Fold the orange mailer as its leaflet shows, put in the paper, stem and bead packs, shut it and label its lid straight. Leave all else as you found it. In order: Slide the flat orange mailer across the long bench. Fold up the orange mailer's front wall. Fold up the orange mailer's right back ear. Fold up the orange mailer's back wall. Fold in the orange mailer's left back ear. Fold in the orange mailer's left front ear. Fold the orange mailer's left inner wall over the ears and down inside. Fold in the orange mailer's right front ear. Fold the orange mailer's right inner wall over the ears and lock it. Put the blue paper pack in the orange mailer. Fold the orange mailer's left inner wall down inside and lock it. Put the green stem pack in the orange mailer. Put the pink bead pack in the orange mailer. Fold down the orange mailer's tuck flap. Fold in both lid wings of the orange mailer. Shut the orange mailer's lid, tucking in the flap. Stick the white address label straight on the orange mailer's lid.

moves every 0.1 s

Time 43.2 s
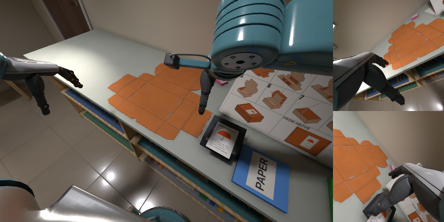C550 R529562317500600500535500594096t515488623i521606624m504606625e590518272 L425566321500600500465500406096t515512623i521394624m504394625e378571269 E520551

hold
E491499
E467497
E435494
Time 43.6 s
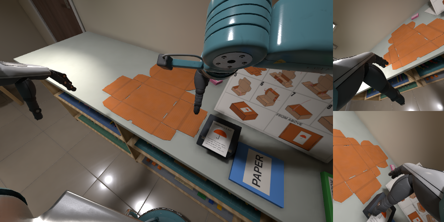C550 R522562319500600500528500596096t515488623i521606624m504606625e587518279 L419566315500600500472500404096t515512623i521394624m504394625e376571260 E515550

E402491
E378489
E366488
E370489
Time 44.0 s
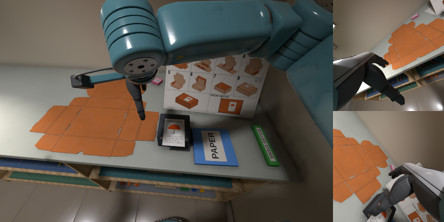C548 R483563319500600500484500599096t515488623i521606624m504606625e559518311 L391567272500600500516500401096t515512623i521394624m504394625e376572204 E490548

E388490
E419493
hold
hold
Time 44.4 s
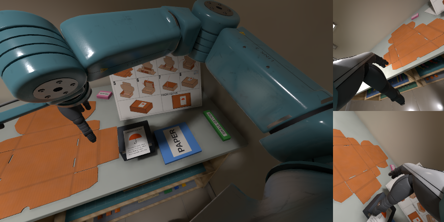C546 R449564304500600500446500584096t515488623i521606624m504606625e522519327 L384568224500600500554500416096t515512623i521394624m504394625e397573155 E466546

hold
hold
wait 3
E505500
E526501
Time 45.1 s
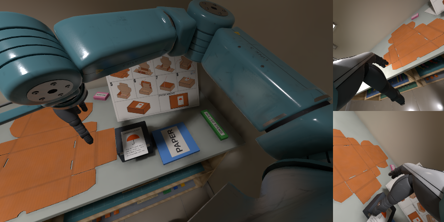C546 R448564304500600500445500583096t515488623i521606624m504606625e521519327 L384568223500600500555500417096t515512623i521394624m504394625e398573154 E466546

E558502
E589503
E606504
E603504
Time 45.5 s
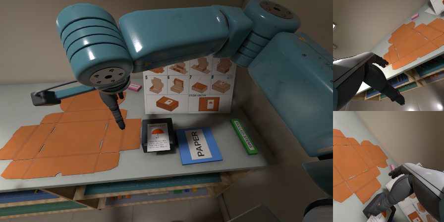C546 R474563317500600500473500596096t515488623i521606624m504606625e550519316 L387567259500600500527500404096t515512623i521394624m504394625e380573190 E484546

E581503
hold
hold
hold
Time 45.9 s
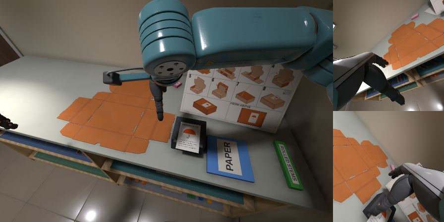C547 R498563321500600500500500600096t515488623i521606624m504606625e571519300 L399567289500600500500500400096t515512623i521394624m504394625e373572224 E500547

hold
hold
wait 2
R500498500 L500498500
R500492499e500491497 L500493499e500494500
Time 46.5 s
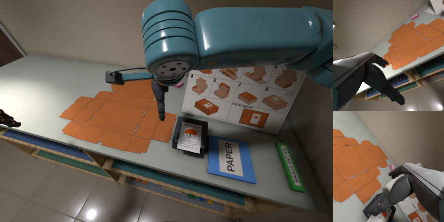C547 R499563321500600500501500600096t515488623i521606624m504606625e572519299 L400567290500600500499500400096t515512623i521394624m504394625e373572225 E500547

R500483499e500481493 L500484499e500486499
R500476498501500500500e501474491 L500476498501500500500e500477498
R500473499e501472490 L500472499e498472499
R500474500e501474491 L500474500e497472499
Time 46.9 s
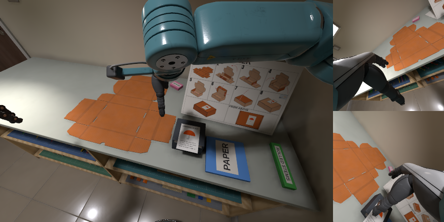C547 R498562324500600501501499600096t515488623i521606624m504606625e572517300 L400566293500600501499501400096t515512623i521394624m504394625e372572229 E500547

R500477501e501477492 L500477501e498475499
R500481500e501479493 L500480501e499477498
R500482501e500479493 L500481501e500478497
R500486501e501481494 L500486501e502482496
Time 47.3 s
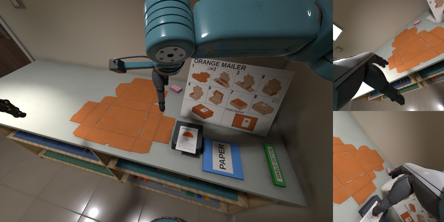C547 R499561327500600501501499600096t515488623i521606624m504606625e572515300 L400565296500600501499501400096t515512623i521394624m504394625e372569231 E500547

R500494501499500500500e501489497 L500494501499500500500e502491496
hold
hold
hold
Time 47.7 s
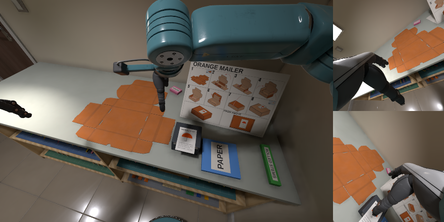C547 R499564330500600500501500600096t515488623i521606624m504606625e572518301 L400568299500600500499500400096t515512623i521394624m504394625e372572232 E500547

hold
hold
B500502500
B500507498
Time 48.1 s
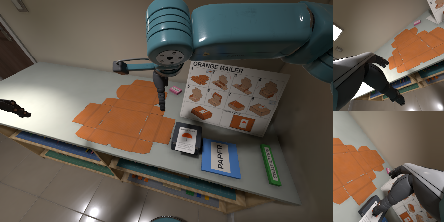C547 R499564330500600500501500600096t515488623i521606624m504606625e572517301 L400568299500600500499500400096t515512623i521394624m504394625e372571233 E500547

B499515495
B498524493
B498532491
B498539488
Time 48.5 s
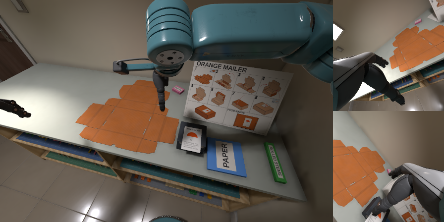C547 R499564330500600500501500600096t515488623i521606624m504606625e570517301 L400568299500600500499500400096t515512623i521394624m504394625e370571233 E500547

B498546486
B498552484
B498558483
B497562482
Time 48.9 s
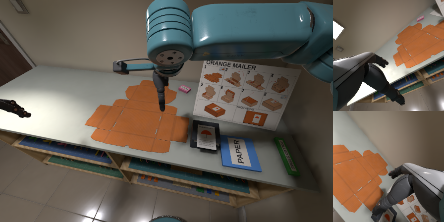C547 R499564330500600500501500600096t515488623i521606624m504606625e569517300 L400568299500600500499500400096t515512623i521394624m504394625e369571233 E500547

B497566480
B497568479
B497570479
B497570479
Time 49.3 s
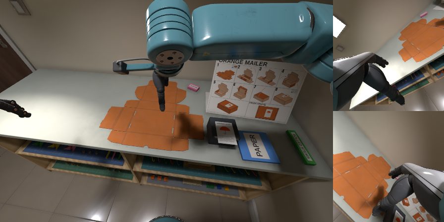C547 R499564330500600500501500600096t515488623i521606624m504606625e569517300 L400568299500600500499500400096t515512623i521394624m504394625e368571233 E500547

B497569479
B497568480
B497566481
B498562482
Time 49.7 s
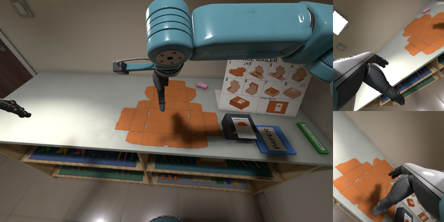C547 R499564330500600500501500600096t515488623i521606624m504606625e572517301 L400568299500600500499500400096t515512623i521394624m504394625e372571233 E500547

B498557483
B498551484
B498545486
B498539488
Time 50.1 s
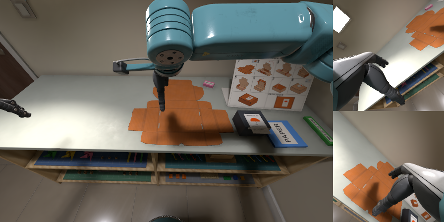C547 R499564330500600500501500600096t515488623i521606624m504606625e572517301 L400568299500600500499500400096t515512623i521394624m504394625e372571233 E500547

B498532491
B498524493
B499515495
B500506498
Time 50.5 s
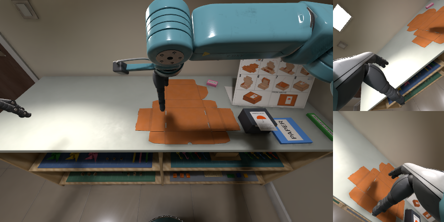C547 R499564330500600500501500600096t515488623i521606624m504606625e572517301 L400568299500600500499500400096t515512623i521394624m504394625e373571233 E500547

hold
hold
hold
hold
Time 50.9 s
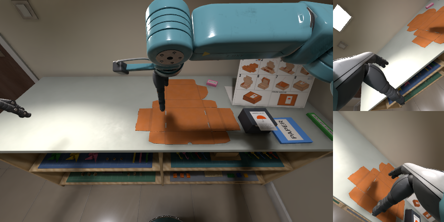C547 R499564330500600500501500600096t515488623i521606624m504606625e572517301 L400568299500600500499500400096t515512623i521394624m504394625e372571233 E500547

hold
hold
hold
R496502498498500503500
R490505494494501507500
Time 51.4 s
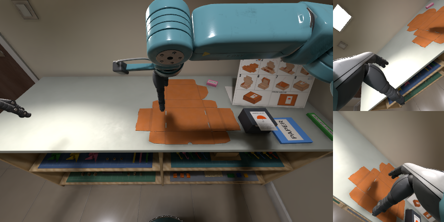C547 R498564329499600499501501600096t515488623i521606624m504606625e572518301 L400568299500600500499500400096t515512623i521394624m504394625e372571233 E500547

R483509488490501513500
R475511482485502520500e504519504
R468510477479504526500e505524504
R463504473473507531500e508528503
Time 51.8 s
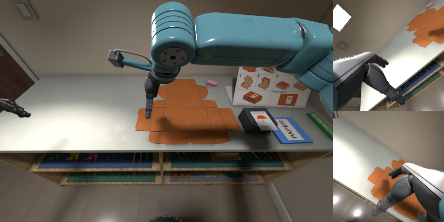C547 R487567322472594479502522597096t515488623i521606624m504606625e573525302 L400567298500600500499500400096t515512623i521394624m504394625e372571233 E500547

R460495470467510536500e509535502
R460485471462513540500e510542501
R463473477455517543500e511547498
R470460488449519544500e511550495
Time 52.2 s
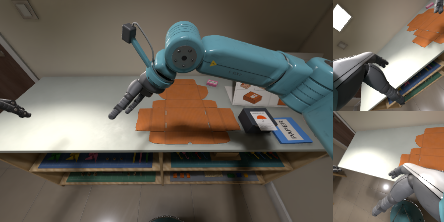C547 R469560309425544451492568573096t515488623i521606624m504606625e577541303 L400568299500600500499500400096t515512623i521394624m504394625e372571233 E500547

R482449503443522545500e512552490
R498445522438523545500e513554486
R516448543435524545500e514554480
R536459562432523546500e514553476
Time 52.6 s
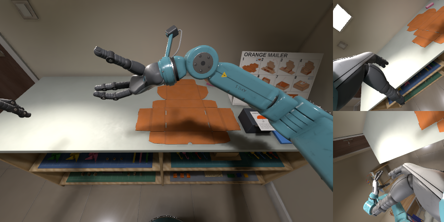C547 R466535318413454482452587510096t515488623i521606624m504606625e582562297 L400568299500600500499500400096t515512623i521394624m504394625e372571233 E500547

R555476576431523546500e514551471
R572499584432522546500
R584523583435522546500
R592546575438522546500
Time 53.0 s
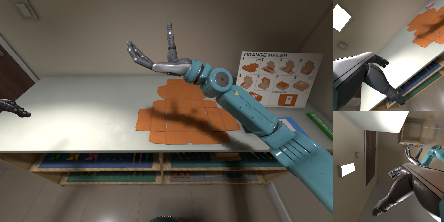C547 R496532354464434566407525474096t515488623i521606624m504606625e587582285 L400568299500600500499500400096t515512623i521394624m504394625e372571233 E500547

R596564563443523545500
R595576547449523543500
R590583531455523540500e509525463
R581583515461523537500e510519466
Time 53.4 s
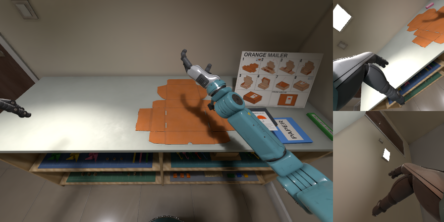C547 R537564376517494598411457513096t515488623i521606624m504606625e592594269 L400568299500600500499500400096t515512623i521394624m504394625e372571233 E500547

R571577503467522532500
R560569494472520527500
R548557490478517521500
R535544489484513515500e504505483
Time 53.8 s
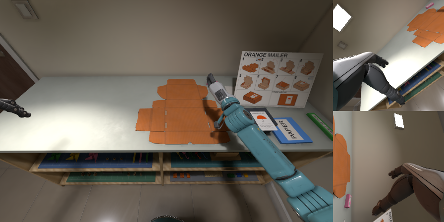C547 R563594374535543583442440556096t515488623i521606624m504606625e594600257 L400568299500600500499500400096t515512623i521394624m504394625e372571233 E500547

R523529491490509510500e504502489
R512515495495505505500
R504505498498502502500
R501501500
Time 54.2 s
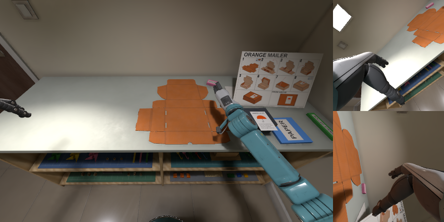C547 R570603371537554575453441566096t515488623i521606624m504606625e596600254 L400568299500600500499500400096t515512623i521394624m504394625e372571233 E500547

hold
hold
R500499506495502502500t500501501i500499501m500498500 L510506519t500499500i500501500m500502500e490478499
R501499511492503505500t500503501i500498501m500499500 L518512535t500497501i500502501m500501500
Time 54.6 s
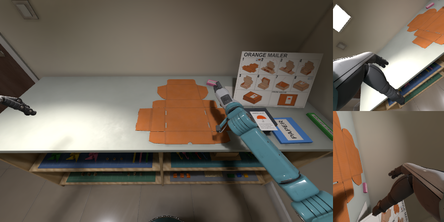C547 R570603372537557574455442568096t515488623i521605624m504606625e596600256 L401568301500600500499500400096t515512623i521395624m504394625e371568233 E500547

R501499510493502504500t500514504i500491503m500495501 L515511528499500500500t500486504i500509503m500505501e491474510
R500500504497501502500t500504501i500497501m500499500 L506504511t500496501i500503501m500501500e500498509
Rt500501500m500497500 Lt500499500m500503500e504512507
R501501501499501501500t500500499i500498499m500496499 L505503506t500500499i500502499m500504499
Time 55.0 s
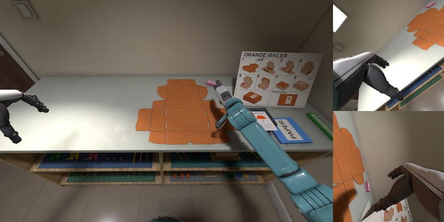C547 R570603374536562569459444572092t515495625i521600626m504603626e596598260 L405571308500600499499499400092t515505625i521400626m504397626e369564236 E500547

R505501505496502503500m500496500 L514509518e496486511
R507501507493502505500t500501500i500498500m500501500 L521513526t500499500i500502500m499500500e493469515
R507502506492502505500t500506501i500498501m500498501 L522515526500500500500t500494501i500503501m500502501e496474520
R507503503493502504500t500500499i500499500m500497500 L520515523t499500500i500501500m500502500e505500527
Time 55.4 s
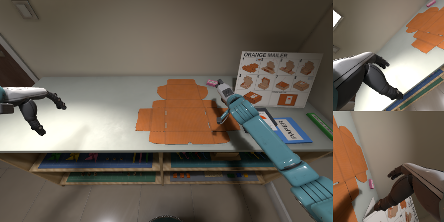C547 R573604376534571562465449578086t515498625i521597626m504600626e597595263 L413577318499600498499498400085t515502625i521403626m504400626e367554242 E500547

R507504502493503504500t500500499i500499500 L520514523500500499500t500500499e513521534
R508504501493503505500t500497499 L524515526t500502499i500499499e518526538
R510505500491503506500 L529519531499500500500e524528542
R511508499489504507500 L534523534t500501500
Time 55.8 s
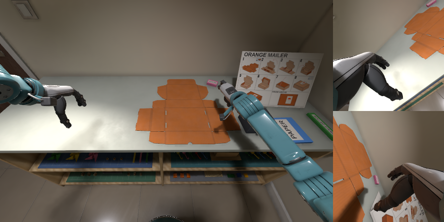C547 R576606376531580551472456585086t515496624i521597626m504597625e599592265 L424584329500600497499497400085t515503624i521403625m504402625e375564258 E500547

R511509499489504507500 L536524536
R510510499489504507500 L535525536500500500500
R510510500489504507500 L535525535499500500500
R509511500489504507500 L535526535
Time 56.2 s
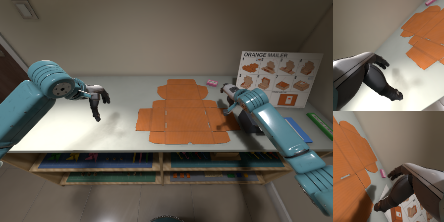C547 R580611375525590536481468593086t515496624i521597626m504597625e600590268 L439594344500600495499495400086t515504624i521403625m504402625e389574273 E500547

R507512501489504507500 L535526535
R506512502489504507500 L534527534500500500500
R506513503489505507500 L534527534
R505514504489505507500 L534528535
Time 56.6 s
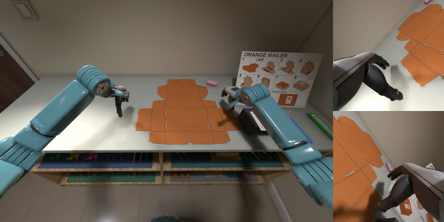C547 R583617375517597520490482598086t515496624i521597626m504597625e598587273 L454605358499600494499494400086t515504624i521403625m504402625e405578284 E500547

R504513505489504507500 L533529534500500499500
R504513506489504507500 L532530534499500499500
R503513506489504507500 L531531534
R503513507489504507500 L529531533
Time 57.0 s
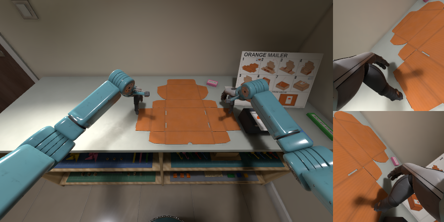C547 R584623377507600503497497600086t515496624i521597626m504597625e594584279 L468618372500600492498492400086t515504624i521403625m504402625e423579292 E500547

R502513508489504507500 L523531528500499500500
R501511506490504506500 L515526521
R500506503 L506515511
L500505504
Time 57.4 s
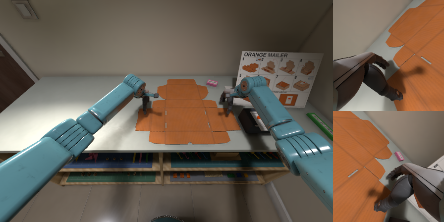C547 R584626378500600492501508600086t515496624i521597626m504597625e589579286 L474626379499600492499492400086t515504624i521403625m504402625e436576296 E500547

hold
hold
hold
hold
R501510499 L502510498
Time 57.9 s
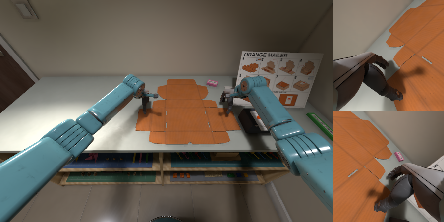C547 R584626378500600492501508600086t515496624i521597626m504597625e589579286 L473626379500600492499492400086t515504624i521403625m504402625e436576296 E500547

R501519498 L504519496
R500522497 L504522497
R499516499500499501500 L503517498
R499509499 L501509499
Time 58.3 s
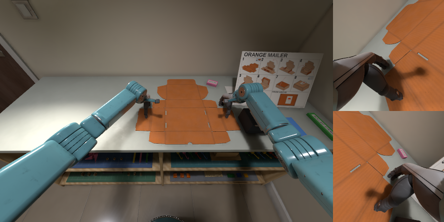C547 R584634378500600492501508600086t515496624i521597626m504597625e588581285 L475634378500600492499492400086t515504624i521403625m504402625e438578294 E500547

R499503500500500500500 L500503500
hold
Lm500500501
Rm500501500 Lm500500501
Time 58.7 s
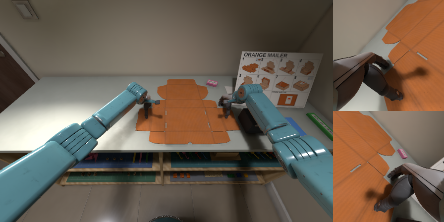C547 R584634378500600493501507600086t515496624i521597626m504597625e588581286 L475634378500600493499493400086t515504624i521403625m504403625e438579295 E500547

R497502495 L502501496
R493501488 L507500488
R489500482m501500501 L505500482
R487500480 L497500480e481510491
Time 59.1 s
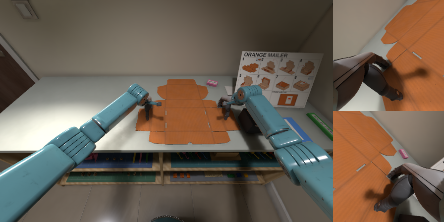C547 R581634374500600493501507600087t515496624i521597626m504599625e590584281 L477634374500600493499493400087t515504624i521403625m504402625e436582292 E500547

R484500478 L487500479
R481501473 L481500475
R479501470m500499500 L479500471
R478501469 L478500469
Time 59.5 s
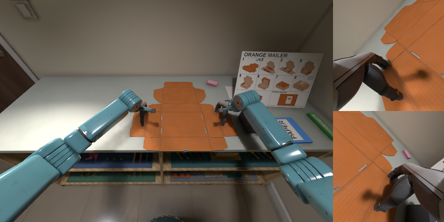C547 R574634364500600493501507600087t515496624i521597626m504598626e593591273 L470634364500600493499493400086t515504624i521403625m504402626e423587286 E500547

R477501469 L478501470
R477501469i500500499m500499500 L478501470
R478501469e505509482 L478501470
R478501469 L478501470
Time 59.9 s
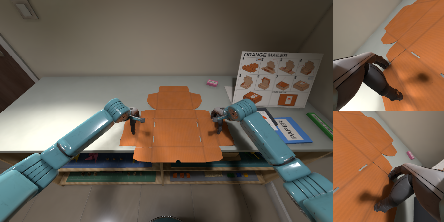C547 R566634353500600493501507600087t515496624i521597625m504598626e594596265 L462634353500600493499493400087t515504624i521403625m504402626e410590277 E500547

R478501469i501500500m500499500 L478501470
R477501469 L478501470m500501499
R480501473m500498500 L480501474e474495480
R485501480 L485501480
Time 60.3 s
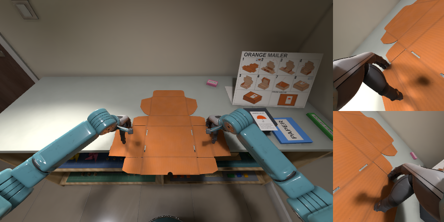C547 R556634339500600493501507600087t515496624i521597625m504598625e594600258 L451634339500600493499493400086t515504624i521403625m504402625e399590267 E500547

R491501488 L491501488i500500501m500501500
R496501495i500500501
Lm500501501
L500501500i500501500
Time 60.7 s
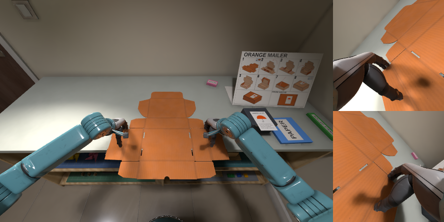C547 R553634336500600493501507600087t515496624i521597626m504597625e594601256 L449634336500600493499493400087t515504624i521402626m504402625e396589265 E500547

hold
R499501499500499500500t500503501i501498500m500497500 L501500500499501500500t500496500m500504500
R497499492502494499500t500505501i501500500m500499500 L504495501499506500500i500504500
R495497485504488498500t500511501i500496501m500497500 L507488502500511499500t500494500m500505500
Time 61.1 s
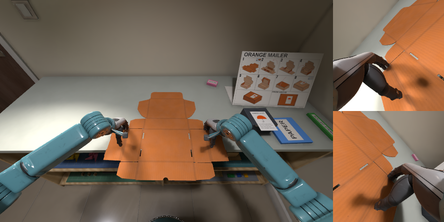C547 R552633333501600495495505600083t515499625i521597626m504596625e595601255 L450632336500600492494492400080t515500624i521405626m504406625e396589265 E500547

R495495481506484498500t501521500i500489501m500494500 L511485502501514499500t500495500i500504500m500505500
R495494481506484498500t501523500i499486501m500492500 L515488501500514500500t500496500i500504500m500505500
R495495481506484498500t501529496i499480499m500489499 L517491500500514500500
R495495482506484498500t499492499i500505498m500497500 L518492500500514499500i500504500
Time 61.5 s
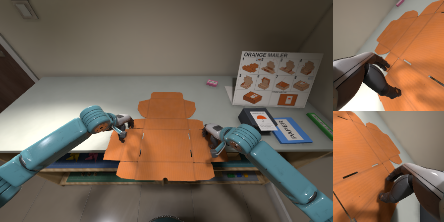C547 R550631326505600505472497596042t516526624i520579626m504586625e602599248 L456628336499600493474493404071t515496624i521409626m504411625e395586268 E500547

R496495481506484498500i501505499m500499500 L518493499501514499500t500495500i500501500m500501500
R496495481507484498500t499484501i501505499m500500501 L519495499501514499500t500499500
R495495481507484498500m500498500 L519496499500514499500i500501500
R495495481506484498500t500502500i500499500m500497500 L519497499500515500500
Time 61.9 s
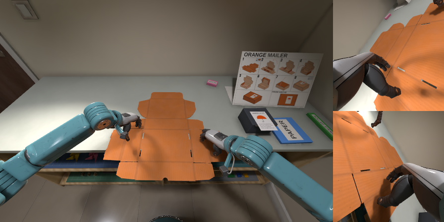C547 R548629318506599516451489586060t515510624i521585625m504586625e609595241 L464625336498600494454494411069t515494624i521410626m504411625e397585271 E500547

R495495481506484497500t500501500i500499500m500499500 L519497499501515500500
R496495481506484497500t500507500i500496500m500498500 L519498498501514499500
R496495482506484498500t500502500i500498500m500498500 L520498498500513499500
R496496481506484498500t500504500i500495500m500495500 L520499498500514499500
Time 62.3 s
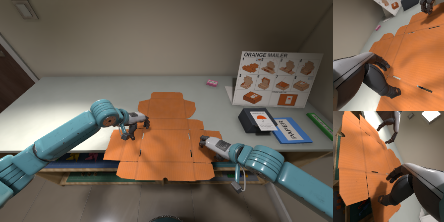C547 R546627311505596526432484571054t515514624i521583625m504583625e616589237 L472624335498600495437495422069t515495624i521411626m504411625e400585275 E500547

R495496481506484498500t500503500i500495500m500495500 L519500498501514499500
R495496481506484498500t500504500m500495500 L519500498501514499500
R493497481507484498500t500504500i500495500m500495500 L519500498500514500500
R491499480507484498500t500499500i500499500m500498500 L520501498500514500500
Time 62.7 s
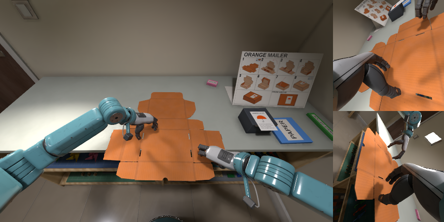C547 R543625303501593536417481552044t515518624i521577625m504577625e622581234 L480625334497600496422496437069t515495624i521411626m504411625e404585278 E500547

R486503479507484498500t500508499i500494499m500497499 L519501498501514499500
R482506477506483497500t500501500i500498500m500498500 L519501498501514499500
R480508476507482497500t500506500i500496500m500498500 L519502498500514500500
R480509477507482498500t501512498i500492499m500494499 L519502498500514500500
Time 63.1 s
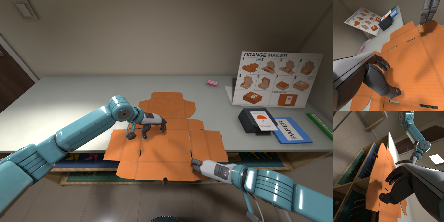C547 R537627295496590544407480531039t515521624i521574625m504575625e624580232 L487625334498600498412497452069t515495624i521411626m504411625e410584282 E500547

R480509477507482498500t500498500i500501500m500499500 L519504498500514499500
R480508477507482497500 L518505498501514499500
R480509477507483497500t499492501i500505501 L518506498501514499500
R479513479506483498500 L518506498501514499500
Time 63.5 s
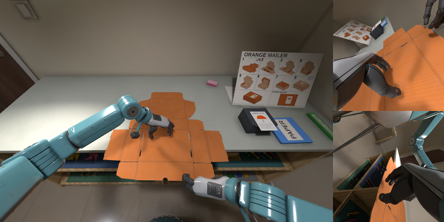C547 R527631285486585552401483501039t515520624i521574625m504574625e622582233 L496627333498600499404498473069t515495624i521411626m504411625e416584285 E500547

R474524485506484498500 L517508498500514500500
R470534493505485498500 L515511498500514500500
R472534506503491499500 L511513499501513499500
R479529517 L508514499501511499500
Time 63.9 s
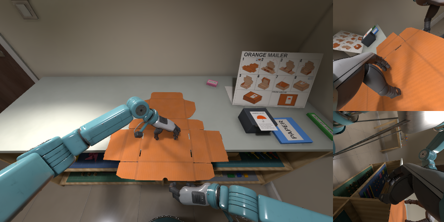C547 R515644284479582554402486483040t515519624i521574626m504574625e615590238 L502632332499600500400499493069t515495624i521411626m504411625e422584288 E500547

R489521517 L504516499500507500500
R496512512500500500500 L502518500
R500494506 L499514500
R501478502 Li500498500m500498501
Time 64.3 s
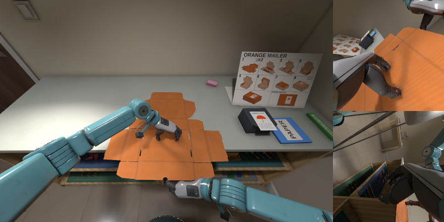C547 R513646289479581554402486483040t515519624i521574626m504574625e611593243 L503634333501600500400501497068t515496624i521414625m504412625e425585288 E500547

R502470503498501499500 Li500497500
R502468506497502499500 Li500496500
R502468511495503499500 Li499496500m500497501
R502469515493504498500m499500500 Li499495500
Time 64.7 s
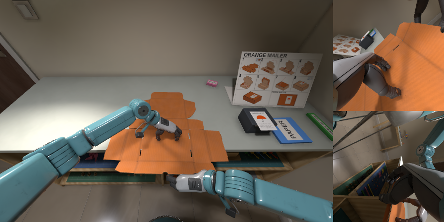C547 R514633291482585550402487487040t515519624i521574626m505575625e613590246 L503634333501600501400501497068t515496624i522413625m504412625e425585288 E500547

R502471520490506497500m498500500
R501473524487506496500 Li499494500m500496501
R501478528485506496500
R501483532484506495500 Lt499500501
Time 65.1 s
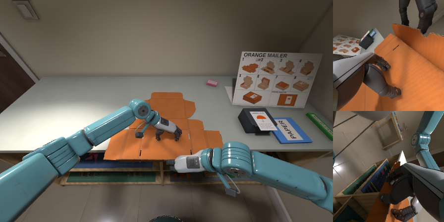C547 R515624299491594534400492496041t515519624i521574626m504575626e610587259 L503634333501600501400501497068t515495624i521412626m504412625e425585288 E500547

R501489536484506494500 Li499494499m500496501
R500494538484504492500 Li499494499
R499502538484503491500 Li500497499
R499507535486502491500m498499500 Lt499501500i500501500m500497501
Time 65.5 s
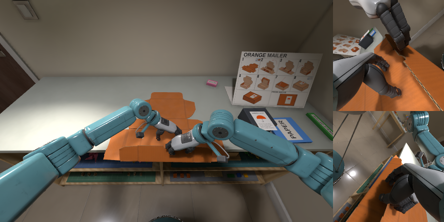C547 R515623312504599512400503501040t515519624i521574626m504574625e601584274 L503634333500600501400500497071t515496625i520407625m504413625e425585289 E500547

R499507523492502494500 Lt500496500i501505501m500499501
Lt500492500i500508501m500501500
Lt501490500i500508501m501502501
hold
Lt501491500
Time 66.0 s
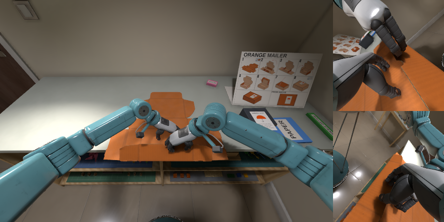C547 R515624314507600507400507501039t515519624i521574626m504573624e597583279 L503634333500600501400500497070t514495625i520409625m504413625e425585289 E500547

R503497498501501502500m498502501 Lt501493500i500506500
R504488484503501506500m498503502 Lt501495500i500505500m501500500
R509479472504501509500 Lt501497500i500504500
R516475466502500511500 Li500503500
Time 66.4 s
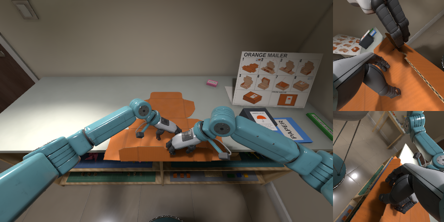C547 R516621309501600510400501501040t515519624i521574626m503575626e603583273 L503634333500600501400500497068t515495624i521411625m504413625e425585288 E500547

R525478481500502511500t500495500i500505500m500506500 L496510497t501498500i500502500m500499500
R532487506500505511500t500490500i500510500m501511499 L497505496
R533496527500508511500m501509499 L496499494t501499500
R531503537500509511500m501504499 L494493490t501500500i501502500m500499501
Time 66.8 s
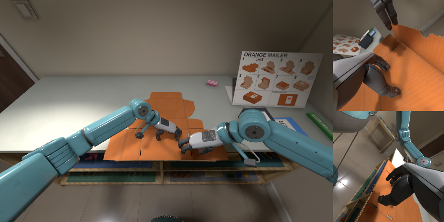C547 R527613307484598512402483507056t515512624i521582626m503584626e616577262 L503634331499600500400499497066t515493624i520411625m504412624e424585288 E500547

R528507540500510511500 L492489483t500502500i501500500
R525510541501510511500 L492490474e478500491
R523512542501510511500 L492496467
R521513543501509511500 L493500464
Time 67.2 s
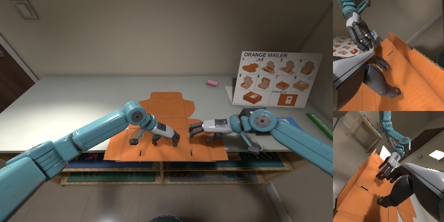C547 R538616324470594516408467520060t515510624i521584626m504584625e618578258 L499630321499600500400499497068t515495624i521412625m504411625e416586284 E500547

R520514543501509511500 L494504467
R519515543501509511500 L496507475
R518517543501510510500 L498509485
R516518542501510510500 L499511493
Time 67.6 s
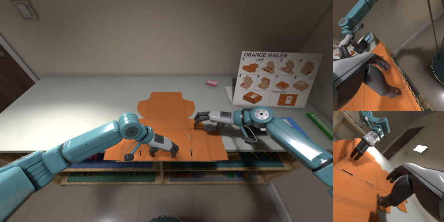C547 R546622343458588521418453531060t515509624i521584626m504584625e611585261 L497633311499600500400499497068t515495624i521412625m504411625e411588279 E500547

R513518539501509509500 L499511499
R509519534501508508500 L500510500
R501515525501506506500 L499509500
R490508514 L499507500m500499501
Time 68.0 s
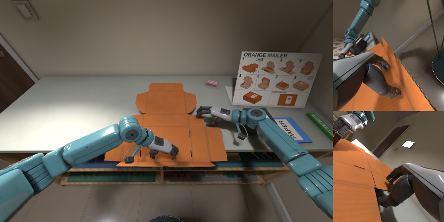C547 R549629357450582527428443539060t515509624i521584626m504584625e599590268 L498636310500600500400500497068t515495624i521412625m504412625e411589278 E500547

R484502507500501500500
R483500504 Lm500498501
R487501503
hold
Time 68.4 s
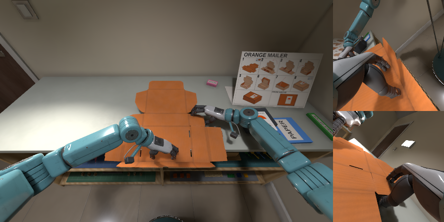C547 R543629359450582528428443540060t515509624i521584625m504584625e596591270 L498636310500600501400500497068t515495624i521412625m504412625e411590278 E500547

Lm501497501
R500500500
Lm501497502
L499504500
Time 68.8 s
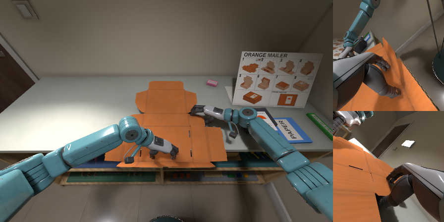C547 R542629359450582528428443540060t515509624i521584625m504584625e596591270 L498636310500600501400500497068t515495624i521412625m504412625e411590278 E500547

L499500500m500496502
L498495501
L496488511
L493485524
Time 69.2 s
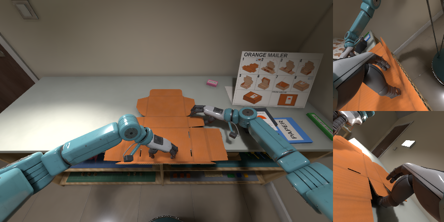C547 R542629359450582528428443540060t515509624i521584625m504584625e596591270 L497633312499600500400499497070t515495624i521412625m504409627e411588279 E500547

L489490536m500501499
L487498542m500502499
L489506536m500502499
R498499499500499500500t500501500i500498500m501497500 L492513524
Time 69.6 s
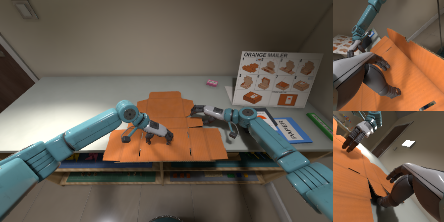C547 R542629359450582528428443540060t515509624i521584625m504584625e596591270 L493631326499600500400499497069t515495624i521412625m504410626e414584284 E500547

R490494496499494497500t501505500m501499500e503492507 L495519512
R481487493497489494500t501511500i500495500m500497500 L498520504
R477482494496486492500t501517498i500492499m500496499 L498517501m499499501
R475481497496485490500t501515498i500492499 L497517500i499499500m498498501
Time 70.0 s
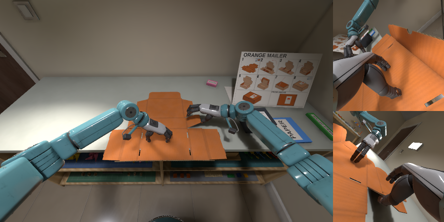C547 R537626357452585521421448533052t515514624i521581625m504582625e596586276 L492635331500600500400500497069t516496624i522413625m505412625e415585286 E500547

R473484500496484489500t501513498i499493499m500497499
R471490500497484489500t501504500i500498500m500499500 L496517499i499497500
R470497500498485490500t501505499i500498500m500499500 Lt498498501i499497501
R470504499499485491500t500499500i500501500m500501500 Lt498497501
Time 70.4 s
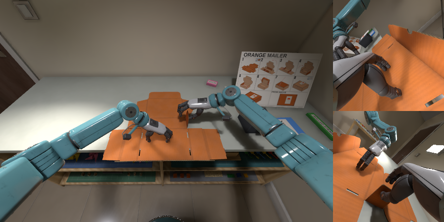C547 R525620356464593506408464513035t516526623i521574625m504579624e588579287 L492634331501600500400501497070t516497624i522413625m504412625e416585285 E500547

R472511500499488493500t500502499i499500500m500500501 Li498496501m499498502
R474517500499492494500t500495501i500504501m500502501
R478525501499496494500t500500501i500498500m500495500 Li498495500
R484528501500499494500 Lt497497500
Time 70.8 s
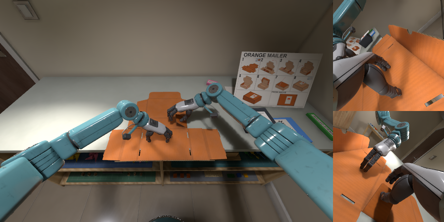C547 R515625355472596501404472502038t515525623i521575625m504580625e575577293 L492634331501600500400501497069t516496625i522413626m504411625e416585285 E500547

R496510502499500492500t500503500i500495500m500494500 Li498495499
R509489503497500491500t500505499i500495500m500496500
R518480504496500490500t500506499i500495500m500496500
R522484503496500489500t500507499i500495499m500495499 Li501501500
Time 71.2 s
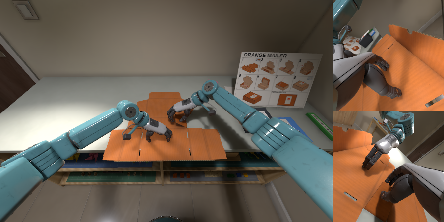C547 R517626355485599497401485502027t515529623i521569625m504572625e575573295 L492634331500600501400500497072t516497625i519408625m504412625e415585285 E500547

R523491503496500490500t500504499 Li501503500
R524497505497500492500t500504499i500496499m500496499e506486505 Lt496495500m499497502
R524502506497499494500t500504499i500496499m500497500 Li501503500
R523503506498499495500t499495502i500502501m500500501
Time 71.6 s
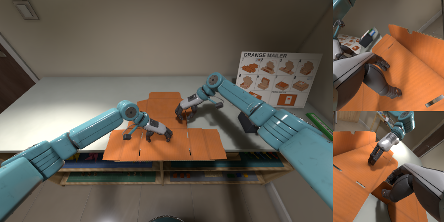C547 R527623356497600493400497502017t516534622i521564624m504568624e577568297 L492635331500600501400500497071t516497624i520410625m504412625e415585285 E500547

R514503504498500497500t500497502i500500501m500498501
Rt500498502m500497501 Lt496494500m499497502
R500501502i500497501
Rt500503500m500496500 Li501502500m499496502
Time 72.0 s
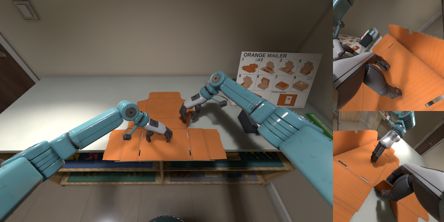C547 R531624356500600491400500502018t515531624i521564625m504565625e577567298 L492635331500600501400501497071t516497624i521410625m504411625e415585285 E500547

Rt500503500i500496500m500495500 Lt495494499
Rt500503500i500495500m500495500
Rt500503500i500494500m500495500 Lt495493500
Rt500503500m500495500
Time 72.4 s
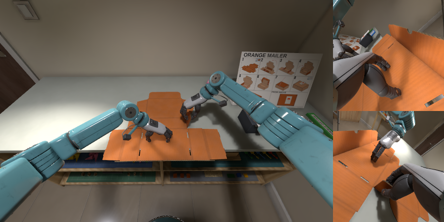C547 R531624356500600491400500502010t515535624i521559626m504560625e577567298 L492635331501600501400501497070t515496624i522411625m504411625e415585285 E500547

Rt500503500i500494500m500495500 Li499501501
Rt500503500i500494500m500495500
Rt500503500i500494500m500495500
Rt500503500m500495500 L500501502500500500500
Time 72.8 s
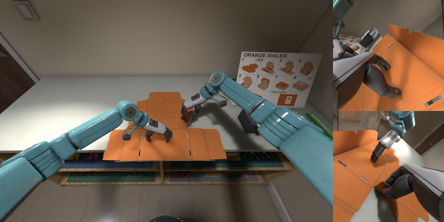C547 R531624356500600491400500502002t516537624i521554626m504554626e577567298 L492634331501600501400501497069t515495624i522411626m504411625e415585285 E500547

Rt500505498i500496498m500499499
Rt501513495i500492496m500498498 Lt499498501
Rt502520492i499488494m500496497 Lt503503500i500499499m499500500
Rt502518493m500495497 Lt503504500m500501500
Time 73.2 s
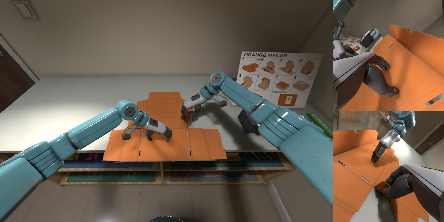C547 R531624356500600491400500502000t516538624i521552625m504553625e577567297 L492634331502600501400502497065t511490625i521412626m504409627e415585285 E500547

Rt502518493m500494497 Lt504505500
L499503499t503504500m500502499
R501500500 L498509498499500502500t501502500
R502500500 L497516498499500503500m501503499
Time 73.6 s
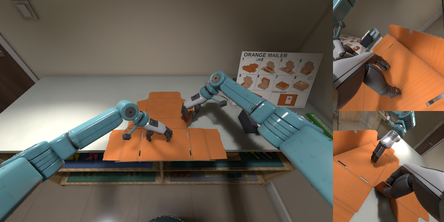C547 R531624356499600491400500502000t515539624i520552625m504553625e577567297 L492634331501600501400501497070t515495624i521411625m503410625e416585285 E500547

L496518498
hold
R500501502
hold
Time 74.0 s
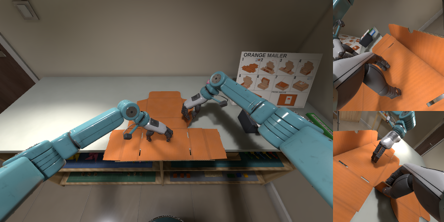C547 R531624356499600491400500502000t515539624i520552625m504553625e577567298 L492635332500600501400500497070t515496624i521411625m504410625e416585286 E500547

Li500500501m500502501
hold
hold
R500501502 L495518497m500502501
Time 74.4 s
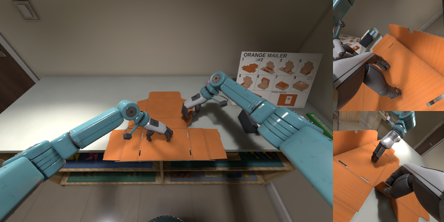C547 R531624356499600491400500502000t515539624i520552625m504553625e577567298 L492634332501600501400501497070t515496624i521411626m504410625e416585285 E500547

R500501503
hold
Lm500503501
Lt500499501i499500500
hold
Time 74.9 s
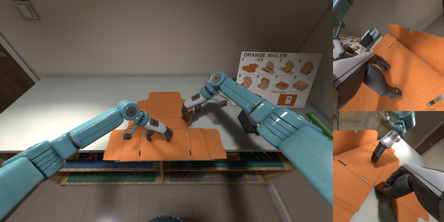C547 R531624357499600491400500502000t515539624i520552625m504553625e576567298 L492634332501600501400501497070t515496624i521411626m504410625e416585285 E500547

R499500500503500499500
R497498495510499499500 Lt500499500m501503501
R496497488516498500500
R497497484518499500500 Li500499500
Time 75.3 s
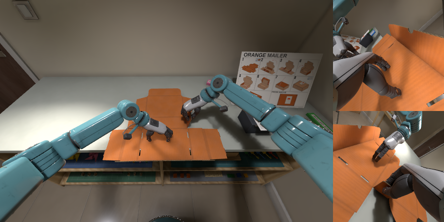C547 R530623354500600508400500500000t515539624i520552625m504553625e586570293 L492634332501600501400501497070t515496624i521412626m504411625e416585285 E500547

R498498483518500500500
R499500483518500501500
R500501482518499501500
R500503482518499500500 Li499499499
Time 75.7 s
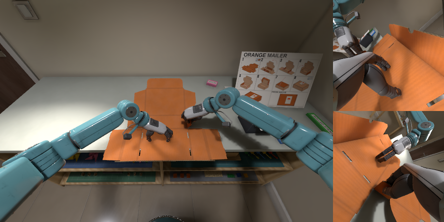C547 R530622349501594534400500501000t515539624i520552625m504553625e600575283 L492634332501600501400501497070t515496624i522411626m505411625e416585285 E500547

R499505482518499500500 Lt499498500
R499507482518500500500
R500510482518500500500 Lm499503501
R500512483518500500500
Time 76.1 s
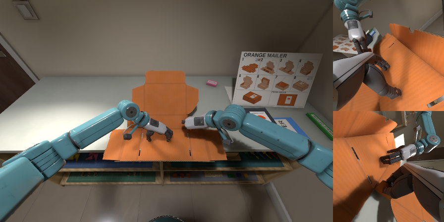C547 R530623343501581559400500501000t514539624i520552625m504553624e608579273 L493635332501600501400501497071t515497624i521411625m505411625e416585285 E500547

R500513484514499500500 Lt499497501i500500501
R500515487 Lm498503502
R500516490497500500500
R500518493488500499500 Lt500496501i501501500
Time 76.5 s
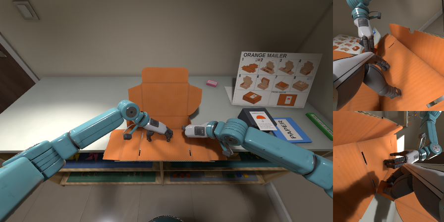C547 R530626339499575566400499500000t513539623i520552625m504552624e610582266 L493634332501600501400501497070t515496625i520411626m505411625e416585286 E500547

R501520496482501499500
R501520500480501499500 Lt500496500
R499518502480504500500e490495517
R497514504483509500500
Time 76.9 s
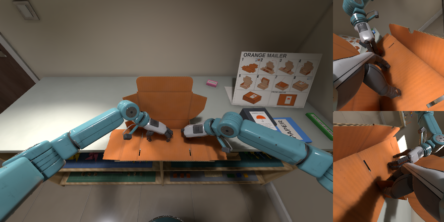C547 R529632336501590543400499504000t514539623i520552625m504552624e608580272 L493634332501600502400501497070t514496624i521411625m504411625e416585286 E500547

R494511504487514500500
R493509505492517500500 Lt501496500
R492509505495518500500
R492509505497519499500
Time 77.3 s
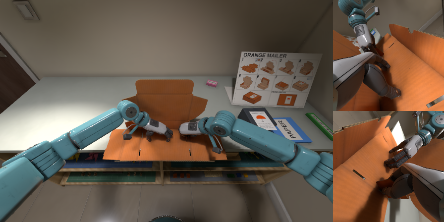C547 R526632337509594534404499527000t515539624i520551625m504552624e603583274 L493634332501600502400501497070t514496624i522411625m504411625e416585286 E500547

R492509505498519499500t504518493m501496499 Lt501495500i499499500
R491509506499519500500
R492509507499520500500 Lt501495501
R492509507499520500500
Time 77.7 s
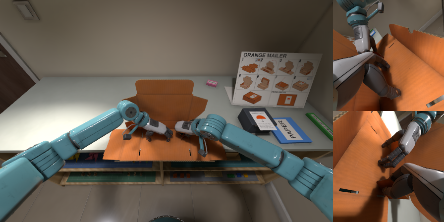C547 R523632338516594531413499549000t515539624i520551625m504552624e596589273 L492634332501600502400501497071t515496624i521411625m504411625e416585286 E500547

R494512506499517499500
R497518504498510499500 Lt502495501
R500522502
R500519502 Li501500500
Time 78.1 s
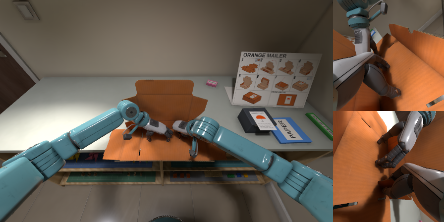C547 R521634340520594528421498562000t514538624i520550624m504551624e591593273 L492634332501600502400501497070t515496625i521411625m504411625e416585286 E500547

R501517501498500499500t503518493i500489496m500496498 Lt502495500
hold
hold
L486498500498500499500i500502500m499504501
L476480501499501495500t501495500m500502500
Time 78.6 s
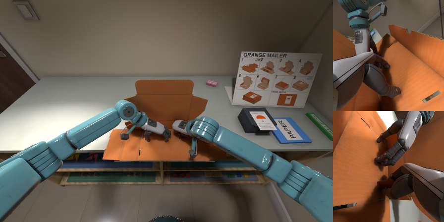C547 R521634340520594529421498562000t515536624i522548624m504550623e591593273 L490634331501600501400501498067t515493624i521411625m503410626e414585285 E500547

L467466505501501491500t500489500i499508500m501505499
L461464507501501491500t500488500i499510500m501505499
L455471509501501491500t499499500i500501500m500502500
L452477511501501491500t500498500i500503500m500505500
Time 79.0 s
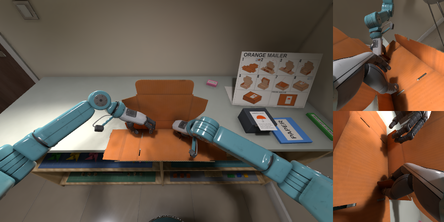C547 R521634340520594529421498562000t515535624i522547624m504549623e591593273 L475620333514599503401514499050t516483624i521419625m504417625e401581280 E500547

L450482513501501491500t499498500i500505500m500505500
L449487516501502491500t500497500i500508500m500508500
L449493519501502492500t500496500i500505500m500505500
L451500523501502492500t500496500i500505500m500505500
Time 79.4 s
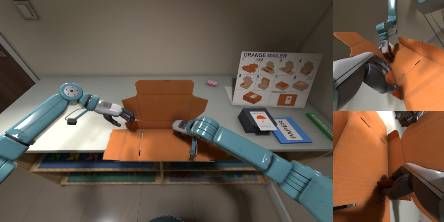C547 R521634340520594529421498562000t515535624i522547624m504549623e591593273 L452614341528596504404528502043t515482624i521424626m504424625e394577276 E500547

L460511530501501493500i500504500m500505500
L473522535500501495500t500500499i500501500m500501500
L492529535t500494499i500505499m500502499
L509531529t501488498i500508498m500504499
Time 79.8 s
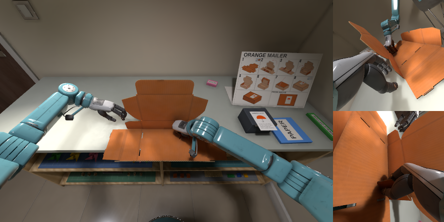C547 R521634340520594529421498562000t515535624i522547624m504549623e591593272 L444622354536593504407535503035t515478624i521429625m504427625e403575286 E500547

L524523517t500500501i500501500m500502500
L529513505501500501500t500499500i500501500
L517508489503500499500t499506501i500496501e486516481
L502506475505500497500
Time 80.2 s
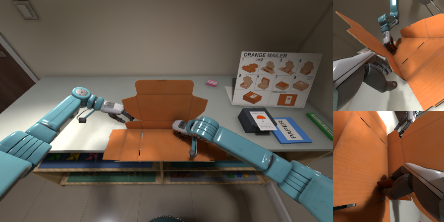C547 R521634340520594529421498562000t515535624i522547624m504549623e591593272 L452627353536593507407536505032t515476624i521430625m504429625e409577288 E500547

L499505467507500498500
L506504466508500499500t500501500
L516503469510500499500i501499500
L524503474511500500500
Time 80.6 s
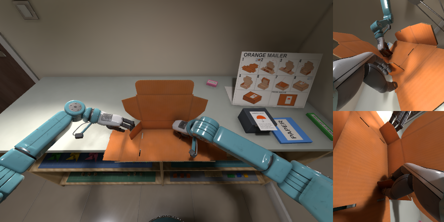C547 R521634340520594529421498562000t515535624i522547624m504549623e591593273 L455628340537591519407536509032t515478624i520432625m504429625e396585271 E500547

L531502482510500502500
L538502490510500504500i501495501
L541503499510500505500e507505502
R502517499 L541503507510499506500m501489503
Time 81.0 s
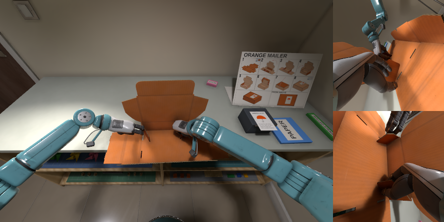C547 R521634340520594529421498562000t514534624i522546623m504548623e591593273 L469628337532589533405530512032t515478624i522428626m504433624e394588266 E500547

L534499519508498507500i500501500m500489503
R502515499 L525495522504498507500m500493502
R502508499 L514480512m500495501
R502500498 L505464497
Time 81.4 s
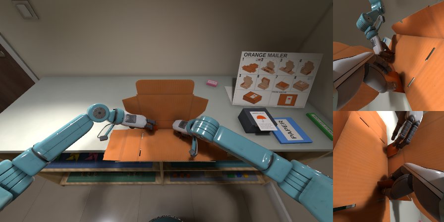C547 R521634339521594528421499562000t515536624i522548624m504549623e591592272 L477622342525589539403522512036t515478624i521429626m505425626e400587272 E500547

R502499498 L494460484
L489468478m499502500
L491484484500500500500m499504499
L497495494
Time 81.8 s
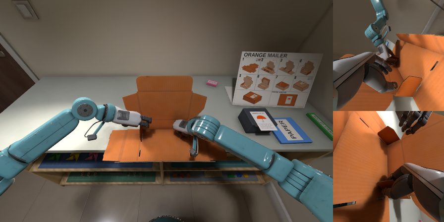C547 R522633339521594527421500562000t515536624i522548624m504551624e591592273 L474611335525589539403522511035t515478624i521429626m504427626e393582270 E500547

Lm500503499
Ri498491495m500496497 L500501501
hold
hold
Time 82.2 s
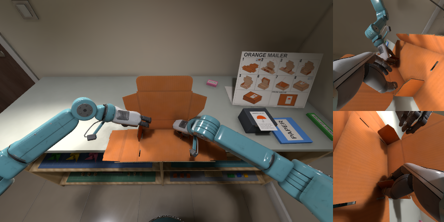C547 R521633339521594527421500562000t515537624i522549624m504551623e591592272 L474611335525589539403522512034t515478624i521429626m504429625e392582269 E500547

hold
hold
R500511500 L496489482i500501500
R500519500 L492479463500500499500t500496499i499504499m500501500
R501518500 L488479451499501498500t500499500i500503500m500502500
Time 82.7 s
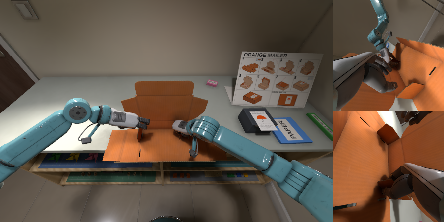C547 R521634339520594528421499562000t515536624i522548624m504550623e591593272 L473608330525588539403522512034t515478624i521429625m504429625e387580265 E500547

R502517499m500498500 L487486450499501497500t500496500i500505500m500504500
L486493451499501498500m500504500
L484499451499501498500t500497500i500504500m500504500
L480509453499501498500t500497500i500502500m500504500
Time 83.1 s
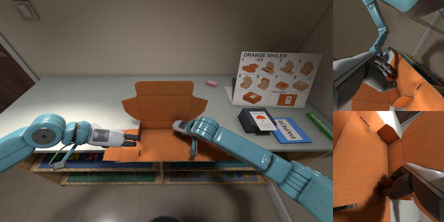C547 R521634340520594529421498562000t515536624i521547623m504549623e591593272 L467602307528588539404526512025t515474624i521435625m504433625e374570250 E500547

L478519459499501498500t500497500i500503500m500501500
L477532472499501498500t501489498i499508498m500503499
L478543485499501498500t500501500i500501500m500499500
L480550499499501498500t500495499i500503499m500503500
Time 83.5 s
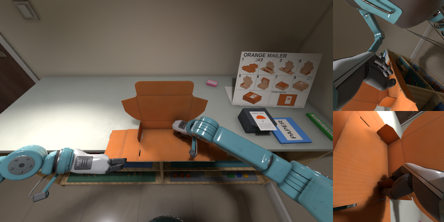C547 R521634340520594529421498562000t515536624i521547623m504549623e591593273 L458612294531587538405528513015t516468623i521440625m504436625e367557238 E500547

L483551508499501498500t499504501i500495501m500500501e508528494
L487548515e513536498
L490541518500501499500e516536501
L493521525499502498500e514527507
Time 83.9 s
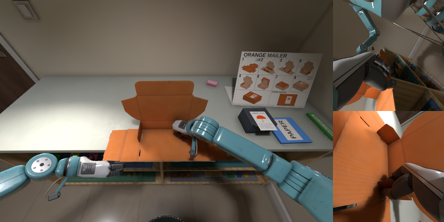C547 R521634340520594528421498562000t515536624i521547623m504549623e591593272 L452634298535586536406532514019t515470624i521436625m504436625e372571236 E500547

L495500530498502497500
L500489534498502496500
L507488533497501496500
L515490530497500498500
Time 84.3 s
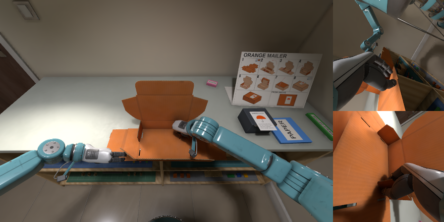C547 R521634340520594529421498562000t515536624i521547623m504549623e591593273 L452632310541585533409537516020t515471624i521436625m504436625e377578243 E500547

L522491526496500499500m500499500
L528493520495500500500
L531495515493500501500
L533497507492499502500
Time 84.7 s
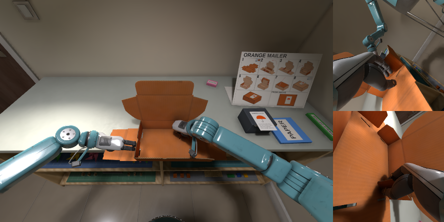C547 R521634340520594529421498562000t515536624i521547623m504549623e591593272 L463629318541587526409539513020t515471624i521436625m504436625e384583254 E500547

L533498501490499504500
L530499496489498507500
L524496496489498509500e508495524
L514481503492499507500i501500500e503489522
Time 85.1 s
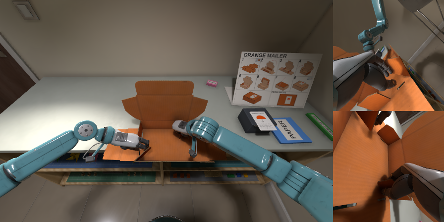C547 R521634340520594529421498562000t515536624i521547623m504549623e591593272 L474628317534593516406533507020t515471624i521436625m504435625e389584263 E500547

L504465512
L496456511
L493457507i500499500
L494472503
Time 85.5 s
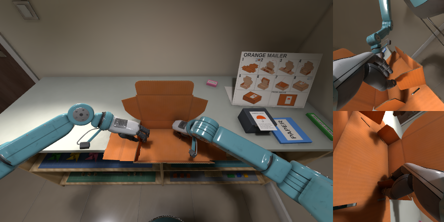C547 R521634340520594529421498562000t515536624i521547623m504549623e591593272 L474611320529595511404529505020t515471624i522436625m504435625e387577269 E500547

L498490502
hold
hold
hold
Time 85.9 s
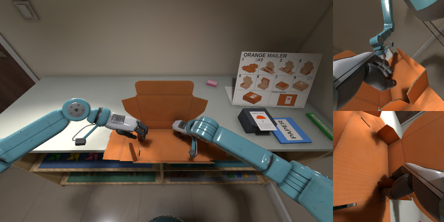C547 R521634340520594529421498562000t515536624i521547623m504549623e591593272 L474608320529595511404529505021t515471624i521435625m504435625e387576269 E500547

hold
hold
L500502503
hold
hold
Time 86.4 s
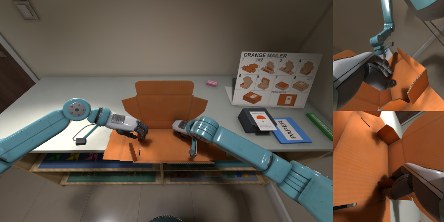C547 R521634340520594529421498562000t515536624i521547623m504549623e591593272 L474609320529595511404529505021t515471624i521435625m504435625e387576269 E500547

hold
L480503498500498495500t500506500i500494500m500494500
L459507494499496489500t500510500i500490500m500490500
L449513491499495486500
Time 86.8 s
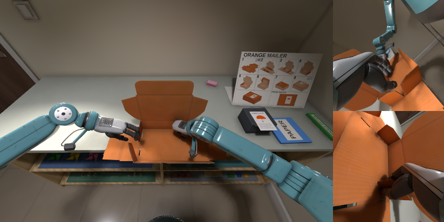C547 R521634340520594529421498562000t515536624i521547623m504549623e591593273 L464610318538592512408539501034t515477624i521429625m504429625e382575262 E500547

L451518491499495486500i500495500m500495500
L452522491499495487500
L452524492499495487500
L453525492498495487500e497504477
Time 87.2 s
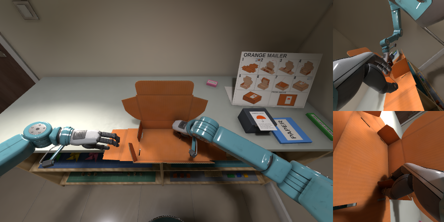C547 R521634340520594529421498562000t515536624i521547623m504549623e591593272 L446617315553584514416554495040t515481624i521426625m504426625e376575246 E500547

L455527492498495487500e501508483
L457529492499495487500e509518488
L459531492499496486500e517528493
L463536493499496487500e525534502
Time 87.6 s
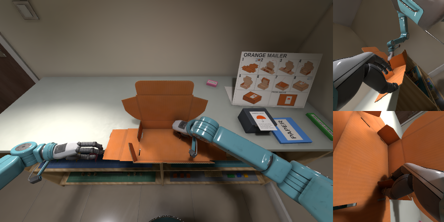C547 R521634340520594529421498562000t515536624i521547623m504549623e591593272 L426629311569570517431571488040t515481624i521426625m504426625e379582240 E500547

L470541496499496488500
L487544502499497492500
L503545508
L519541511
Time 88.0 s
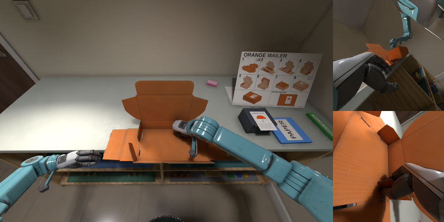C547 R521634340520594529421498562000t515536624i521547623m504549623e591593272 L421645311575563520439578485040t515481624i521426625m504426625e392593250 E500547

L528532511
L529515507499501501500
L525495505m500499500
L517475503499500502500
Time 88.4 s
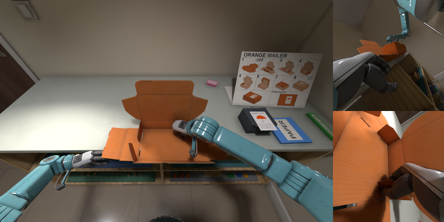C547 R521634340520594529421498562000t514536624i521547623m504549623e591593272 L433650314575564519438577485040t515481624i521426625m504426625e398597253 E500547

L509461502499500503500t500501500i500499500e471486467
L508454501499501505500m500499500
L512453501498501507500m500498500
L516454504498503510500
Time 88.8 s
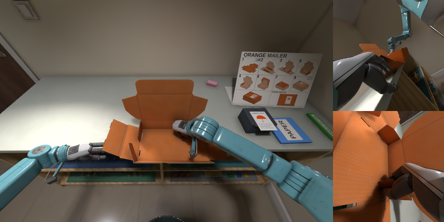C547 R521634340520594529421498562000t514536624i521547623m504549623e591593272 L437632314568571516431570483042t515481624i521425625m504425625e386590241 E500547

L519455507497505511500t500501500i500499500
L523459512498507512500m500498500
L528463514498509512500
L532468516498511511500m500498499e501487536
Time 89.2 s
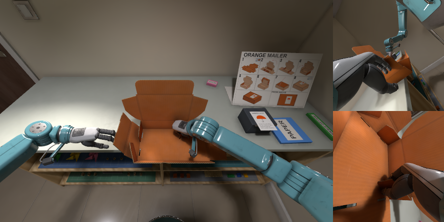C547 R521634340520594529421498562000t514535624i521547623m504549623e591593272 L446615317556583507418556490043t515482624i521424625m504424625e380581247 E500547

L536473516498512511500
L538479514500510510500m500498500
L539487511502508509500
L538497506503504506500
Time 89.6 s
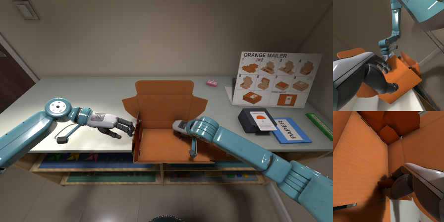C547 R521634340520594529421498562000t514535624i521547623m504549623e591593272 L460608322545589501411545501043t515482624i521424625m504424625e385579262 E500547

L536505503505501505500t500503500i500498500m500496501
L528512500505500503500m500495501
L519516500505500502500i500496500m500495500
L513520500504500503500t500503500i500492500m500494500
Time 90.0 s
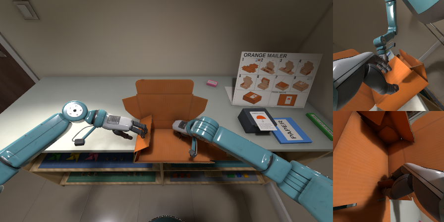C547 R521634340520594529421498562000t514535624i521547623m504549623e591593272 L471612322540591507409540505047t515485624i521425625m504421625e389582266 E500547

L509523500504500505500t500501500m500497500
L506526499504499509500i500493501m500501500
L504525498504498512500t501500500i500493501
L502516499502499507500i500493501
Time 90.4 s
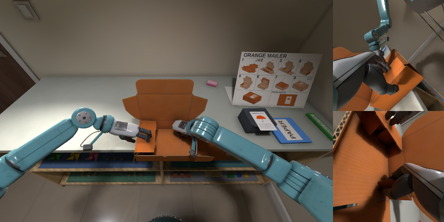C547 R521634340520594529421498562000t514536624i521547623m504549623e591593273 L474620322529594514404529506052t515486624i521418625m504419625e391584266 E500547

L499504501499500499500i500496501m500501500
L496496502497501493500m500501500e497499498
L496494502497501492500i500502500
L498500502499500499500i500504500
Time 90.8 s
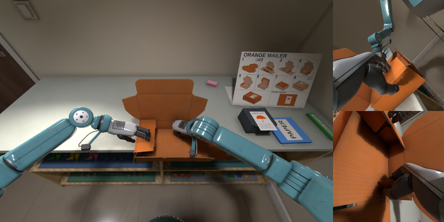C547 R521634340520594529421498562000t514536624i521547623m504549623e591593272 L473618321537592512407537506053t515486624i521415626m504420625e390583265 E500547

L500508501501499507500i500505500
L501514500502499510500i500505500
L501518500502499511500t500498500i500503500m500503500
L501518500501498512500i500504499
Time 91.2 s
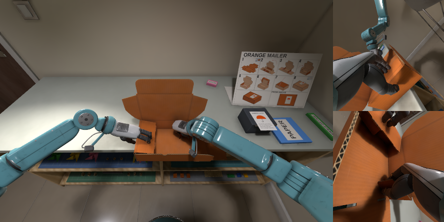C547 R521634340520594529421498562000t514536624i521547623m504549623e591593273 L474622321525596515403525506051t515485624i521418626m504421625e390583267 E500547

L501518501500498512500i500504500
L500513501499499508500t500498500i500501500m500500501
L498513501t500494499i500503500m500500501
Lt500495500
hold
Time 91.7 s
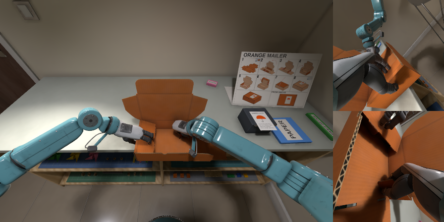C547 R521634340520594529421498562000t514536624i521547623m504549623e591593273 L475622322519597516402519505047t515482624i521418625m504422623e391582269 E500547

hold
L496507501498500500500
L495502501498501495500t499500500i500503500m500500502
L496496502498502492500t500503500i501502500m500499501
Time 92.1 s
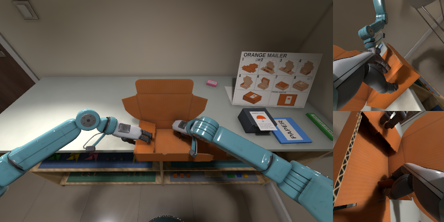C547 R521634340520594529421498562000t514535624i521547623m504549623e591593272 L474622321525596514403524505047t515481624i521419625m504420625e391583267 E500547

L496491502498502491500t500505500
L496489503498501490500
L496490503497501489500
L497495502498501493500i500502500
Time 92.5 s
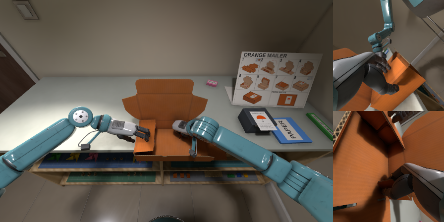C547 R521634340520594529421498562000t514535624i521547623m504549623e591593272 L473617322539592511408538506051t515486624i522419625m504420625e390583265 E500547

hold
L502505501501500505500
L503510501502499510500
L503514500502498511500
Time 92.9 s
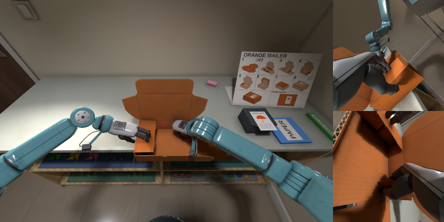C547 R521634340520594529421498562000t514536624i521547623m504549623e591593272 L473619321531594513405531506051t515486624i521421625m504420625e390583266 E500547

L502514500502498509500i499501500
L500504501501500502500
L499494502499501495500
L497490503497501490500
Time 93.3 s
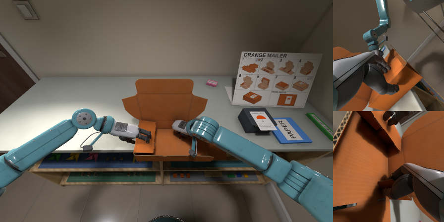C547 R521634340520594529421498562000t514535624i521547623m504549623e591593272 L473619321532594513405531506051t515486624i521420625m504420625e390583266 E500547

L497491503497501490500
L499499502499500498500
L502508501501499507500
L503513500502499510500i501501500
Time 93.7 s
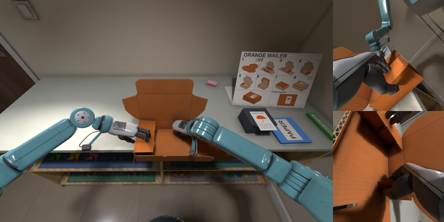C547 R521634340520594529421498562000t514536624i521547623m504549623e591593272 L473620321531594513405531506050t515486624i520421625m504420625e390583266 E500547

L502515500502499510500t500498500i501503500m500502500
L502515500502499511500t500496500i501502500m500501500
L503514501501498511500t500493500i500504500m500502500
L502511501500499507500e502497507
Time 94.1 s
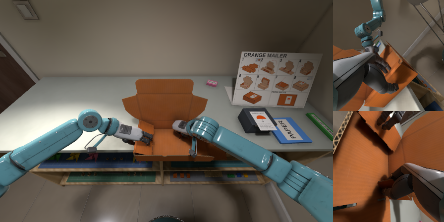C547 R521634340520594529421498562000t514536624i521547623m504549623e591593273 L474625321518597516402517504045t515482624i521423625m504422625e391583268 E500547

Lt500494499i500505500m500502500e500497504
Lt500503500i500500501m500501500
Li500499500
Lt500505500i500499500
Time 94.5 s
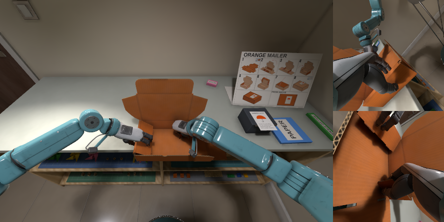C547 R521634340520594529421498562000t514536624i521547623m504549623e591593273 L474625321517597516401516505045t515483624i521423625m504423625e391582269 E500547

L500506501499499504500t501500500i500501500
L501512500499498509500t501492499i500506499m500502500
L499515503502498511500
L495514510506498508500
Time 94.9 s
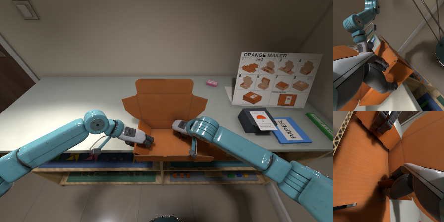C547 R521634340520594529421498562000t514536624i521547623m504549623e591593272 L473629322505598518400505502037t516478624i521426625m504425625e393582270 E500547

L492511516509499505500t500496500i500504500m500501500
L491510518510499504500m500501500
L493508522513499503500t499498500i500504500m500501500
L496505528517500502500t500497500i500506500m500502500
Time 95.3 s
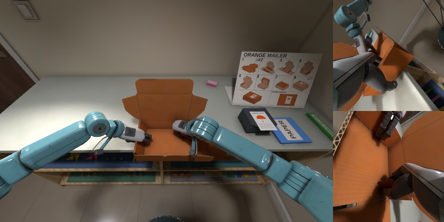C547 R521634340520594529421498562000t514536624i521547623m504549623e591593272 L470632330501594534400500502034t516475624i521426625m504426625e393583270 E500547

L498503531519500500500t500496499i500507499m500503500
L499503530520500500500t500495499i499508499m500503500
L499502524516500500500t500494499i499508499m500504500
L499501515510500500500t500494499i499508499
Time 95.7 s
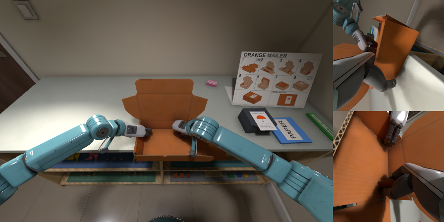C547 R521634340520594529421498562000t514536624i521547623m504549623e591593272 L470633341501583555400500502024t516469623i521430625m504430625e394585269 E500547

L499500507t500494499i500509499m500503500
L499498504t500494498i500510498m500504499
L499496503t500494499i500510498m500504499
L499495503t500494499i499510498m500504499
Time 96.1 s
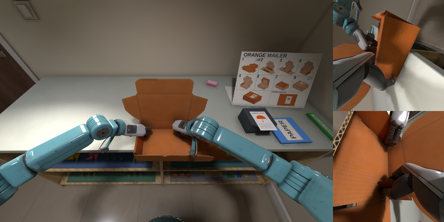C547 R521634340520594529421498562000t514536624i521547623m504549623e591593272 L470632342501582557400500502015t516463622i521434625m504434624e394585269 E500547

L499495502t500493498i499511497m500503499
L499495502t500492497i499511497m500504499
L499495502t500491497i500512497m500504499
Lt500490497i500513497
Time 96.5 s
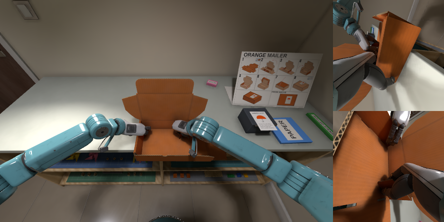C547 R521634340520594529421498562000t514535624i521547623m504549623e591593272 L470631342501582557400500502012t516462622i521435625m504436624e394585269 E500547

Lt500489496i500514496m500505499
Lt500488496i499515496
Lt501486495i499515495m501506499
Lt501485494i499514495
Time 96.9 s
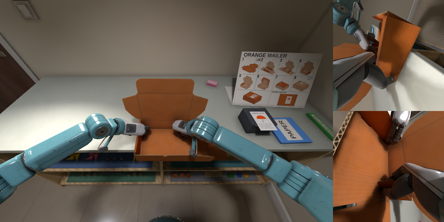C547 R521634340520594529421498562000t514535624i521547623m504549623e591593272 L470631342501582557400500502005t517460621i521440625m504439623e394585269 E500547

Lt501485494i499513496m500505499
Lt500484493i499514495m500506498
L501500501t501482493
L501502501t501480491i499516494m500507498
L501503501t501479491
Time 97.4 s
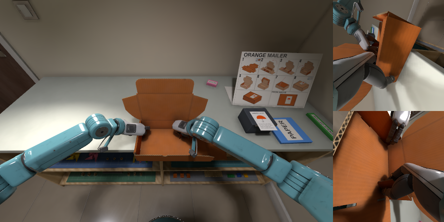C547 R521634340520594529421498562000t514535624i521547623m504549623e591593272 L470631342501582557400500502004t517460622i521441625m504440624e394585269 E500547

Lt501478489i499517493m500508497
Lt501476489i499518493
Lt502475488m501508497
Lt502474487i498518492
L500502501501500500500t501475488
L500504500508500500500t500479491i497515494m500506497
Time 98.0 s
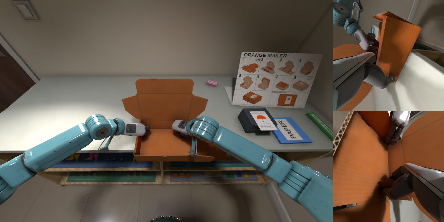C547 R521634340520594529421498562000t514535624i521547623m504549623e591593272 L470631342501581559400500502003t517460622i523442625m505441624e394585268 E500547

L500507499514500500500t500482493i497512495m500505498
L498510499517500500500t500484494i498511496m500504498
L496513499516500500500t500486494i499510496
L495516500510500501500t501487495i499509497m500504498
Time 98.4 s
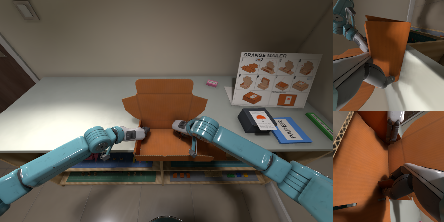C547 R521634340520594529421498562000t514536624i521547623m504549623e590593273 L470631342502567574400502502004t517461623i522442625m505441624e392589261 E500547

L494522500505500502500t500487495i499510496
L493523500t500488496m500503499
L494520500i499509497
L496510501
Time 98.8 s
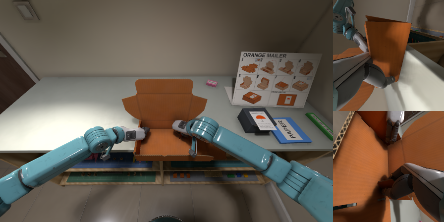C547 R520634340520594529421498562000t514536624i521547623m504549623e590593273 L470631342502568573400501501005t516461623i521442625m504441624e392589261 E500547

L499500501
L500498501t500489496
L500498501
Lt499488495i500510496m500504498
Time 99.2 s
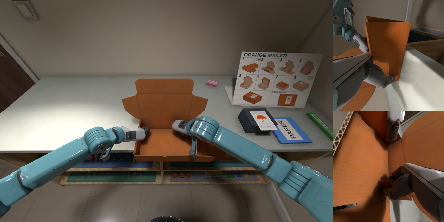C547 R521634340520594529421498562000t514535624i521547623m504549623e591593272 L470630341501566575400500501005t518461623i521442625m504441625e393589260 E500547

hold
hold
Rt504529487i498487494m501496497 L500498502500501500500t499494498i499505498m500502499
Rt505532486i498485493m501495497 L500496502497501500500t499500500i499500500m500499500
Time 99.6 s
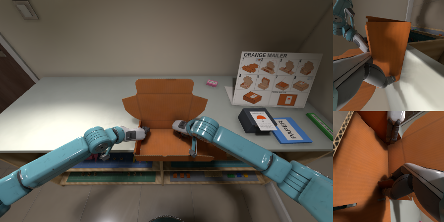C547 R521634340520594529421498562000t514536624i521547623m504549623e591593272 L470630341501567574400500502005t518462623i522442625m504441624e393589261 E500547

Rt505533485i498485492 L500488500492500500500t500501500i499499500
R503516498t503525490i499489494m500496498 L501480495485500500500
R504513499t502509497i500496498m500499499 L504471491481500500500t500500499i500499500m500499500
R503508499t501499500i501500500m500501500 L509464489480499500500t500501500i500498500m500498500
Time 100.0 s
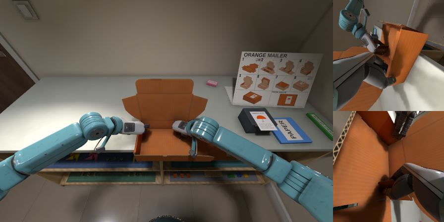C547 R521634339520594528421499562000t513535624i519548623m504549623e591593272 L471620338501581559400500501010t518465624i521440625m504440625e392584267 E500547

R503504500499501499500t502498500i502501500m500501500 L520465489480499500500t499508500i500492500m500492500
R503502499t501498500i501502500m500502500 L531474490479499500500t498515500i500487500m500487501
R505501497499494499500t500499500i501503500m500503500 L534496493479499500500t498520500i500483500m500483500
R508501496499485499500t501495500i501509501m500508501 L533517496480498500500t498520500i500482500m500482500
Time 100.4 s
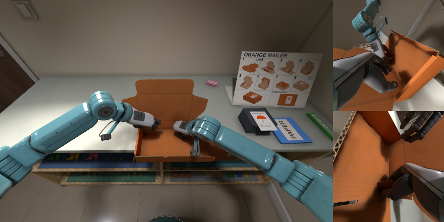C547 R522634338520594528418500557004t514532624i521550623m504552623e592592272 L483614333500594533400500500041t516481624i521425625m504425625e400581279 E500547

R509500495500481500500t501492500i501516502m500512502 L529532499480498500500t499518500i500483500m500483500
R509500495500480500500t501499500i501512502m500506502 L523538500480498500500
R509500496500480500500t500496500i500516501m500508501 L516540501482499500500
R509499497499480500500t500499500 L511538501484499499500
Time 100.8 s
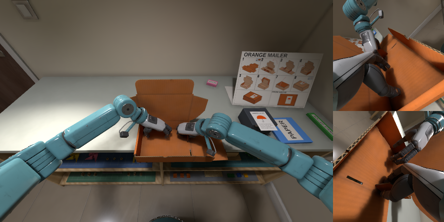C547 R526633336511594533405500531022t515527625i521566625m504562625e600586272 L491630332499600506400499498069t515495624i521412625m504411625e414585284 E500547

R510498497499480500500t500495500i500514499m500508500 L506534501490499500500
R510494496500481501500t500502500i500500501m500501500 L502528500
R511480489501486504500t500503500i500494501 L498519500
R512468480501490507500i500490501 L497518499500500502500
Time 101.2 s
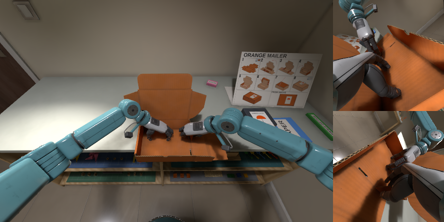C547 R530627333500594535400496508024t515528625i521569626m504565625e608579273 L493635333501600500400501497068t515496624i522413625m505413624e419587285 E500547

R514466471501493509500 Li499497500m499497501
R515471463501494510500 Li499496500m499496501
R516478457501494510500e535476465 Lt499498501
R517485455502494510500 Li499495500m499495501
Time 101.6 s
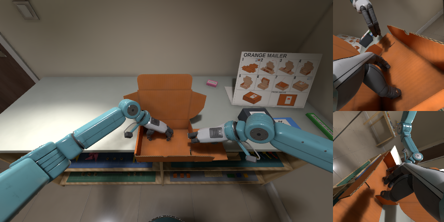C547 R535616317484591537402483499021t515529625i521565626m504564625e621571261 L493635333501600500400501498068t515496624i521413625m504413625e419587285 E500547

R519496454501493510500
R520506455501493509500 Li500494501m499494502
R522519464501495508500
R523531475501496507500 Lt500498501i500493501m499493502
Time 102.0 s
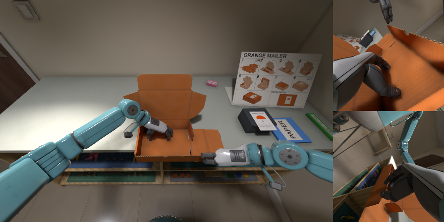C547 R543620299469587538405471491021t515529625i521565626m504564625e632560245 L493635333501600500400501498068t515495625i521413626m504412625e419587286 E500547

R520540492
R514539506500498502500 Lt499499500i500493499
R509523520499498502500 Lt499500500i500492499m500496501
R506506529498498503500 Lt500495500i500498500m500501500
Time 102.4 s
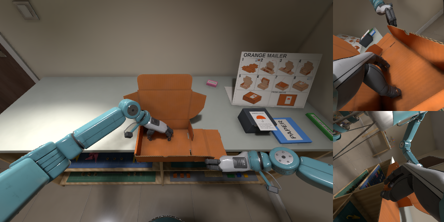C547 R548632302465586537407467488021t515529625i521565626m504564625e630566241 L493635333500600500400500497072t516497625i521407626m504413625e419587285 E500547

R500497534498498503500 L497519499t500488500i500508500m500503500
R493496533498499503500m500500501 Lt500484500i500511500m500503500
R486496531497500502500e487513524
R480497527496500501500m499500501e486511527 Lt500484500
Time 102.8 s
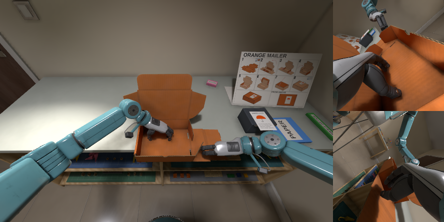C547 R545630315460586533408462488020t515529625i521565626m505564625e625573249 L494635333500600500400500497072t516498624i521408625m504414624e419586286 E500547

R474497522495500501500e485510526 Lt500485500i499509501m500501501
R471498517494500500500m499501500 Lt500487500
R469498510492500498500 Lt500488500i499507501
R468498504490501496500 Lt500489500
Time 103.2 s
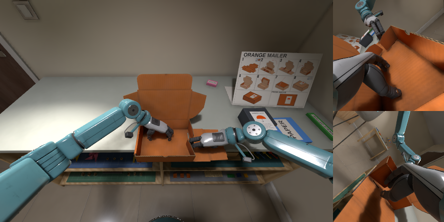C547 R533629320461589524408462491020t515529625i521564626m504564625e618576260 L494634333500600500400500497072t516497624i521408625m504414624e419587285 E500547

R468498497489502494500 Lm500500501
R469498490489502492500 Lt500490500i500506500
R473498483489502490500m501500500 Lt500491500
R478496482490502489500 Lt500492501i500505501m500499501
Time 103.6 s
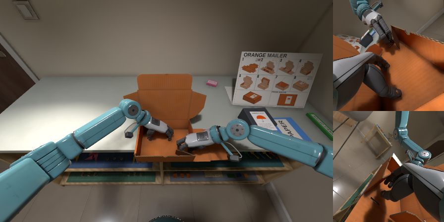C547 R522628315471595512404471498020t515529625i521564626m504565626e613574270 L494635333500600500400500497072t516498624i521408625m504414624e419587285 E500547

R487482494494501493500e495486517 Lt500493501i500505501
R495465507i499501499e499482514 Li500504501m500498501
R504456511e505479508 Lt499494500
R507457507499500500500 Lt500492500i499506500m500499500
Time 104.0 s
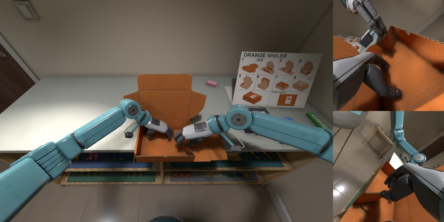C547 R520613315478597508403477500021t515529625i521565625m504565626e613568275 L494635333501600500400501497072t516498624i522408626m505414624e419587285 E500547

R506473503 Lt500490500
R503490502i501500501 Lt500491501m500499501
R500500502 Lt500493501i500505501
Lt500494501
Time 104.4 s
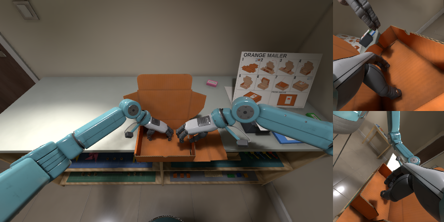C547 R521608315478597508403477500021t515529625i521565626m504565626e615564276 L494635333500600500400500497072t516498624i521408625m504414624e419587286 E500547

Ri500499500 Lt500495500i500504500m500498501
hold
Lt499493500i499505500
Lt499493501i499504501
R500502502 Lt499494501
Lt499495501
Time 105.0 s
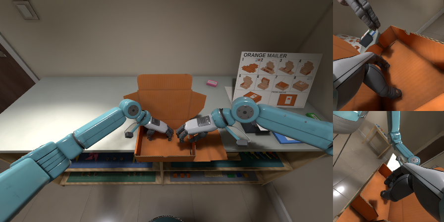C547 R521608315477597507403477500021t515529625i521564626m504565626e615565276 L494635333500600500400500497072t516498624i521408625m504414624e419587285 E500547

Li500503500
Li500504500
Lt500494500i500505500
R511502500500501503500t500495500i500505500m500505500
R532505497500503509500t500490500i500510500m500510500
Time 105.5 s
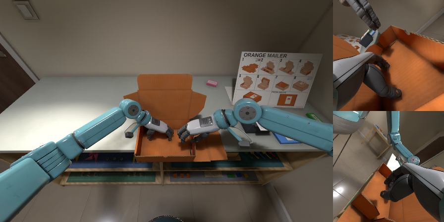C547 R524609315474596508403474501025t515527625i521566626m504567626e616565274 L494635333500600500400500497072t516498624i522408625m505414624e419587285 E500547

R550510495500505513500t500491500 Lt499495501i499504501
R555515494500505515500
R553520494500505515500 Lt499496501i499503501
R552523495501505515500
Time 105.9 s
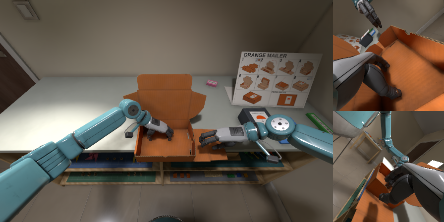C547 R545615311455589511411455508040t515520625i521574626m504574626e627565254 L494635333500600500400500497072t516498624i521408625m504414624e419587285 E500547

R551524495501505515500 Lt500494500i500504500
R550525494501505515500 Lt500492500i500506500m500499501
R548528494500505515500e496520478 Lt500491500
R547530495500505515500e488532481 Lt500492501
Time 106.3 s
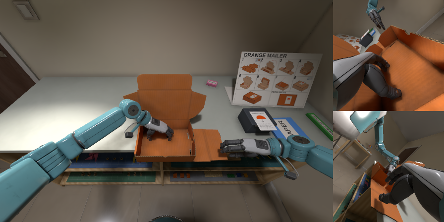C547 R566625309438577516424436514040t515519625i521574626m504575626e629569242 L494635333500600500400500497072t516498624i522408625m504414624e419587285 E500547

R544535495500504515500e479542487 Lt500493501i500505501
R539539496501504514500e471548498 Lt500494501i500504501m500498501
R525544499500503511500e463548510 Lt500495500
R507546505499502505500e459541522
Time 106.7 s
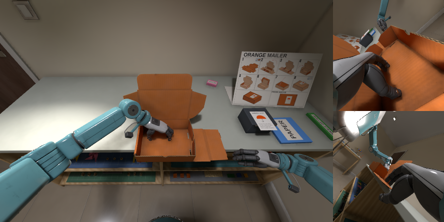C547 R579638307427565521437424516040t515519625i521574626m504575626e617587241 L494634333500600500400500497072t516498624i522408625m505414624e419587285 E500547

R488544510499500501500 Lt499494500
R474538511
R469524509 Lt499495501
R472505507 Lt499496501i499503500
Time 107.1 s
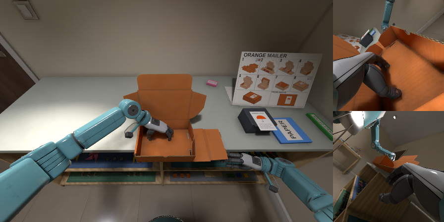C547 R572653310426564521438423517040t515519625i521574626m504574626e604597250 L494635333501600500400501497072t516498624i522408625m505414624e419587285 E500547

R479485504t500499500
R488467502499500498500
R491457502499500496500i500501500m500501500e530481473
R490454502498500494500e532475479 Lt500495500i500503500
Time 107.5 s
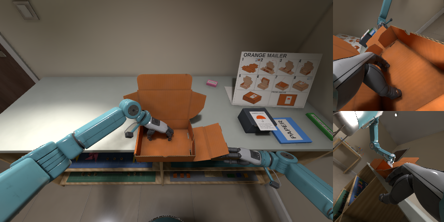C547 R565639311429568520435426518041t515519625i521575626m504574626e611593241 L494635333500600500400500497072t516498624i521408625m504414624e419587286 E500547

R486454503498498492500t500499500m499502500
R483454505498496490500
R479457509498494488500i500501500m499503500
R474461513497492488500m500503499
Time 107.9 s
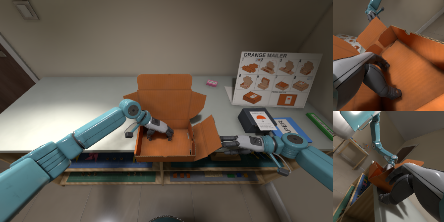C547 R558621313440579513423438516043t515518625i521576626m504576626e622582239 L494635333500600501400500497072t516498624i522408625m505414624e419587286 E500547

R469465516498490489500t500499500 Lt499496501
R466470517498488489500
R463476515499489489500
R461483513500491490500e485497538 Lm500497501
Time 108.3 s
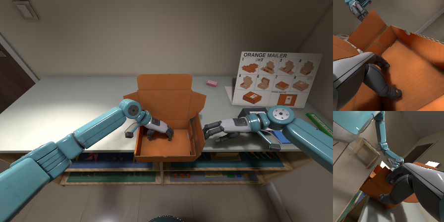C547 R544609318452588503412452504044t515517624i521576626m504577624e620578254 L494635333500600501400500497072t516498624i522408625m505414624e419587285 E500547

R461492509502494492500m500502501
R462501505504497494500
R468509502505499497500t500498500i500502500m500504501
R477514500505500498500
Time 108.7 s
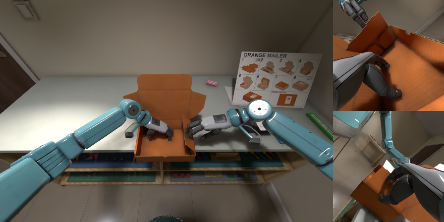C547 R531610320459591505409459498044t515517625i521574625m504577625e614580264 L494635333500600501400500497072t516498624i522408625m505414624e419587286 E500547

R485519500505501498500t500496500i500507500m500506500
R489522500504501497500i500509500
R492524500504501493500t500499500i500507500m500499500
R495525499504501488500i500505500
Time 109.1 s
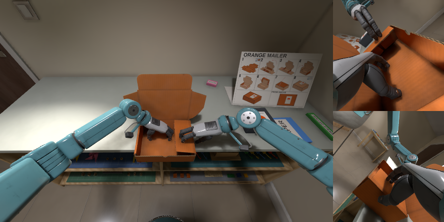C547 R527618320464593512407464497053t515514624i521580625m504583625e611583264 L494635333500600500400500497072t516498624i522408625m505414624e419587286 E500547

R497523499504502485500t501502500i500498500m500495500
R497520500502502485500t501504500i500497500m501500500
R498514501500502488500t501508499i500494500m501500500
R499508502i500496500
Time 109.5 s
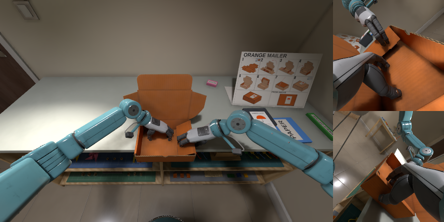C547 R526625319484597516401484498045t516519624i521579625m505580625e609582267 L494635333500600500400500497072t516498624i522408625m505414624e419586286 E500547

R500503502500500498500t500506499i500495500m500498500
Rt499496500i500499500m499497500
Rt499495501
R501503502500500499500t499497501m500498500
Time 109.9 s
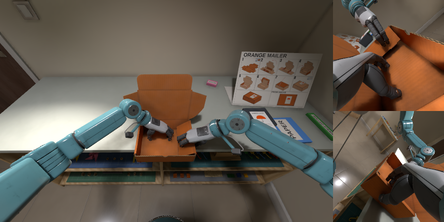C547 R526625319484597516401485498045t515517624i521578625m504577625e609582267 L494635333500600501400500497072t516498624i522408625m505414624e419586286 E500547

R501509501500501494500t500503500i500498500
R502515502500502490500t501508499i500496500m500499500
R504515508503502490500i500495500m500498500
R507512514508501494500t500506499i500495500
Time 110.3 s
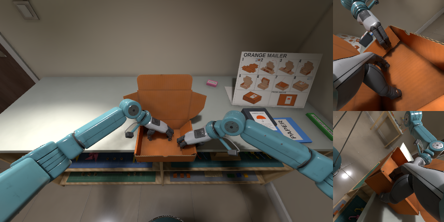C547 R527630321496598519400496500038t516524624i521576625m504576625e608583269 L494635333500600501400500497072t516498624i522408625m505414624e419587286 E500547

R509511518510501496500i500495500m500497500
R509510520511501496500t500503500
R505507525514501498500t500503500i500495500m500497500
R502503530518501499500t500504499i500494499m500497499
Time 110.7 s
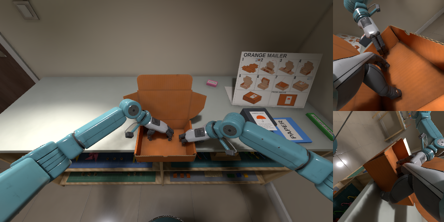C547 R530633330500593537400500501033t516527623i522575626m504574625e607584268 L494635333500600501400500497072t516498624i522408625m505414624e419586286 E500547

R502503531520500500500t500505499i499492499m500496499
R502503528519500500500t500505499i499491498m500496499
R502503520513500500500t500505499m500496499
R502502512507501499500t500504499i500491498
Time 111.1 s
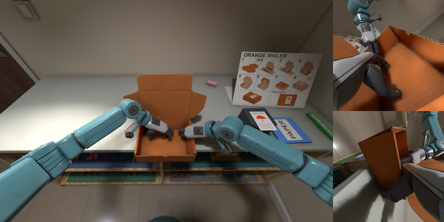C547 R530633339499583556400499500026t516532622i521573625m504572625e606586267 L494635333500600501400500497072t516498624i522408625m505414624e419586286 E500547

R503500506t500505499i500490498m500496499
R503498504t500505499i500489499m500496500
R503497504t501505499i499489498
R503495504t501505499i499488498m500495499
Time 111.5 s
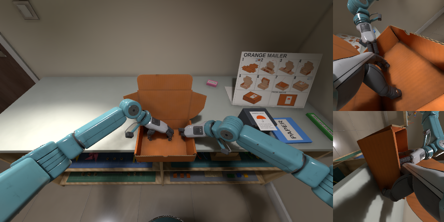C547 R530632340501582557400500501019t516536622i522572625m504570625e606586267 L494635333500600500400500497072t516498624i522408625m505414624e419586286 E500547

R503495504t501507498i499486497m500494498
R503496503t500507498i499486497m500493498
Rt500508498i499485497
R502497502t499509497m500493499
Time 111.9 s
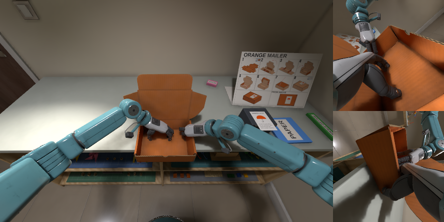C547 R530631340501582557400501501014t517539622i521568625m504567624e606586267 L494635333500600500400500497072t516498624i522408625m505414624e419586286 E500547

Rt499510496i499485496
Rt499512496i499485496m500493499
Rt500513495i499485496m500493498
R501498503500500501500t500514494i499485495m500492497
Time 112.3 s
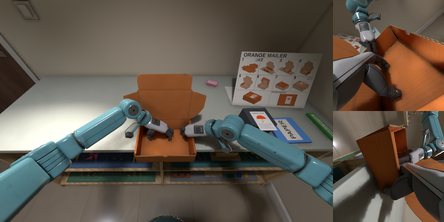C547 R531631340501582557400501501008t517541621i521563625m504564624e606585267 L494635333500600500400500497072t516498624i522408625m505414624e419586285 E500547

Rt500515494i499485495m500492497
Rt500515494i499486496
R499499502t500516493i499487496m501494498
R499501502t500518492i499486495m501493498
Rt500519491i500484494m501492497
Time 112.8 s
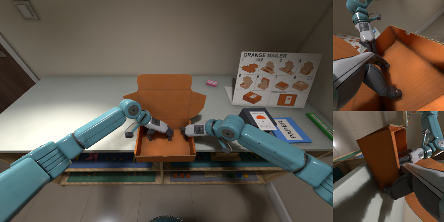C547 R531631340500582557400500501004t517542621i521561625m504562624e606585267 L494635333500600501400500497072t516498624i522408625m505414624e419586286 E500547

R500501502t500520490i500484494m500491497
Rt501522490i499483494
Rt501523489m500491497
Rt501524488i498482493m500490496
R500503502504500500500t500519491i500484494m500491497
R500506501511500500500t499516493i500486495m500493497
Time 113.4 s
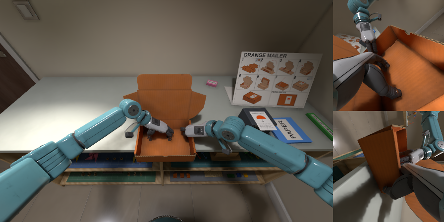C547 R530631340500579561400500500004t516542622i521560625m504561625e607586266 L494635333500600501400500497072t516498624i522408625m504414624e419587286 E500547

R501509500516500500500t499513495i500488496m500494498
R503512500517501500500t499512496i499490497
R505515500513501499500t499511496i500491497m501495498
R506520501507500498500t501511496i500490497
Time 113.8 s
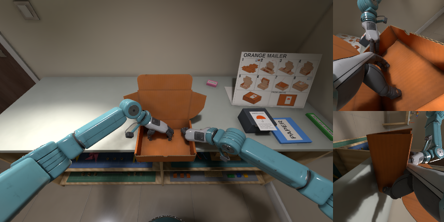C547 R531631341500567574400498502005t516541623i521560625m504561625e607590259 L494635333500600501400500497072t515497624i521407625m504413624e420587286 E500547

R507523501t501511496
Rt501510496i499491497 Lt500496500
R505516501 Lm500498501
R503504501
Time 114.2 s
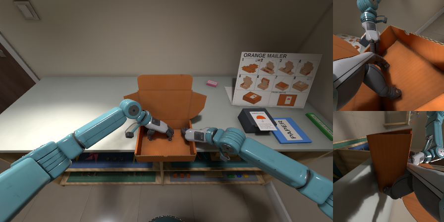C547 R531631340501568573400500502005t516541622i521560625m505561625e607590260 L494635333500600501400500497072t515497624i521407625m504413624e420587286 E500547

R501498501t501509497
R501498501
Lt499496501
R501499501m499496498
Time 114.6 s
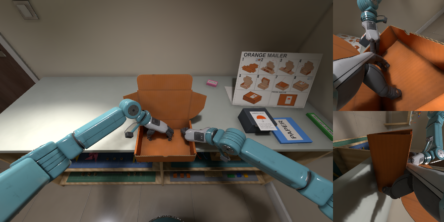C547 R530630340501566575400500501005t517540623i521560625m505561625e607590258 L494635333500600500400500497072t516498624i522408625m505414624e419586285 E500547

hold
Rt499512495i499489496m500495498 L495516498t499497500
R501499502t500522489i499483492m500491496 L495507498
R500499504t500524488i499481492 L495497499
Rt500525488i499481492m500490496 L497486501i500503501
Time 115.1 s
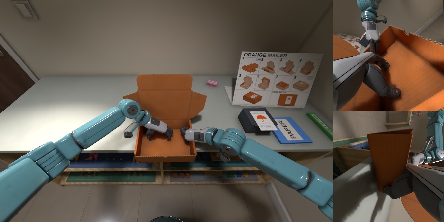C547 R530630340501566576400501501004t517541622i521559625m504560624e607590258 L493634332499600500400499497070t515495624i521410625m504411624e418586285 E500547

R500499503i499481492m501490496 L499477502i500501500
R500501505t500519491i500485494m501493497 L500473504
R500501511t500517493i500487496m501494498 L499474505
R500502517500501500500 L497475505
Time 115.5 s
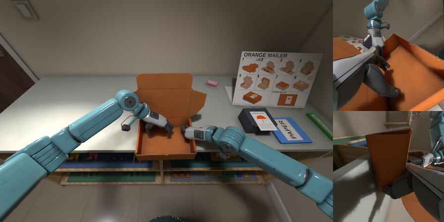C547 R530630343501564576400500501004t516540623i521559625m504560625e607590260 L492624334499600500400499497069t515495624i521411625m504411625e417583287 E500547

R499501521500502500500 L495476503
R499501523500503500500 L491477502
R500500524 L487479501
R499500523501502500500 L485479500
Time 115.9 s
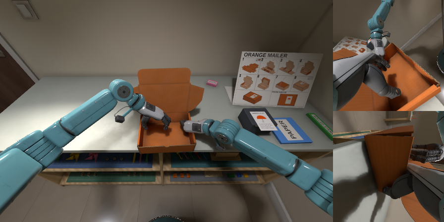C547 R530630352503565576400500504005t516540623i521558625m504560625e603589266 L489614334499600500400499497069t515495624i521411625m504411625e415579289 E500547

R499500522501502500500 L485481500
R499501518500502500500 L491488500
R500500513t499514494i500491496m500495498
R500501507500497500500t500505498i500497499m500498499
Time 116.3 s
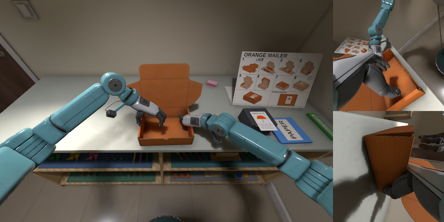C547 R530630360505564576400500506005t516539623i521558625m504560625e599588271 L485609335499600500400499497069t515495624i521411625m504411625e412576289 E500547

R502501503500495500500t500499500i500501500m500501500
R503499502498496500500t500499500i500501500 L500500500
R501497500495499500500
R500490497490500500500t500500499i500501500m500501500
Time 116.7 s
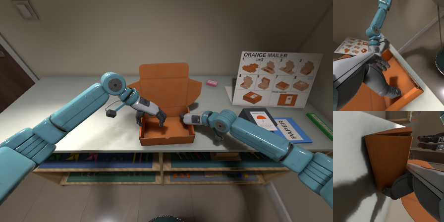C547 R531629361501567574400500501009t516537624i521560625m504561625e601584274 L485608335499600500400499497069t515495624i521411625m504411625e412576289 E500547

R500481493484500500500t500498500i500502500m500503500
R500468491481500500500t499489500i500509500m500510500
R500461490482500500500t499484501i500512500m500512500
R499472493488500500500t499487501i500510500m500508500
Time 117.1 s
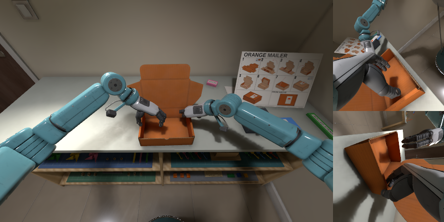C547 R531620357501581559400500501019t516532624i521565625m504567625e603576279 L485608335499600500400499497069t515495624i521411625m504411625e412576289 E500547

R500490497i500505500
R500500499
hold
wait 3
R500500500 L500500499
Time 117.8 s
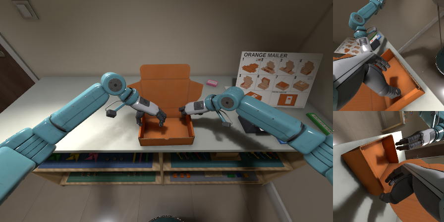C547 R531616356501585553400500501036t515522624i521572625m504572625e603574280 L485608335499600500400499497069t515495624i521411625m504411625e412576289 E500547

R500500499
L500500499
hold
hold
hold
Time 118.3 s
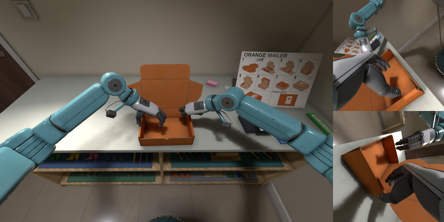C547 R531615355501585553400500501036t515522624i521572625m504572625e603574280 L485608334499600500400499497069t515495624i521411625m504411625e411577289 E500547

R500479500e504488504 L500478500
R500458500 L500455500
R500447500 L500443500
R500449500 L500445500
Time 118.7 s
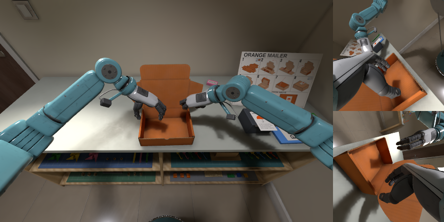C547 R531602355501585553400500501036t515522624i521572625m504572625e605568283 L485594334499600500400499497069t515495624i521411625m504411625e412570293 E500547

R500448501 L500445500
R500448500 L500446500
R500448500 L500445500
R500449500 L500446500e506466513
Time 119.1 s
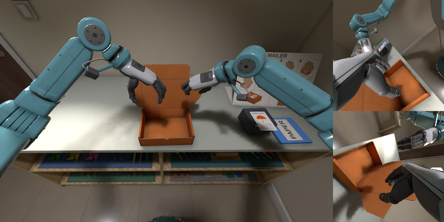C547 R531583355501585553400500501036t515522624i521572625m504572625e605559287 L485574334499600500400499497069t515495624i521411625m504411625e414559298 E500547

R500449500 L500446500
R499449500 L500451500
R500449501e494471509 L500468500
R500454500
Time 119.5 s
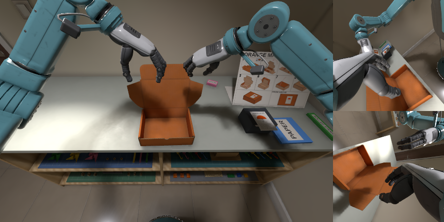C547 R531558355501585553400500501036t515522624i521572625m504572625e602548291 L485552334499600500400499497069t515495624i521411625m504411625e417546302 E500547

R500471500
hold
hold
R500500500
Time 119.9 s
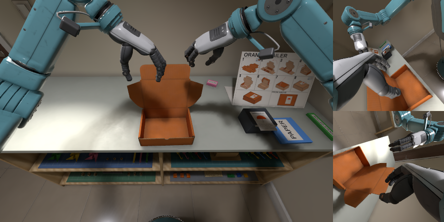C547 R531551355501585553400500501036t515522624i521572625m504572625e601544293 L485552334499600500400499497069t515495624i521411625m504411625e417546302 E500547

hold
hold
hold
B503498494
B507493484
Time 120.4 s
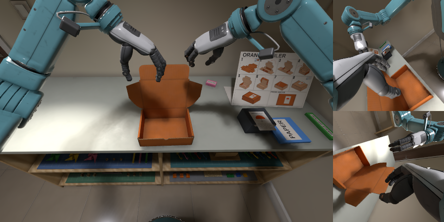C547 R531551355501585553400501501036t515522624i521572625m504572625e601544293 L485551334499600500400499497069t515495624i521411625m504411625e417546302 E500547

B512488472
B517484461
B522480452
B526476443
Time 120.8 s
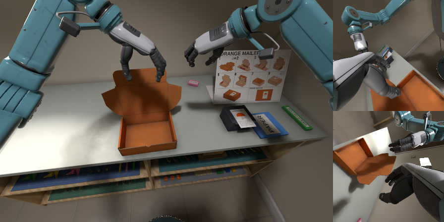C547 R531551355501585553400501501036t515522624i521572625m504572625e599544293 L485552334499600500400499497069t515495624i521411625m504411625e414546299 E500547

B528472436
B530470430
B532468425
B533467423
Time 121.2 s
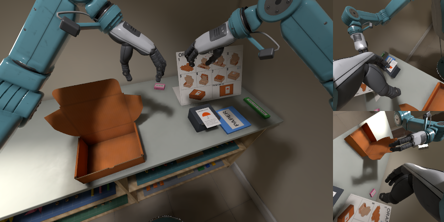C547 R531551355501585553400500501036t515522624i521572625m504572625e597544294 L485552334499600500400499497069t515495624i521411625m504411625e413546298 E500547

B533466422
B533467423
B532468426
B530471431
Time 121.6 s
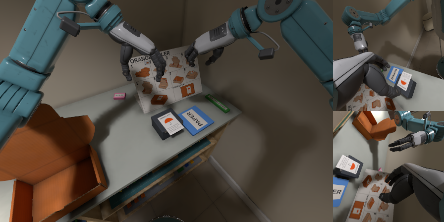C547 R531551355501585553400500501036t515522624i521572625m504572625e597544293 L485552334499600500400499497069t515495624i521411625m504411625e413546298 E500547

B527473437
B524476444
B521480453
B517485463
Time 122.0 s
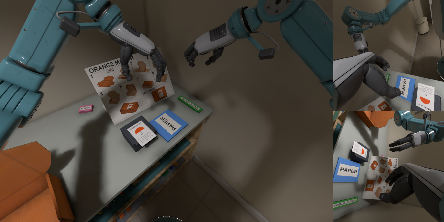C547 R531551355501585553400500501036t515522624i521572625m504572625e601544292 L485552334499600500400499497069t515495624i521411625m504411625e417546302 E500547

R498500500500500500500 B512490473
B506494485
R499499499
hold
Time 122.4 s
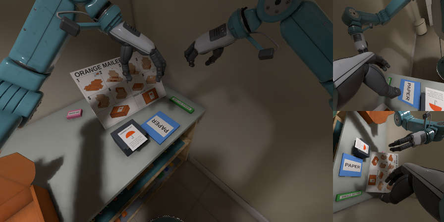C547 R531551356500585553400500501036t515522624i521572625m504572625e601544293 L485552334499600500400499497069t515495624i521411625m504411625e417546302 E500547

hold
hold
hold
hold
hold
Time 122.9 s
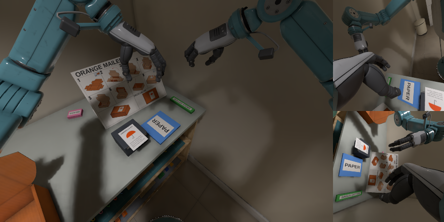C547 R531551356501585553400500501036t515522624i521572625m504572625e601544293 L485552334499600500400499497069t515495624i521411625m504411625e417546302 E500547

R498520500497505503500t500498500i500501500m500501500 L499521504500494500500t500497500i500503500m500502500
R496540499493510506500t500493500i500507500m500507500 L498541509500488500500m500501500
R491551497491512507500t500487500i500512500m500513500 L495551516500485500500t501488500i500509500m500504500
R486548495492512507500t500483500i500517500m500517500 L494547521500484499500t500498500i500502500m500500501
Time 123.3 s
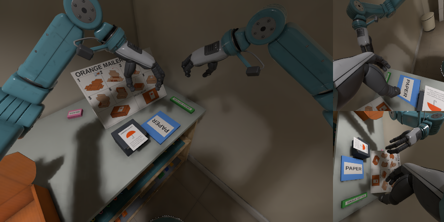C547 R529564355500589546401494513047t515516624i521578625m504578625e602551291 L484565338499600500401499484063t515491624i521414625m504413625e413554299 E500547

R481546492492512507500t500483500i500516500m500516500 L494546524500484499500t500490500i500507500m500504500
R477543491492512507500 L493545526500484500500t500503500i500499500m500502500
R473541490491512507500 L492544528500485500500t500503500
R471539489491512507500 L492543528500485500500
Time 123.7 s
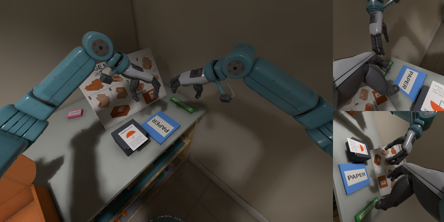C547 R521581352499593537405487529078t515500625i521593626m504593625e599562290 L482582347500600499407499464055t515487624i521418625m504416625e412563296 E500547

R471540488492513507500 L492543528500485499500
R473540488492513507500 L493543528501484499500
R475542489492512507500 L493544527501484500500
R479544492492512507500 L494544525500485500500
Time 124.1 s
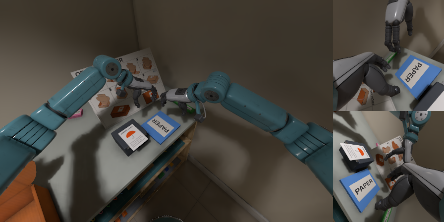C547 R509598346495597526414483547080t515499624i521594625m504594625e592574288 L479600359501600499417500444059t515490624i521416625m504416625e414570294 E500547

R484546494492512507500 L495545522500485500500
R489546496492512507500 L495545519501485500500
R494540497494510506500e493519488 L497539512501487500500
R498531499495507504500e496513491 L499531506500491500500
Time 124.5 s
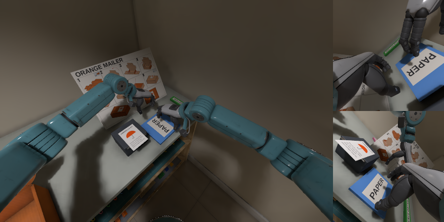C547 R502619344488598515426481565080t515499624i521594625m504594625e587584283 L476620368501600499432500426060t515491624i521416625m504416625e419576292 E500547

R500516500498504502500 L501517502500495500500
R500506500 L500506501
hold
hold
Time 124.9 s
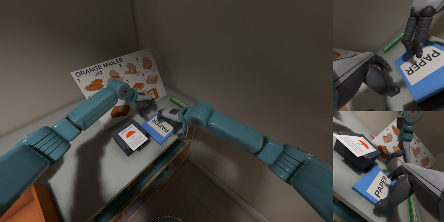C547 R502623344487598514429481568080t515499624i521594625m504594625e586586281 L476625369501600499436500423060t515491624i521416625m504416625e420578292 E500547

hold
hold
R500498500
hold
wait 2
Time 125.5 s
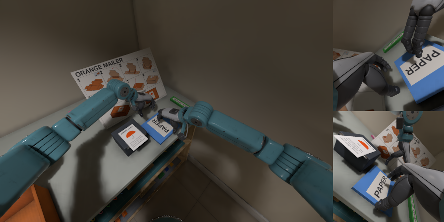C547 R502623344487598514429481568080t515499624i521594625m504594625e586586281 L476625368501600499436500424060t515491624i521416625m504416625e420578292 E500547

R500507502 L500507502
R499515504 L500514504
R499520503 L500520502
R499520502 L500520501
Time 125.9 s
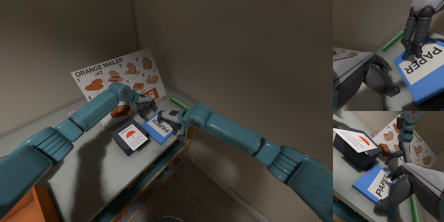C547 R502627345487598514429481568080t515499624i521594625m504594625e585587281 L476629369501600498435499424060t515491624i521416625m504416625e422579291 E500547

R498517501 L501517499
R497513502 L503512498
R496507504 L505508496
R494503505 L506503494
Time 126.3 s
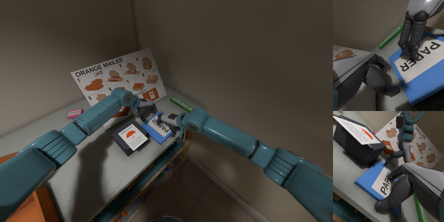C547 R501633346487598514429481568081t515498624i521594625m504594625e583589280 L477635369501600499436500424059t515491624i521416625m504416625e423581291 E500547

R493501507 L507500493e496501498
R492501507t501502500 L506500493e496501498
R495500505500500501500 L506500495e498501499
R497500502t500509501 Le500501499
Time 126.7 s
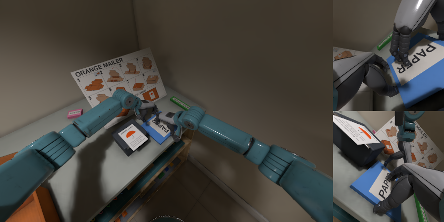C547 R499633348487598513429482568087t515492623i521594625m504594625e580588282 L479635367501600499436500423059t513490624i519416625m504416625e422582290 E500547

Rt500511501 L504500498500501499500i502500501
Rt500512502 Lt504501500
Rt500514502
R497498502t500515502 L504498497i503500500
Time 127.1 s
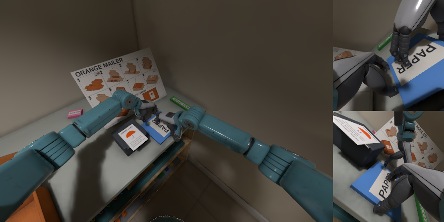C547 R499633348487598512429482568087t515492623i521594625m504594625e580588282 L479635367501600500436500423059t513490624i519416626m504416625e422582290 E500547

R498494502t500516502 L504495497t505501501
R497486502t500518502 L504488498i504500500
R497477502t500519501 L504479498t506502501
R501468502501496501500t500520501 L506470495499497499500i504501500
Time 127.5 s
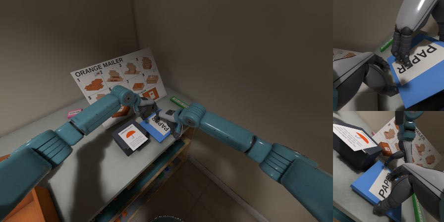C547 R499628347487598512428482568085t516494624i521594625m504594625e581587283 L478629367501600500437500423060t513490625i521415625m504416625e421580290 E500547

R508459503501489501500t500521501 L509463490499490499500t506502500
R515454504501484501500t499520501 L514458485499485499500t507502500
R519454502501482502500t499520501 L519458481500483499500
R522456497501481502500t499521501 L523460477500483499500t508502500
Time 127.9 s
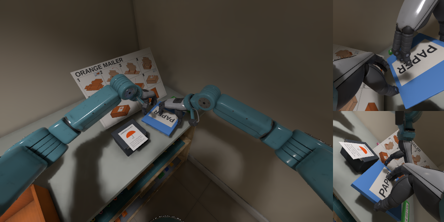C547 R507611347485598509416482551083t516496624i521594625m504594625e589578287 L482613362501600500456501410060t513490625i521416625m504416625e418578291 E500547

R523458492500481501500t499522501 L526461472499483499500
R522461484500481501500 L526463464499483499500t508502500
R518464476500481502500t499523501 L524467456499483499500t508502500
R511473472500483502500 L518475454500485499500e511501502
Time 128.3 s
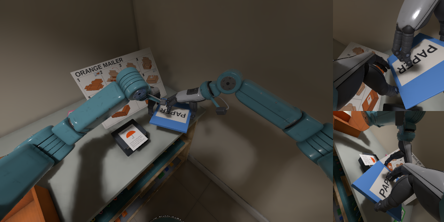C547 R516597339483598505406482527083t515496624i521594625m504594625e599570286 L489599347501600500480500402060t514491624i521416625m504416625e423578292 E500547

R502483474501487501500t499524501 L511486459500489499500t509502500
R495491476500489501500t500525501 L505493464499492499500
R493494477500490501500t500526501 L503496466499492499500
R487499478500488502500 L498501466499490499500
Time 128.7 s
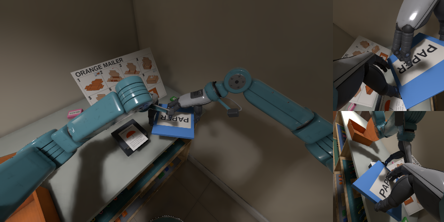C547 R517594330483598503402482513083t515496624i521594625m504594625e602569284 L488596333501600501495501400060t514491624i521416625m504416625e423580291 E500547

R477509480500485502500t500527500 L488511466499487499500t509501500
R474513486500487501500t500528500 L486514473500489499500
R482507493500493501500 L494508485500495499500t510501500
R491500497500497502500t501529500
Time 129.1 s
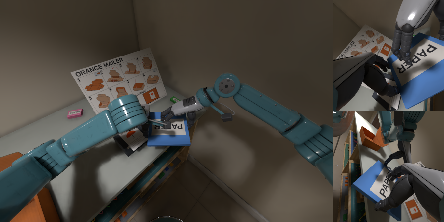C547 R511599325483598500402483500082t515497624i521594625m504594625e598571286 L482600325501600501508501400060t514491624i521416625m504416625e421586286 E500547

R494498498
Rt501529500
L506499499500501499500
Rt501530500
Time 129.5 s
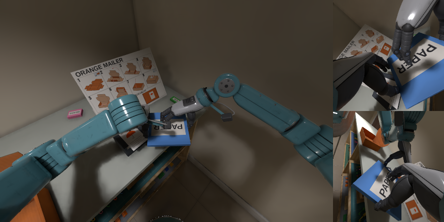C547 R511599325482598500402482499082t515497624i521594625m504594625e598571286 L482601325501600500509500400060t514491624i521416625m504416625e420586286 E500547

Lt510502500
Rt501531500
B497502505
B493506515
Lt511501500 B487511527
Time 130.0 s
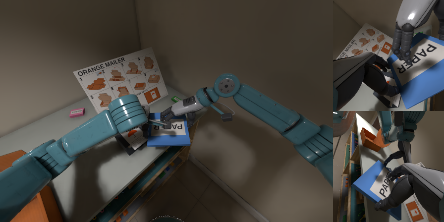C547 R511599325482598500402482499082t515497624i521594625m504594625e597571286 L482601325500600500509500400060t514491624i521416625m504416625e420586286 E500547

B482515538
Li504500501 B477518548
Rt501530500 L507498499 B472521557
B468524564
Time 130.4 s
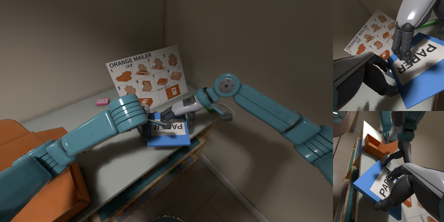C547 R511599325482598500402482499082t515497624i521594625m504594625e598571285 L482601325500600500509500400060t515491624i521416626m504416625e420586286 E500547

Rt501529500 Li504500500 B465526570
B464527575
B462528578
B462529578
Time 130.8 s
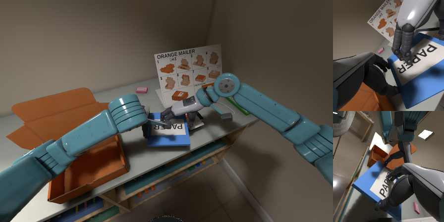C547 R511599325482598500402482499082t515497624i521594625m504594625e598571286 L482601325501600500509500400060t515491624i521416626m504416625e420586286 E500547

Lt511501500i503500499 B462528577
Rt501529501 B464527574
Rt501528501 Lt512501500 B466525569
B469523563
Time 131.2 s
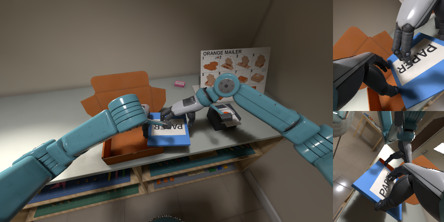C547 R511599325482598500402482499083t515496624i521594625m504594625e598571286 L482601325501600500509500400060t515491624i521416625m504416625e421586286 E500547

B473521556
B478518547
B483514537
Rt502530500 Li503500501 B488510525
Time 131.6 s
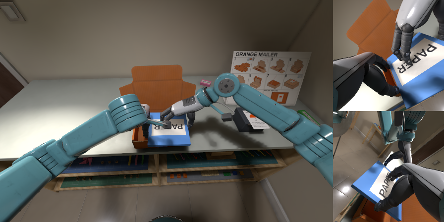C547 R511599325482598500402482499083t514496624i521594625m504594625e598571286 L482601325501600500509500400060t515491624i521416625m504416625e421586286 E500547

R495498498 B493505514
hold
Rt502531500
hold
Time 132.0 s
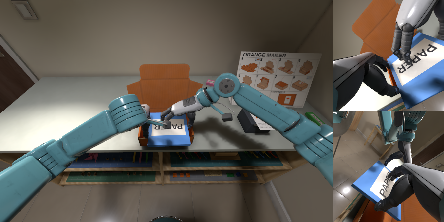C547 R511599325482598500402482499082t515497624i521594625m504594625e598571286 L482601325501600500509500400060t515491624i521416626m504416625e420586286 E500547

hold
Li503499500
hold
hold
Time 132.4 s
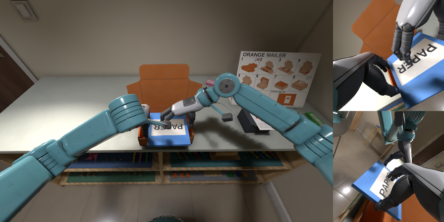C547 R511599325482598500402482499082t515497624i521594625m504594625e598571286 L482601325501600500509500400060t515491624i521416626m504416625e420586286 E500547

R492505510 L506506511
R491513523 L505514523
R490517529 L504518530
R491516529500499501500t502531500 L504518530
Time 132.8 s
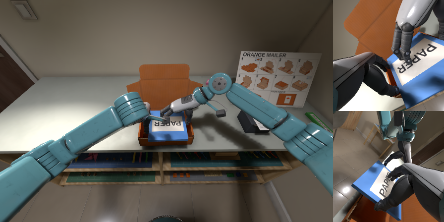C547 R511605335482598499402482499082t515497624i521594625m504594625e593572288 L481607334500600500509500400060t515491624i521416626m504416625e420586286 E500547

R491516528 L505517529500500498500
R491516527 L505517528
R491517521501499502500 L505518523t511501500
R492519514 L506520515i502499499
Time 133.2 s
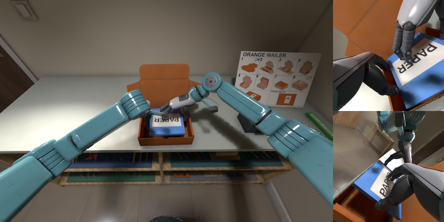C547 R510613345482598499402482498080t515499625i521594625m504594625e584573292 L481615344501600499510499400060t515491624i522416626m504416625e421586286 E500547

R492524507 L508525507
R492528502 L508529503e503507494
R492532500 L508532501e503508493
R492532500t502528499 L508532501501501499500e504509493
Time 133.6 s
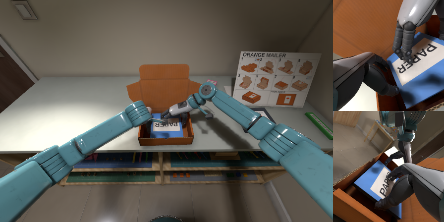C547 R510624347482598500402482498080t515499625i521594625m504594625e580577291 L480626346501600499509499400060t515491624i521416625m504416625e421589283 E500547

R492523501 L508524502t510500500i502499501
R492513502 L508514503
R492507501 L509508502
R493505499t502525500 L508506500
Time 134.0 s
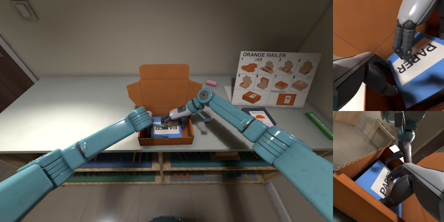C547 R510632348483598500402483498078t515501625i521594625m504594625e576579291 L480634347500600500509500400060t515491624i521416626m504416625e421591282 E500547

R498502499 L502503500501503498500
R503499499t502524500 L495500499500505498500i503499500
R505499499 L493499499500505499500
R503496499t501516499 L495497500500503499500
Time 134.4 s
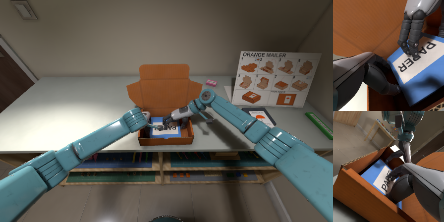C547 R513632348482598500402482497065t516514626i521594625m504594625e577579290 L478634347501600500504500400061t521491625i523415626m504416625e418590280 E500547

R501487499t501509499 L499488499500502499500t503500500
R499477498t500503499 L501478499t501500500i500499500
R498465497t500499500e513488504 L501466498t499500500i499500500
R499457495t499496500 L501458496t498500500
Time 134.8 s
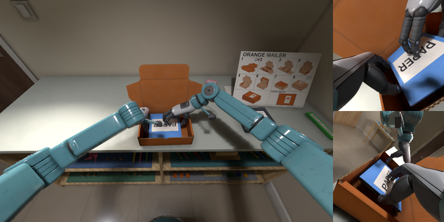C547 R513622347481598500402481498064t516515625i521594625m504594625e581577291 L477624346502600500502500400060t521491625i522415626m504416625e416588282 E500547

R500455492t499494500 L502455492t498500500i499500500
R501461489t499488500 L501460489t496500500i499500500e497487510
R501476491t499487499 L500475492t495500500
L499490497
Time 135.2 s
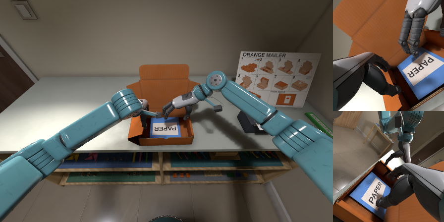C547 R513609344481598500402481497076t515503625i521594625m504594625e587573291 L478611343502600500502500400060t517491625i522415626m504416625e415584285 E500547

R500499500
Rt500497500
hold
R505501498501500499500t500502500i500499500m500499500 L502500500500499503500
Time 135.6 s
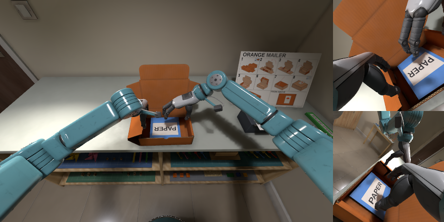C547 R513609344481598500402481497080t515499625i521594625m504594625e587572291 L478611343502600500503500400060t515491625i521415625m504416625e415584285 E500547

R514502496503500496500t501509500i500496500m500497500 L505500501500499507500
R521503494506501493500t500504500m500495500 L508500503501498511500
R523503494507501492500t500502500i500498500m500498500 L508501503501498512500
R523504493506500492500t500509500i500492500m500495500 L508500503500498512500
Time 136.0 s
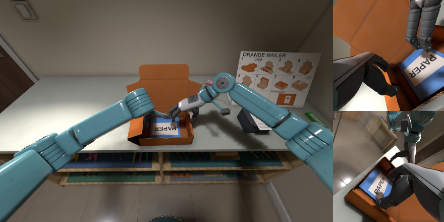C547 R521610342491599508400491497071t515504625i521590625m504591625e594572288 L480611344487599501505501400060t515491625i521415625m504416625e422582289 E500547

R523504494506500493500t500503500i500496500 L507501502500498512500
R520505494506501494500t500503500i500496500m500495500 L507501502500498512500
R515506496504501495500t500501500i500499500m500499500 L507502502501498511500
R509508497502500497500t500510500i500493500m500497500 L504506502501498508500
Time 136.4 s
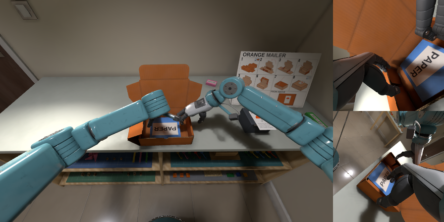C547 R529612340498599515400499498062t515509625i521586625m504586625e601571284 L482611345472596501508503400060t515491625i521415626m504416625e430580293 E500547

R504509499t500500499i500498500 L499513501500499504500
R501510500t500503500i500495500m500495500 L496517500
R500510500t500501500i500497500m500495500 L495518500
R499510500t500504500i500495500m500495500 L495518500
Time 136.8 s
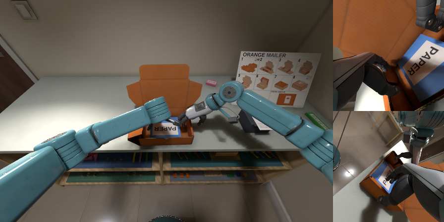C547 R530616339499599516400500497052t515514625i521580626m504581625e601573283 L481618345469595500508503400060t515491625i521415626m504416625e431582292 E500547

R500509500t500504500i500496500m500495500 L495518500
R500509500t500504500i500495500m500495500e500500500 L495517499
R500510500t500504500i500496500m500495500 L496515499
R500509500t500504500i500494500m500495500 L496512500
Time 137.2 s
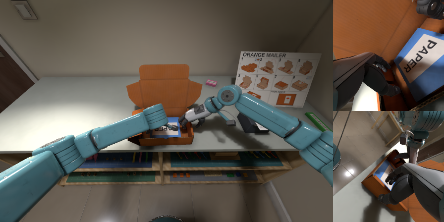C547 R530620340499599515400500497043t515518625i521575626m504576625e601573283 L479624345469595500508503400060t515491625i521415625m504416625e429584289 E500547

R500509500t500504500m500495500 L496511500e495501499
R500508500t500504500i500494500m500495500 L496511500
R500508500t500504500m500495500 L496510500
R500508500t500504500i500495500m500495500 L497510500
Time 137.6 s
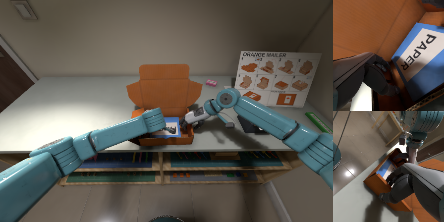C547 R530623339499599515400500497031t515522625i521568626m504569625e600575282 L477629345469595500508503400060t515491625i521415626m504416625e428585289 E500547

R500508500t500505500m500495500 L498508500
R500507500t500505500i500494500m500495500 L499507500
R500505500t500505500i500494500m500495500 L499507500
Rt500505500i500494500m500495500 L500507500
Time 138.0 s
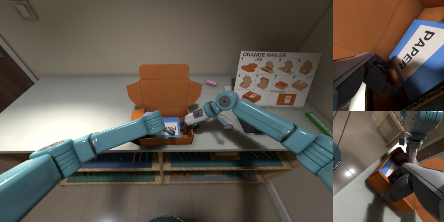C547 R530626339499599515400500497021t516527625i521563626m504564625e600576282 L477632345469595501508503400060t515491625i521415626m504416625e428586288 E500547

R500501500t499505500i500494500m500495500 L500507500
Rt499505500i500494500m500495500 L501505500
Rt500505500i500494500m500495500 L503502500
Rt500505500i500493500m500495500 L506500501
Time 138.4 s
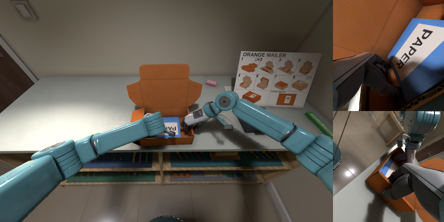C547 R530626339499599515400500497009t515533625i521556626m504558626e600576282 L478634345469595500508503400060t515491624i521415626m504416625e428587287 E500547

R500500500t500503500i500499499m500495500 L509500503
Rt500500499m500495500 L511500504
Rt500506498i500495498m500499499 L512500504
Rt502518494i499486496m500497497 L512500504
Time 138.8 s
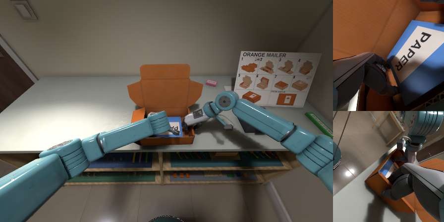C547 R530626339499599515400500497008t515532625i521555625m504554626e600576282 L481634346469595500508503400060t515491624i521415626m504416625e433587288 E500547

Rt503528490i498480493m500494496 L511500504i500501500
Rt504532487i498478491m500492496 L509500503
Ri497479490
L499498500t501499500
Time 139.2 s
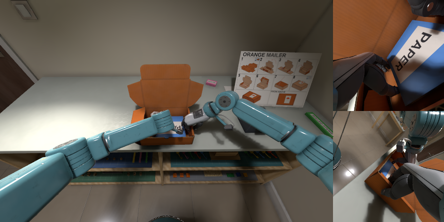C547 R530626339499599515400500498004t515534625i522552626m504553624e600576282 L485634347469595500508503400060t514491624i521416626m504416625e436586289 E500547

Ri497479490 L495496499
Rt503530487 L495485498
L499469496
L502456495e497485511
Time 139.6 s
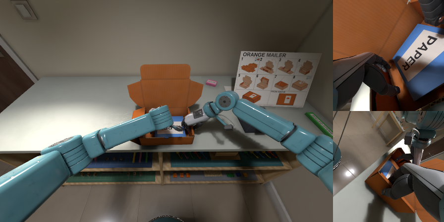C547 R530626339499599515400500498004t515534625i521552626m504553624e600576282 L484625346469595501508503400060t515490624i521416626m504416625e434585290 E500547

L505451493e501482513
L504460495
L503480497
hold
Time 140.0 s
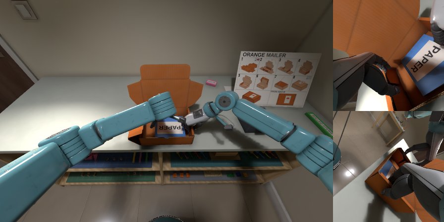C547 R530626339499599515400499498004t515534625i521552626m504553624e600576282 L485612344469595501508503400059t515490624i521416626m504416625e434580294 E500547

L500500500
hold
L499498500500501500500t500501500i500499500m500499500
Ri498478489m501494497 L497488499503507497500
L494477498505513493500
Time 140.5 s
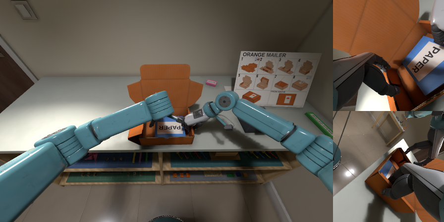C547 R530626339499599515400499497004t515534625i521552626m504553624e600576281 L484609344472596505502506400061t515491624i521415626m504415625e432579294 E500547

L491471497506516492500
L490471498506517492500
L489471500506517492500
L488472502506517491500e462490491
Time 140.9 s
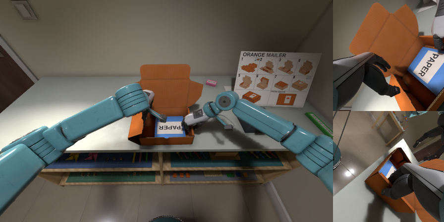C547 R530626339499599515400499498004t515534625i522552626m504553624e600576282 L481596344487597519479515403061t515491624i521415626m504415625e418577291 E500547

L487472504506517491500
L485473505506517491500
L483476506506517492500
Ri497477489m500495498 L481478508506517492500
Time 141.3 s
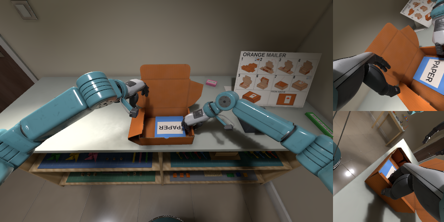C547 R530626339499599515400499498004t515534625i522552626m504553624e600576282 L475586347504596528458527413061t515491624i521415626m504415625e402573286 E500547

L479480510506517491500
L476484511506517491500
L472492510506517491500
L471499508506517491500
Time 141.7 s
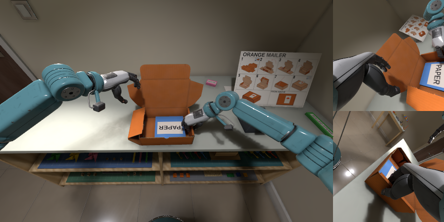C547 R530626339499599515400499498004t515534625i522553626m504554625e600576282 L465580351524592533443540429061t515491624i521415626m504415625e388568276 E500547

L471507504507517491500
L473514500507517491500
L476520496506516492500
L480523493506516492500
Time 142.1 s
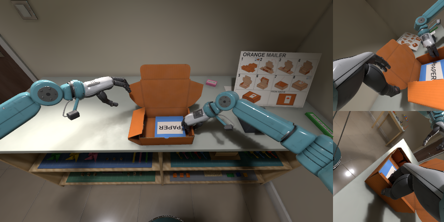C547 R530626339499599515400499498004t515534625i522553626m504554625e600576282 L455586351542585533434553447061t515491624i521415626m504415625e379566266 E500547

L484524490507517492500
L487525488507518491500
L491526486507518491500
L494527486507517491500
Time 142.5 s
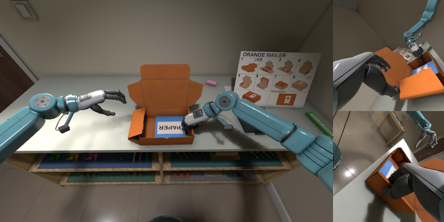C547 R530626339499599515400499498004t515534625i522553626m504554625e600576282 L451596345560575528431566470061t515491624i521415626m504415625e382577260 E500547

L497527485507517492500
L500527486506517492500
L504527487506517492500
Ri497476488m501495498 L508528489506518492500
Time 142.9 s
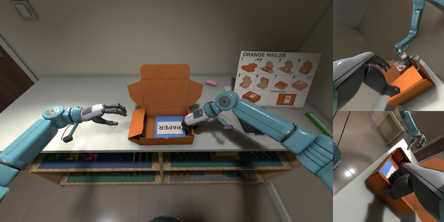C547 R530626339499599515400499498004t515534625i522553626m504554625e600576282 L451607339574564518436576493061t515491624i521415626m504415625e391586262 E500547

L512527492507518493500
L516524496506516493500
L520521499503510496500
L522517501501504499500
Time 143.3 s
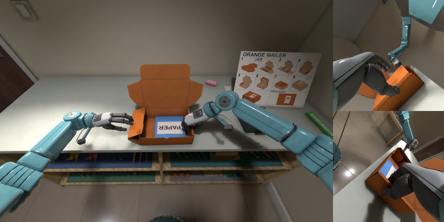C547 R530626339499599515400499498004t515534625i522552626m505554625e600576281 L459617337582556507443582510061t515491624i521415626m504415625e404590272 E500547

L522514501500501502500
L521511502500499505500e505502501
Rm500496498 L520504502500498511500e494499496
L518498501500498516500t500499500e485495494
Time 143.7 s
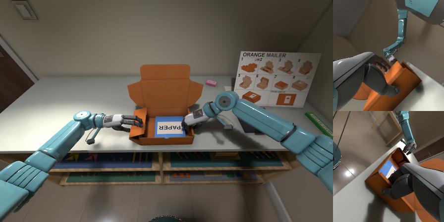C547 R530626340499599515400499498004t515534625i522552626m505554625e600576282 L467620338575565508434575509062t515492624i521415626m504415625e407591273 E500547

L516496500499497519500t500495500i500503500m500502500
L515496500499497519500t501490500i500506500m500503500
L514497501500497519500t501485499i499509500m500505500
L514499501500498519500
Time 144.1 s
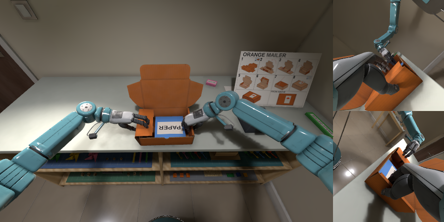C547 R530626339499599515400499498004t515534625i522552626m505554625e600576282 L473620338554584511416554506048t516484624i521422626m504419625e401587273 E500547

L513501501500498519500t500502500i500498500m500501500
L512502500500498518500t499504500i500498500m500502500
L507504500502497516500
Ri497475487m500496499 L502507500503498515500i500502500m500502500
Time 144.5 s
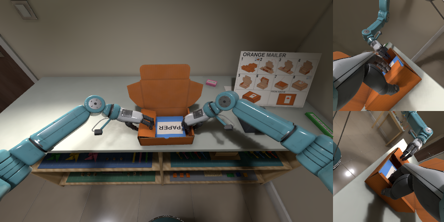C547 R530626339499599515400499498004t515534625i522552626m505554625e600576282 L476622338531594514405531504051t515487624i521421626m504421625e399582277 E500547

L501510500502498514500t500495500i500503500
L502512500501498513500t501492500i500504500
L502509499500499508500t501492500i500504500m500502500
L501504499500500503500t501492499i500505499m500503500
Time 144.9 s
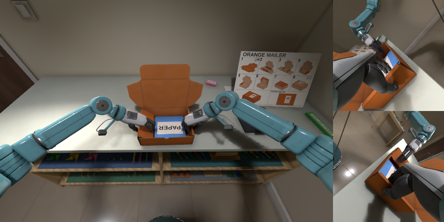C547 R530626339499599516400499498004t515534625i521552626m505554625e600576282 L476625338516597516401516502044t515482624i521424626m504422625e400580279 E500547

L500501500t500492499i500506499m500504500
Lt501491499i500506499
Lt501494500i500503500
Lt501496500
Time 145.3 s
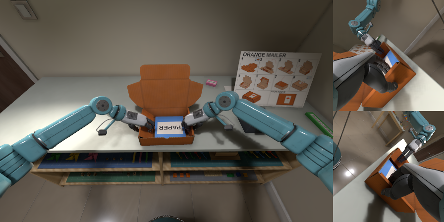C547 R530626339499599516400499498004t515534625i521552626m505554625e600576282 L475625338516597516401516502037t515479624i521428625m504425625e400580279 E500547

Lt500498500i501500500
L501502500500499502500t500499500i501500500
L501509500500498507500i500500499
L500514502501497511500t500499500i500499500m500503500
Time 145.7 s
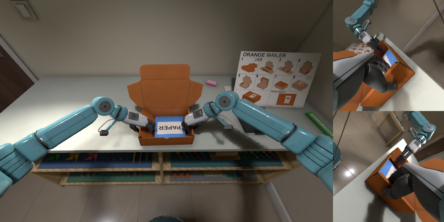C547 R530626339499599516400499498004t515534625i521552626m505554625e600576282 L475628338510598516400510501038t515479624i521428625m504426625e400579280 E500547

L497514508504498509500t500499500m500505500
L493510513508499506500i500498501
L491509516510499504500t500493499i500503500m500500499
L491508518512499503500m500499500e498499499
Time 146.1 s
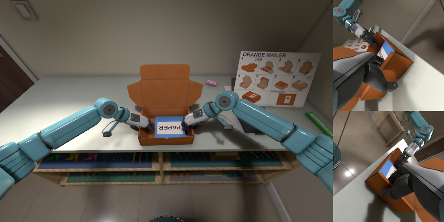C547 R530626339499599516400499498004t515534625i521552626m505554625e600576282 L473632344501596527400501499034t515476624i521427625m504428625e402580281 E500547

L495505524515499502500t500492498i500505499m500501499
L497502529519500501500t501494499i500505499m500502500
L499501529520500501500t501495499i499506499m500503500
L499501525518500501500t501495499i499506499
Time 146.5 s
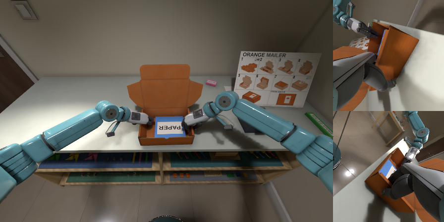C547 R530626339499599516400499498004t515534625i521552626m505554625e600576282 L472633356499586551400500499024t516469623i521431625m504430625e402581280 E500547

L499501515512500500500t500495499i500506499m500503499
L499501507t500494499i500506499m500503499
L499498502t500495499i500506499m500503499
Rt505530487i497474486m500497498 L500496501t500494499i500506499m500503500
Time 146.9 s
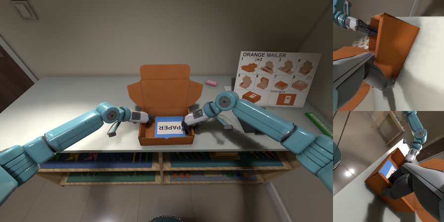C547 R530626339499599516400499498004t515534625i521552626m505554625e600576282 L471632360500582557400500499015t516464622i521435624m504433624e403582280 E500547

L500495500t500493498i500506499m500504500
L500495500t500492498i500507499m500504500
L501495500t500491497i499507498m500504499
L501496500t500490497i499507498m500504499
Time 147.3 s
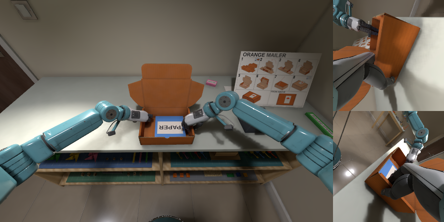C547 R530626339499599515400500498004t515534625i521552626m504553625e600576281 L471631360500582557400500499008t516462622i521440623m504438623e402581280 E500547

L501497499t501489496i499507498m500504499
Rt504530487m500498499 L501498499500500500500t501488496
Lt501487495i500507498m500503499
Lt501485494i500508497m500503499
Lt502484494i500509497m500504499
Lt502483493i500510497m500505499
Lt502482493i500511497
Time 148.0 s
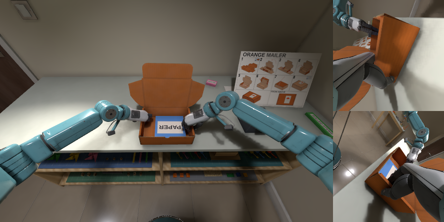C547 R530626339499599515400500498004t515534625i521552626m504553625e600576281 L471630360499582557400500499004t516460622i521441624m504440624e402581280 E500547

L501501500t502481492i500512496m500506498
L501503500t502479491i499513495m500507497
L501504499t502478490i499514494m500508497
Rm500499500 L501502499t502477489i499515494
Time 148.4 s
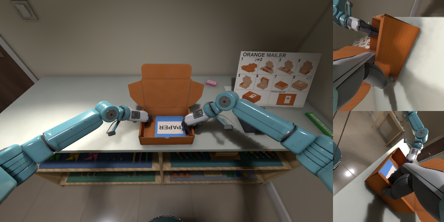C547 R530626339499599515400500498004t515534625i521552626m504553625e600576281 L471631360500582557400500499004t516460622i521442624m504441624e402581280 E500547

Lt503475488
hold
Lt503473487i498516494m501508497
hold
L501502499506500500500t502478490i499514495m500507497
L501505498513500501500t502481492i500511495m500506497
L499507497517500501500t501484493i500510496
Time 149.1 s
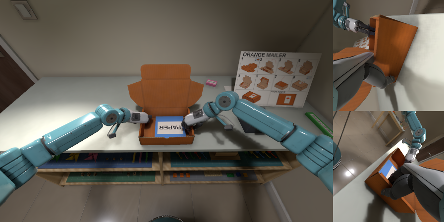C547 R530626339499599515400500498004t515534625i521552626m504554625e600576281 L471632360499577564400500499004t516460623i521442625m504441624e401583278 E500547

L497508497518500500500t501485494i500508497m500505498
L495513497513500500500t501486495i500507498m500504499
L493520497t500486495i500508497
L493522497t499487495
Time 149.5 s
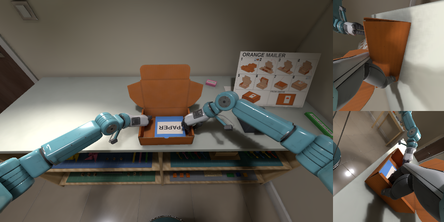C547 R530626340499599516400499498004t515534625i521552626m504554625e599576282 L471632360499567574400502497005t518462623i521442624m504441625e400586274 E500547

Li499507497m500503498
L495512497
L498499497t500488496
L500495498m500503499
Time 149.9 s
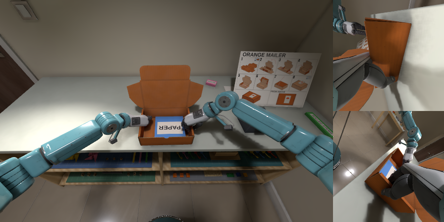C547 R530626339499599515400499498004t515534625i521552626m504554625e600576282 L471631359498569573400500497005t517462623i521442624m504441624e400586273 E500547

L501495499i500507498
Lt499487495
Li500506498
Lt498487495
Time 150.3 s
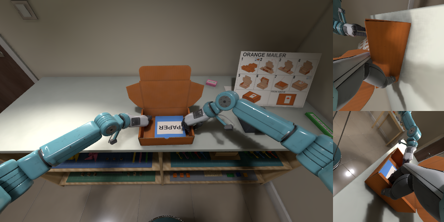C547 R530626339499599515400500498004t515534625i521552626m504554625e600576282 L471630359498566575400500498005t518462624i521442624m504442624e400587272 E500547

Rt502520493i498482492m500499500 Lt499492497i500504498m500501499
Rt500505499i499496499 L501499499t500498500i500501500m500501500
Rt500499500i500501500m500501500 Lt500501500i500499500m500499500
R500500501t500498500i500501500m500502500 L501498499500501500500t499501500i500498500m500498500
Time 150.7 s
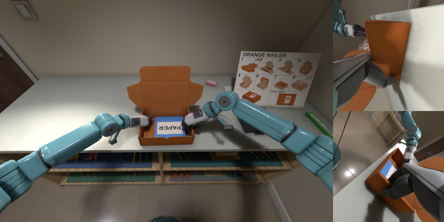C547 R530626339499599515400500498006t515533625i521553626m504554626e600576282 L472630359499565576400500498007t518464624i521442625m504442624e400587272 E500547

R500494500t500501500i500499500m500500499 L500494498495500500500t500499499i500499500m500499500
R500484501t500501500i501503501m500501500 L500487496489500500500t500499499m500499500
R500472501t501499499i501507501m500503500 L500478493483500499500t500503499i500497500m500496500
R500464500t501494499i500514499m500509500 L500466491481500499500t498512500i500490500m500490500
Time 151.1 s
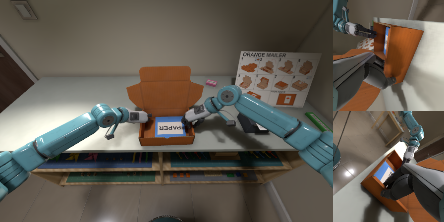C547 R530618340499599516400500498011t515530625i522555627m504557625e601574282 L472623356499578563400500498012t518466623i521439624m504438624e399582276 E500547

R500466499t501488498i500516499m500514500 L500462490483500500500t497516501i500487501m500489501
R500479500t500486499i499517499m500514500 L500476494490500500500t498512501i500491501m500491501
Rt500492500i500512499m500512500
Rt499498500 L500501500499500500500t499501500i500499500
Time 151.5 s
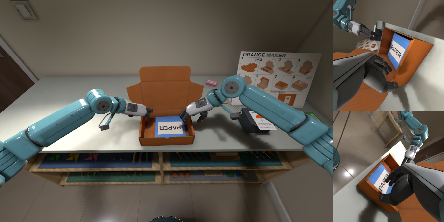C547 R530611339499599516400500497041t515517624i521573626m504572625e602570284 L472615354499585553400500498036t516479624i521429625m504428625e398577280 E500547

Ri500502499
hold
hold
L500500500
R501501500
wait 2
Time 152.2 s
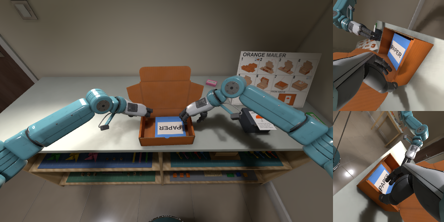C547 R530611339499599515400500497041t515519624i521575625m504575625e602570284 L472615354499585553400500499036t515479624i521428625m504428625e398576280 E500547

hold
R504492495500508501500t500496500i500504500m500504500 L489490487498498500500
R510484490500515503500t500492500i500508500m500508500 L477481473496496499500
R516482488501518505500 L469481466495495499500
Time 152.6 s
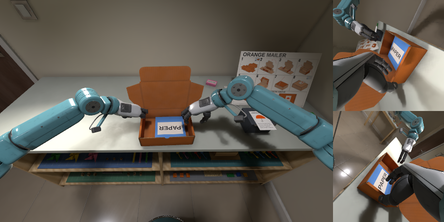C547 R533607337499599516401497511050t515514624i521580625m504580625e606570281 L465610347498586550400501495036t515479624i521428625m504428625e392574277 E500547

R520485490501519505500m500505500 L465487467494495499500
R523489492500519505500 L462491469494495499500
R524491493500518505500 L461493469495495499500
R525492493500518505500 L460494469495495499500
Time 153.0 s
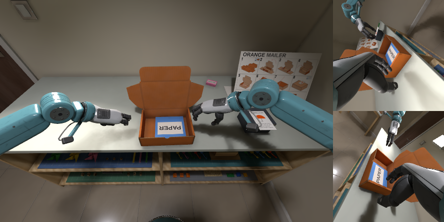C547 R541602334496598517407490534056t515511624i521582625m504583625e617568270 L452607335496590544401501488036t515479624i521428625m504428625e378567264 E500547

R526494494500518505500e523488474 L460495470494496499500
R527495495500519505500 L460496471494496499500
R527496496500519505500 L459496471495495499500
R527497496500518505500 L458497471495495500500
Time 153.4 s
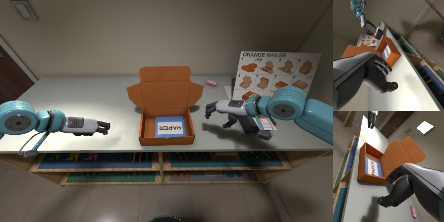C547 R553600331494598519422483561057t515511624i521582625m504583625e625563259 L432605321494593536402501481036t515479624i521428625m504428625e368553248 E500547

R527497497500518505500 L458498472495495500500
R527498497500518505500 L458500472494495499500
R527498497500519505500 L458501473494495499500
R527498497500519505500 L458502476495495499500
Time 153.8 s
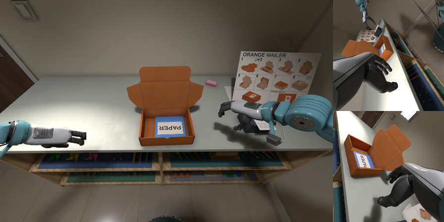C547 R564599330492597521443478579057t515511624i521582625m504583625e631557249 L414605309493596529404501474036t515479624i521428625m504428625e365533234 E500547

R527499498500518505500 L462504481495496499500
R527500499500518505500 L475503489
R527500499500519504500
R527500499500519504500
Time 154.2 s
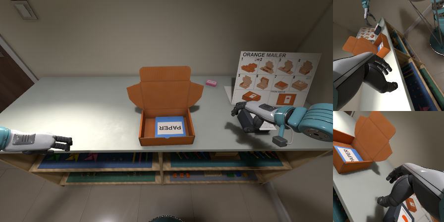C547 R574599329491597524464475590057t515511624i521582625m504583625e634550241 L406606305493597525404500471036t515479624i521428625m504428625e365526229 E500547

R528500498500519505500
R528500499500519505500
R527501499500518505500
R527501500500518505500
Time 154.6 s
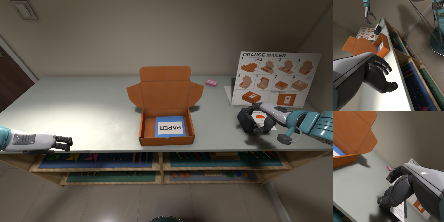C547 R587599329491596526494473596057t515511624i521582625m504583625e636543236 L406606305493597525404500471036t515479624i521428625m504428625e365526229 E500547

R527501500500519505500
R527502500500519505500
R527502500500519505500
R527502501500519505500 L500500500500499500500
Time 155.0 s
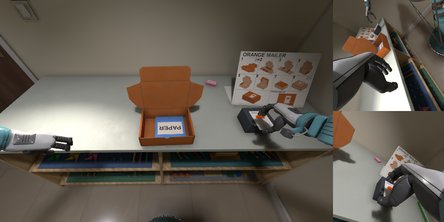C547 R598599329491595529522473594057t515511624i521582625m504583625e636538234 L406606305493597525404500471036t515479624i521428625m504428625e365526229 E500547

R527503502500519505500
R527503502500519504500
R527503502500519504500
R527504502500519505500
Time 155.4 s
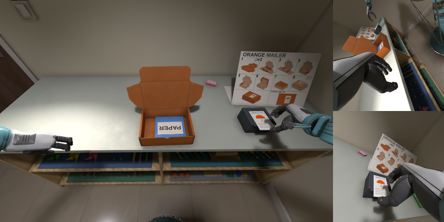C547 R609600330493595531545475586057t515511624i521582625m504583625e636537233 L406606305493597525404500470036t515479624i521428625m504428625e365526229 E500547

R526504502500518505500
R526504503500518504500
R526505504500519504500
R526506505500519505500
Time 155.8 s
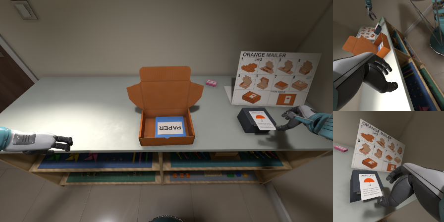C547 R620602331495594533568479570057t515511624i521582625m504583625e636540234 L406606305493597525405500470036t515479624i521428625m504428625e365526229 E500547

R526506506500519505500
R525507507500518505500
R524508508500518504500
R523509510501519504500
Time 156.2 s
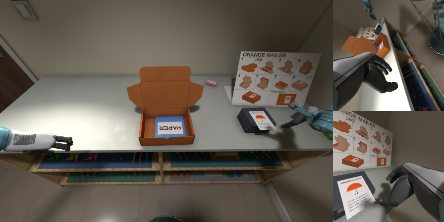C547 R632606334497594534587486547057t515511624i521582625m504583625e635546238 L406606305493597525405500470036t515479624i521428625m504428625e365526229 E500547

R521510512501519504500
R516513515500519504500
R511514516500517504500
R505509511500511503500e492516516
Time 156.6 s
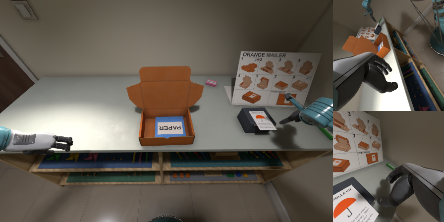C547 R638611340500594535597492523057t515511624i521582625m504583625e632558245 L406606305493597525405500470036t515479624i521428625m504428625e365526229 E500547

R502503504
hold
hold
hold
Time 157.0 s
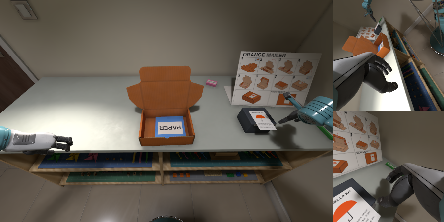C547 R638611340500594535597492521057t515511624i521582625m504583625e631559247 L406606305493597525404500470036t515479624i521428625m504428625e365526229 E500547

B503497496
B510488485
R501501501 B519476470
B527465456
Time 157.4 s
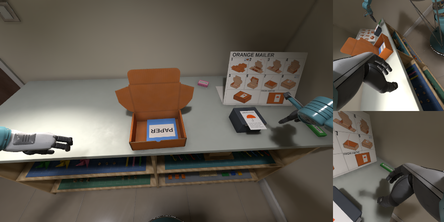C547 R638611340500594535597492521057t515511624i521582625m504583625e629559248 L406606305493597525404501470036t515479624i521428625m504428625e364526225 E500547

B533458447
B534457445
B532460450
B526467459
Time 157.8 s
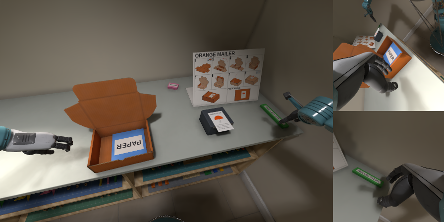C547 R638611340500594535597492521057t515511624i521582625m504583625e628559247 L406606305492597525405500470036t515479624i521428625m504428625e363526225 E500547

B517478471
B507490487
hold
hold
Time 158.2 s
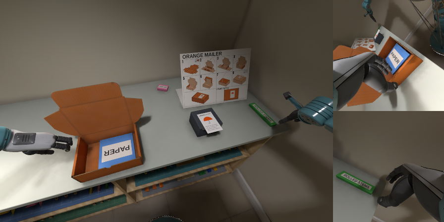C547 R638611340500594535597492521057t515511624i521582625m504583625e631559247 L406606305492597525404500470036t515479624i521428625m504428625e366526229 E500547

hold
hold
hold
hold
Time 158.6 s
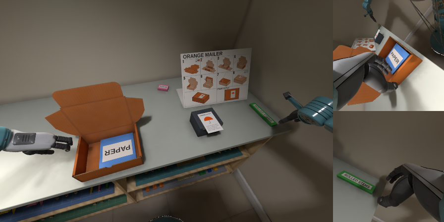C547 R638611340500594535597492521057t515511624i521582625m504583625e631559247 L406606305493597525405500470036t515479624i521428625m504428625e365526229 E500547

hold
hold
R498495520
R496492540
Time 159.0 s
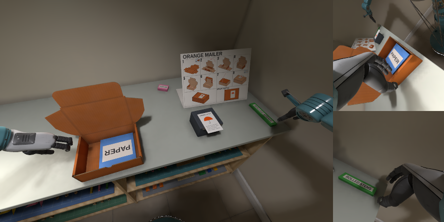C547 R638610346500594535597492521057t515511624i521582625m504583625e630561250 L406606305492597525405500470036t515479624i521428625m504428625e365526229 E500547

R497499550
R501509550
R503519546
R504526541
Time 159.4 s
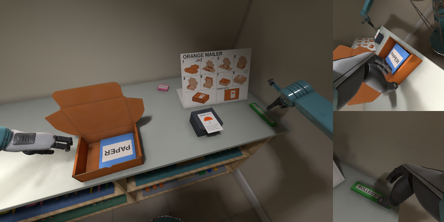C547 R638614365499594535597493521057t515511624i521582625m504583625e618569268 L406606305492597525405500470036t515479624i521428625m504428625e365526229 E500547

R502530531
R501528521
R500518510
hold
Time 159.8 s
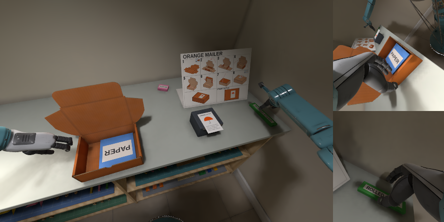C547 R638623373500594535597492522057t515511624i521582625m504583625e608572278 L406606305492597525405500470036t515479624i521428625m504428625e365526229 E500547

hold
hold
hold
R501509500t500502500i500499500
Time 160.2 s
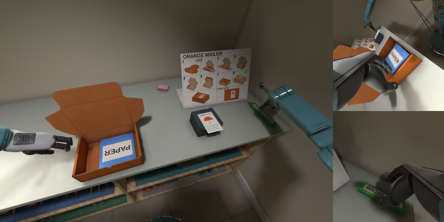C547 R639624373500594535597492521057t515511624i521582625m504583625e608572278 L406606305493597525405500470036t515479624i521428625m504428625e365526229 E500547

R500517500t500503500i500497500m500497500
R499522500t500505500m500499500
R500520500t500502500m500498500
R500517500
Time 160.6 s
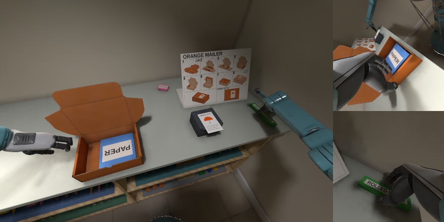C547 R638632373500594535597492521051t515514624i521580625m504581625e604574279 L406606305493597525405500470036t515479624i521428625m504428625e365526229 E500547

R500513500t500504500i500497500m500498500
R500507500t500501500i500498500m500498500
Rt500501500m500499500
Rt500506500i500496500m500497500
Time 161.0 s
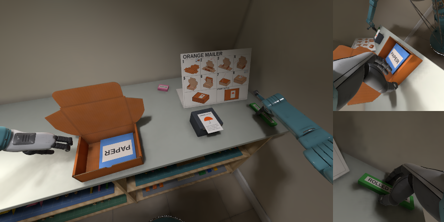C547 R638634373500594535597492521048t515516624i521578625m504579625e603575280 L406606305493597525405500470036t515479624i521428625m504428625e365526229 E500547

Rt501509499i500494499m500496499
Rt501511499i500493499m500496499
Rt501510498i500493499m500495499
R500500500t500508499i500494500m500495500
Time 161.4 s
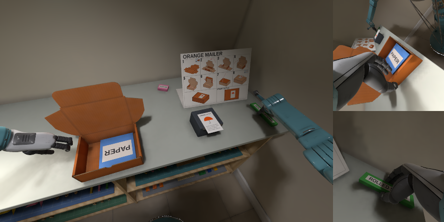C547 R638635373500594535597492521033t516525623i521572625m504574624e603575280 L406606305493597525405500470036t515479624i521428625m504428625e365526229 E500547

Ri500494499
Rt500507499i500493499m500497500
Rt500508499i500492499m500497500
Rm500497500
Rt501509498m500496499
Rt501510498i499492498m500496499
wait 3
R500495500 L501500499
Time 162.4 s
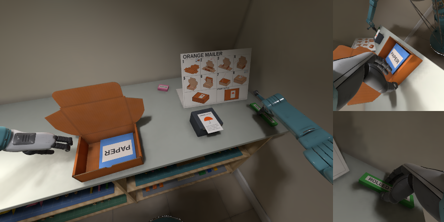C547 R639635373500594535597492521030t516525624i521570625m504571625e603575280 L406606305493597525405500470036t515479624i521428625m504428625e365526229 E500547

R498488499500499500500e510495495 L501500498
R486477495500495500500 L501500498
R472470490500491500500
R460473486500488500500
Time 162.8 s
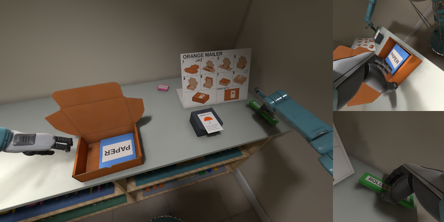C547 R633626371498594535596492528030t516525624i521570625m504571625e610574274 L406606304493597525404500470036t515479624i521428625m504428625e365526229 E500547

R454479484500488500500
R450484483500488501500
R449487483500487501500e511498487
R449489483499487500500e508498491
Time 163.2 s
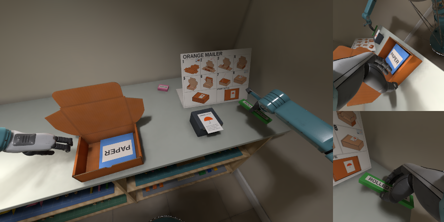C547 R613619364492593535589491544030t516525624i521570625m504571625e616574266 L406606304493597525404500470036t515479624i521428625m504428625e365526229 E500547

R449491484499488500500e504500494
R449492484500488501500
R449492484500487501500
R449493483499487500500
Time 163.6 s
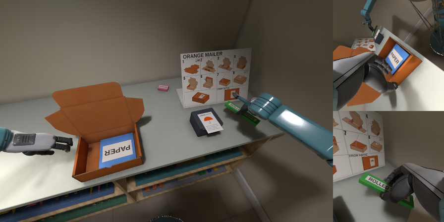C547 R591615358486593533580491559030t516525624i521570625m504571625e617575264 L406606304493597525404500470036t515479624i521428625m504428625e365526229 E500547

R448493483499487500500
R448494484500488501500e493505506 L500500500
R449495484500488501500e491505508
R449495484500488500500e488507509
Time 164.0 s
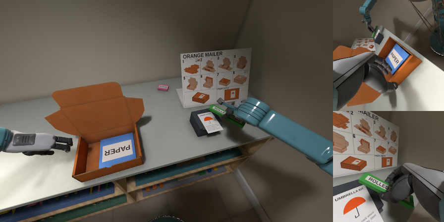C547 R569613351480594529568492572030t516525624i521570625m504571625e614577266 L406606304493597525405500470036t515479624i521428625m504428625e366526229 E500547

R449495484500488500500e485509510
R449496484500488500500e483509511
R449496484499487500500
R449496485499487501500
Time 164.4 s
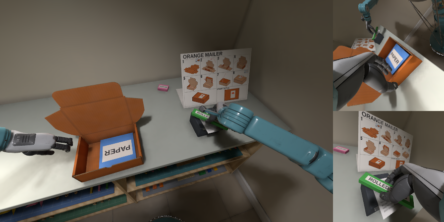C547 R548611344476594525554491583030t516525624i521570625m504571625e606581271 L406606304492597525404500470036t515479624i521428625m504428625e365526229 E500547

R448497485500488501500
R448497485500488500500e474508515
R448497484500488500500e473506515
R449497484500487500500e472506514
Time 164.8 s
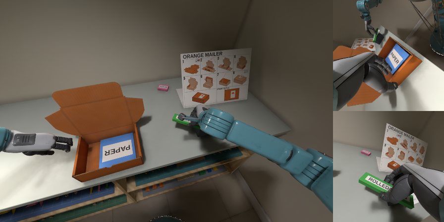C547 R526610338472594521539492592030t516525624i521570625m504571625e596585277 L406606304492597525405500470036t515479624i521428625m504428625e366526229 E500547

R449498485500487500500e470506513
R448498485500488500500e468505513
R448498485500488501500e466504512
R448498485500488501500e465503511
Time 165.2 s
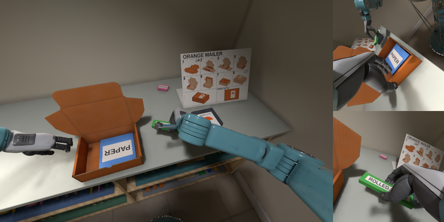C547 R504609331468594515522491597030t516525624i521570625m504571625e582587283 L406606304492597525405500470036t515479624i521428625m504428625e366526229 E500547

R448499486500488500500e464501509
R448499486500488500500e463499508
R448499486500487501500e464498507
R448500487500487501500e463498506
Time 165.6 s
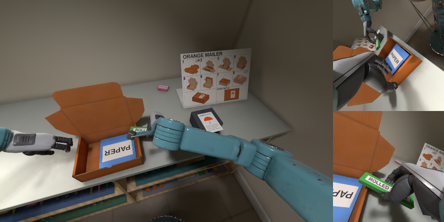C547 R482608325466594509505492600030t516525624i521570625m504571625e567587287 L406606304492597525405500470036t515479624i521428625m504428625e366526229 E500547

R447501488500488500500e462496504
R447501488500488500500e462492504
R448501489500488500500e466483509
R455502493500489501500e472476513
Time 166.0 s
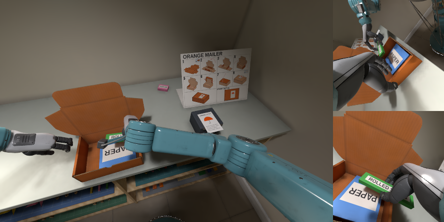C547 R459609320465594503487492599030t516525624i521570625m504571625e551583290 L406606304492597525405500470036t515479624i521428625m504428625e366526229 E500547

R463504498500491501500e477474513
R471505500500493501500e481477509
R477504502500495501500e484486504
R487502502500497500500
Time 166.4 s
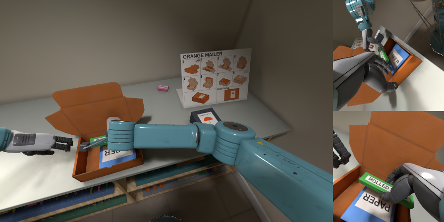C547 R446611320465594500476491597030t516525624i521570625m504571625e542574293 L406606304492597525405500470036t515479624i521428625m504428625e366526229 E500547

hold
hold
hold
hold
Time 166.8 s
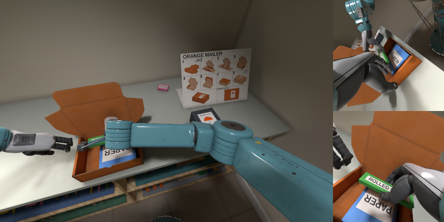C547 R445611320465594499475492596030t516525624i521570625m504571625e542573293 L406606304493597525404500470036t515479624i521428625m504428625e366526229 E500547

Rt502511498
R500500500
hold
R499500499
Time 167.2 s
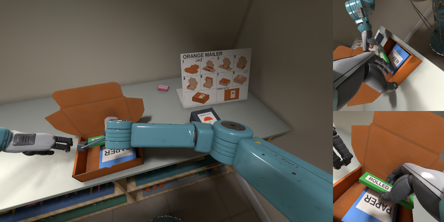C547 R445611320465594499475492597030t516525624i521570625m504571625e542574293 L406606304493597525405500470036t515479624i521428625m504428625e365526229 E500547

hold
R500500500
hold
R498508504
R494522510
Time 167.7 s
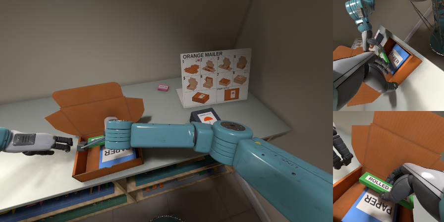C547 R444612321465594499475492597030t516525624i521570625m504571625e541574293 L406606304493597525405500470036t515479624i521428625m504428625e365526229 E500547

R493535511
R496541506
R499537501e497512491
R501526500
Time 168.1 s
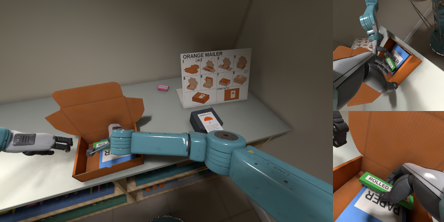C547 R443627323465594499475492597030t516525624i521570625m504571625e538579289 L406606304493597525404500470036t515479624i521428625m504428625e365526229 E500547

R500514501t500506499i500496500m500499500
Rt499500500i500500501m500501500
Rt500499500i500501500
Rt500498500i500501499m500502500
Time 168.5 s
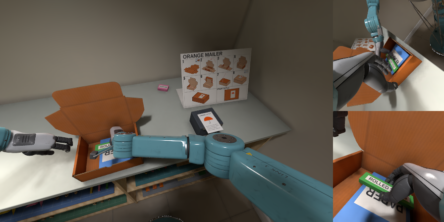C547 R443631324465594499475491597033t516524624i521571626m504571625e538580288 L406606304493597525405500470036t515479624i521428625m504428625e365526229 E500547

R500500500t500498500i500502499m500503500
Rt500497500i500503500m500504500
Rt500493500i500505500m500507500
Rt499492500m500507500
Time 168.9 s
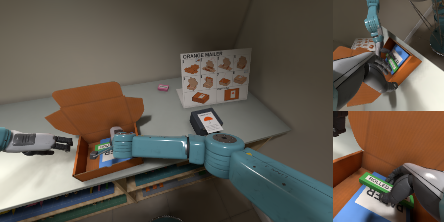C547 R443631323465594499475492597037t516522624i521574625m504573625e538580288 L406606304493597525405500470036t515479624i521428625m504428625e366526229 E500547

Rt499493500i500502500m500506500
Rt498495500m500505500
hold
R500499501
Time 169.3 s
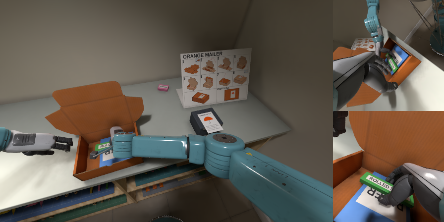C547 R443631323465594499475492597048t515515624i521576625m504580625e538580288 L406606304493597525405500470036t515479624i521428625m504428625e365526229 E500547

R500492501m500502500
R500479500t499500500m500501500
R500466498t500502500
R502456494t501503500m500498500e505483512
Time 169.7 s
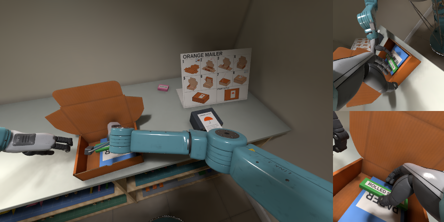C547 R443623323465594499475491597049t514514624i521576625m504581625e539578290 L406606304493597525404500470036t515479624i521428625m504428625e366526229 E500547

R502462494m500496500e504484511
R501480496
Rt500501500
hold
hold
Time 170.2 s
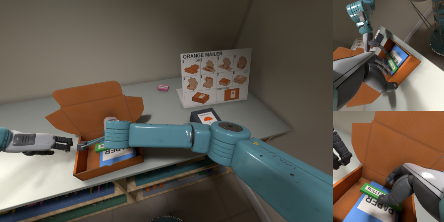C547 R443613322465594499475491597045t515517624i521576625m504577625e540574293 L406606304493597525404500470036t515479624i521428625m504428625e366526229 E500547

R520492500499505500500t500497500i500504500m500503500e516490510
R541485500499511499500t500491500i500509500m500509500e530488514
R554484501499514498500t500487500i500513500m500513500e537493511
R555489502499515498500e537500506
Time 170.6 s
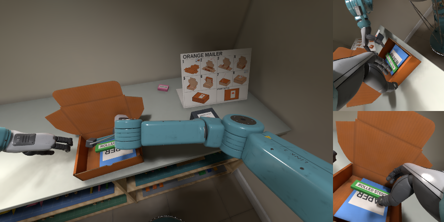C547 R457608322466594503487493599060t515510624i521584625m504584625e550571296 L406606304493597525404500470036t515479624i521428625m504428625e365526229 E500547

R556492503499515497500i500506500e537501504
R556494504499515497500e537501502
R556495505499514498500e537500499
R556496505499514498500e537500497
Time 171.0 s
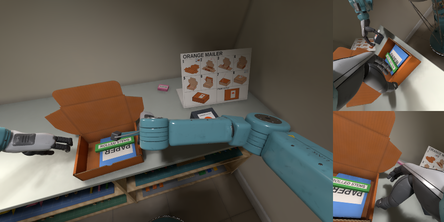C547 R480605323469595508508494600071t515504624i521590625m504590625e565571297 L406606304493597525404500470036t515479624i521428625m504428625e366526229 E500547

R556497505499515497500e537499496
R556497505499515497500e536499494
R556497505499514497500e537498492
R556498505499514498500e537497490
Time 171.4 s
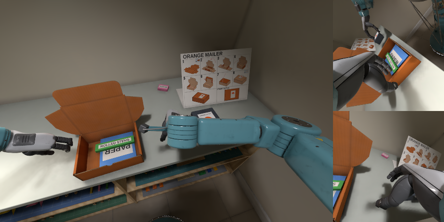C547 R503604325475596513528494596071t515504624i521590625m504590625e581571294 L406606304493597525404500470036t515479624i521428625m504428625e366526229 E500547

R556499506499515498500e536496488
R555499506499515497500e535496486
R555499506499514497500e534494484
R555500506499514498500e535493483
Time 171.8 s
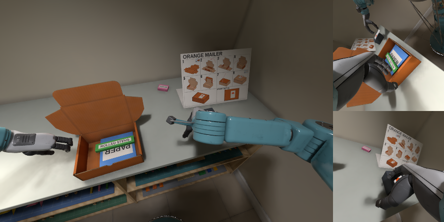C547 R524603327480597516545495589071t515504624i521590625m504590625e596569288 L406606304493597525404500470036t515479624i521428625m504428625e365526229 E500547

R555500507499514498500e533492482
R554500507499514498500e531492481
R554500507499514498500e529490479
R555501507499515497500e527490479
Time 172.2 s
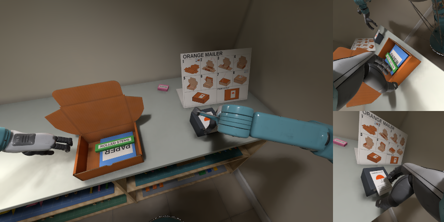C547 R547603329485597518562495579071t515504624i521590625m504590625e610565280 L406606304493597525404500470036t515479624i521428625m504428625e366525229 E500547

R555501508500515497500e525489479
R554502508500514498500
R554502509499514498500
R554503509499514498500
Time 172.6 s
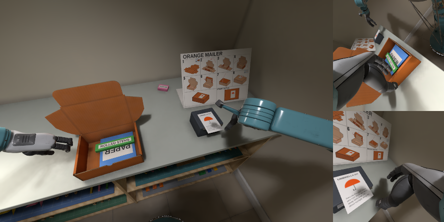C547 R573604333493598520578493562071t515504624i521590625m504590625e620561270 L406606304493597525404500470036t515479624i521428625m504428625e365526229 E500547

R551504510499513498500
R546505510499512498500
R528503507500508499500
R510501503
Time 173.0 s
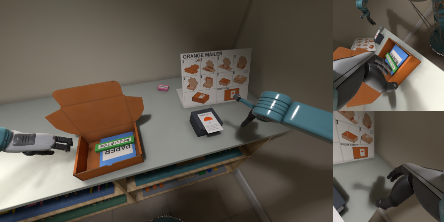C547 R591606336498598519587492549071t515504624i521590625m504590625e624559265 L406606304493597525404500470036t515479624i521428625m504428625e365526229 E500547

hold
R499500500
hold
B500500503
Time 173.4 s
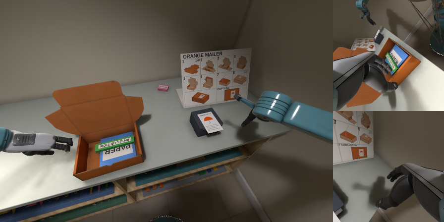C547 R591606337498598519587492548071t515504624i521590625m504590625e624559265 L406606304493597525404500470036t515479624i521428625m504428625e365526229 E500547

B500497510
B500494520
B501491531
B502488541
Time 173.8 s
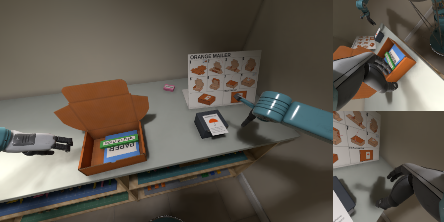C547 R591606337498598519587492548071t515504624i521590625m504590625e624559263 L406606304493597525405500470036t515479624i521428625m504428625e365526231 E500547

R500500500 B503485551
B503483559
B503481565
B503480571
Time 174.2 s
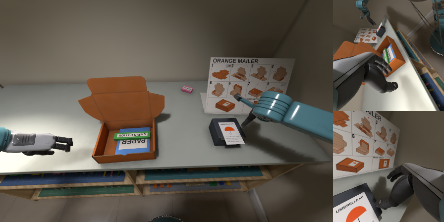C547 R591606336498598519587492548071t515504624i521590625m504590625e624559262 L406606304493597525405500470036t515479624i521428625m504428625e365526232 E500547

B504479575
B504478578
B504477579
B504477578
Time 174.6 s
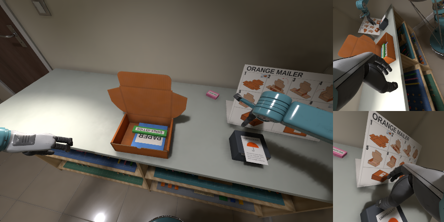C547 R591606336498598519587492548071t515504624i521590625m504590625e624559261 L406606304493597525405500470036t515479624i521428625m504428625e365526233 E500547

B504478576
B504480573
B503481568
B503482562
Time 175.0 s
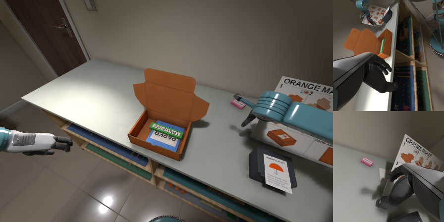C547 R591606336498598519587492548071t515504624i521590625m504590625e624559265 L406606304493597525405500470036t515479624i521428625m504428625e366526229 E500547

B502484555
B502487546
B502490536
B501493526
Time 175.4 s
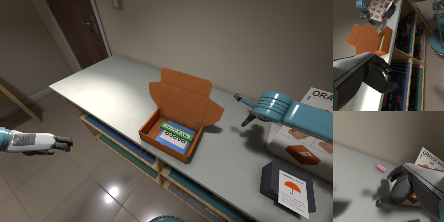C547 R591606336498598519587492548071t515504624i521590625m504590625e624559264 L406606304493597525405500470036t515479624i521428625m504428625e365526230 E500547

B500496515
hold
hold
hold
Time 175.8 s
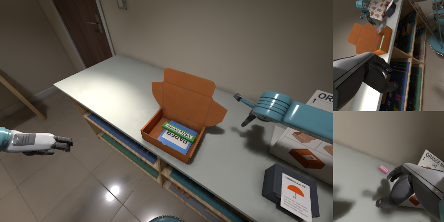C547 R591606336498598519587492548071t515504624i521590625m504590625e624559265 L406606304493597525405500470036t515479624i521428625m504428625e366526229 E500547

hold
hold
R515501513
R530502527
R538504533
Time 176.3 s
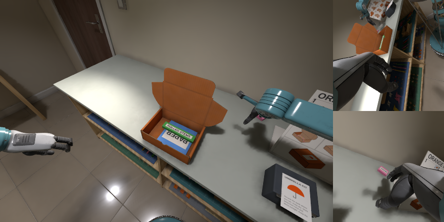C547 R597606342498598519587492548071t515504624i521590625m504590625e624558265 L406606304493597525404500470036t515479624i521428625m504428625e366526229 E500547

R538505533
R538507533
R537509533
R537512532
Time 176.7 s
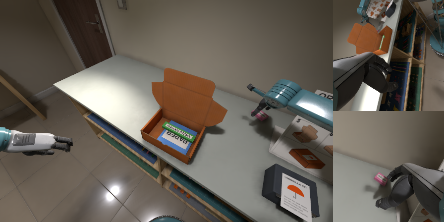C547 R613609355498598519587493548071t515504624i521590625m504590625e623559267 L406606304493597525404500470036t515479624i521428625m504428625e366526229 E500547

R537515531501499499500
R536518530e488503515
R534521528
R529523524
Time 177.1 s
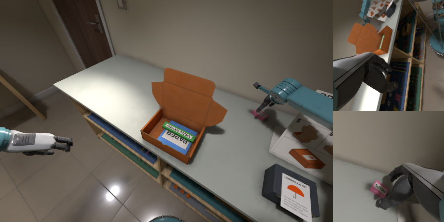C547 R628617367498598519587492549071t515504624i521590625m504590625e618560273 L406606304493597525405500470036t515479624i521428625m504428625e366526229 E500547

R523524518
R514516510
hold
hold
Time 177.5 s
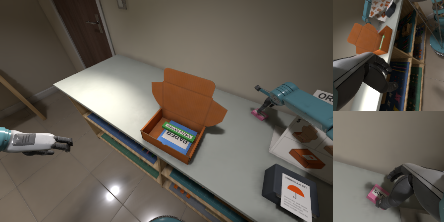C547 R634623372498598519587492549071t515504624i521590625m504590625e612563278 L406606304493597525405500470036t515479624i521428625m504428625e366526229 E500547

hold
R500507501500503500500t500501500i500499500m500499500
R499514501500506500500t500503500i500497500m500497500
R498520501t500504500m500499500
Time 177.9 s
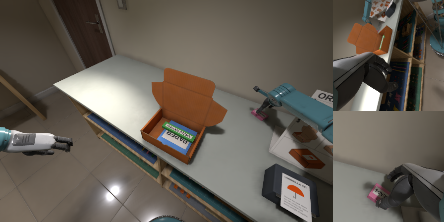C547 R634626372499598520589492546070t515504624i521589625m504589625e610564280 L406606304492597525405500470036t515479624i521428625m504428625e365526229 E500547

R499522500t500502500m500498500
R500520500t500502500i500499500
R500514500t500506500i500496500m500497500
R500508500t500501500i500499500m500500501
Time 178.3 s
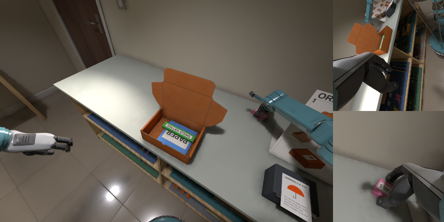C547 R634634372500598520589492545064t515508624i521587625m504587625e607568281 L406606304493597525405500470036t515479624i521428625m504428625e365526229 E500547

Rt500505500i500496500m500498500
Rt499500500i500499500m500498500
Rt500502500i500497500
Rt500505500i500495500m500495500
Rm500495500
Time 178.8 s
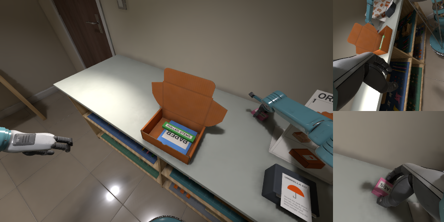C547 R634634372499598520589492545059t515510624i521583625m504585625e606568281 L406606304493597525405500470036t515479624i521428625m504428625e366526229 E500547

Ri500495500m500495500
Rt500504500i500495500m500495500
Rt500504500i500495500m500495500
Ri500495500m500495500
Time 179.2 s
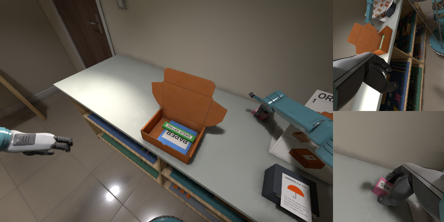C547 R634634372499598519589492545049t516514624i521577625m504578625e606568281 L406606304493597525404500470036t515479624i521428625m504428625e366526229 E500547

Rt499499500i500501500m500495500
Rt499500500i500499500m500499500
Rt500505499i500497499
Rt500511499i500493499m500498499
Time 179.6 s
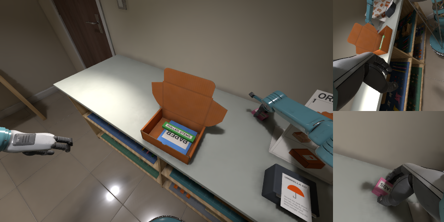C547 R634634372500598520589492545048t516513624i521576625m504576626e606568281 L406606304493597525404500470036t515479624i521428625m504428625e366526229 E500547

Rt500514499i500492499m500497499
Rm500496499
Ri500492499m500495499
hold
Rt501512498
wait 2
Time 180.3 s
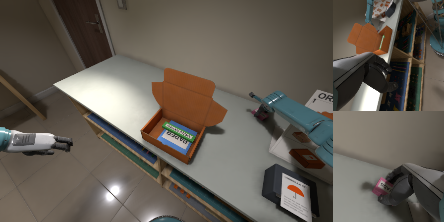C547 R634634372499598520589492545045t515515624i521575625m504575625e606568281 L406606304493597525405500470036t515479624i521428625m504428625e366526229 E500547

R500494501
R499486500500499500500
R496469498500494500500
R492456493500487500500e532479479
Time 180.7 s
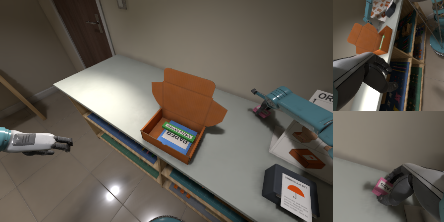C547 R633626371499598520586491550045t515515624i521575625m504575625e610566279 L406606304493597525404500470036t515479624i521428625m504428625e366526229 E500547

R487450488500484500500e534475474
R481452484500483500500
R474456481500483500500
R470459478499483500500
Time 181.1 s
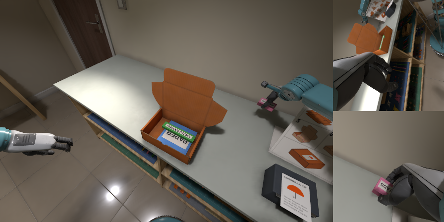C547 R624607365495598519572491569045t515515624i521575625m504575625e623557268 L406606304493597525405500470036t515479624i521428625m504428625e365526229 E500547

R467463476499483501500
R465466475500482501500
R463470474500482501500
R461472473499483500500
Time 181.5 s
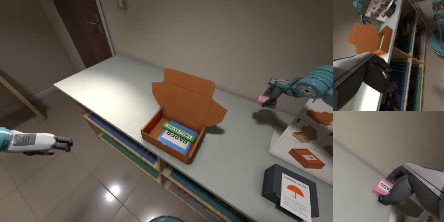C547 R609593354490598517553491584045t515515624i521575625m504575625e629550258 L406606304493597525404500470036t515479624i521428625m504428625e365526229 E500547

R460475473499483500500
R458477473499483501500
R457480473499483501500
R456482473500483501500
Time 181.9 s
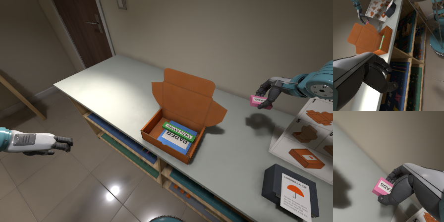C547 R592584343487598514531491595045t515515624i521575625m504575625e632547253 L406606304493597525404500470036t515479624i521428625m504428625e365526229 E500547

R455484473500482501500
R454485473499482501500e501493500
R453488473499483500500
R453490474500483500500
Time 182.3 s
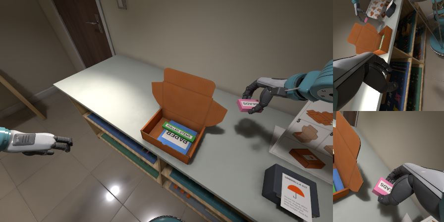C547 R572578332484598510507491599045t515515624i521575625m504575625e632544252 L406606304493597525405500470036t515479624i521428625m504428625e366526229 E500547

R452493475500483501500
R452495475499483501500
R451498476499483500500
R451500478500483500500
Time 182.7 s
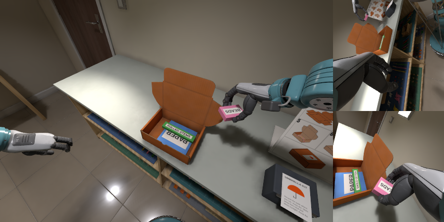C547 R552576321482598505482491598045t515515624i521575625m504575625e629546259 L406606304492597525405500470036t515479624i521428625m504428625e366526229 E500547

R450503479500483500500
R450505480500483501500e479508531
R450509482500483501500e477510531
R450512484500483500500e473513532
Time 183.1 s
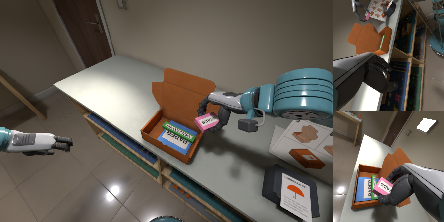C547 R531579314481598501459491591045t515515624i521575625m504575625e622550272 L406606304492597525404500470036t515479624i521428625m504428625e366526229 E500547

R450517487499483500500e469517532
R451522492499483500500e467519529
R454528497500483501500e469521522
R458532503500483501500
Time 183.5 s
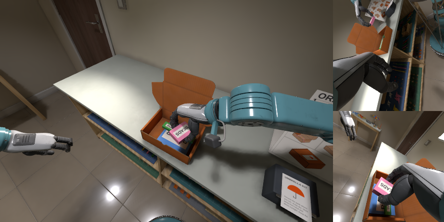C547 R511589311481598495438492578045t515515624i521575625m504575625e608558284 L406606304492597525405500470036t515479624i521428625m504428625e366526229 E500547

R468537512500484501500
R478540520500484500500t502513499i499492499
R490537525501486500500
R499531525501488501500
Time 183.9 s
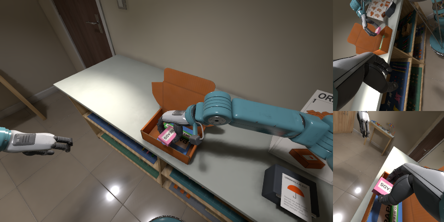C547 R503605319483598492422492563045t516515625i521575625m504575625e600565288 L406606304492597525405500470036t515479624i521428625m504428625e366526229 E500547

R505523523500490501500
R507517519500492501500
R505509512
hold
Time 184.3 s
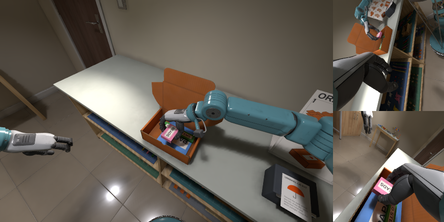C547 R505611325483598490417491555045t517515625i520575625m504575625e600565288 L406606304493597525405500470036t515479624i521428625m504428625e366526229 E500547

hold
hold
R505515505500499499500t500512498
R509531510
R507541508500500500500e498513495
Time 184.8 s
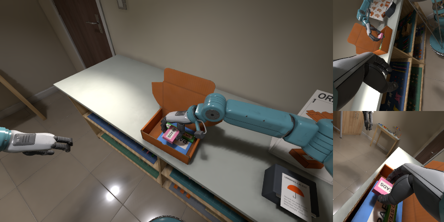C547 R507617327484598490416492554045t516515625i520575625m504575625e599568287 L406606304493597525405500470036t515479624i521428625m504428625e366526229 E500547

R503540503
R501531500
R500519499t500509499i500494499m500497499
R500509500t500503500i500498500m500499500
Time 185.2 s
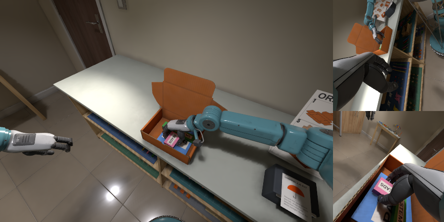C547 R507630328483598490417491555045t516515624i520575625m504575625e598572285 L406606304493597525404500470036t515479624i521428625m504428625e366526229 E500547

Rt500499500i500501500m500501500
Rt500499500i500502500
Rt500498500i500502500m500502500
Rt500498500i500502500m500503500
Rt500494500i500506500m500507500
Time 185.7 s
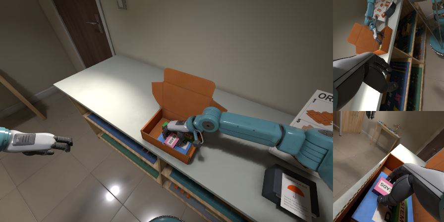C547 R507631328483598490417491555050t516513625i521578626m504578625e598573285 L406606304493597525405500470036t515479624i521428625m504428625e366526229 E500547

Rt499493500i500507500m500507500
Rt499493500
Rt498495500
hold
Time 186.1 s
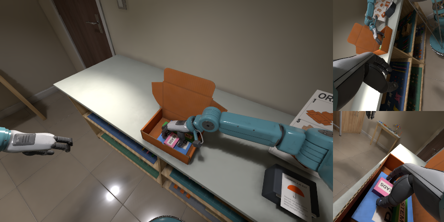C547 R507630328483598490417491555063t516506625i521584626m504584625e598573285 L406606304493597525405500470036t515479624i521428625m504428625e366526229 E500547

R500499500
R500497500t499499499
R500485500t500502500
R499472499t500504500
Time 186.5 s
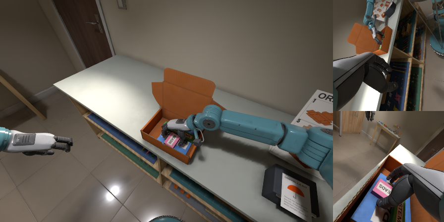C547 R507626328483598490417491555064t515506624i521585626m504584625e598572285 L406606304493597525404500470036t515479624i521428625m504428625e365526229 E500547

R498460497
R497457495
R497471495
hold
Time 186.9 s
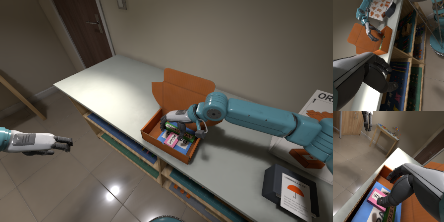C547 R506613326483598490417491555061t515509625i521585626m504584625e600566287 L406606304493597525405500470036t515479624i521428625m504428625e366526229 E500547

hold
R500500500
hold
R498490499501503500500 L509496504499499500500t500502500i500498500m500498500
R494472496503510500500t500504500i500498500m500498500 L525489511497498500500
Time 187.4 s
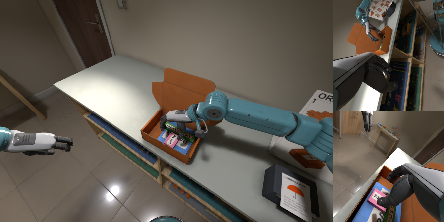C547 R506611326483598491418491556061t515509625i521585626m504584625e600566287 L408605305492597524405500470036t515479624i521428625m504428625e365526229 E500547

R491458498506516500500t500502500e498487507 L538485517495498499500
R491454504507518500500t500504500i501496500m500495500 L543487521494497499500
R492454510506517500500t500508500i501491500m500495500 L543490523495496499500
R494455515505517500500t500509500i500495500m500495500 L543491525495495499500
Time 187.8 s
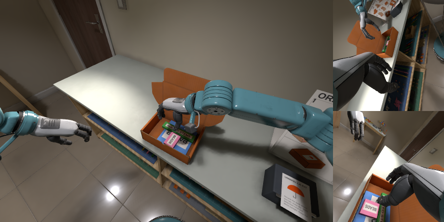C547 R503593327483598503433486573052t515513625i521580626m504580626e598560291 L424600312492598517406498466039t515481624i522426625m504426625e365543240 E500547

R495456518506517500500t500511500i500492500m500491500 L543492525495496499500
R496458520506518500500t500503500i500494500m500495500 L544494526495496499500e525545551
R496459523506518500500t500503500m500495500 L544496525495496499500
R497459524506517499500i500499500m500499500e478475514 L544496526495497500500
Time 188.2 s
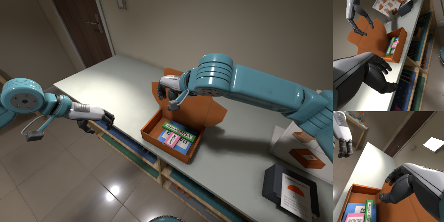C547 R501575336485598515453479586037t515521625i521572626m504573626e590552297 L443598323493599509408497461040t515481624i522426625m504426625e375562260 E500547

R497460526506517499500t500505499i500497499m500498499e479473512 L543498526495497499500
R498461527506517500500t500502500i500498500m500497500 L542500527495497499500
R499463528507517500500t500502500m500499500 L540504528495497499500
R499464529507517500500t501505499i500496500m500498500 L537508529495497499500
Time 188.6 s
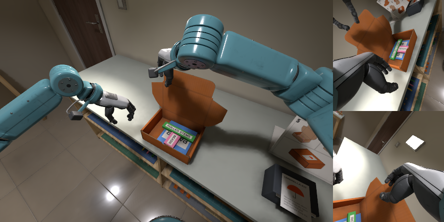C547 R501559348491596527475472593032t515524624i521570625m504571625e580542302 L460598334493600500410494457040t515481624i522426625m504426625e391569279 E500547

R500465532507518499500t500501500i500499500 L528508523497497500500
R501467534506518499500 L513504512499498500500
R503473535506517500500
R506481537507516500500i500501500e480484501
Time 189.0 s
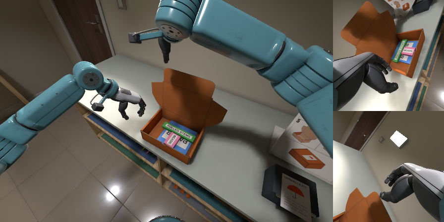C547 R501546360499594535496465594029t515525624i521568625m504570625e569533304 L467600339493600497411492455040t515481624i522426625m504426625e399571285 E500547

R507490530506513500500t500499500
R504496516503507500500
R501499504
hold
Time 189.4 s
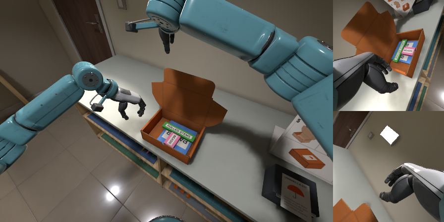C547 R503542371504592540510460591030t515524624i521569625m504570625e565530304 L467600339493600497411493455040t515481624i522426625m504426625e399571285 E500547

hold
B500501499
B499506493
B498516481
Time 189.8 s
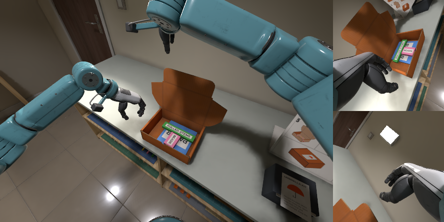C547 R504542370504591540510459591030t515524624i521569625m504570625e565530304 L467600339493600497411493455040t515481624i522426625m504426625e398571285 E500547

B497527467
L499500500 B497538455
B496547445
B496554436
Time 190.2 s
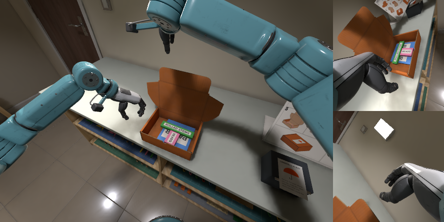C547 R504542370504591540510459591030t515524624i521569625m504570625e565531304 L467600339493600497411493455040t515481624i522426625m504426625e399571285 E500547

B496559430
B496562426
B496562425
B497560427
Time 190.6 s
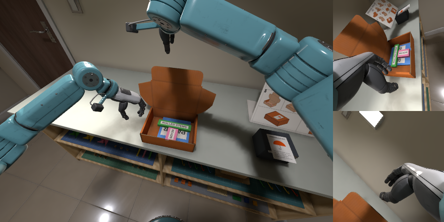C547 R504542370504591540510459591030t515524624i521569625m504570625e565531304 L467600339493600497411493455040t515481624i522426625m504426625e399571285 E500547

B497557432
B496551439
B496543448
B497534459
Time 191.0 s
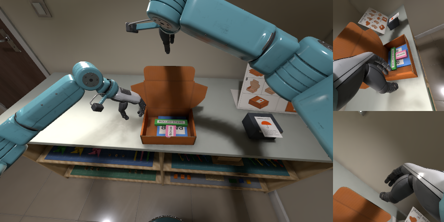C547 R504542370504591540510459591030t515524624i521569625m504570625e566531304 L468600339494600497411493455040t515481624i522426625m504426625e399571285 E500547

B498524471
B499513485
hold
hold
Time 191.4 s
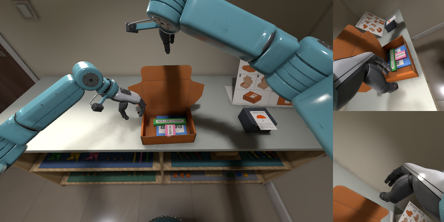C547 R504542370504591540510459591030t515524624i521569625m504570625e565531304 L468600339494600497411493455040t515481624i522426625m504426625e399571285 E500547

hold
hold
hold
hold
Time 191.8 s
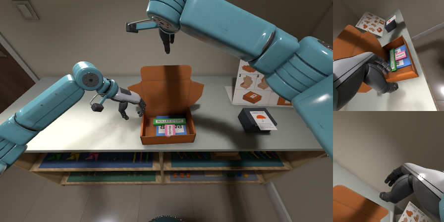C547 R504542370504591540510459591030t515524624i521569625m504570625e565531304 L467600339493600497411493455040t515481624i522426625m504426625e399571285 E500547

hold
R500504500 L500514501
R500508501 L500529502500499500500
R500511501 L500537502
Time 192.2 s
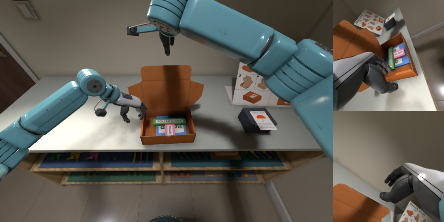C547 R504545371504591540510460591030t515524624i521569625m504570625e565531304 L468607340494600497411493454040t515481624i522426625m504426625e399573284 E500547

R499511501500499500500 L499535502500499500500
R499515501t500501500m500499500 L499526501
R499519501m500501500 L500515501
R499521501t500504499i500497499m500499500 L500506501
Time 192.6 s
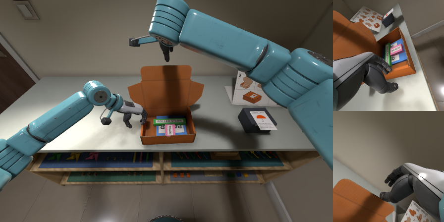C547 R503551371504591540509459591029t515525624i521569625m504570625e566535305 L468616341494600497412493454039t515481624i522428625m504426625e400577282 E500547

R499521502500499500500t500502500i500498500m500498500 L499505500i499498500
R499519502t500503500i500498500m500499500
R499517502t500500501m500499500 Li499496501
R500514501t500502500i500498500m500499500
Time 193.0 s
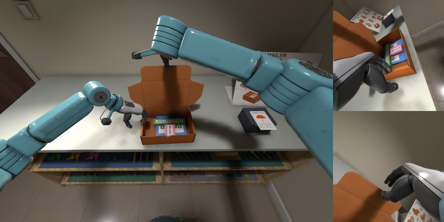C547 R503559372504591540509459591025t515527624i521567625m504568625e567540305 L468616341495600497411494454039t515481624i521428625m504426625e400577282 E500547

R500512500t501510497i499493498m500496499
R500510500t500504500i500496500m500496500e502502500 Li500495501
R500510501t500503500i500496500m500496500
R500508501m500496500 Li500494501
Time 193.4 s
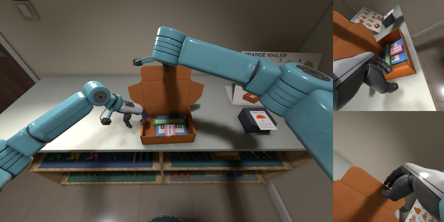C547 R503563371504591540508459591016t516532624i521562625m504564625e567542305 L468616341495600497411494454039t515481624i521428625m504426625e400577282 E500547

R500507501t499502500i500497500m500496500
R500505500t500503500i500496500m500496500 Li500493501
Rt500503500m500496500
Rt500503500i500496500m500496500
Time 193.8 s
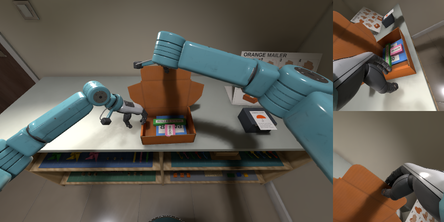C547 R503564371504591540508459591010t515534624i521558625m504560625e568543305 L468616341495600497411494454039t515481624i521427625m504426625e400577282 E500547

Rt500503500i500496500m500496500 Li499493501
Rt500503500i500496500m500496500
R500500499501500500500t500503500i500496500m500496500
R500502489506500499500t500499500i500496500m500501500 Li499493502
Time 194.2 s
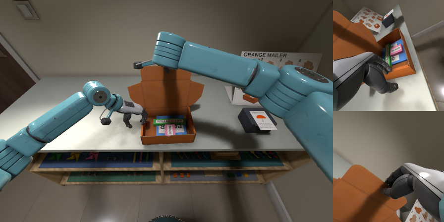C547 R503564371504591542508458590003t515537624i521554625m504556625e568543305 L468616340495600497411494454039t515481624i521427625m504426625e400577282 E500547

R501505478511500499500t500505498i500497499m500498499 Li500492502
R501507472514500499500t502518493i499490495m500494497
R502509472515500499500t503528487i498483491m501490495e508509498
R501511473516500498500t504529486i498481490m501489495
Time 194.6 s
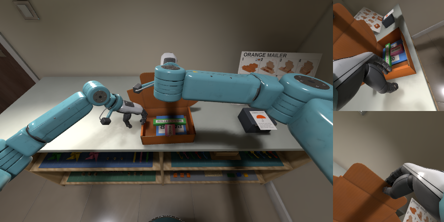C547 R504566360505580560507440580000t515541623i523552625m504556625e572547304 L468616341495600497411494454039t515481624i521427626m504426625e400577282 E500547

R501514474516500498500 Li499491500
R501518478517500498500m500489494
R501522484518500498500
R500527491518500498500t504525488i497480490m500488494
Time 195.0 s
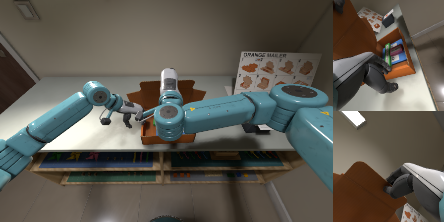C547 R504570351506561579506421560000t515544621i522554625m503557625e572553303 L467616341495600497411494454040t515481624i521425625m504426625e400577282 E500547

R500530497518501498500t504525487i497480490m501488494
R501534502518501497500e494533491
R500536506516500497500t503516492i497483493m501490496e496541487
R499531506510500498500t501507497i498494498m500497499e498536487
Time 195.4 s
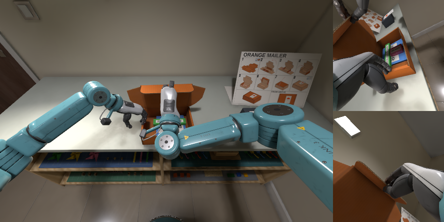C547 R503579351508538592504408538000t515542622i521556626m503557625e570565300 L467616341495600497411494454040t515481624i521426625m504426625e400577282 E500547

R498524506t499503499i500501500m499501501e498527488 Li500492501
R499520510t500503498m500502500e500521490
R499519515t500504498i501498500m500499500e499518491
R499519521t500504498i500496499m500497499
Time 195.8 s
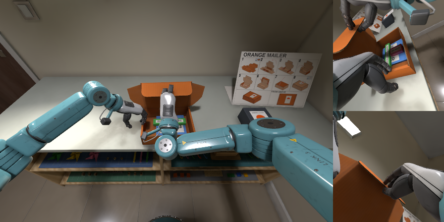C547 R503585354508536593504407536010t514539623i523563628m503565628e569574296 L467616341495600497411494454040t515481624i521426625m504426625e400577282 E500547

R499517521t500502498i500498498m500499498
R500504504494500500500t500494499i500506498m501503497
R501488485490500500500t501488500i499507497m501506497 Li500492501
R502477478490500500500t501485501i498505497m501505497 Li500491501
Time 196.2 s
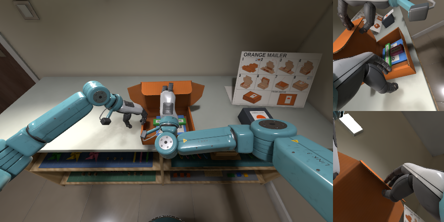C547 R503585354508541591504409541020t515534623i522569626m503569625e570575295 L467616341495600497411494454040t515481624i521426625m504426625e400577282 E500547

R502475480493500500500t501490501i498503497m502504498
R502475483495500500500t500496501m501501499e504498500
R503477485495500500500i500499501m501499501e503505497
R502486491i500498502m500498502e501506496
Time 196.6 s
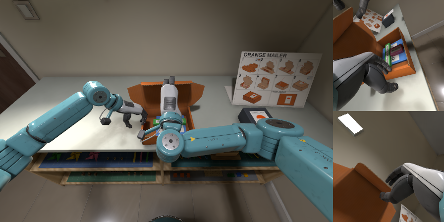C547 R504574345507550586504413550033t515524624i521572624m505572624e573574295 L467616341495600497411494454040t515481624i521426625m504426625e400577282 E500547

R501495497m500497501
hold
hold
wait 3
R500501502
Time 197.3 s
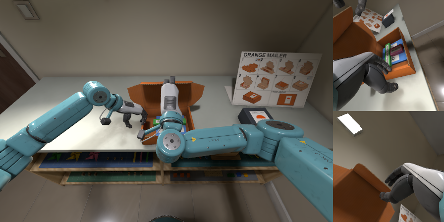C547 R504574344507550586504413550031t515524624i521570625m505570625e573575295 L467616341495600497411494454040t515481624i521426625m504426625e400577282 E500547

R500501503 Li499490500
hold
hold
hold
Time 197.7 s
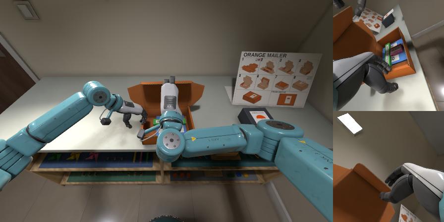C547 R504574345507550586504413550031t515524624i521570625m505570625e573575295 L467616341495600497411494454040t515481624i521425625m504426625e400577282 E500547

R514495505498499500500t500496500i500503500m500504500 L490496499504494498500t500503500i499488501m500496500
R529491510497497500500t500491500i500509500m500509500 L480487499509488495500t500508500i499483500m500492500
R536489514496495500500t500488500i500512500m500512500 L475479503511486493500i500493500
R535491516496495500500e544482493 L477478508511486492500i501503500
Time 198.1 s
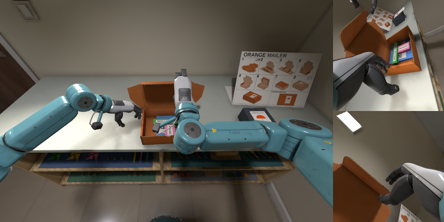C547 R515570349503554584502416554049t515515624i521579625m504579625e584572293 L460610342502600509420507441058t515487624i520410625m504419625e392577274 E500547

R533494520496495499500 L478480514512486492500i501507500
R533497523496495499500 L480482517512486493500
R533500523496495500500 L482482519511486493500i500503500
R533502523496496500500 L483482520511486492500
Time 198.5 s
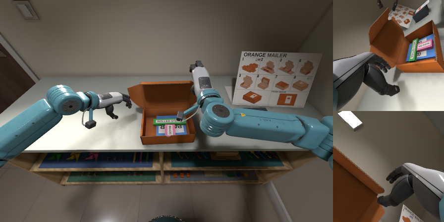C547 R529569358498559581497419558055t515512624i521582625m504582625e601565288 L452602350509596526435526428056t515489624i521417625m504418625e386576267 E500547

R531506524496496500500e528486485 L484483522512486492500
R530509524496495500500e524486486 L486484522512486493500
R529513524496495500500 L489484524511486493500
R528515525496495500500 L492484525511486493500
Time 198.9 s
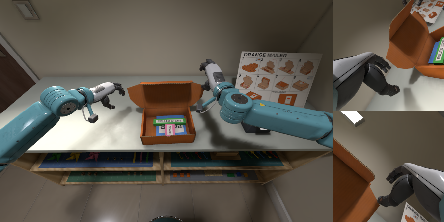C547 R541574368493563577493423563055t515512624i521582625m504582625e611560281 L447595360513589544454544423056t515489624i521418626m504418625e386579265 E500547

R524517525496496500500 L495485527512486492500
R521520525496496500500 L498487527512485492500
R516521525496495500500 L503488527512485493500
R512520524496495500500 L509490527511486493500
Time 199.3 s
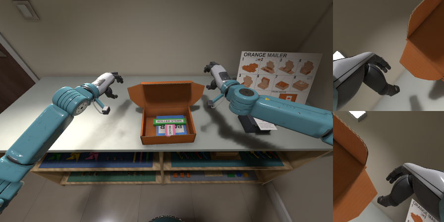C547 R549582378488568573489426567055t515512624i521582625m504582625e613559279 L447588372512579560476561424056t515489624i521418626m504418625e396588267 E500547

R503518521496496499500 L516493524511486493500
R496515518497497499500e489500510 L519496520511487494500
R495508511 L514499512507492496500
L506500504503497499500
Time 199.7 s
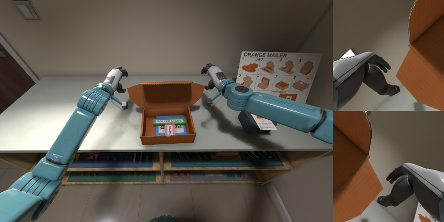C547 R548587384486570570486429569055t515512624i521582625m504582625e610560282 L453587379508571570492571430056t515489624i521418626m504418625e414598269 E500547

hold
L500500500
hold
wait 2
R500500499
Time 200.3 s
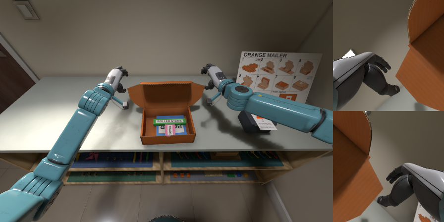C547 R548587384486570570486429569055t515512624i521582625m504582625e610560282 L453587379508570571492571430056t515489624i521418626m504418625e415598269 E500547

hold
hold
hold
R496500497 L503500499
R492500494 L507500497
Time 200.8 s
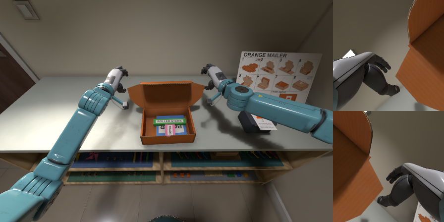C547 R548587383486570570486429569055t515512624i521582625m504582625e610560282 L453587379508570571492571430056t515489624i521418626m504418625e415598269 E500547

R490500493 L509500496
R491500493 L509500495
R493500491 L507501491
R494501487499500500500 L506502486
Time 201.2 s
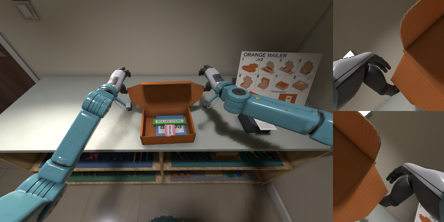C547 R545587381486570570486429569055t515512624i521582625m504582625e609561282 L457587377508570571492571430056t515489624i521418626m504418625e417600268 E500547

R495502482498501501500t501499500 L506502483498500499500
R494503480495502501500 L508502482495498498500
R489503480491504501500e500493503 L513504481491497498500
R484504480487504501500t506500501e495490509 L518504481488496498500t505500501
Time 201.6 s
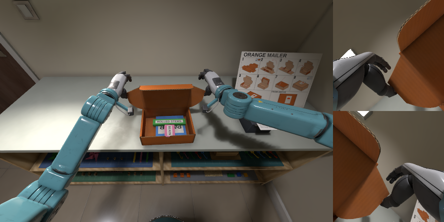C547 R543588373488575565489433574056t509511624i521582625m504582625e611560281 L459588369507575566494566425056t509489624i521418626m504418625e419602265 E500547

R479503482484503503500t509500501e492489512 L521503485485497495500t508499501
R481502487482501506500t510501501e492489511 L520501490483498492500t510499501
R486502494483498509500t508501500e497489506 L515501496484502489500t509499500
R490502498485494512500t506501500e502490501 L510502499486506487500t507499500
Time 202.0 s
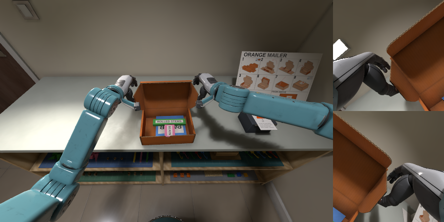C547 R536590366482587547493452587056t516511624i521582625m504582625e609555284 L467590364514586548500549413056t515489625i521418626m504418625e425601270 E500547

R493502499486492513500t504501500 L507503499487508486500
R494503499487491512500 L506503500488509486500
R494504500486490509500t502500500 L507504501487510489500
R493504500485489506500t502501500 L507503502486511493500t502499500
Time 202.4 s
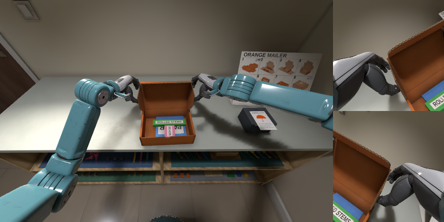C547 R533591366465589529489466593055t517511624i521582625m504582625e610551285 L470591363533589531497534406056t517489624i521418626m504418625e424598274 E500547

R492503501485488503500t501501500 L508503502485512496500
R492503501485488501500 L508503502485512497500t500499500
R492503502484488500500t501501500 L508504502485513498500t500499500
R491504501485488500500 L508504502486512498500t500499500
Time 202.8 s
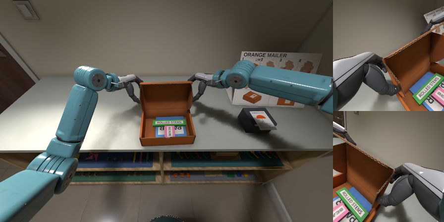C547 R529593365459591499472488595055t516512624i521582625m504582625e605543290 L474593363542591502479511403055t515488624i521418626m504418625e424591282 E500547

R493502500491492501500 L505502501491508499500
Rt501501500
R500500498499500500500
hold
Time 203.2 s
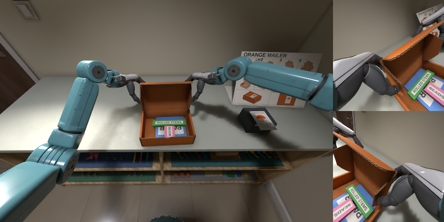C547 R528594365459590489465496594055t515512624i521582625m504582625e602544292 L475593363542590491472504404055t514488624i521418626m504418625e425588286 E500547

Rt502501501 Lt503499500
hold
R500502495503500500500t501503500i500498500 L500503494503500500500t501497500i500501500m500501500
R500507485510499501500t501507499i500496500m500498500 L500507485509500500500t501493500i500504500m500502500
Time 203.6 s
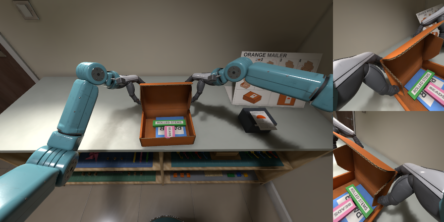C547 R528594364459590490465495594055t515512625i521582625m504582625e603544291 L475594362542590493472505404055t514488624i521418626m504418625e424589284 E500547

R501510476514499501500t501511499i500493500m500497500 L500510476514501500500t501488499i500507499m500504499
R500511473515498502500t501516498i500490499m500494499 L501511473516501500500t502485498i500510499m500506499
R499514475515498501500t501497500i500501500m500499500 L501513475516501501500t501502500i500499500m500501500
R499518477515499499500t501494500 L502517478515500503500t501506501
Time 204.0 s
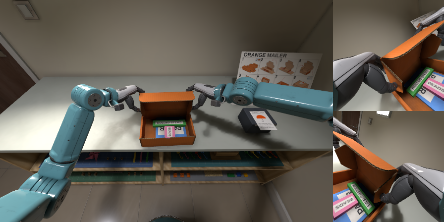C547 R528598355457590508463475589041t514522624i521577625m505578625e612548284 L475598353542590512471526408041t514479623i521423625m504423624e420599270 E500547

R499522480515501497500t502489501i501504501 L502521481515499505500t501510501i500497500m500497501
R499523483516502497500t502492500 L502523483516498505500t502508500i500498500
R500519488514502498500t503494500 L501519488513498503500t503506500
Ri500499500e501517490 L501510493
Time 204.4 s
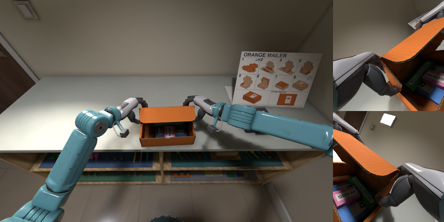C547 R527606348461587529463456582056t514510624i522582626m505580625e615563275 L475607347536587533471544415055t514489624i521419625m504420625e418607254 E500547

R501504500502501500500t502501500i500500499
Rt501508500i499497499m500499500 L501501500500500500500t503500501
Rt501514500i499494500m500497500 Lt501496500i500502500m500501500
Rt501517499i499492500m500496500 Lt501491500i500505500m500503500
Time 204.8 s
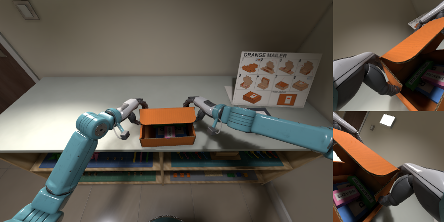C547 R528607349461587530464456582049t514516624i521581625m505579625e615565274 L475607346536587534471545415054t515489625i521419625m504420625e418607253 E500547

Rt501512499i500493500 L500501501t501487499i500508500m500504499
Rm500496499 Lt501487499
Rt501502500 Lt501491499i500507499m500504499
Rt502501500m500497500
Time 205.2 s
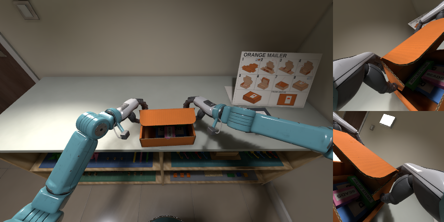C547 R528607349461587530464456582041t514522624i521579626m505576625e615565274 L475607346536587533471545415041t514480624i521422625m504425624e418607253 E500547

Rt502500500i500497499 Lt502498500m500503500
R503491502498502498500t502499501i500498500m500500501 L500502500500500501500t502499500i500504500m500501500
R510471506493506495500t501492501i500505501m500507501 L500504501502499503500t502503500i500501500m500497500
R513452508490509492500t501483501i500513501m500516501 L499507503503499504500t501506500i500498500m500495500
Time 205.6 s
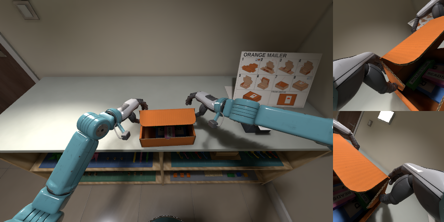C547 R530600350466590527467462586047t514517625i521580626m505578626e616560276 L475608347534587535471546416042t514481624i521422625m504424625e419607253 E500547

R510444504488510491500t501482500i500516500m500518500e499451517 L500509503503499504500t501511500i500492500m500490500
R499447497487510491500 L500509503505499502500t501506501i500497501m500496501
R483455488487510491500t500493499 L500508501509499499500t502511500i500493500m500492500
R467469479488510491500 L499508499511500496500t502506500i500498500m500497500
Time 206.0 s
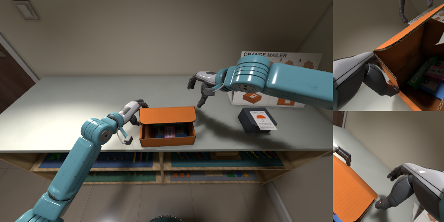C547 R530581348479597515475480595077t515501625i521593626m504594626e612542285 L475610348532585542471551419058t514489624i521415626m504417625e419608250 E500547

R457486476488510490500 L499507498510501496500t502510500i499493499m500493500
R453503476488510490500e443485535 L499505499508500496500
R453516479488510491500e440491530 Lt501508500
R460523486489509492500 L500507500
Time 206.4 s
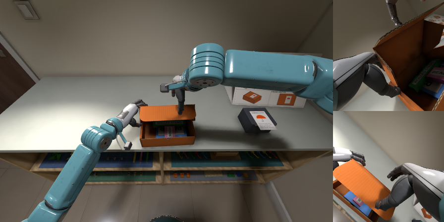C547 R509582337495600498489502599079t515500624i521594626m505594626e590536299 L474610348536578551473561426069t516493624i520409625m504411625e418609245 E500547

R472526495491507493500
R485521500494505495500 Lt500509500i501500501
R494511501 Li501501501
Lt500510499
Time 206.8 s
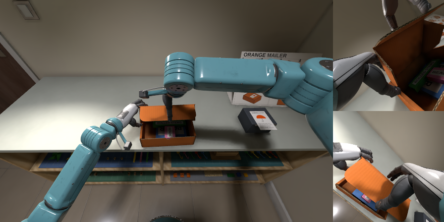C547 R504588336501600491496509599079t515500624i521594626m505594626e577538303 L474610348536578551473561425068t516493625i521409626m504411625e418609245 E500547

Lt500511499i500502500
Rt501500500 Lt500508499i500499500
Lt499500500i500502500m500502500
Lt500496500i500503500
R500501501 Lt500498500i500503500
R500501502 Lt500499500i500503500m500502500
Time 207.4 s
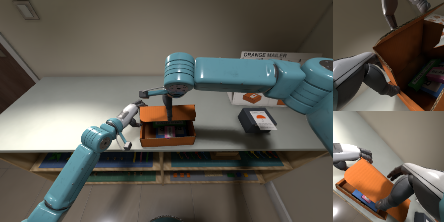C547 R504588336501600491495509599079t515500624i521594626m505594626e577539303 L474611348536578551473561425063t516490625i521410625m504412625e418609245 E500547

Lt499502500i500502500
Li500501500
Lt499503500
Lt499504500
Rt500503500i500499500m500498500 Lm500499500
R500501503501500500500t500504501m500499500
R500501505503500500500t500510501i500495501m500497500
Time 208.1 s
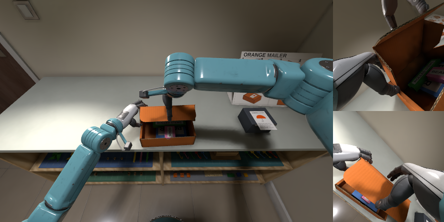C547 R504588337501600492495508600077t515501624i521593626m505593626e577539303 L474611348536578551474561425063t516489624i521410625m504413625e418609244 E500547

R500503504508500501500t501521500i499488501m500494500
R500505502513500501500t501525498i499485500m500492499
R501508501517500501500t501528496i499482499m500490499
R501510500519500501500t501524494i500483497m500488498
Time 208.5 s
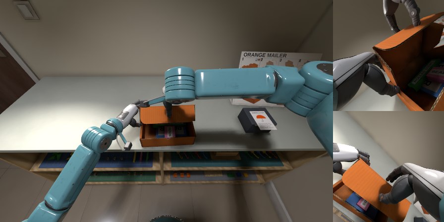C547 R504590338500600508495492600044t516522624i520578626m505585625e578540303 L474611348536578551474561425063t516489624i521410625m504413625e418609245 E500547

R500511500519500501500t499487500i501505499m500498500e500508500
R500511499517500501500t499483502i501505500m500497501e498508500
R500511499514500501500t499477502i501509500m500501501e497509500 Lt500505500
R501512498513500501500i500501500m500498500
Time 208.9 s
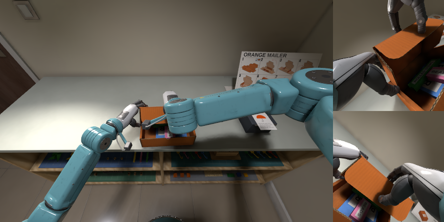C547 R504593339498595532496468595053t515512624i521580625m505580625e578544303 L474611348536578551473561425063t516489624i521410625m504413625e418609244 E500547

R501516495513500500500t500494500i500498500
R501520492515501500500i500498500m499500500
R501523490516501500500t500506500i500498500 Li500502500
R501523490515500501500t501511500i500498500m500499500 Lt499508500i500499500m500498500
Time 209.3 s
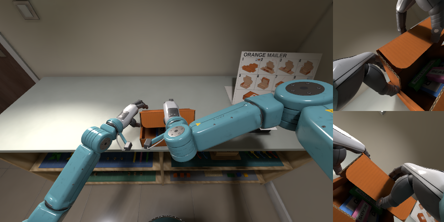C547 R504600336498586551496449586058t515507624i521579625m504580625e575551302 L474611348536578551473561425062t516489624i521411625m504413625e418609245 E500547

R500523491513500501500e489519498 Lt499510500i500499500
R501523492509500500500t501508500i500496500m500497500 Lt499511500i500499500
R500522494501500500500t500505500 Lt499512499
R501522495494500499500 Lt499513499
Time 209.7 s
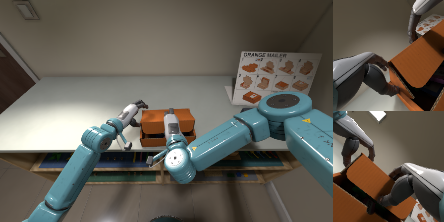C547 R504608333497579561497438579052t515512624i521579625m504579625e572559301 L475611348536578551473561426064t515490625i521411625m504411625e418609245 E500547

R501515498494500499500 Lt499514499
R501508500 Lt499515499
Lt499516499
Rt500504500 Lt499516498
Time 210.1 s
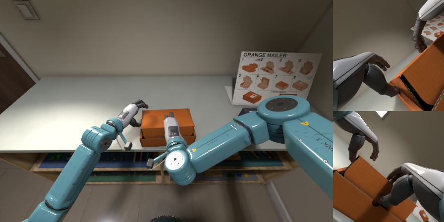C547 R504611331497581558496442581051t515512625i521578625m504578625e572560301 L475611348536578551474562426065t515491625i521411625m504411625e418609245 E500547

Lt499517498
R500502501497501499500m501499500 L497502500t499518498
R501502498492501499500 L492495499t499518498
R501502496488500499500e505493501 L483486499t499517498
R501501495486500499500t500506499i499495499m500495499e506491502 L472476499t499509498
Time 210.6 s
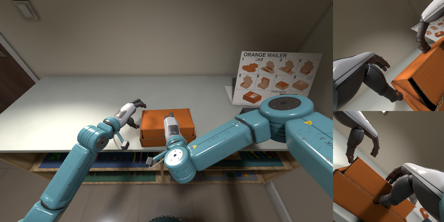C547 R504612330498586550496450586049t515515625i521578625m505579625e573559301 L471608347536578551473561425081t515507623i521411625m504411625e415608245 E500547

R500501494486500499500t500502500i500497500m500497500e506493501 L473474499t500492501
R500502494486500499500t500498500i500501500m500499500e505495500 L485486499t501488502
R501503495487500499500i501502500m500501500e505495500 L496496500t500489501
R501504496487500500500t500496500i500503500m500501500
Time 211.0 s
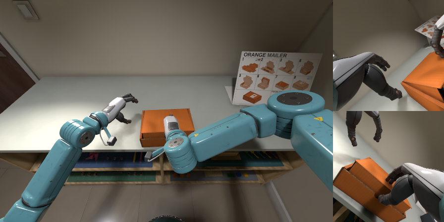C547 R504612327499594535496465594047t515516624i521577625m505579625e576556301 L464601347536578551473561425074t515500624i521411625m504411625e408605246 E500547

R500505497487500500500t500499500i500499500m500498500 Lt500497500
R500505498487500499500t500498500i500501500m500498500
R500505498485500499500t500494500i500505500m500503499
R501506499483500499500t500492500i500509500m500507499
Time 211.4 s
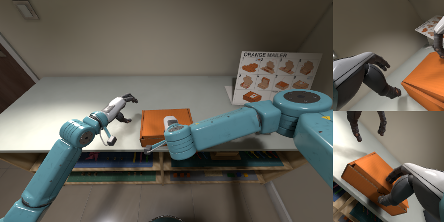C547 R504614325499599517495483598052t515513624i521578625m505581626e577555301 L464601347536578551473561426070t515496624i521411625m504411625e408605246 E500547

R500507499485500499500t500494500m500508499
R500510499i500505500m499507500
R500503500i500504500m499503500e499498501
R500486500499500500500i500503500m500499501e501489502
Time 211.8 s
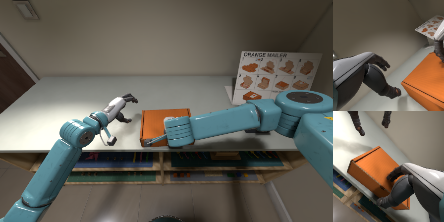C547 R504617324500600500496500600067t515507624i521587625m504590625e578555301 L464601347536578551473561425070t515496624i521411625m504411625e408605246 E500547

R500476500e501485502
R500484500i500499500
Rm500499500
hold
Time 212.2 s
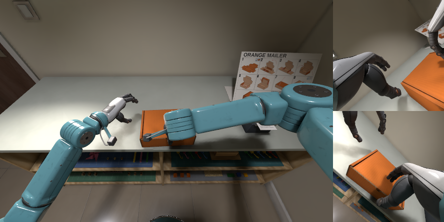C547 R504611324500600500496500600067t515506624i521588625m504588625e578552301 L464602347536578551473561426070t515496624i521411625m504411625e408605246 E500547

hold
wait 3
R500500499
hold
hold
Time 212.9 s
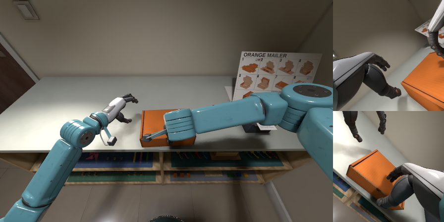C547 R504611324500600500496500600066t515506624i521587625m504588625e578552301 L464602347536578551473561426070t515496624i521411625m504411625e408605246 E500547

hold
R518492507i500499500
R536483515t501507500i500495500m500498500
R548482518t500502500i500497500e547483486
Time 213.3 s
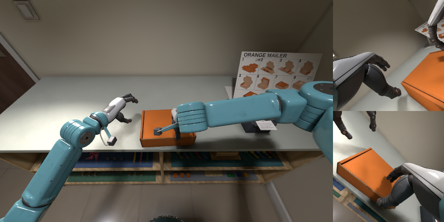C547 R512608327500600500496500600065t515507624i521586625m504587625e586549300 L464602347536578551473561426070t515496624i521411625m504411625e409605246 E500547

R549485517502500500500t500507500i500495500m500492500e547485482 L500500500
R550488514507500500500i500495500m500490500e547490477
R551490511512501500500t500507500i500492500m500493500e548495471
R553492508515501501500t500509500i500495500m500495500e546499465
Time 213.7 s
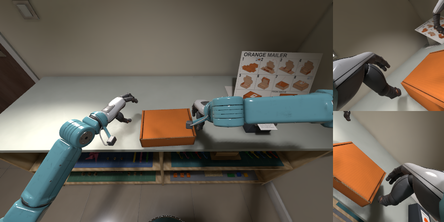C547 R535601333500599512496488599048t515515624i521578625m504578625e605545290 L464601347536578551473561426070t515496624i521411625m504411625e408605246 E500547

R553493506516501501500t500506500i500493500m500495500e544501460
R553494504516501500500t500508500m500495500e543503455
R553495501516501500500t500505500i500493500m500493500e540503450
R554497499517501500500e536504445
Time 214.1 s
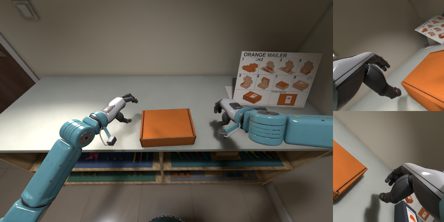C547 R557599335499594535498465594034t515523625i521571625m504572625e623545271 L464601347536578551473561426070t515496624i521411625m504411625e408605246 E500547

R554498497517501501500t500504500i500495500m500495500e531502442
R554499495517501501500t500504500i500495500m500495500e525499442
R554499493517501500500t500504500
R554500491517501500500t500508498i500495499m500497499
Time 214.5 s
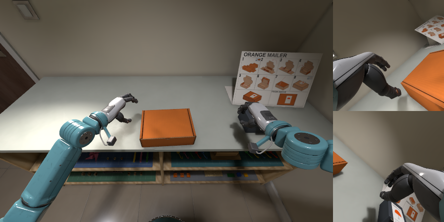C547 R577598334499584554499446584025t515526625i521566625m504567625e634545247 L464601347536578551473561426070t515496624i521411625m504411625e408605246 E500547

R553501489517501500500t500502500i500499500m500499500
R553503487517501500500t500505498i500497499m500498499
R552504486517500500500t500498501i500501501m500500501
R550506484517500500500
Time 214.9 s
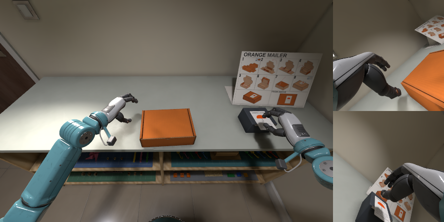C547 R602598328500567574500426567019t515530624i521564625m504565625e636542230 L464601347536578551473561426070t515496624i521411625m504411625e408605246 E500547

R546507484516500500500
R536508487513500501500
R525508492509500501500
R512505497505500500500
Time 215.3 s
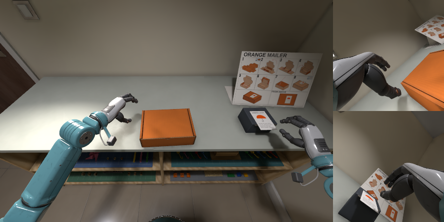C547 R616601323500554584500416554022t515528625i521565626m504566626e636542228 L464601347536578551473561425070t515496624i521411625m504411625e408605246 E500547

R504502499
hold
hold
hold
R499514501
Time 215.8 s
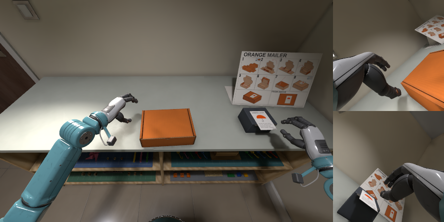C547 R616601323500553585500415553022t515528625i521565626m504566626e636542229 L464601347536578551473561426070t515496624i521411625m504411625e408605246 E500547

R498529501
R498535503
R499531506500501500500
R499525510e494516525
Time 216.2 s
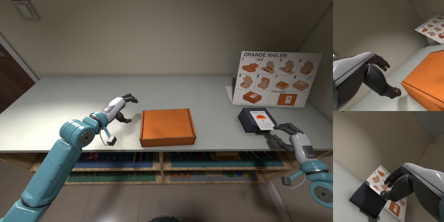C547 R616614325500553585500415553022t515528625i521565626m504566626e635549238 L464601347536578551473561425070t515496624i521411625m504411625e408605246 E500547

R499519513t500502499i500498499m500498499
R500509518500500500500t500502500i500498500
R500503518t500503500i500496500m500496500
R500499516t500503500i500498500m500499500
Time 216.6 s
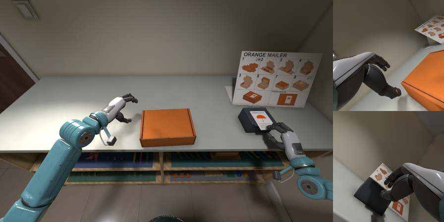C547 R616619331500553585500415553018t515530624i521563626m504563625e633554246 L464601347536578551473561425070t515496624i521411625m504411625e408605246 E500547

R500498512t500508498i500495498m500497499
R500499507t500502499i500498499m500499499
Rt500499500i500500501m500499500
R500500500t500497501i500502501
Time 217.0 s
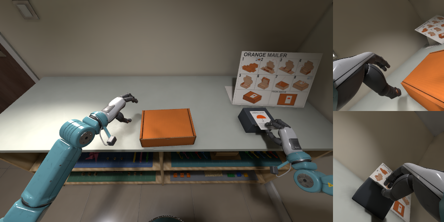C547 R616618335500553585500415553012t515534623i521560625m504561625e632554247 L464601347536578551473561426070t515496624i521411625m504411625e408605246 E500547

Rt500499501i500500501m500499501
Rt500503501i500494500m500496501
Rt500504500i500495500m500495500
Rt500505500i500493500m500494500
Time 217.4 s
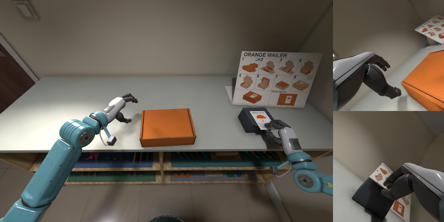C547 R616618335501553585500415553008t515534625i521557626m504558626e632554247 L464601347536578551473561425070t515496624i521411625m504411625e408605246 E500547

Rt500505500i500494500m500494500
Rt500505500i500494500m500495500
Rt500505500m500495499
Rt500504499i499495499m500498499
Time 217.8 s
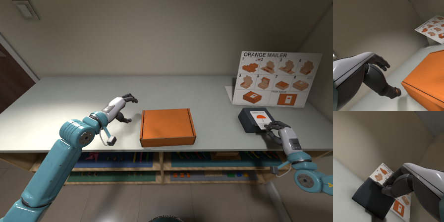C547 R616618335501553585500415553000t515538625i522553626m504553626e632554247 L464601347536578551473561426070t515496624i521411625m504411625e408605246 E500547

Rt501510496i499492497m500497498
Rt501515494i499489495m500495497
Rt501516494i499488495
Rt501514494
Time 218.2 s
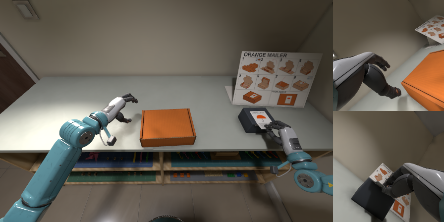C547 R616618335501552585500415552000t515540624i522552626m504553625e632554247 L464601347536578551473561426070t515496624i521411625m504411625e408605246 E500547

hold
hold
R500493500 L501494498498507504500t500499500
R500485501 L503488497497514508500t500492500i500505500m500502500
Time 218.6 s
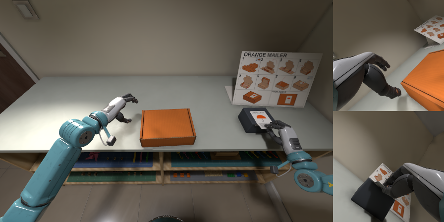C547 R616617335501553585501415553000t515540623i522552626m504553625e632553247 L464601347536579549470560426070t515496624i521411625m504411625e406604247 E500547

R500479502 L504485497496517510500t500497500i500502500
R500477503 L507487498495516510500t500493500i500507500m500508500
R500476504 L511490501495516510500t500495500m500511500
R500476505 L513493503496517510500t500493500i500507500m500512500
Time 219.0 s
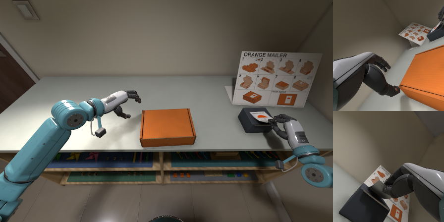C547 R616608336501553585500415553000t515541623i522551626m504553625e634549242 L467596346534587536445549433057t515489624i521417625m504418625e397593260 E500547

R500472501 L514497505496517510500t500491500i500510500m500505500
R497469497 L514499507495517510500t500494500i500507500m500505500
R479476495 L514502508495517510500t500491500i500506500m500505500
R458485497500499500500 L513504509496516509500t500497500i500505500
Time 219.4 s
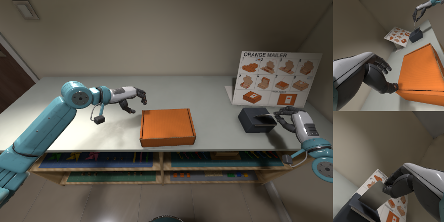C547 R615598336501553585500415553000t515541623i522551626m504553625e636544235 L472595348529593524426537444042t515482624i521425625m504425625e399585274 E500547

R446491499 L512507509496516509500t500497500i500505500m500505500
R444494500500499500500 L511508509496516510500i500502500m500501500
R444497501e494511530 L510509508496516510500t500491498i500505499m500503499
R444497502501499500500t501511496m500494497e490513537 L509510509496516510500t500499500i500501500m500501500
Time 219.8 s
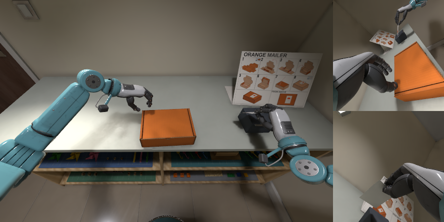C547 R590594336500553585500415553000t515541623i522551626m504553625e634548243 L477599351518598511409521465032t515477624i521430625m504430625e406579284 E500547

R444497503500498500500e487514539 L508511509495517510500t500497500i500503500
R444498502e483517540 L506511508495517510500t501492499i500506499m500504500
R444499502500499500500e478520542 L505513507496516510500t500501500i500499500m500500501
R444499502e473521543 L503512507497515509500i500498500m500499500
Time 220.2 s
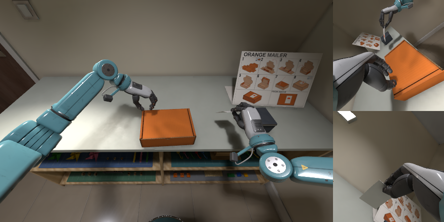C547 R566593337499553585499415553000t515541623i522551626m504552625e628555260 L479604354505600502401506487022t516471623i521435625m504433625e417573294 E500547

R444499502500499500500e468522542 L502508504498509506500t499505501
R444499503e464521541 L500503501499503503500
R444500503500499500500e460521538
R444500503e456521534
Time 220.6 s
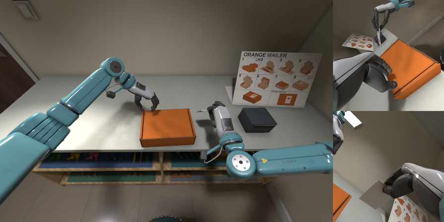C547 R543593338498553585498415553000t515541623i522551626m504552625e613564277 L480606355500600500400500496030t515476624i521431625m504431625e421570297 E500547

R445500503e453520530
R444501503500499500500e451518526
R445502503e451516522
R448503504e452514517
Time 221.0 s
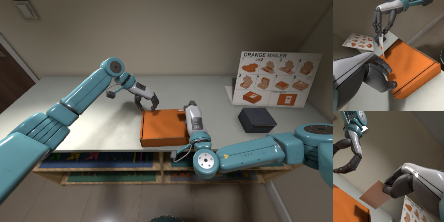C547 R519593340497553585498415553000t515541623i522551626m504552625e593572289 L480606355500600500400500495030t515476624i521431625m504430625e421570297 E500547

R458505504500499500500e461511511
R469506504e472507506
R484504502
hold
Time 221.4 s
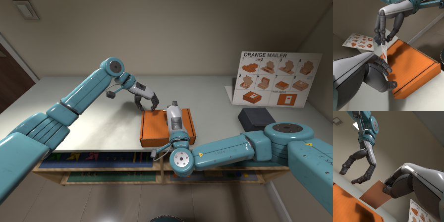C547 R506595342497553585498415553000t515541623i522551626m504552625e580575292 L480606355500600500400500495030t515476624i521431625m504430625e421570297 E500547

R500500500
hold
hold
R500506503500501502500
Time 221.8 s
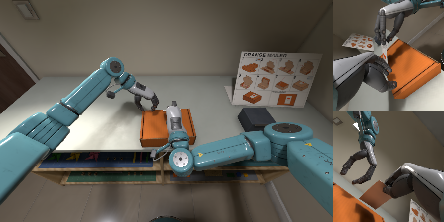C547 R506596342497553585498415553000t515541623i522551626m504552625e580575292 L480606355500600500400500495030t515476624i521431625m504430625e421570297 E500547

R500512504500502503500
R499515501500502502500
R500514497
R500514493
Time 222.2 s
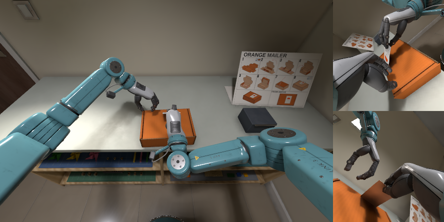C547 R506601342497553585501415553000t515541623i522551626m504552625e578579291 L480606355500600500400500495030t515476624i521431625m504430625e421570297 E500547

R500515490i498489495 L502500501
R500516489e497507496 L509501501
R500517490e497507497 L518502501
R501515492e497507496 L523502501
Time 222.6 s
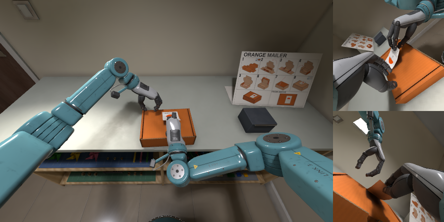C547 R506608338497553585501415553000t515541623i520551625m504552625e577582289 L484607355500600500400500495030t515476624i521431625m504430625e424570297 E500547

R501513494 L522502502
R500508496 L514501501
hold
hold
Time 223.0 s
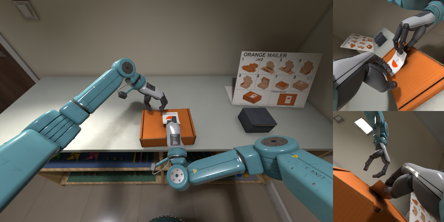C547 R506611336497553585501415553000t515541623i520551625m504552625e576584287 L489607355500600500400500495030t515476624i521431625m504430625e428570298 E500547

hold
hold
R500486507
R500473513
R500472513e504484510
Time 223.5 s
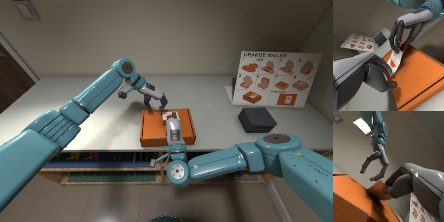C547 R506607338497553585501415553000t515541623i520551625m504552625e577581289 L489607355500600500400500495030t515476624i521431625m504430625e428570298 E500547

R500480508
R500492503
R500502499
R500512493
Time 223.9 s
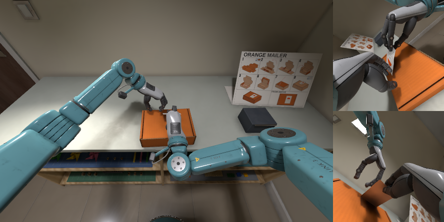C547 R506601341497553585501415553000t515541623i520551625m504552625e578579290 L489607355500600500400500495030t515476624i521431625m504430625e428570298 E500547

R500518488
R500522486
R500522488e496511493
R501515493e497506497
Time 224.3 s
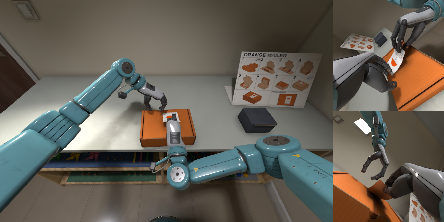C547 R506609336497553585501415553000t515541623i520551625m504552625e577584287 L489607355500600500400500495030t515476624i521431625m504430625e428570298 E500547

hold
R500501500
hold
hold
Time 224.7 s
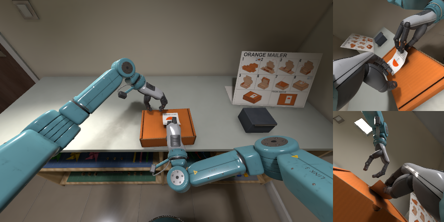C547 R506611335497553585501415553000t515541623i520551625m504552625e576584287 L489607355500600500400500495030t515476624i521431625m504430625e428570298 E500547

L512500501
Rt501510496m501494496 L525500501
L532500501
L530502500
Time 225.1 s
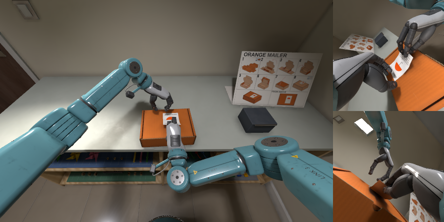C547 R506611335497553585501415553000t515541623i520551625m504552624e576584287 L497607356500600500400500495030t515476624i521431625m504430625e434568300 E500547

L526509500
L521516501
L513520501
L505520501
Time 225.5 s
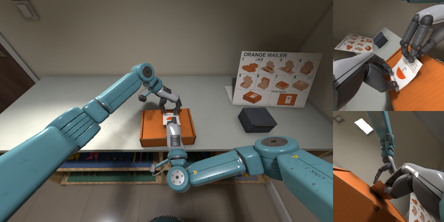C547 R506611335497553585501415553000t514540623i520550625m504551624e576584287 L506613356500600500400500495030t515476624i521431625m504430625e442569300 E500547

L499517500
L497514500
Rt501511497m500495498 L497510500
Rt501509498i500492497m500497499
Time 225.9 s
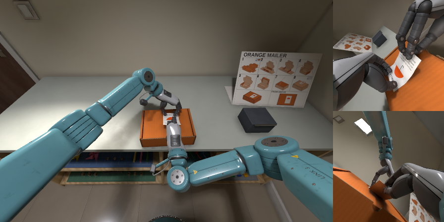C547 R506611335497553585501415553000t514540623i520550625m504551624e576584288 L506616356500600500400500495030t515475624i521431625m504430625e443570299 E500547

Rt500503499i500497499m500499499
Rt500499500i500501500m500500499
R500500500t500498499m500501499 Li500500501
Rt500498500i500502500m500502500
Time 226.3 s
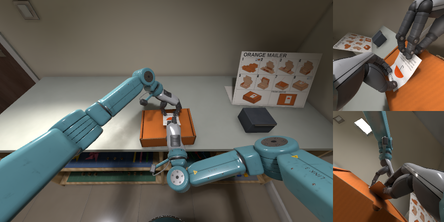C547 R506611335497553585501415553000t514539624i520551625m504552624e576584287 L506617356500600500400500495030t515475624i521431625m504430625e443570299 E500547

Rt500498500i500503500m500503501
Rt500495500i500507500m500507501 Lt499501500
Rt501493500i500508500m500507501
Rt501492500i501507500
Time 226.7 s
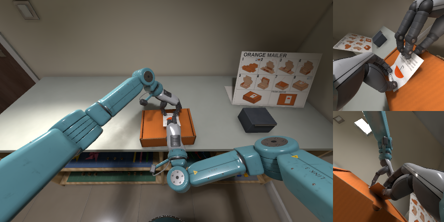C547 R506611335497553585501415553009t514534624i520557625m504558625e576584287 L506616356501600500400501495030t515476624i521432626m504430625e443570299 E500547

Rt501493500
Rm500501500 Lt499500501i501499500
Rm500501500 Li501498500
Rt501499501
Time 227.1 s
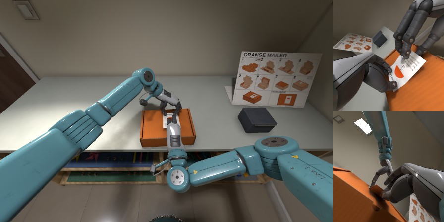C547 R506611335497553585501415553019t515527624i521561625m504561625e576584287 L506616356500600500400500495030t516475624i521431626m504430625e443570299 E500547

Rt501501501 Li500499500
hold
Rt502502500
Rt502502500
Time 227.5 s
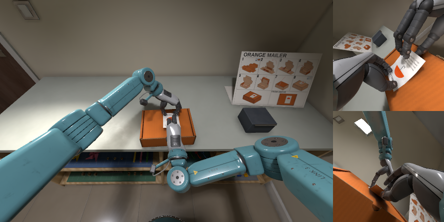C547 R506611335497553585501415553019t515527625i521561625m504561625e576584288 L506616356500600500400500495029t516475625i522430625m504430625e443570300 E500547

Rt502503500
R500501502 Lt499502500
hold
Rt501501500 Lt498502500m500500501
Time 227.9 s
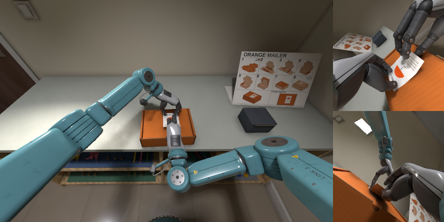C547 R506611335497553585501415553016t515530625i521561625m504561625e576584287 L506616356500600500400500495030t515475624i521431625m504431625e443570299 E500547

hold
Li499499500
Lt498502500
hold
R500500499e501503496
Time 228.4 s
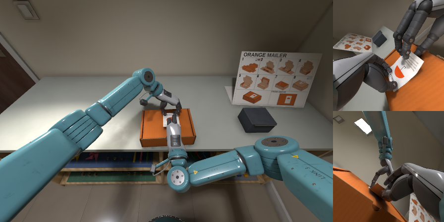C547 R506611335497553585501415553016t515530625i521561625m504561625e576584287 L506616356500600501400500495030t515476624i521431625m504431625e443570299 E500547

R500499496e502506494
R500499494e503507493
R500499492t500501499e503508493
R500500491t499501499e503508492 Lm501498501
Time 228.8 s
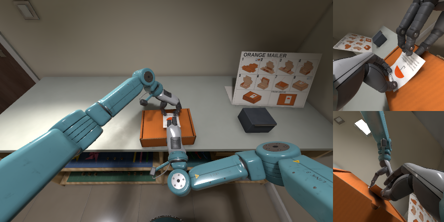C547 R506610333497553585501415553016t516531625i521561625m504561625e578587285 L506617356500600501400500495030t515476624i521430625m504431625e443570299 E500547

R500499490t499502500e502508492 Lt498501501i501500501
R500498489e503508492
R501497488e503508492
R501497488e503508491 Lm500498501
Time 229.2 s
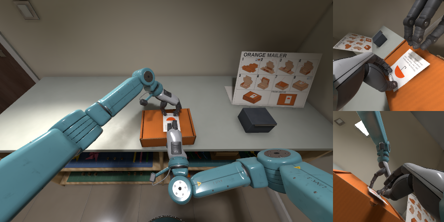C547 R506609328497553585501415553014t515532625i521561625m504561625e579590281 L506616356500600500400500495030t516476625i521431626m505431625e443570299 E500547

R500498491e502506493 L497510499
R500500495
Lt497502500i500500499
Lm499498500
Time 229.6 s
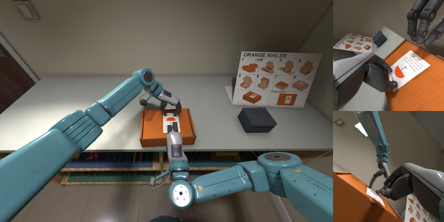C547 R506608325497553585501415553014t515532625i521561625m504561625e579592280 L506616356500600500400500495030t515475625i521431626m505431625e443570299 E500547

hold
hold
R515491496e518503489 L499503499
R531482491e536505478 L500496498499499500500m500499501
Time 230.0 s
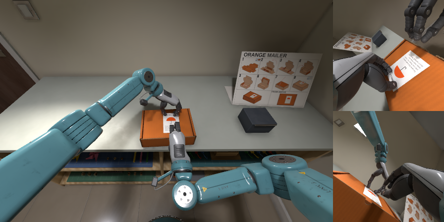C547 R510606323497553585501415553014t515532625i521561625m504561625e582592278 L506616356499600500400499495031t514476624i521431625m504430625e443570299 E500547

R543480491e546496478 L500490492
R547484495e548484484 L501486485t501500500
R546488498e546478486 L501492480t502499500m500501500
R542492499e540479486 L501501479
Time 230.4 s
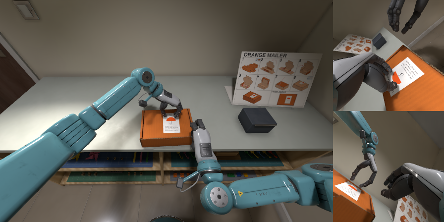C547 R529600321497553585501415553014t515532625i521561625m504561625e601588270 L506613349500600500400500494032t514477625i521431625m504429626e438573298 E500547

R526496499e524486491 L501508483
L500513489
L498515496
L497513499
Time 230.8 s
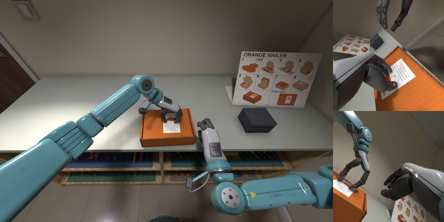C547 R533599321497553585501415553014t515532625i521561625m504561625e607584267 L506617346500600500400500494031t515476625i521431625m504430625e435577295 E500547

L498509500
L498507500m500501500
R500501501 L500500498
L501493494
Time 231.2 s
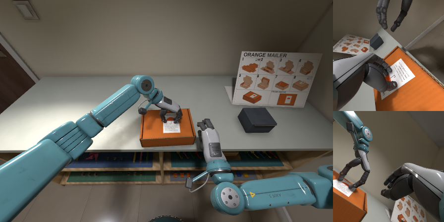C547 R533599321497553585501415553014t515532625i521561625m504561625e607584267 L506616345500600500400500494030t515476625i521431625m504431625e435577295 E500547

L503491483500500500500
L503493474
L502503476
L501510486
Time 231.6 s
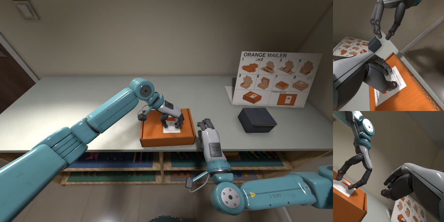C547 R533599321497553585501415553014t515532625i521561625m504561625e607584267 L507615336500600500400500494030t515476625i521431625m504431625e431580293 E500547

L499514494
L497512498
L497509499
L498508500
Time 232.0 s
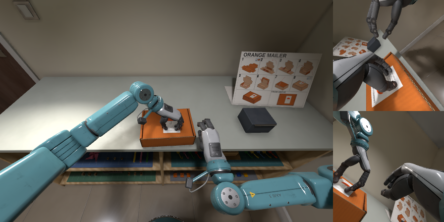C547 R533599321497553585501415553014t515532625i521561625m504561625e607584268 L507617336500600501400500494029t514475624i521431625m504431625e430582292 E500547

L500499500
L501490500t501501500
L501488500m501500500
hold
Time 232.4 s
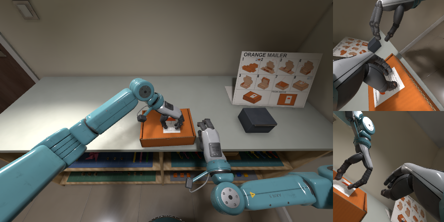C547 R533599321497553585501415553014t515533625i521561625m504561625e607584267 L507614335500600500400500494030t515476624i521431625m504431625e430581292 E500547

hold
hold
Lm499500500
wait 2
R501500499
hold
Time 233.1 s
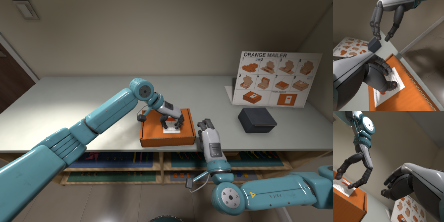C547 R533599320497553585501415553014t515533625i521561625m504561625e607584267 L507614335500600500400500494030t515476624i521431625m504431625e430581292 E500547

hold
hold
L490483498
L478467496
L466464495
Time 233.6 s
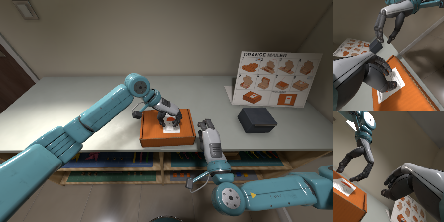C547 R533599320497553585501415553014t515532625i521561625m504561625e607584267 L503607335500600500400500494030t515476624i521431625m504431625e426579293 E500547

L458470492e464489496
L452477490
L452483489
L469492492
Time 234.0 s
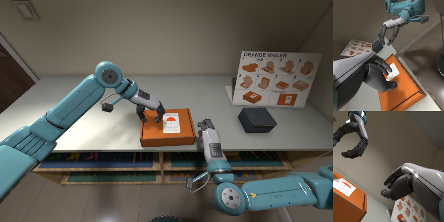C547 R534599320497553585501415553014t515532625i521561625m504561625e607584267 L487598331500600500400500494030t515476624i521431625m504431625e410575289 E500547

L488498496
hold
hold
hold
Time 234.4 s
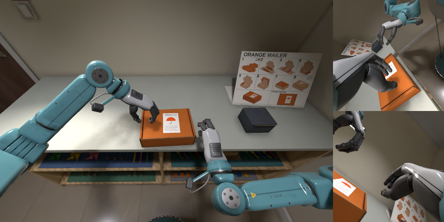C547 R534599320497553585501415553014t515532625i521561625m504561625e607584267 L481596330500600500400500494030t515476624i521431625m504431625e408575288 E500547

hold
hold
hold
hold
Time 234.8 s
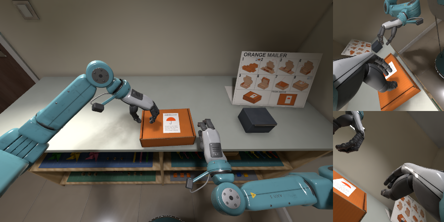C547 R533599320497553585501415553014t515532625i521561625m504561625e607584267 L481596330500600500400500494030t515476624i521431625m504431625e408575288 E500547

hold
hold
hold
hold
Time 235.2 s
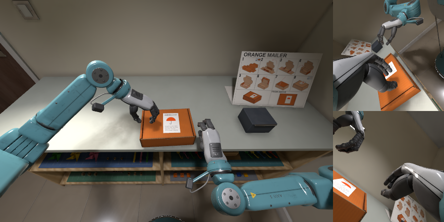C547 R534599320497553585501415553014t515532625i521561625m504561625e607584267 L481596330500600500400500494030t515476624i521431625m504431625e408575288 E500547

done
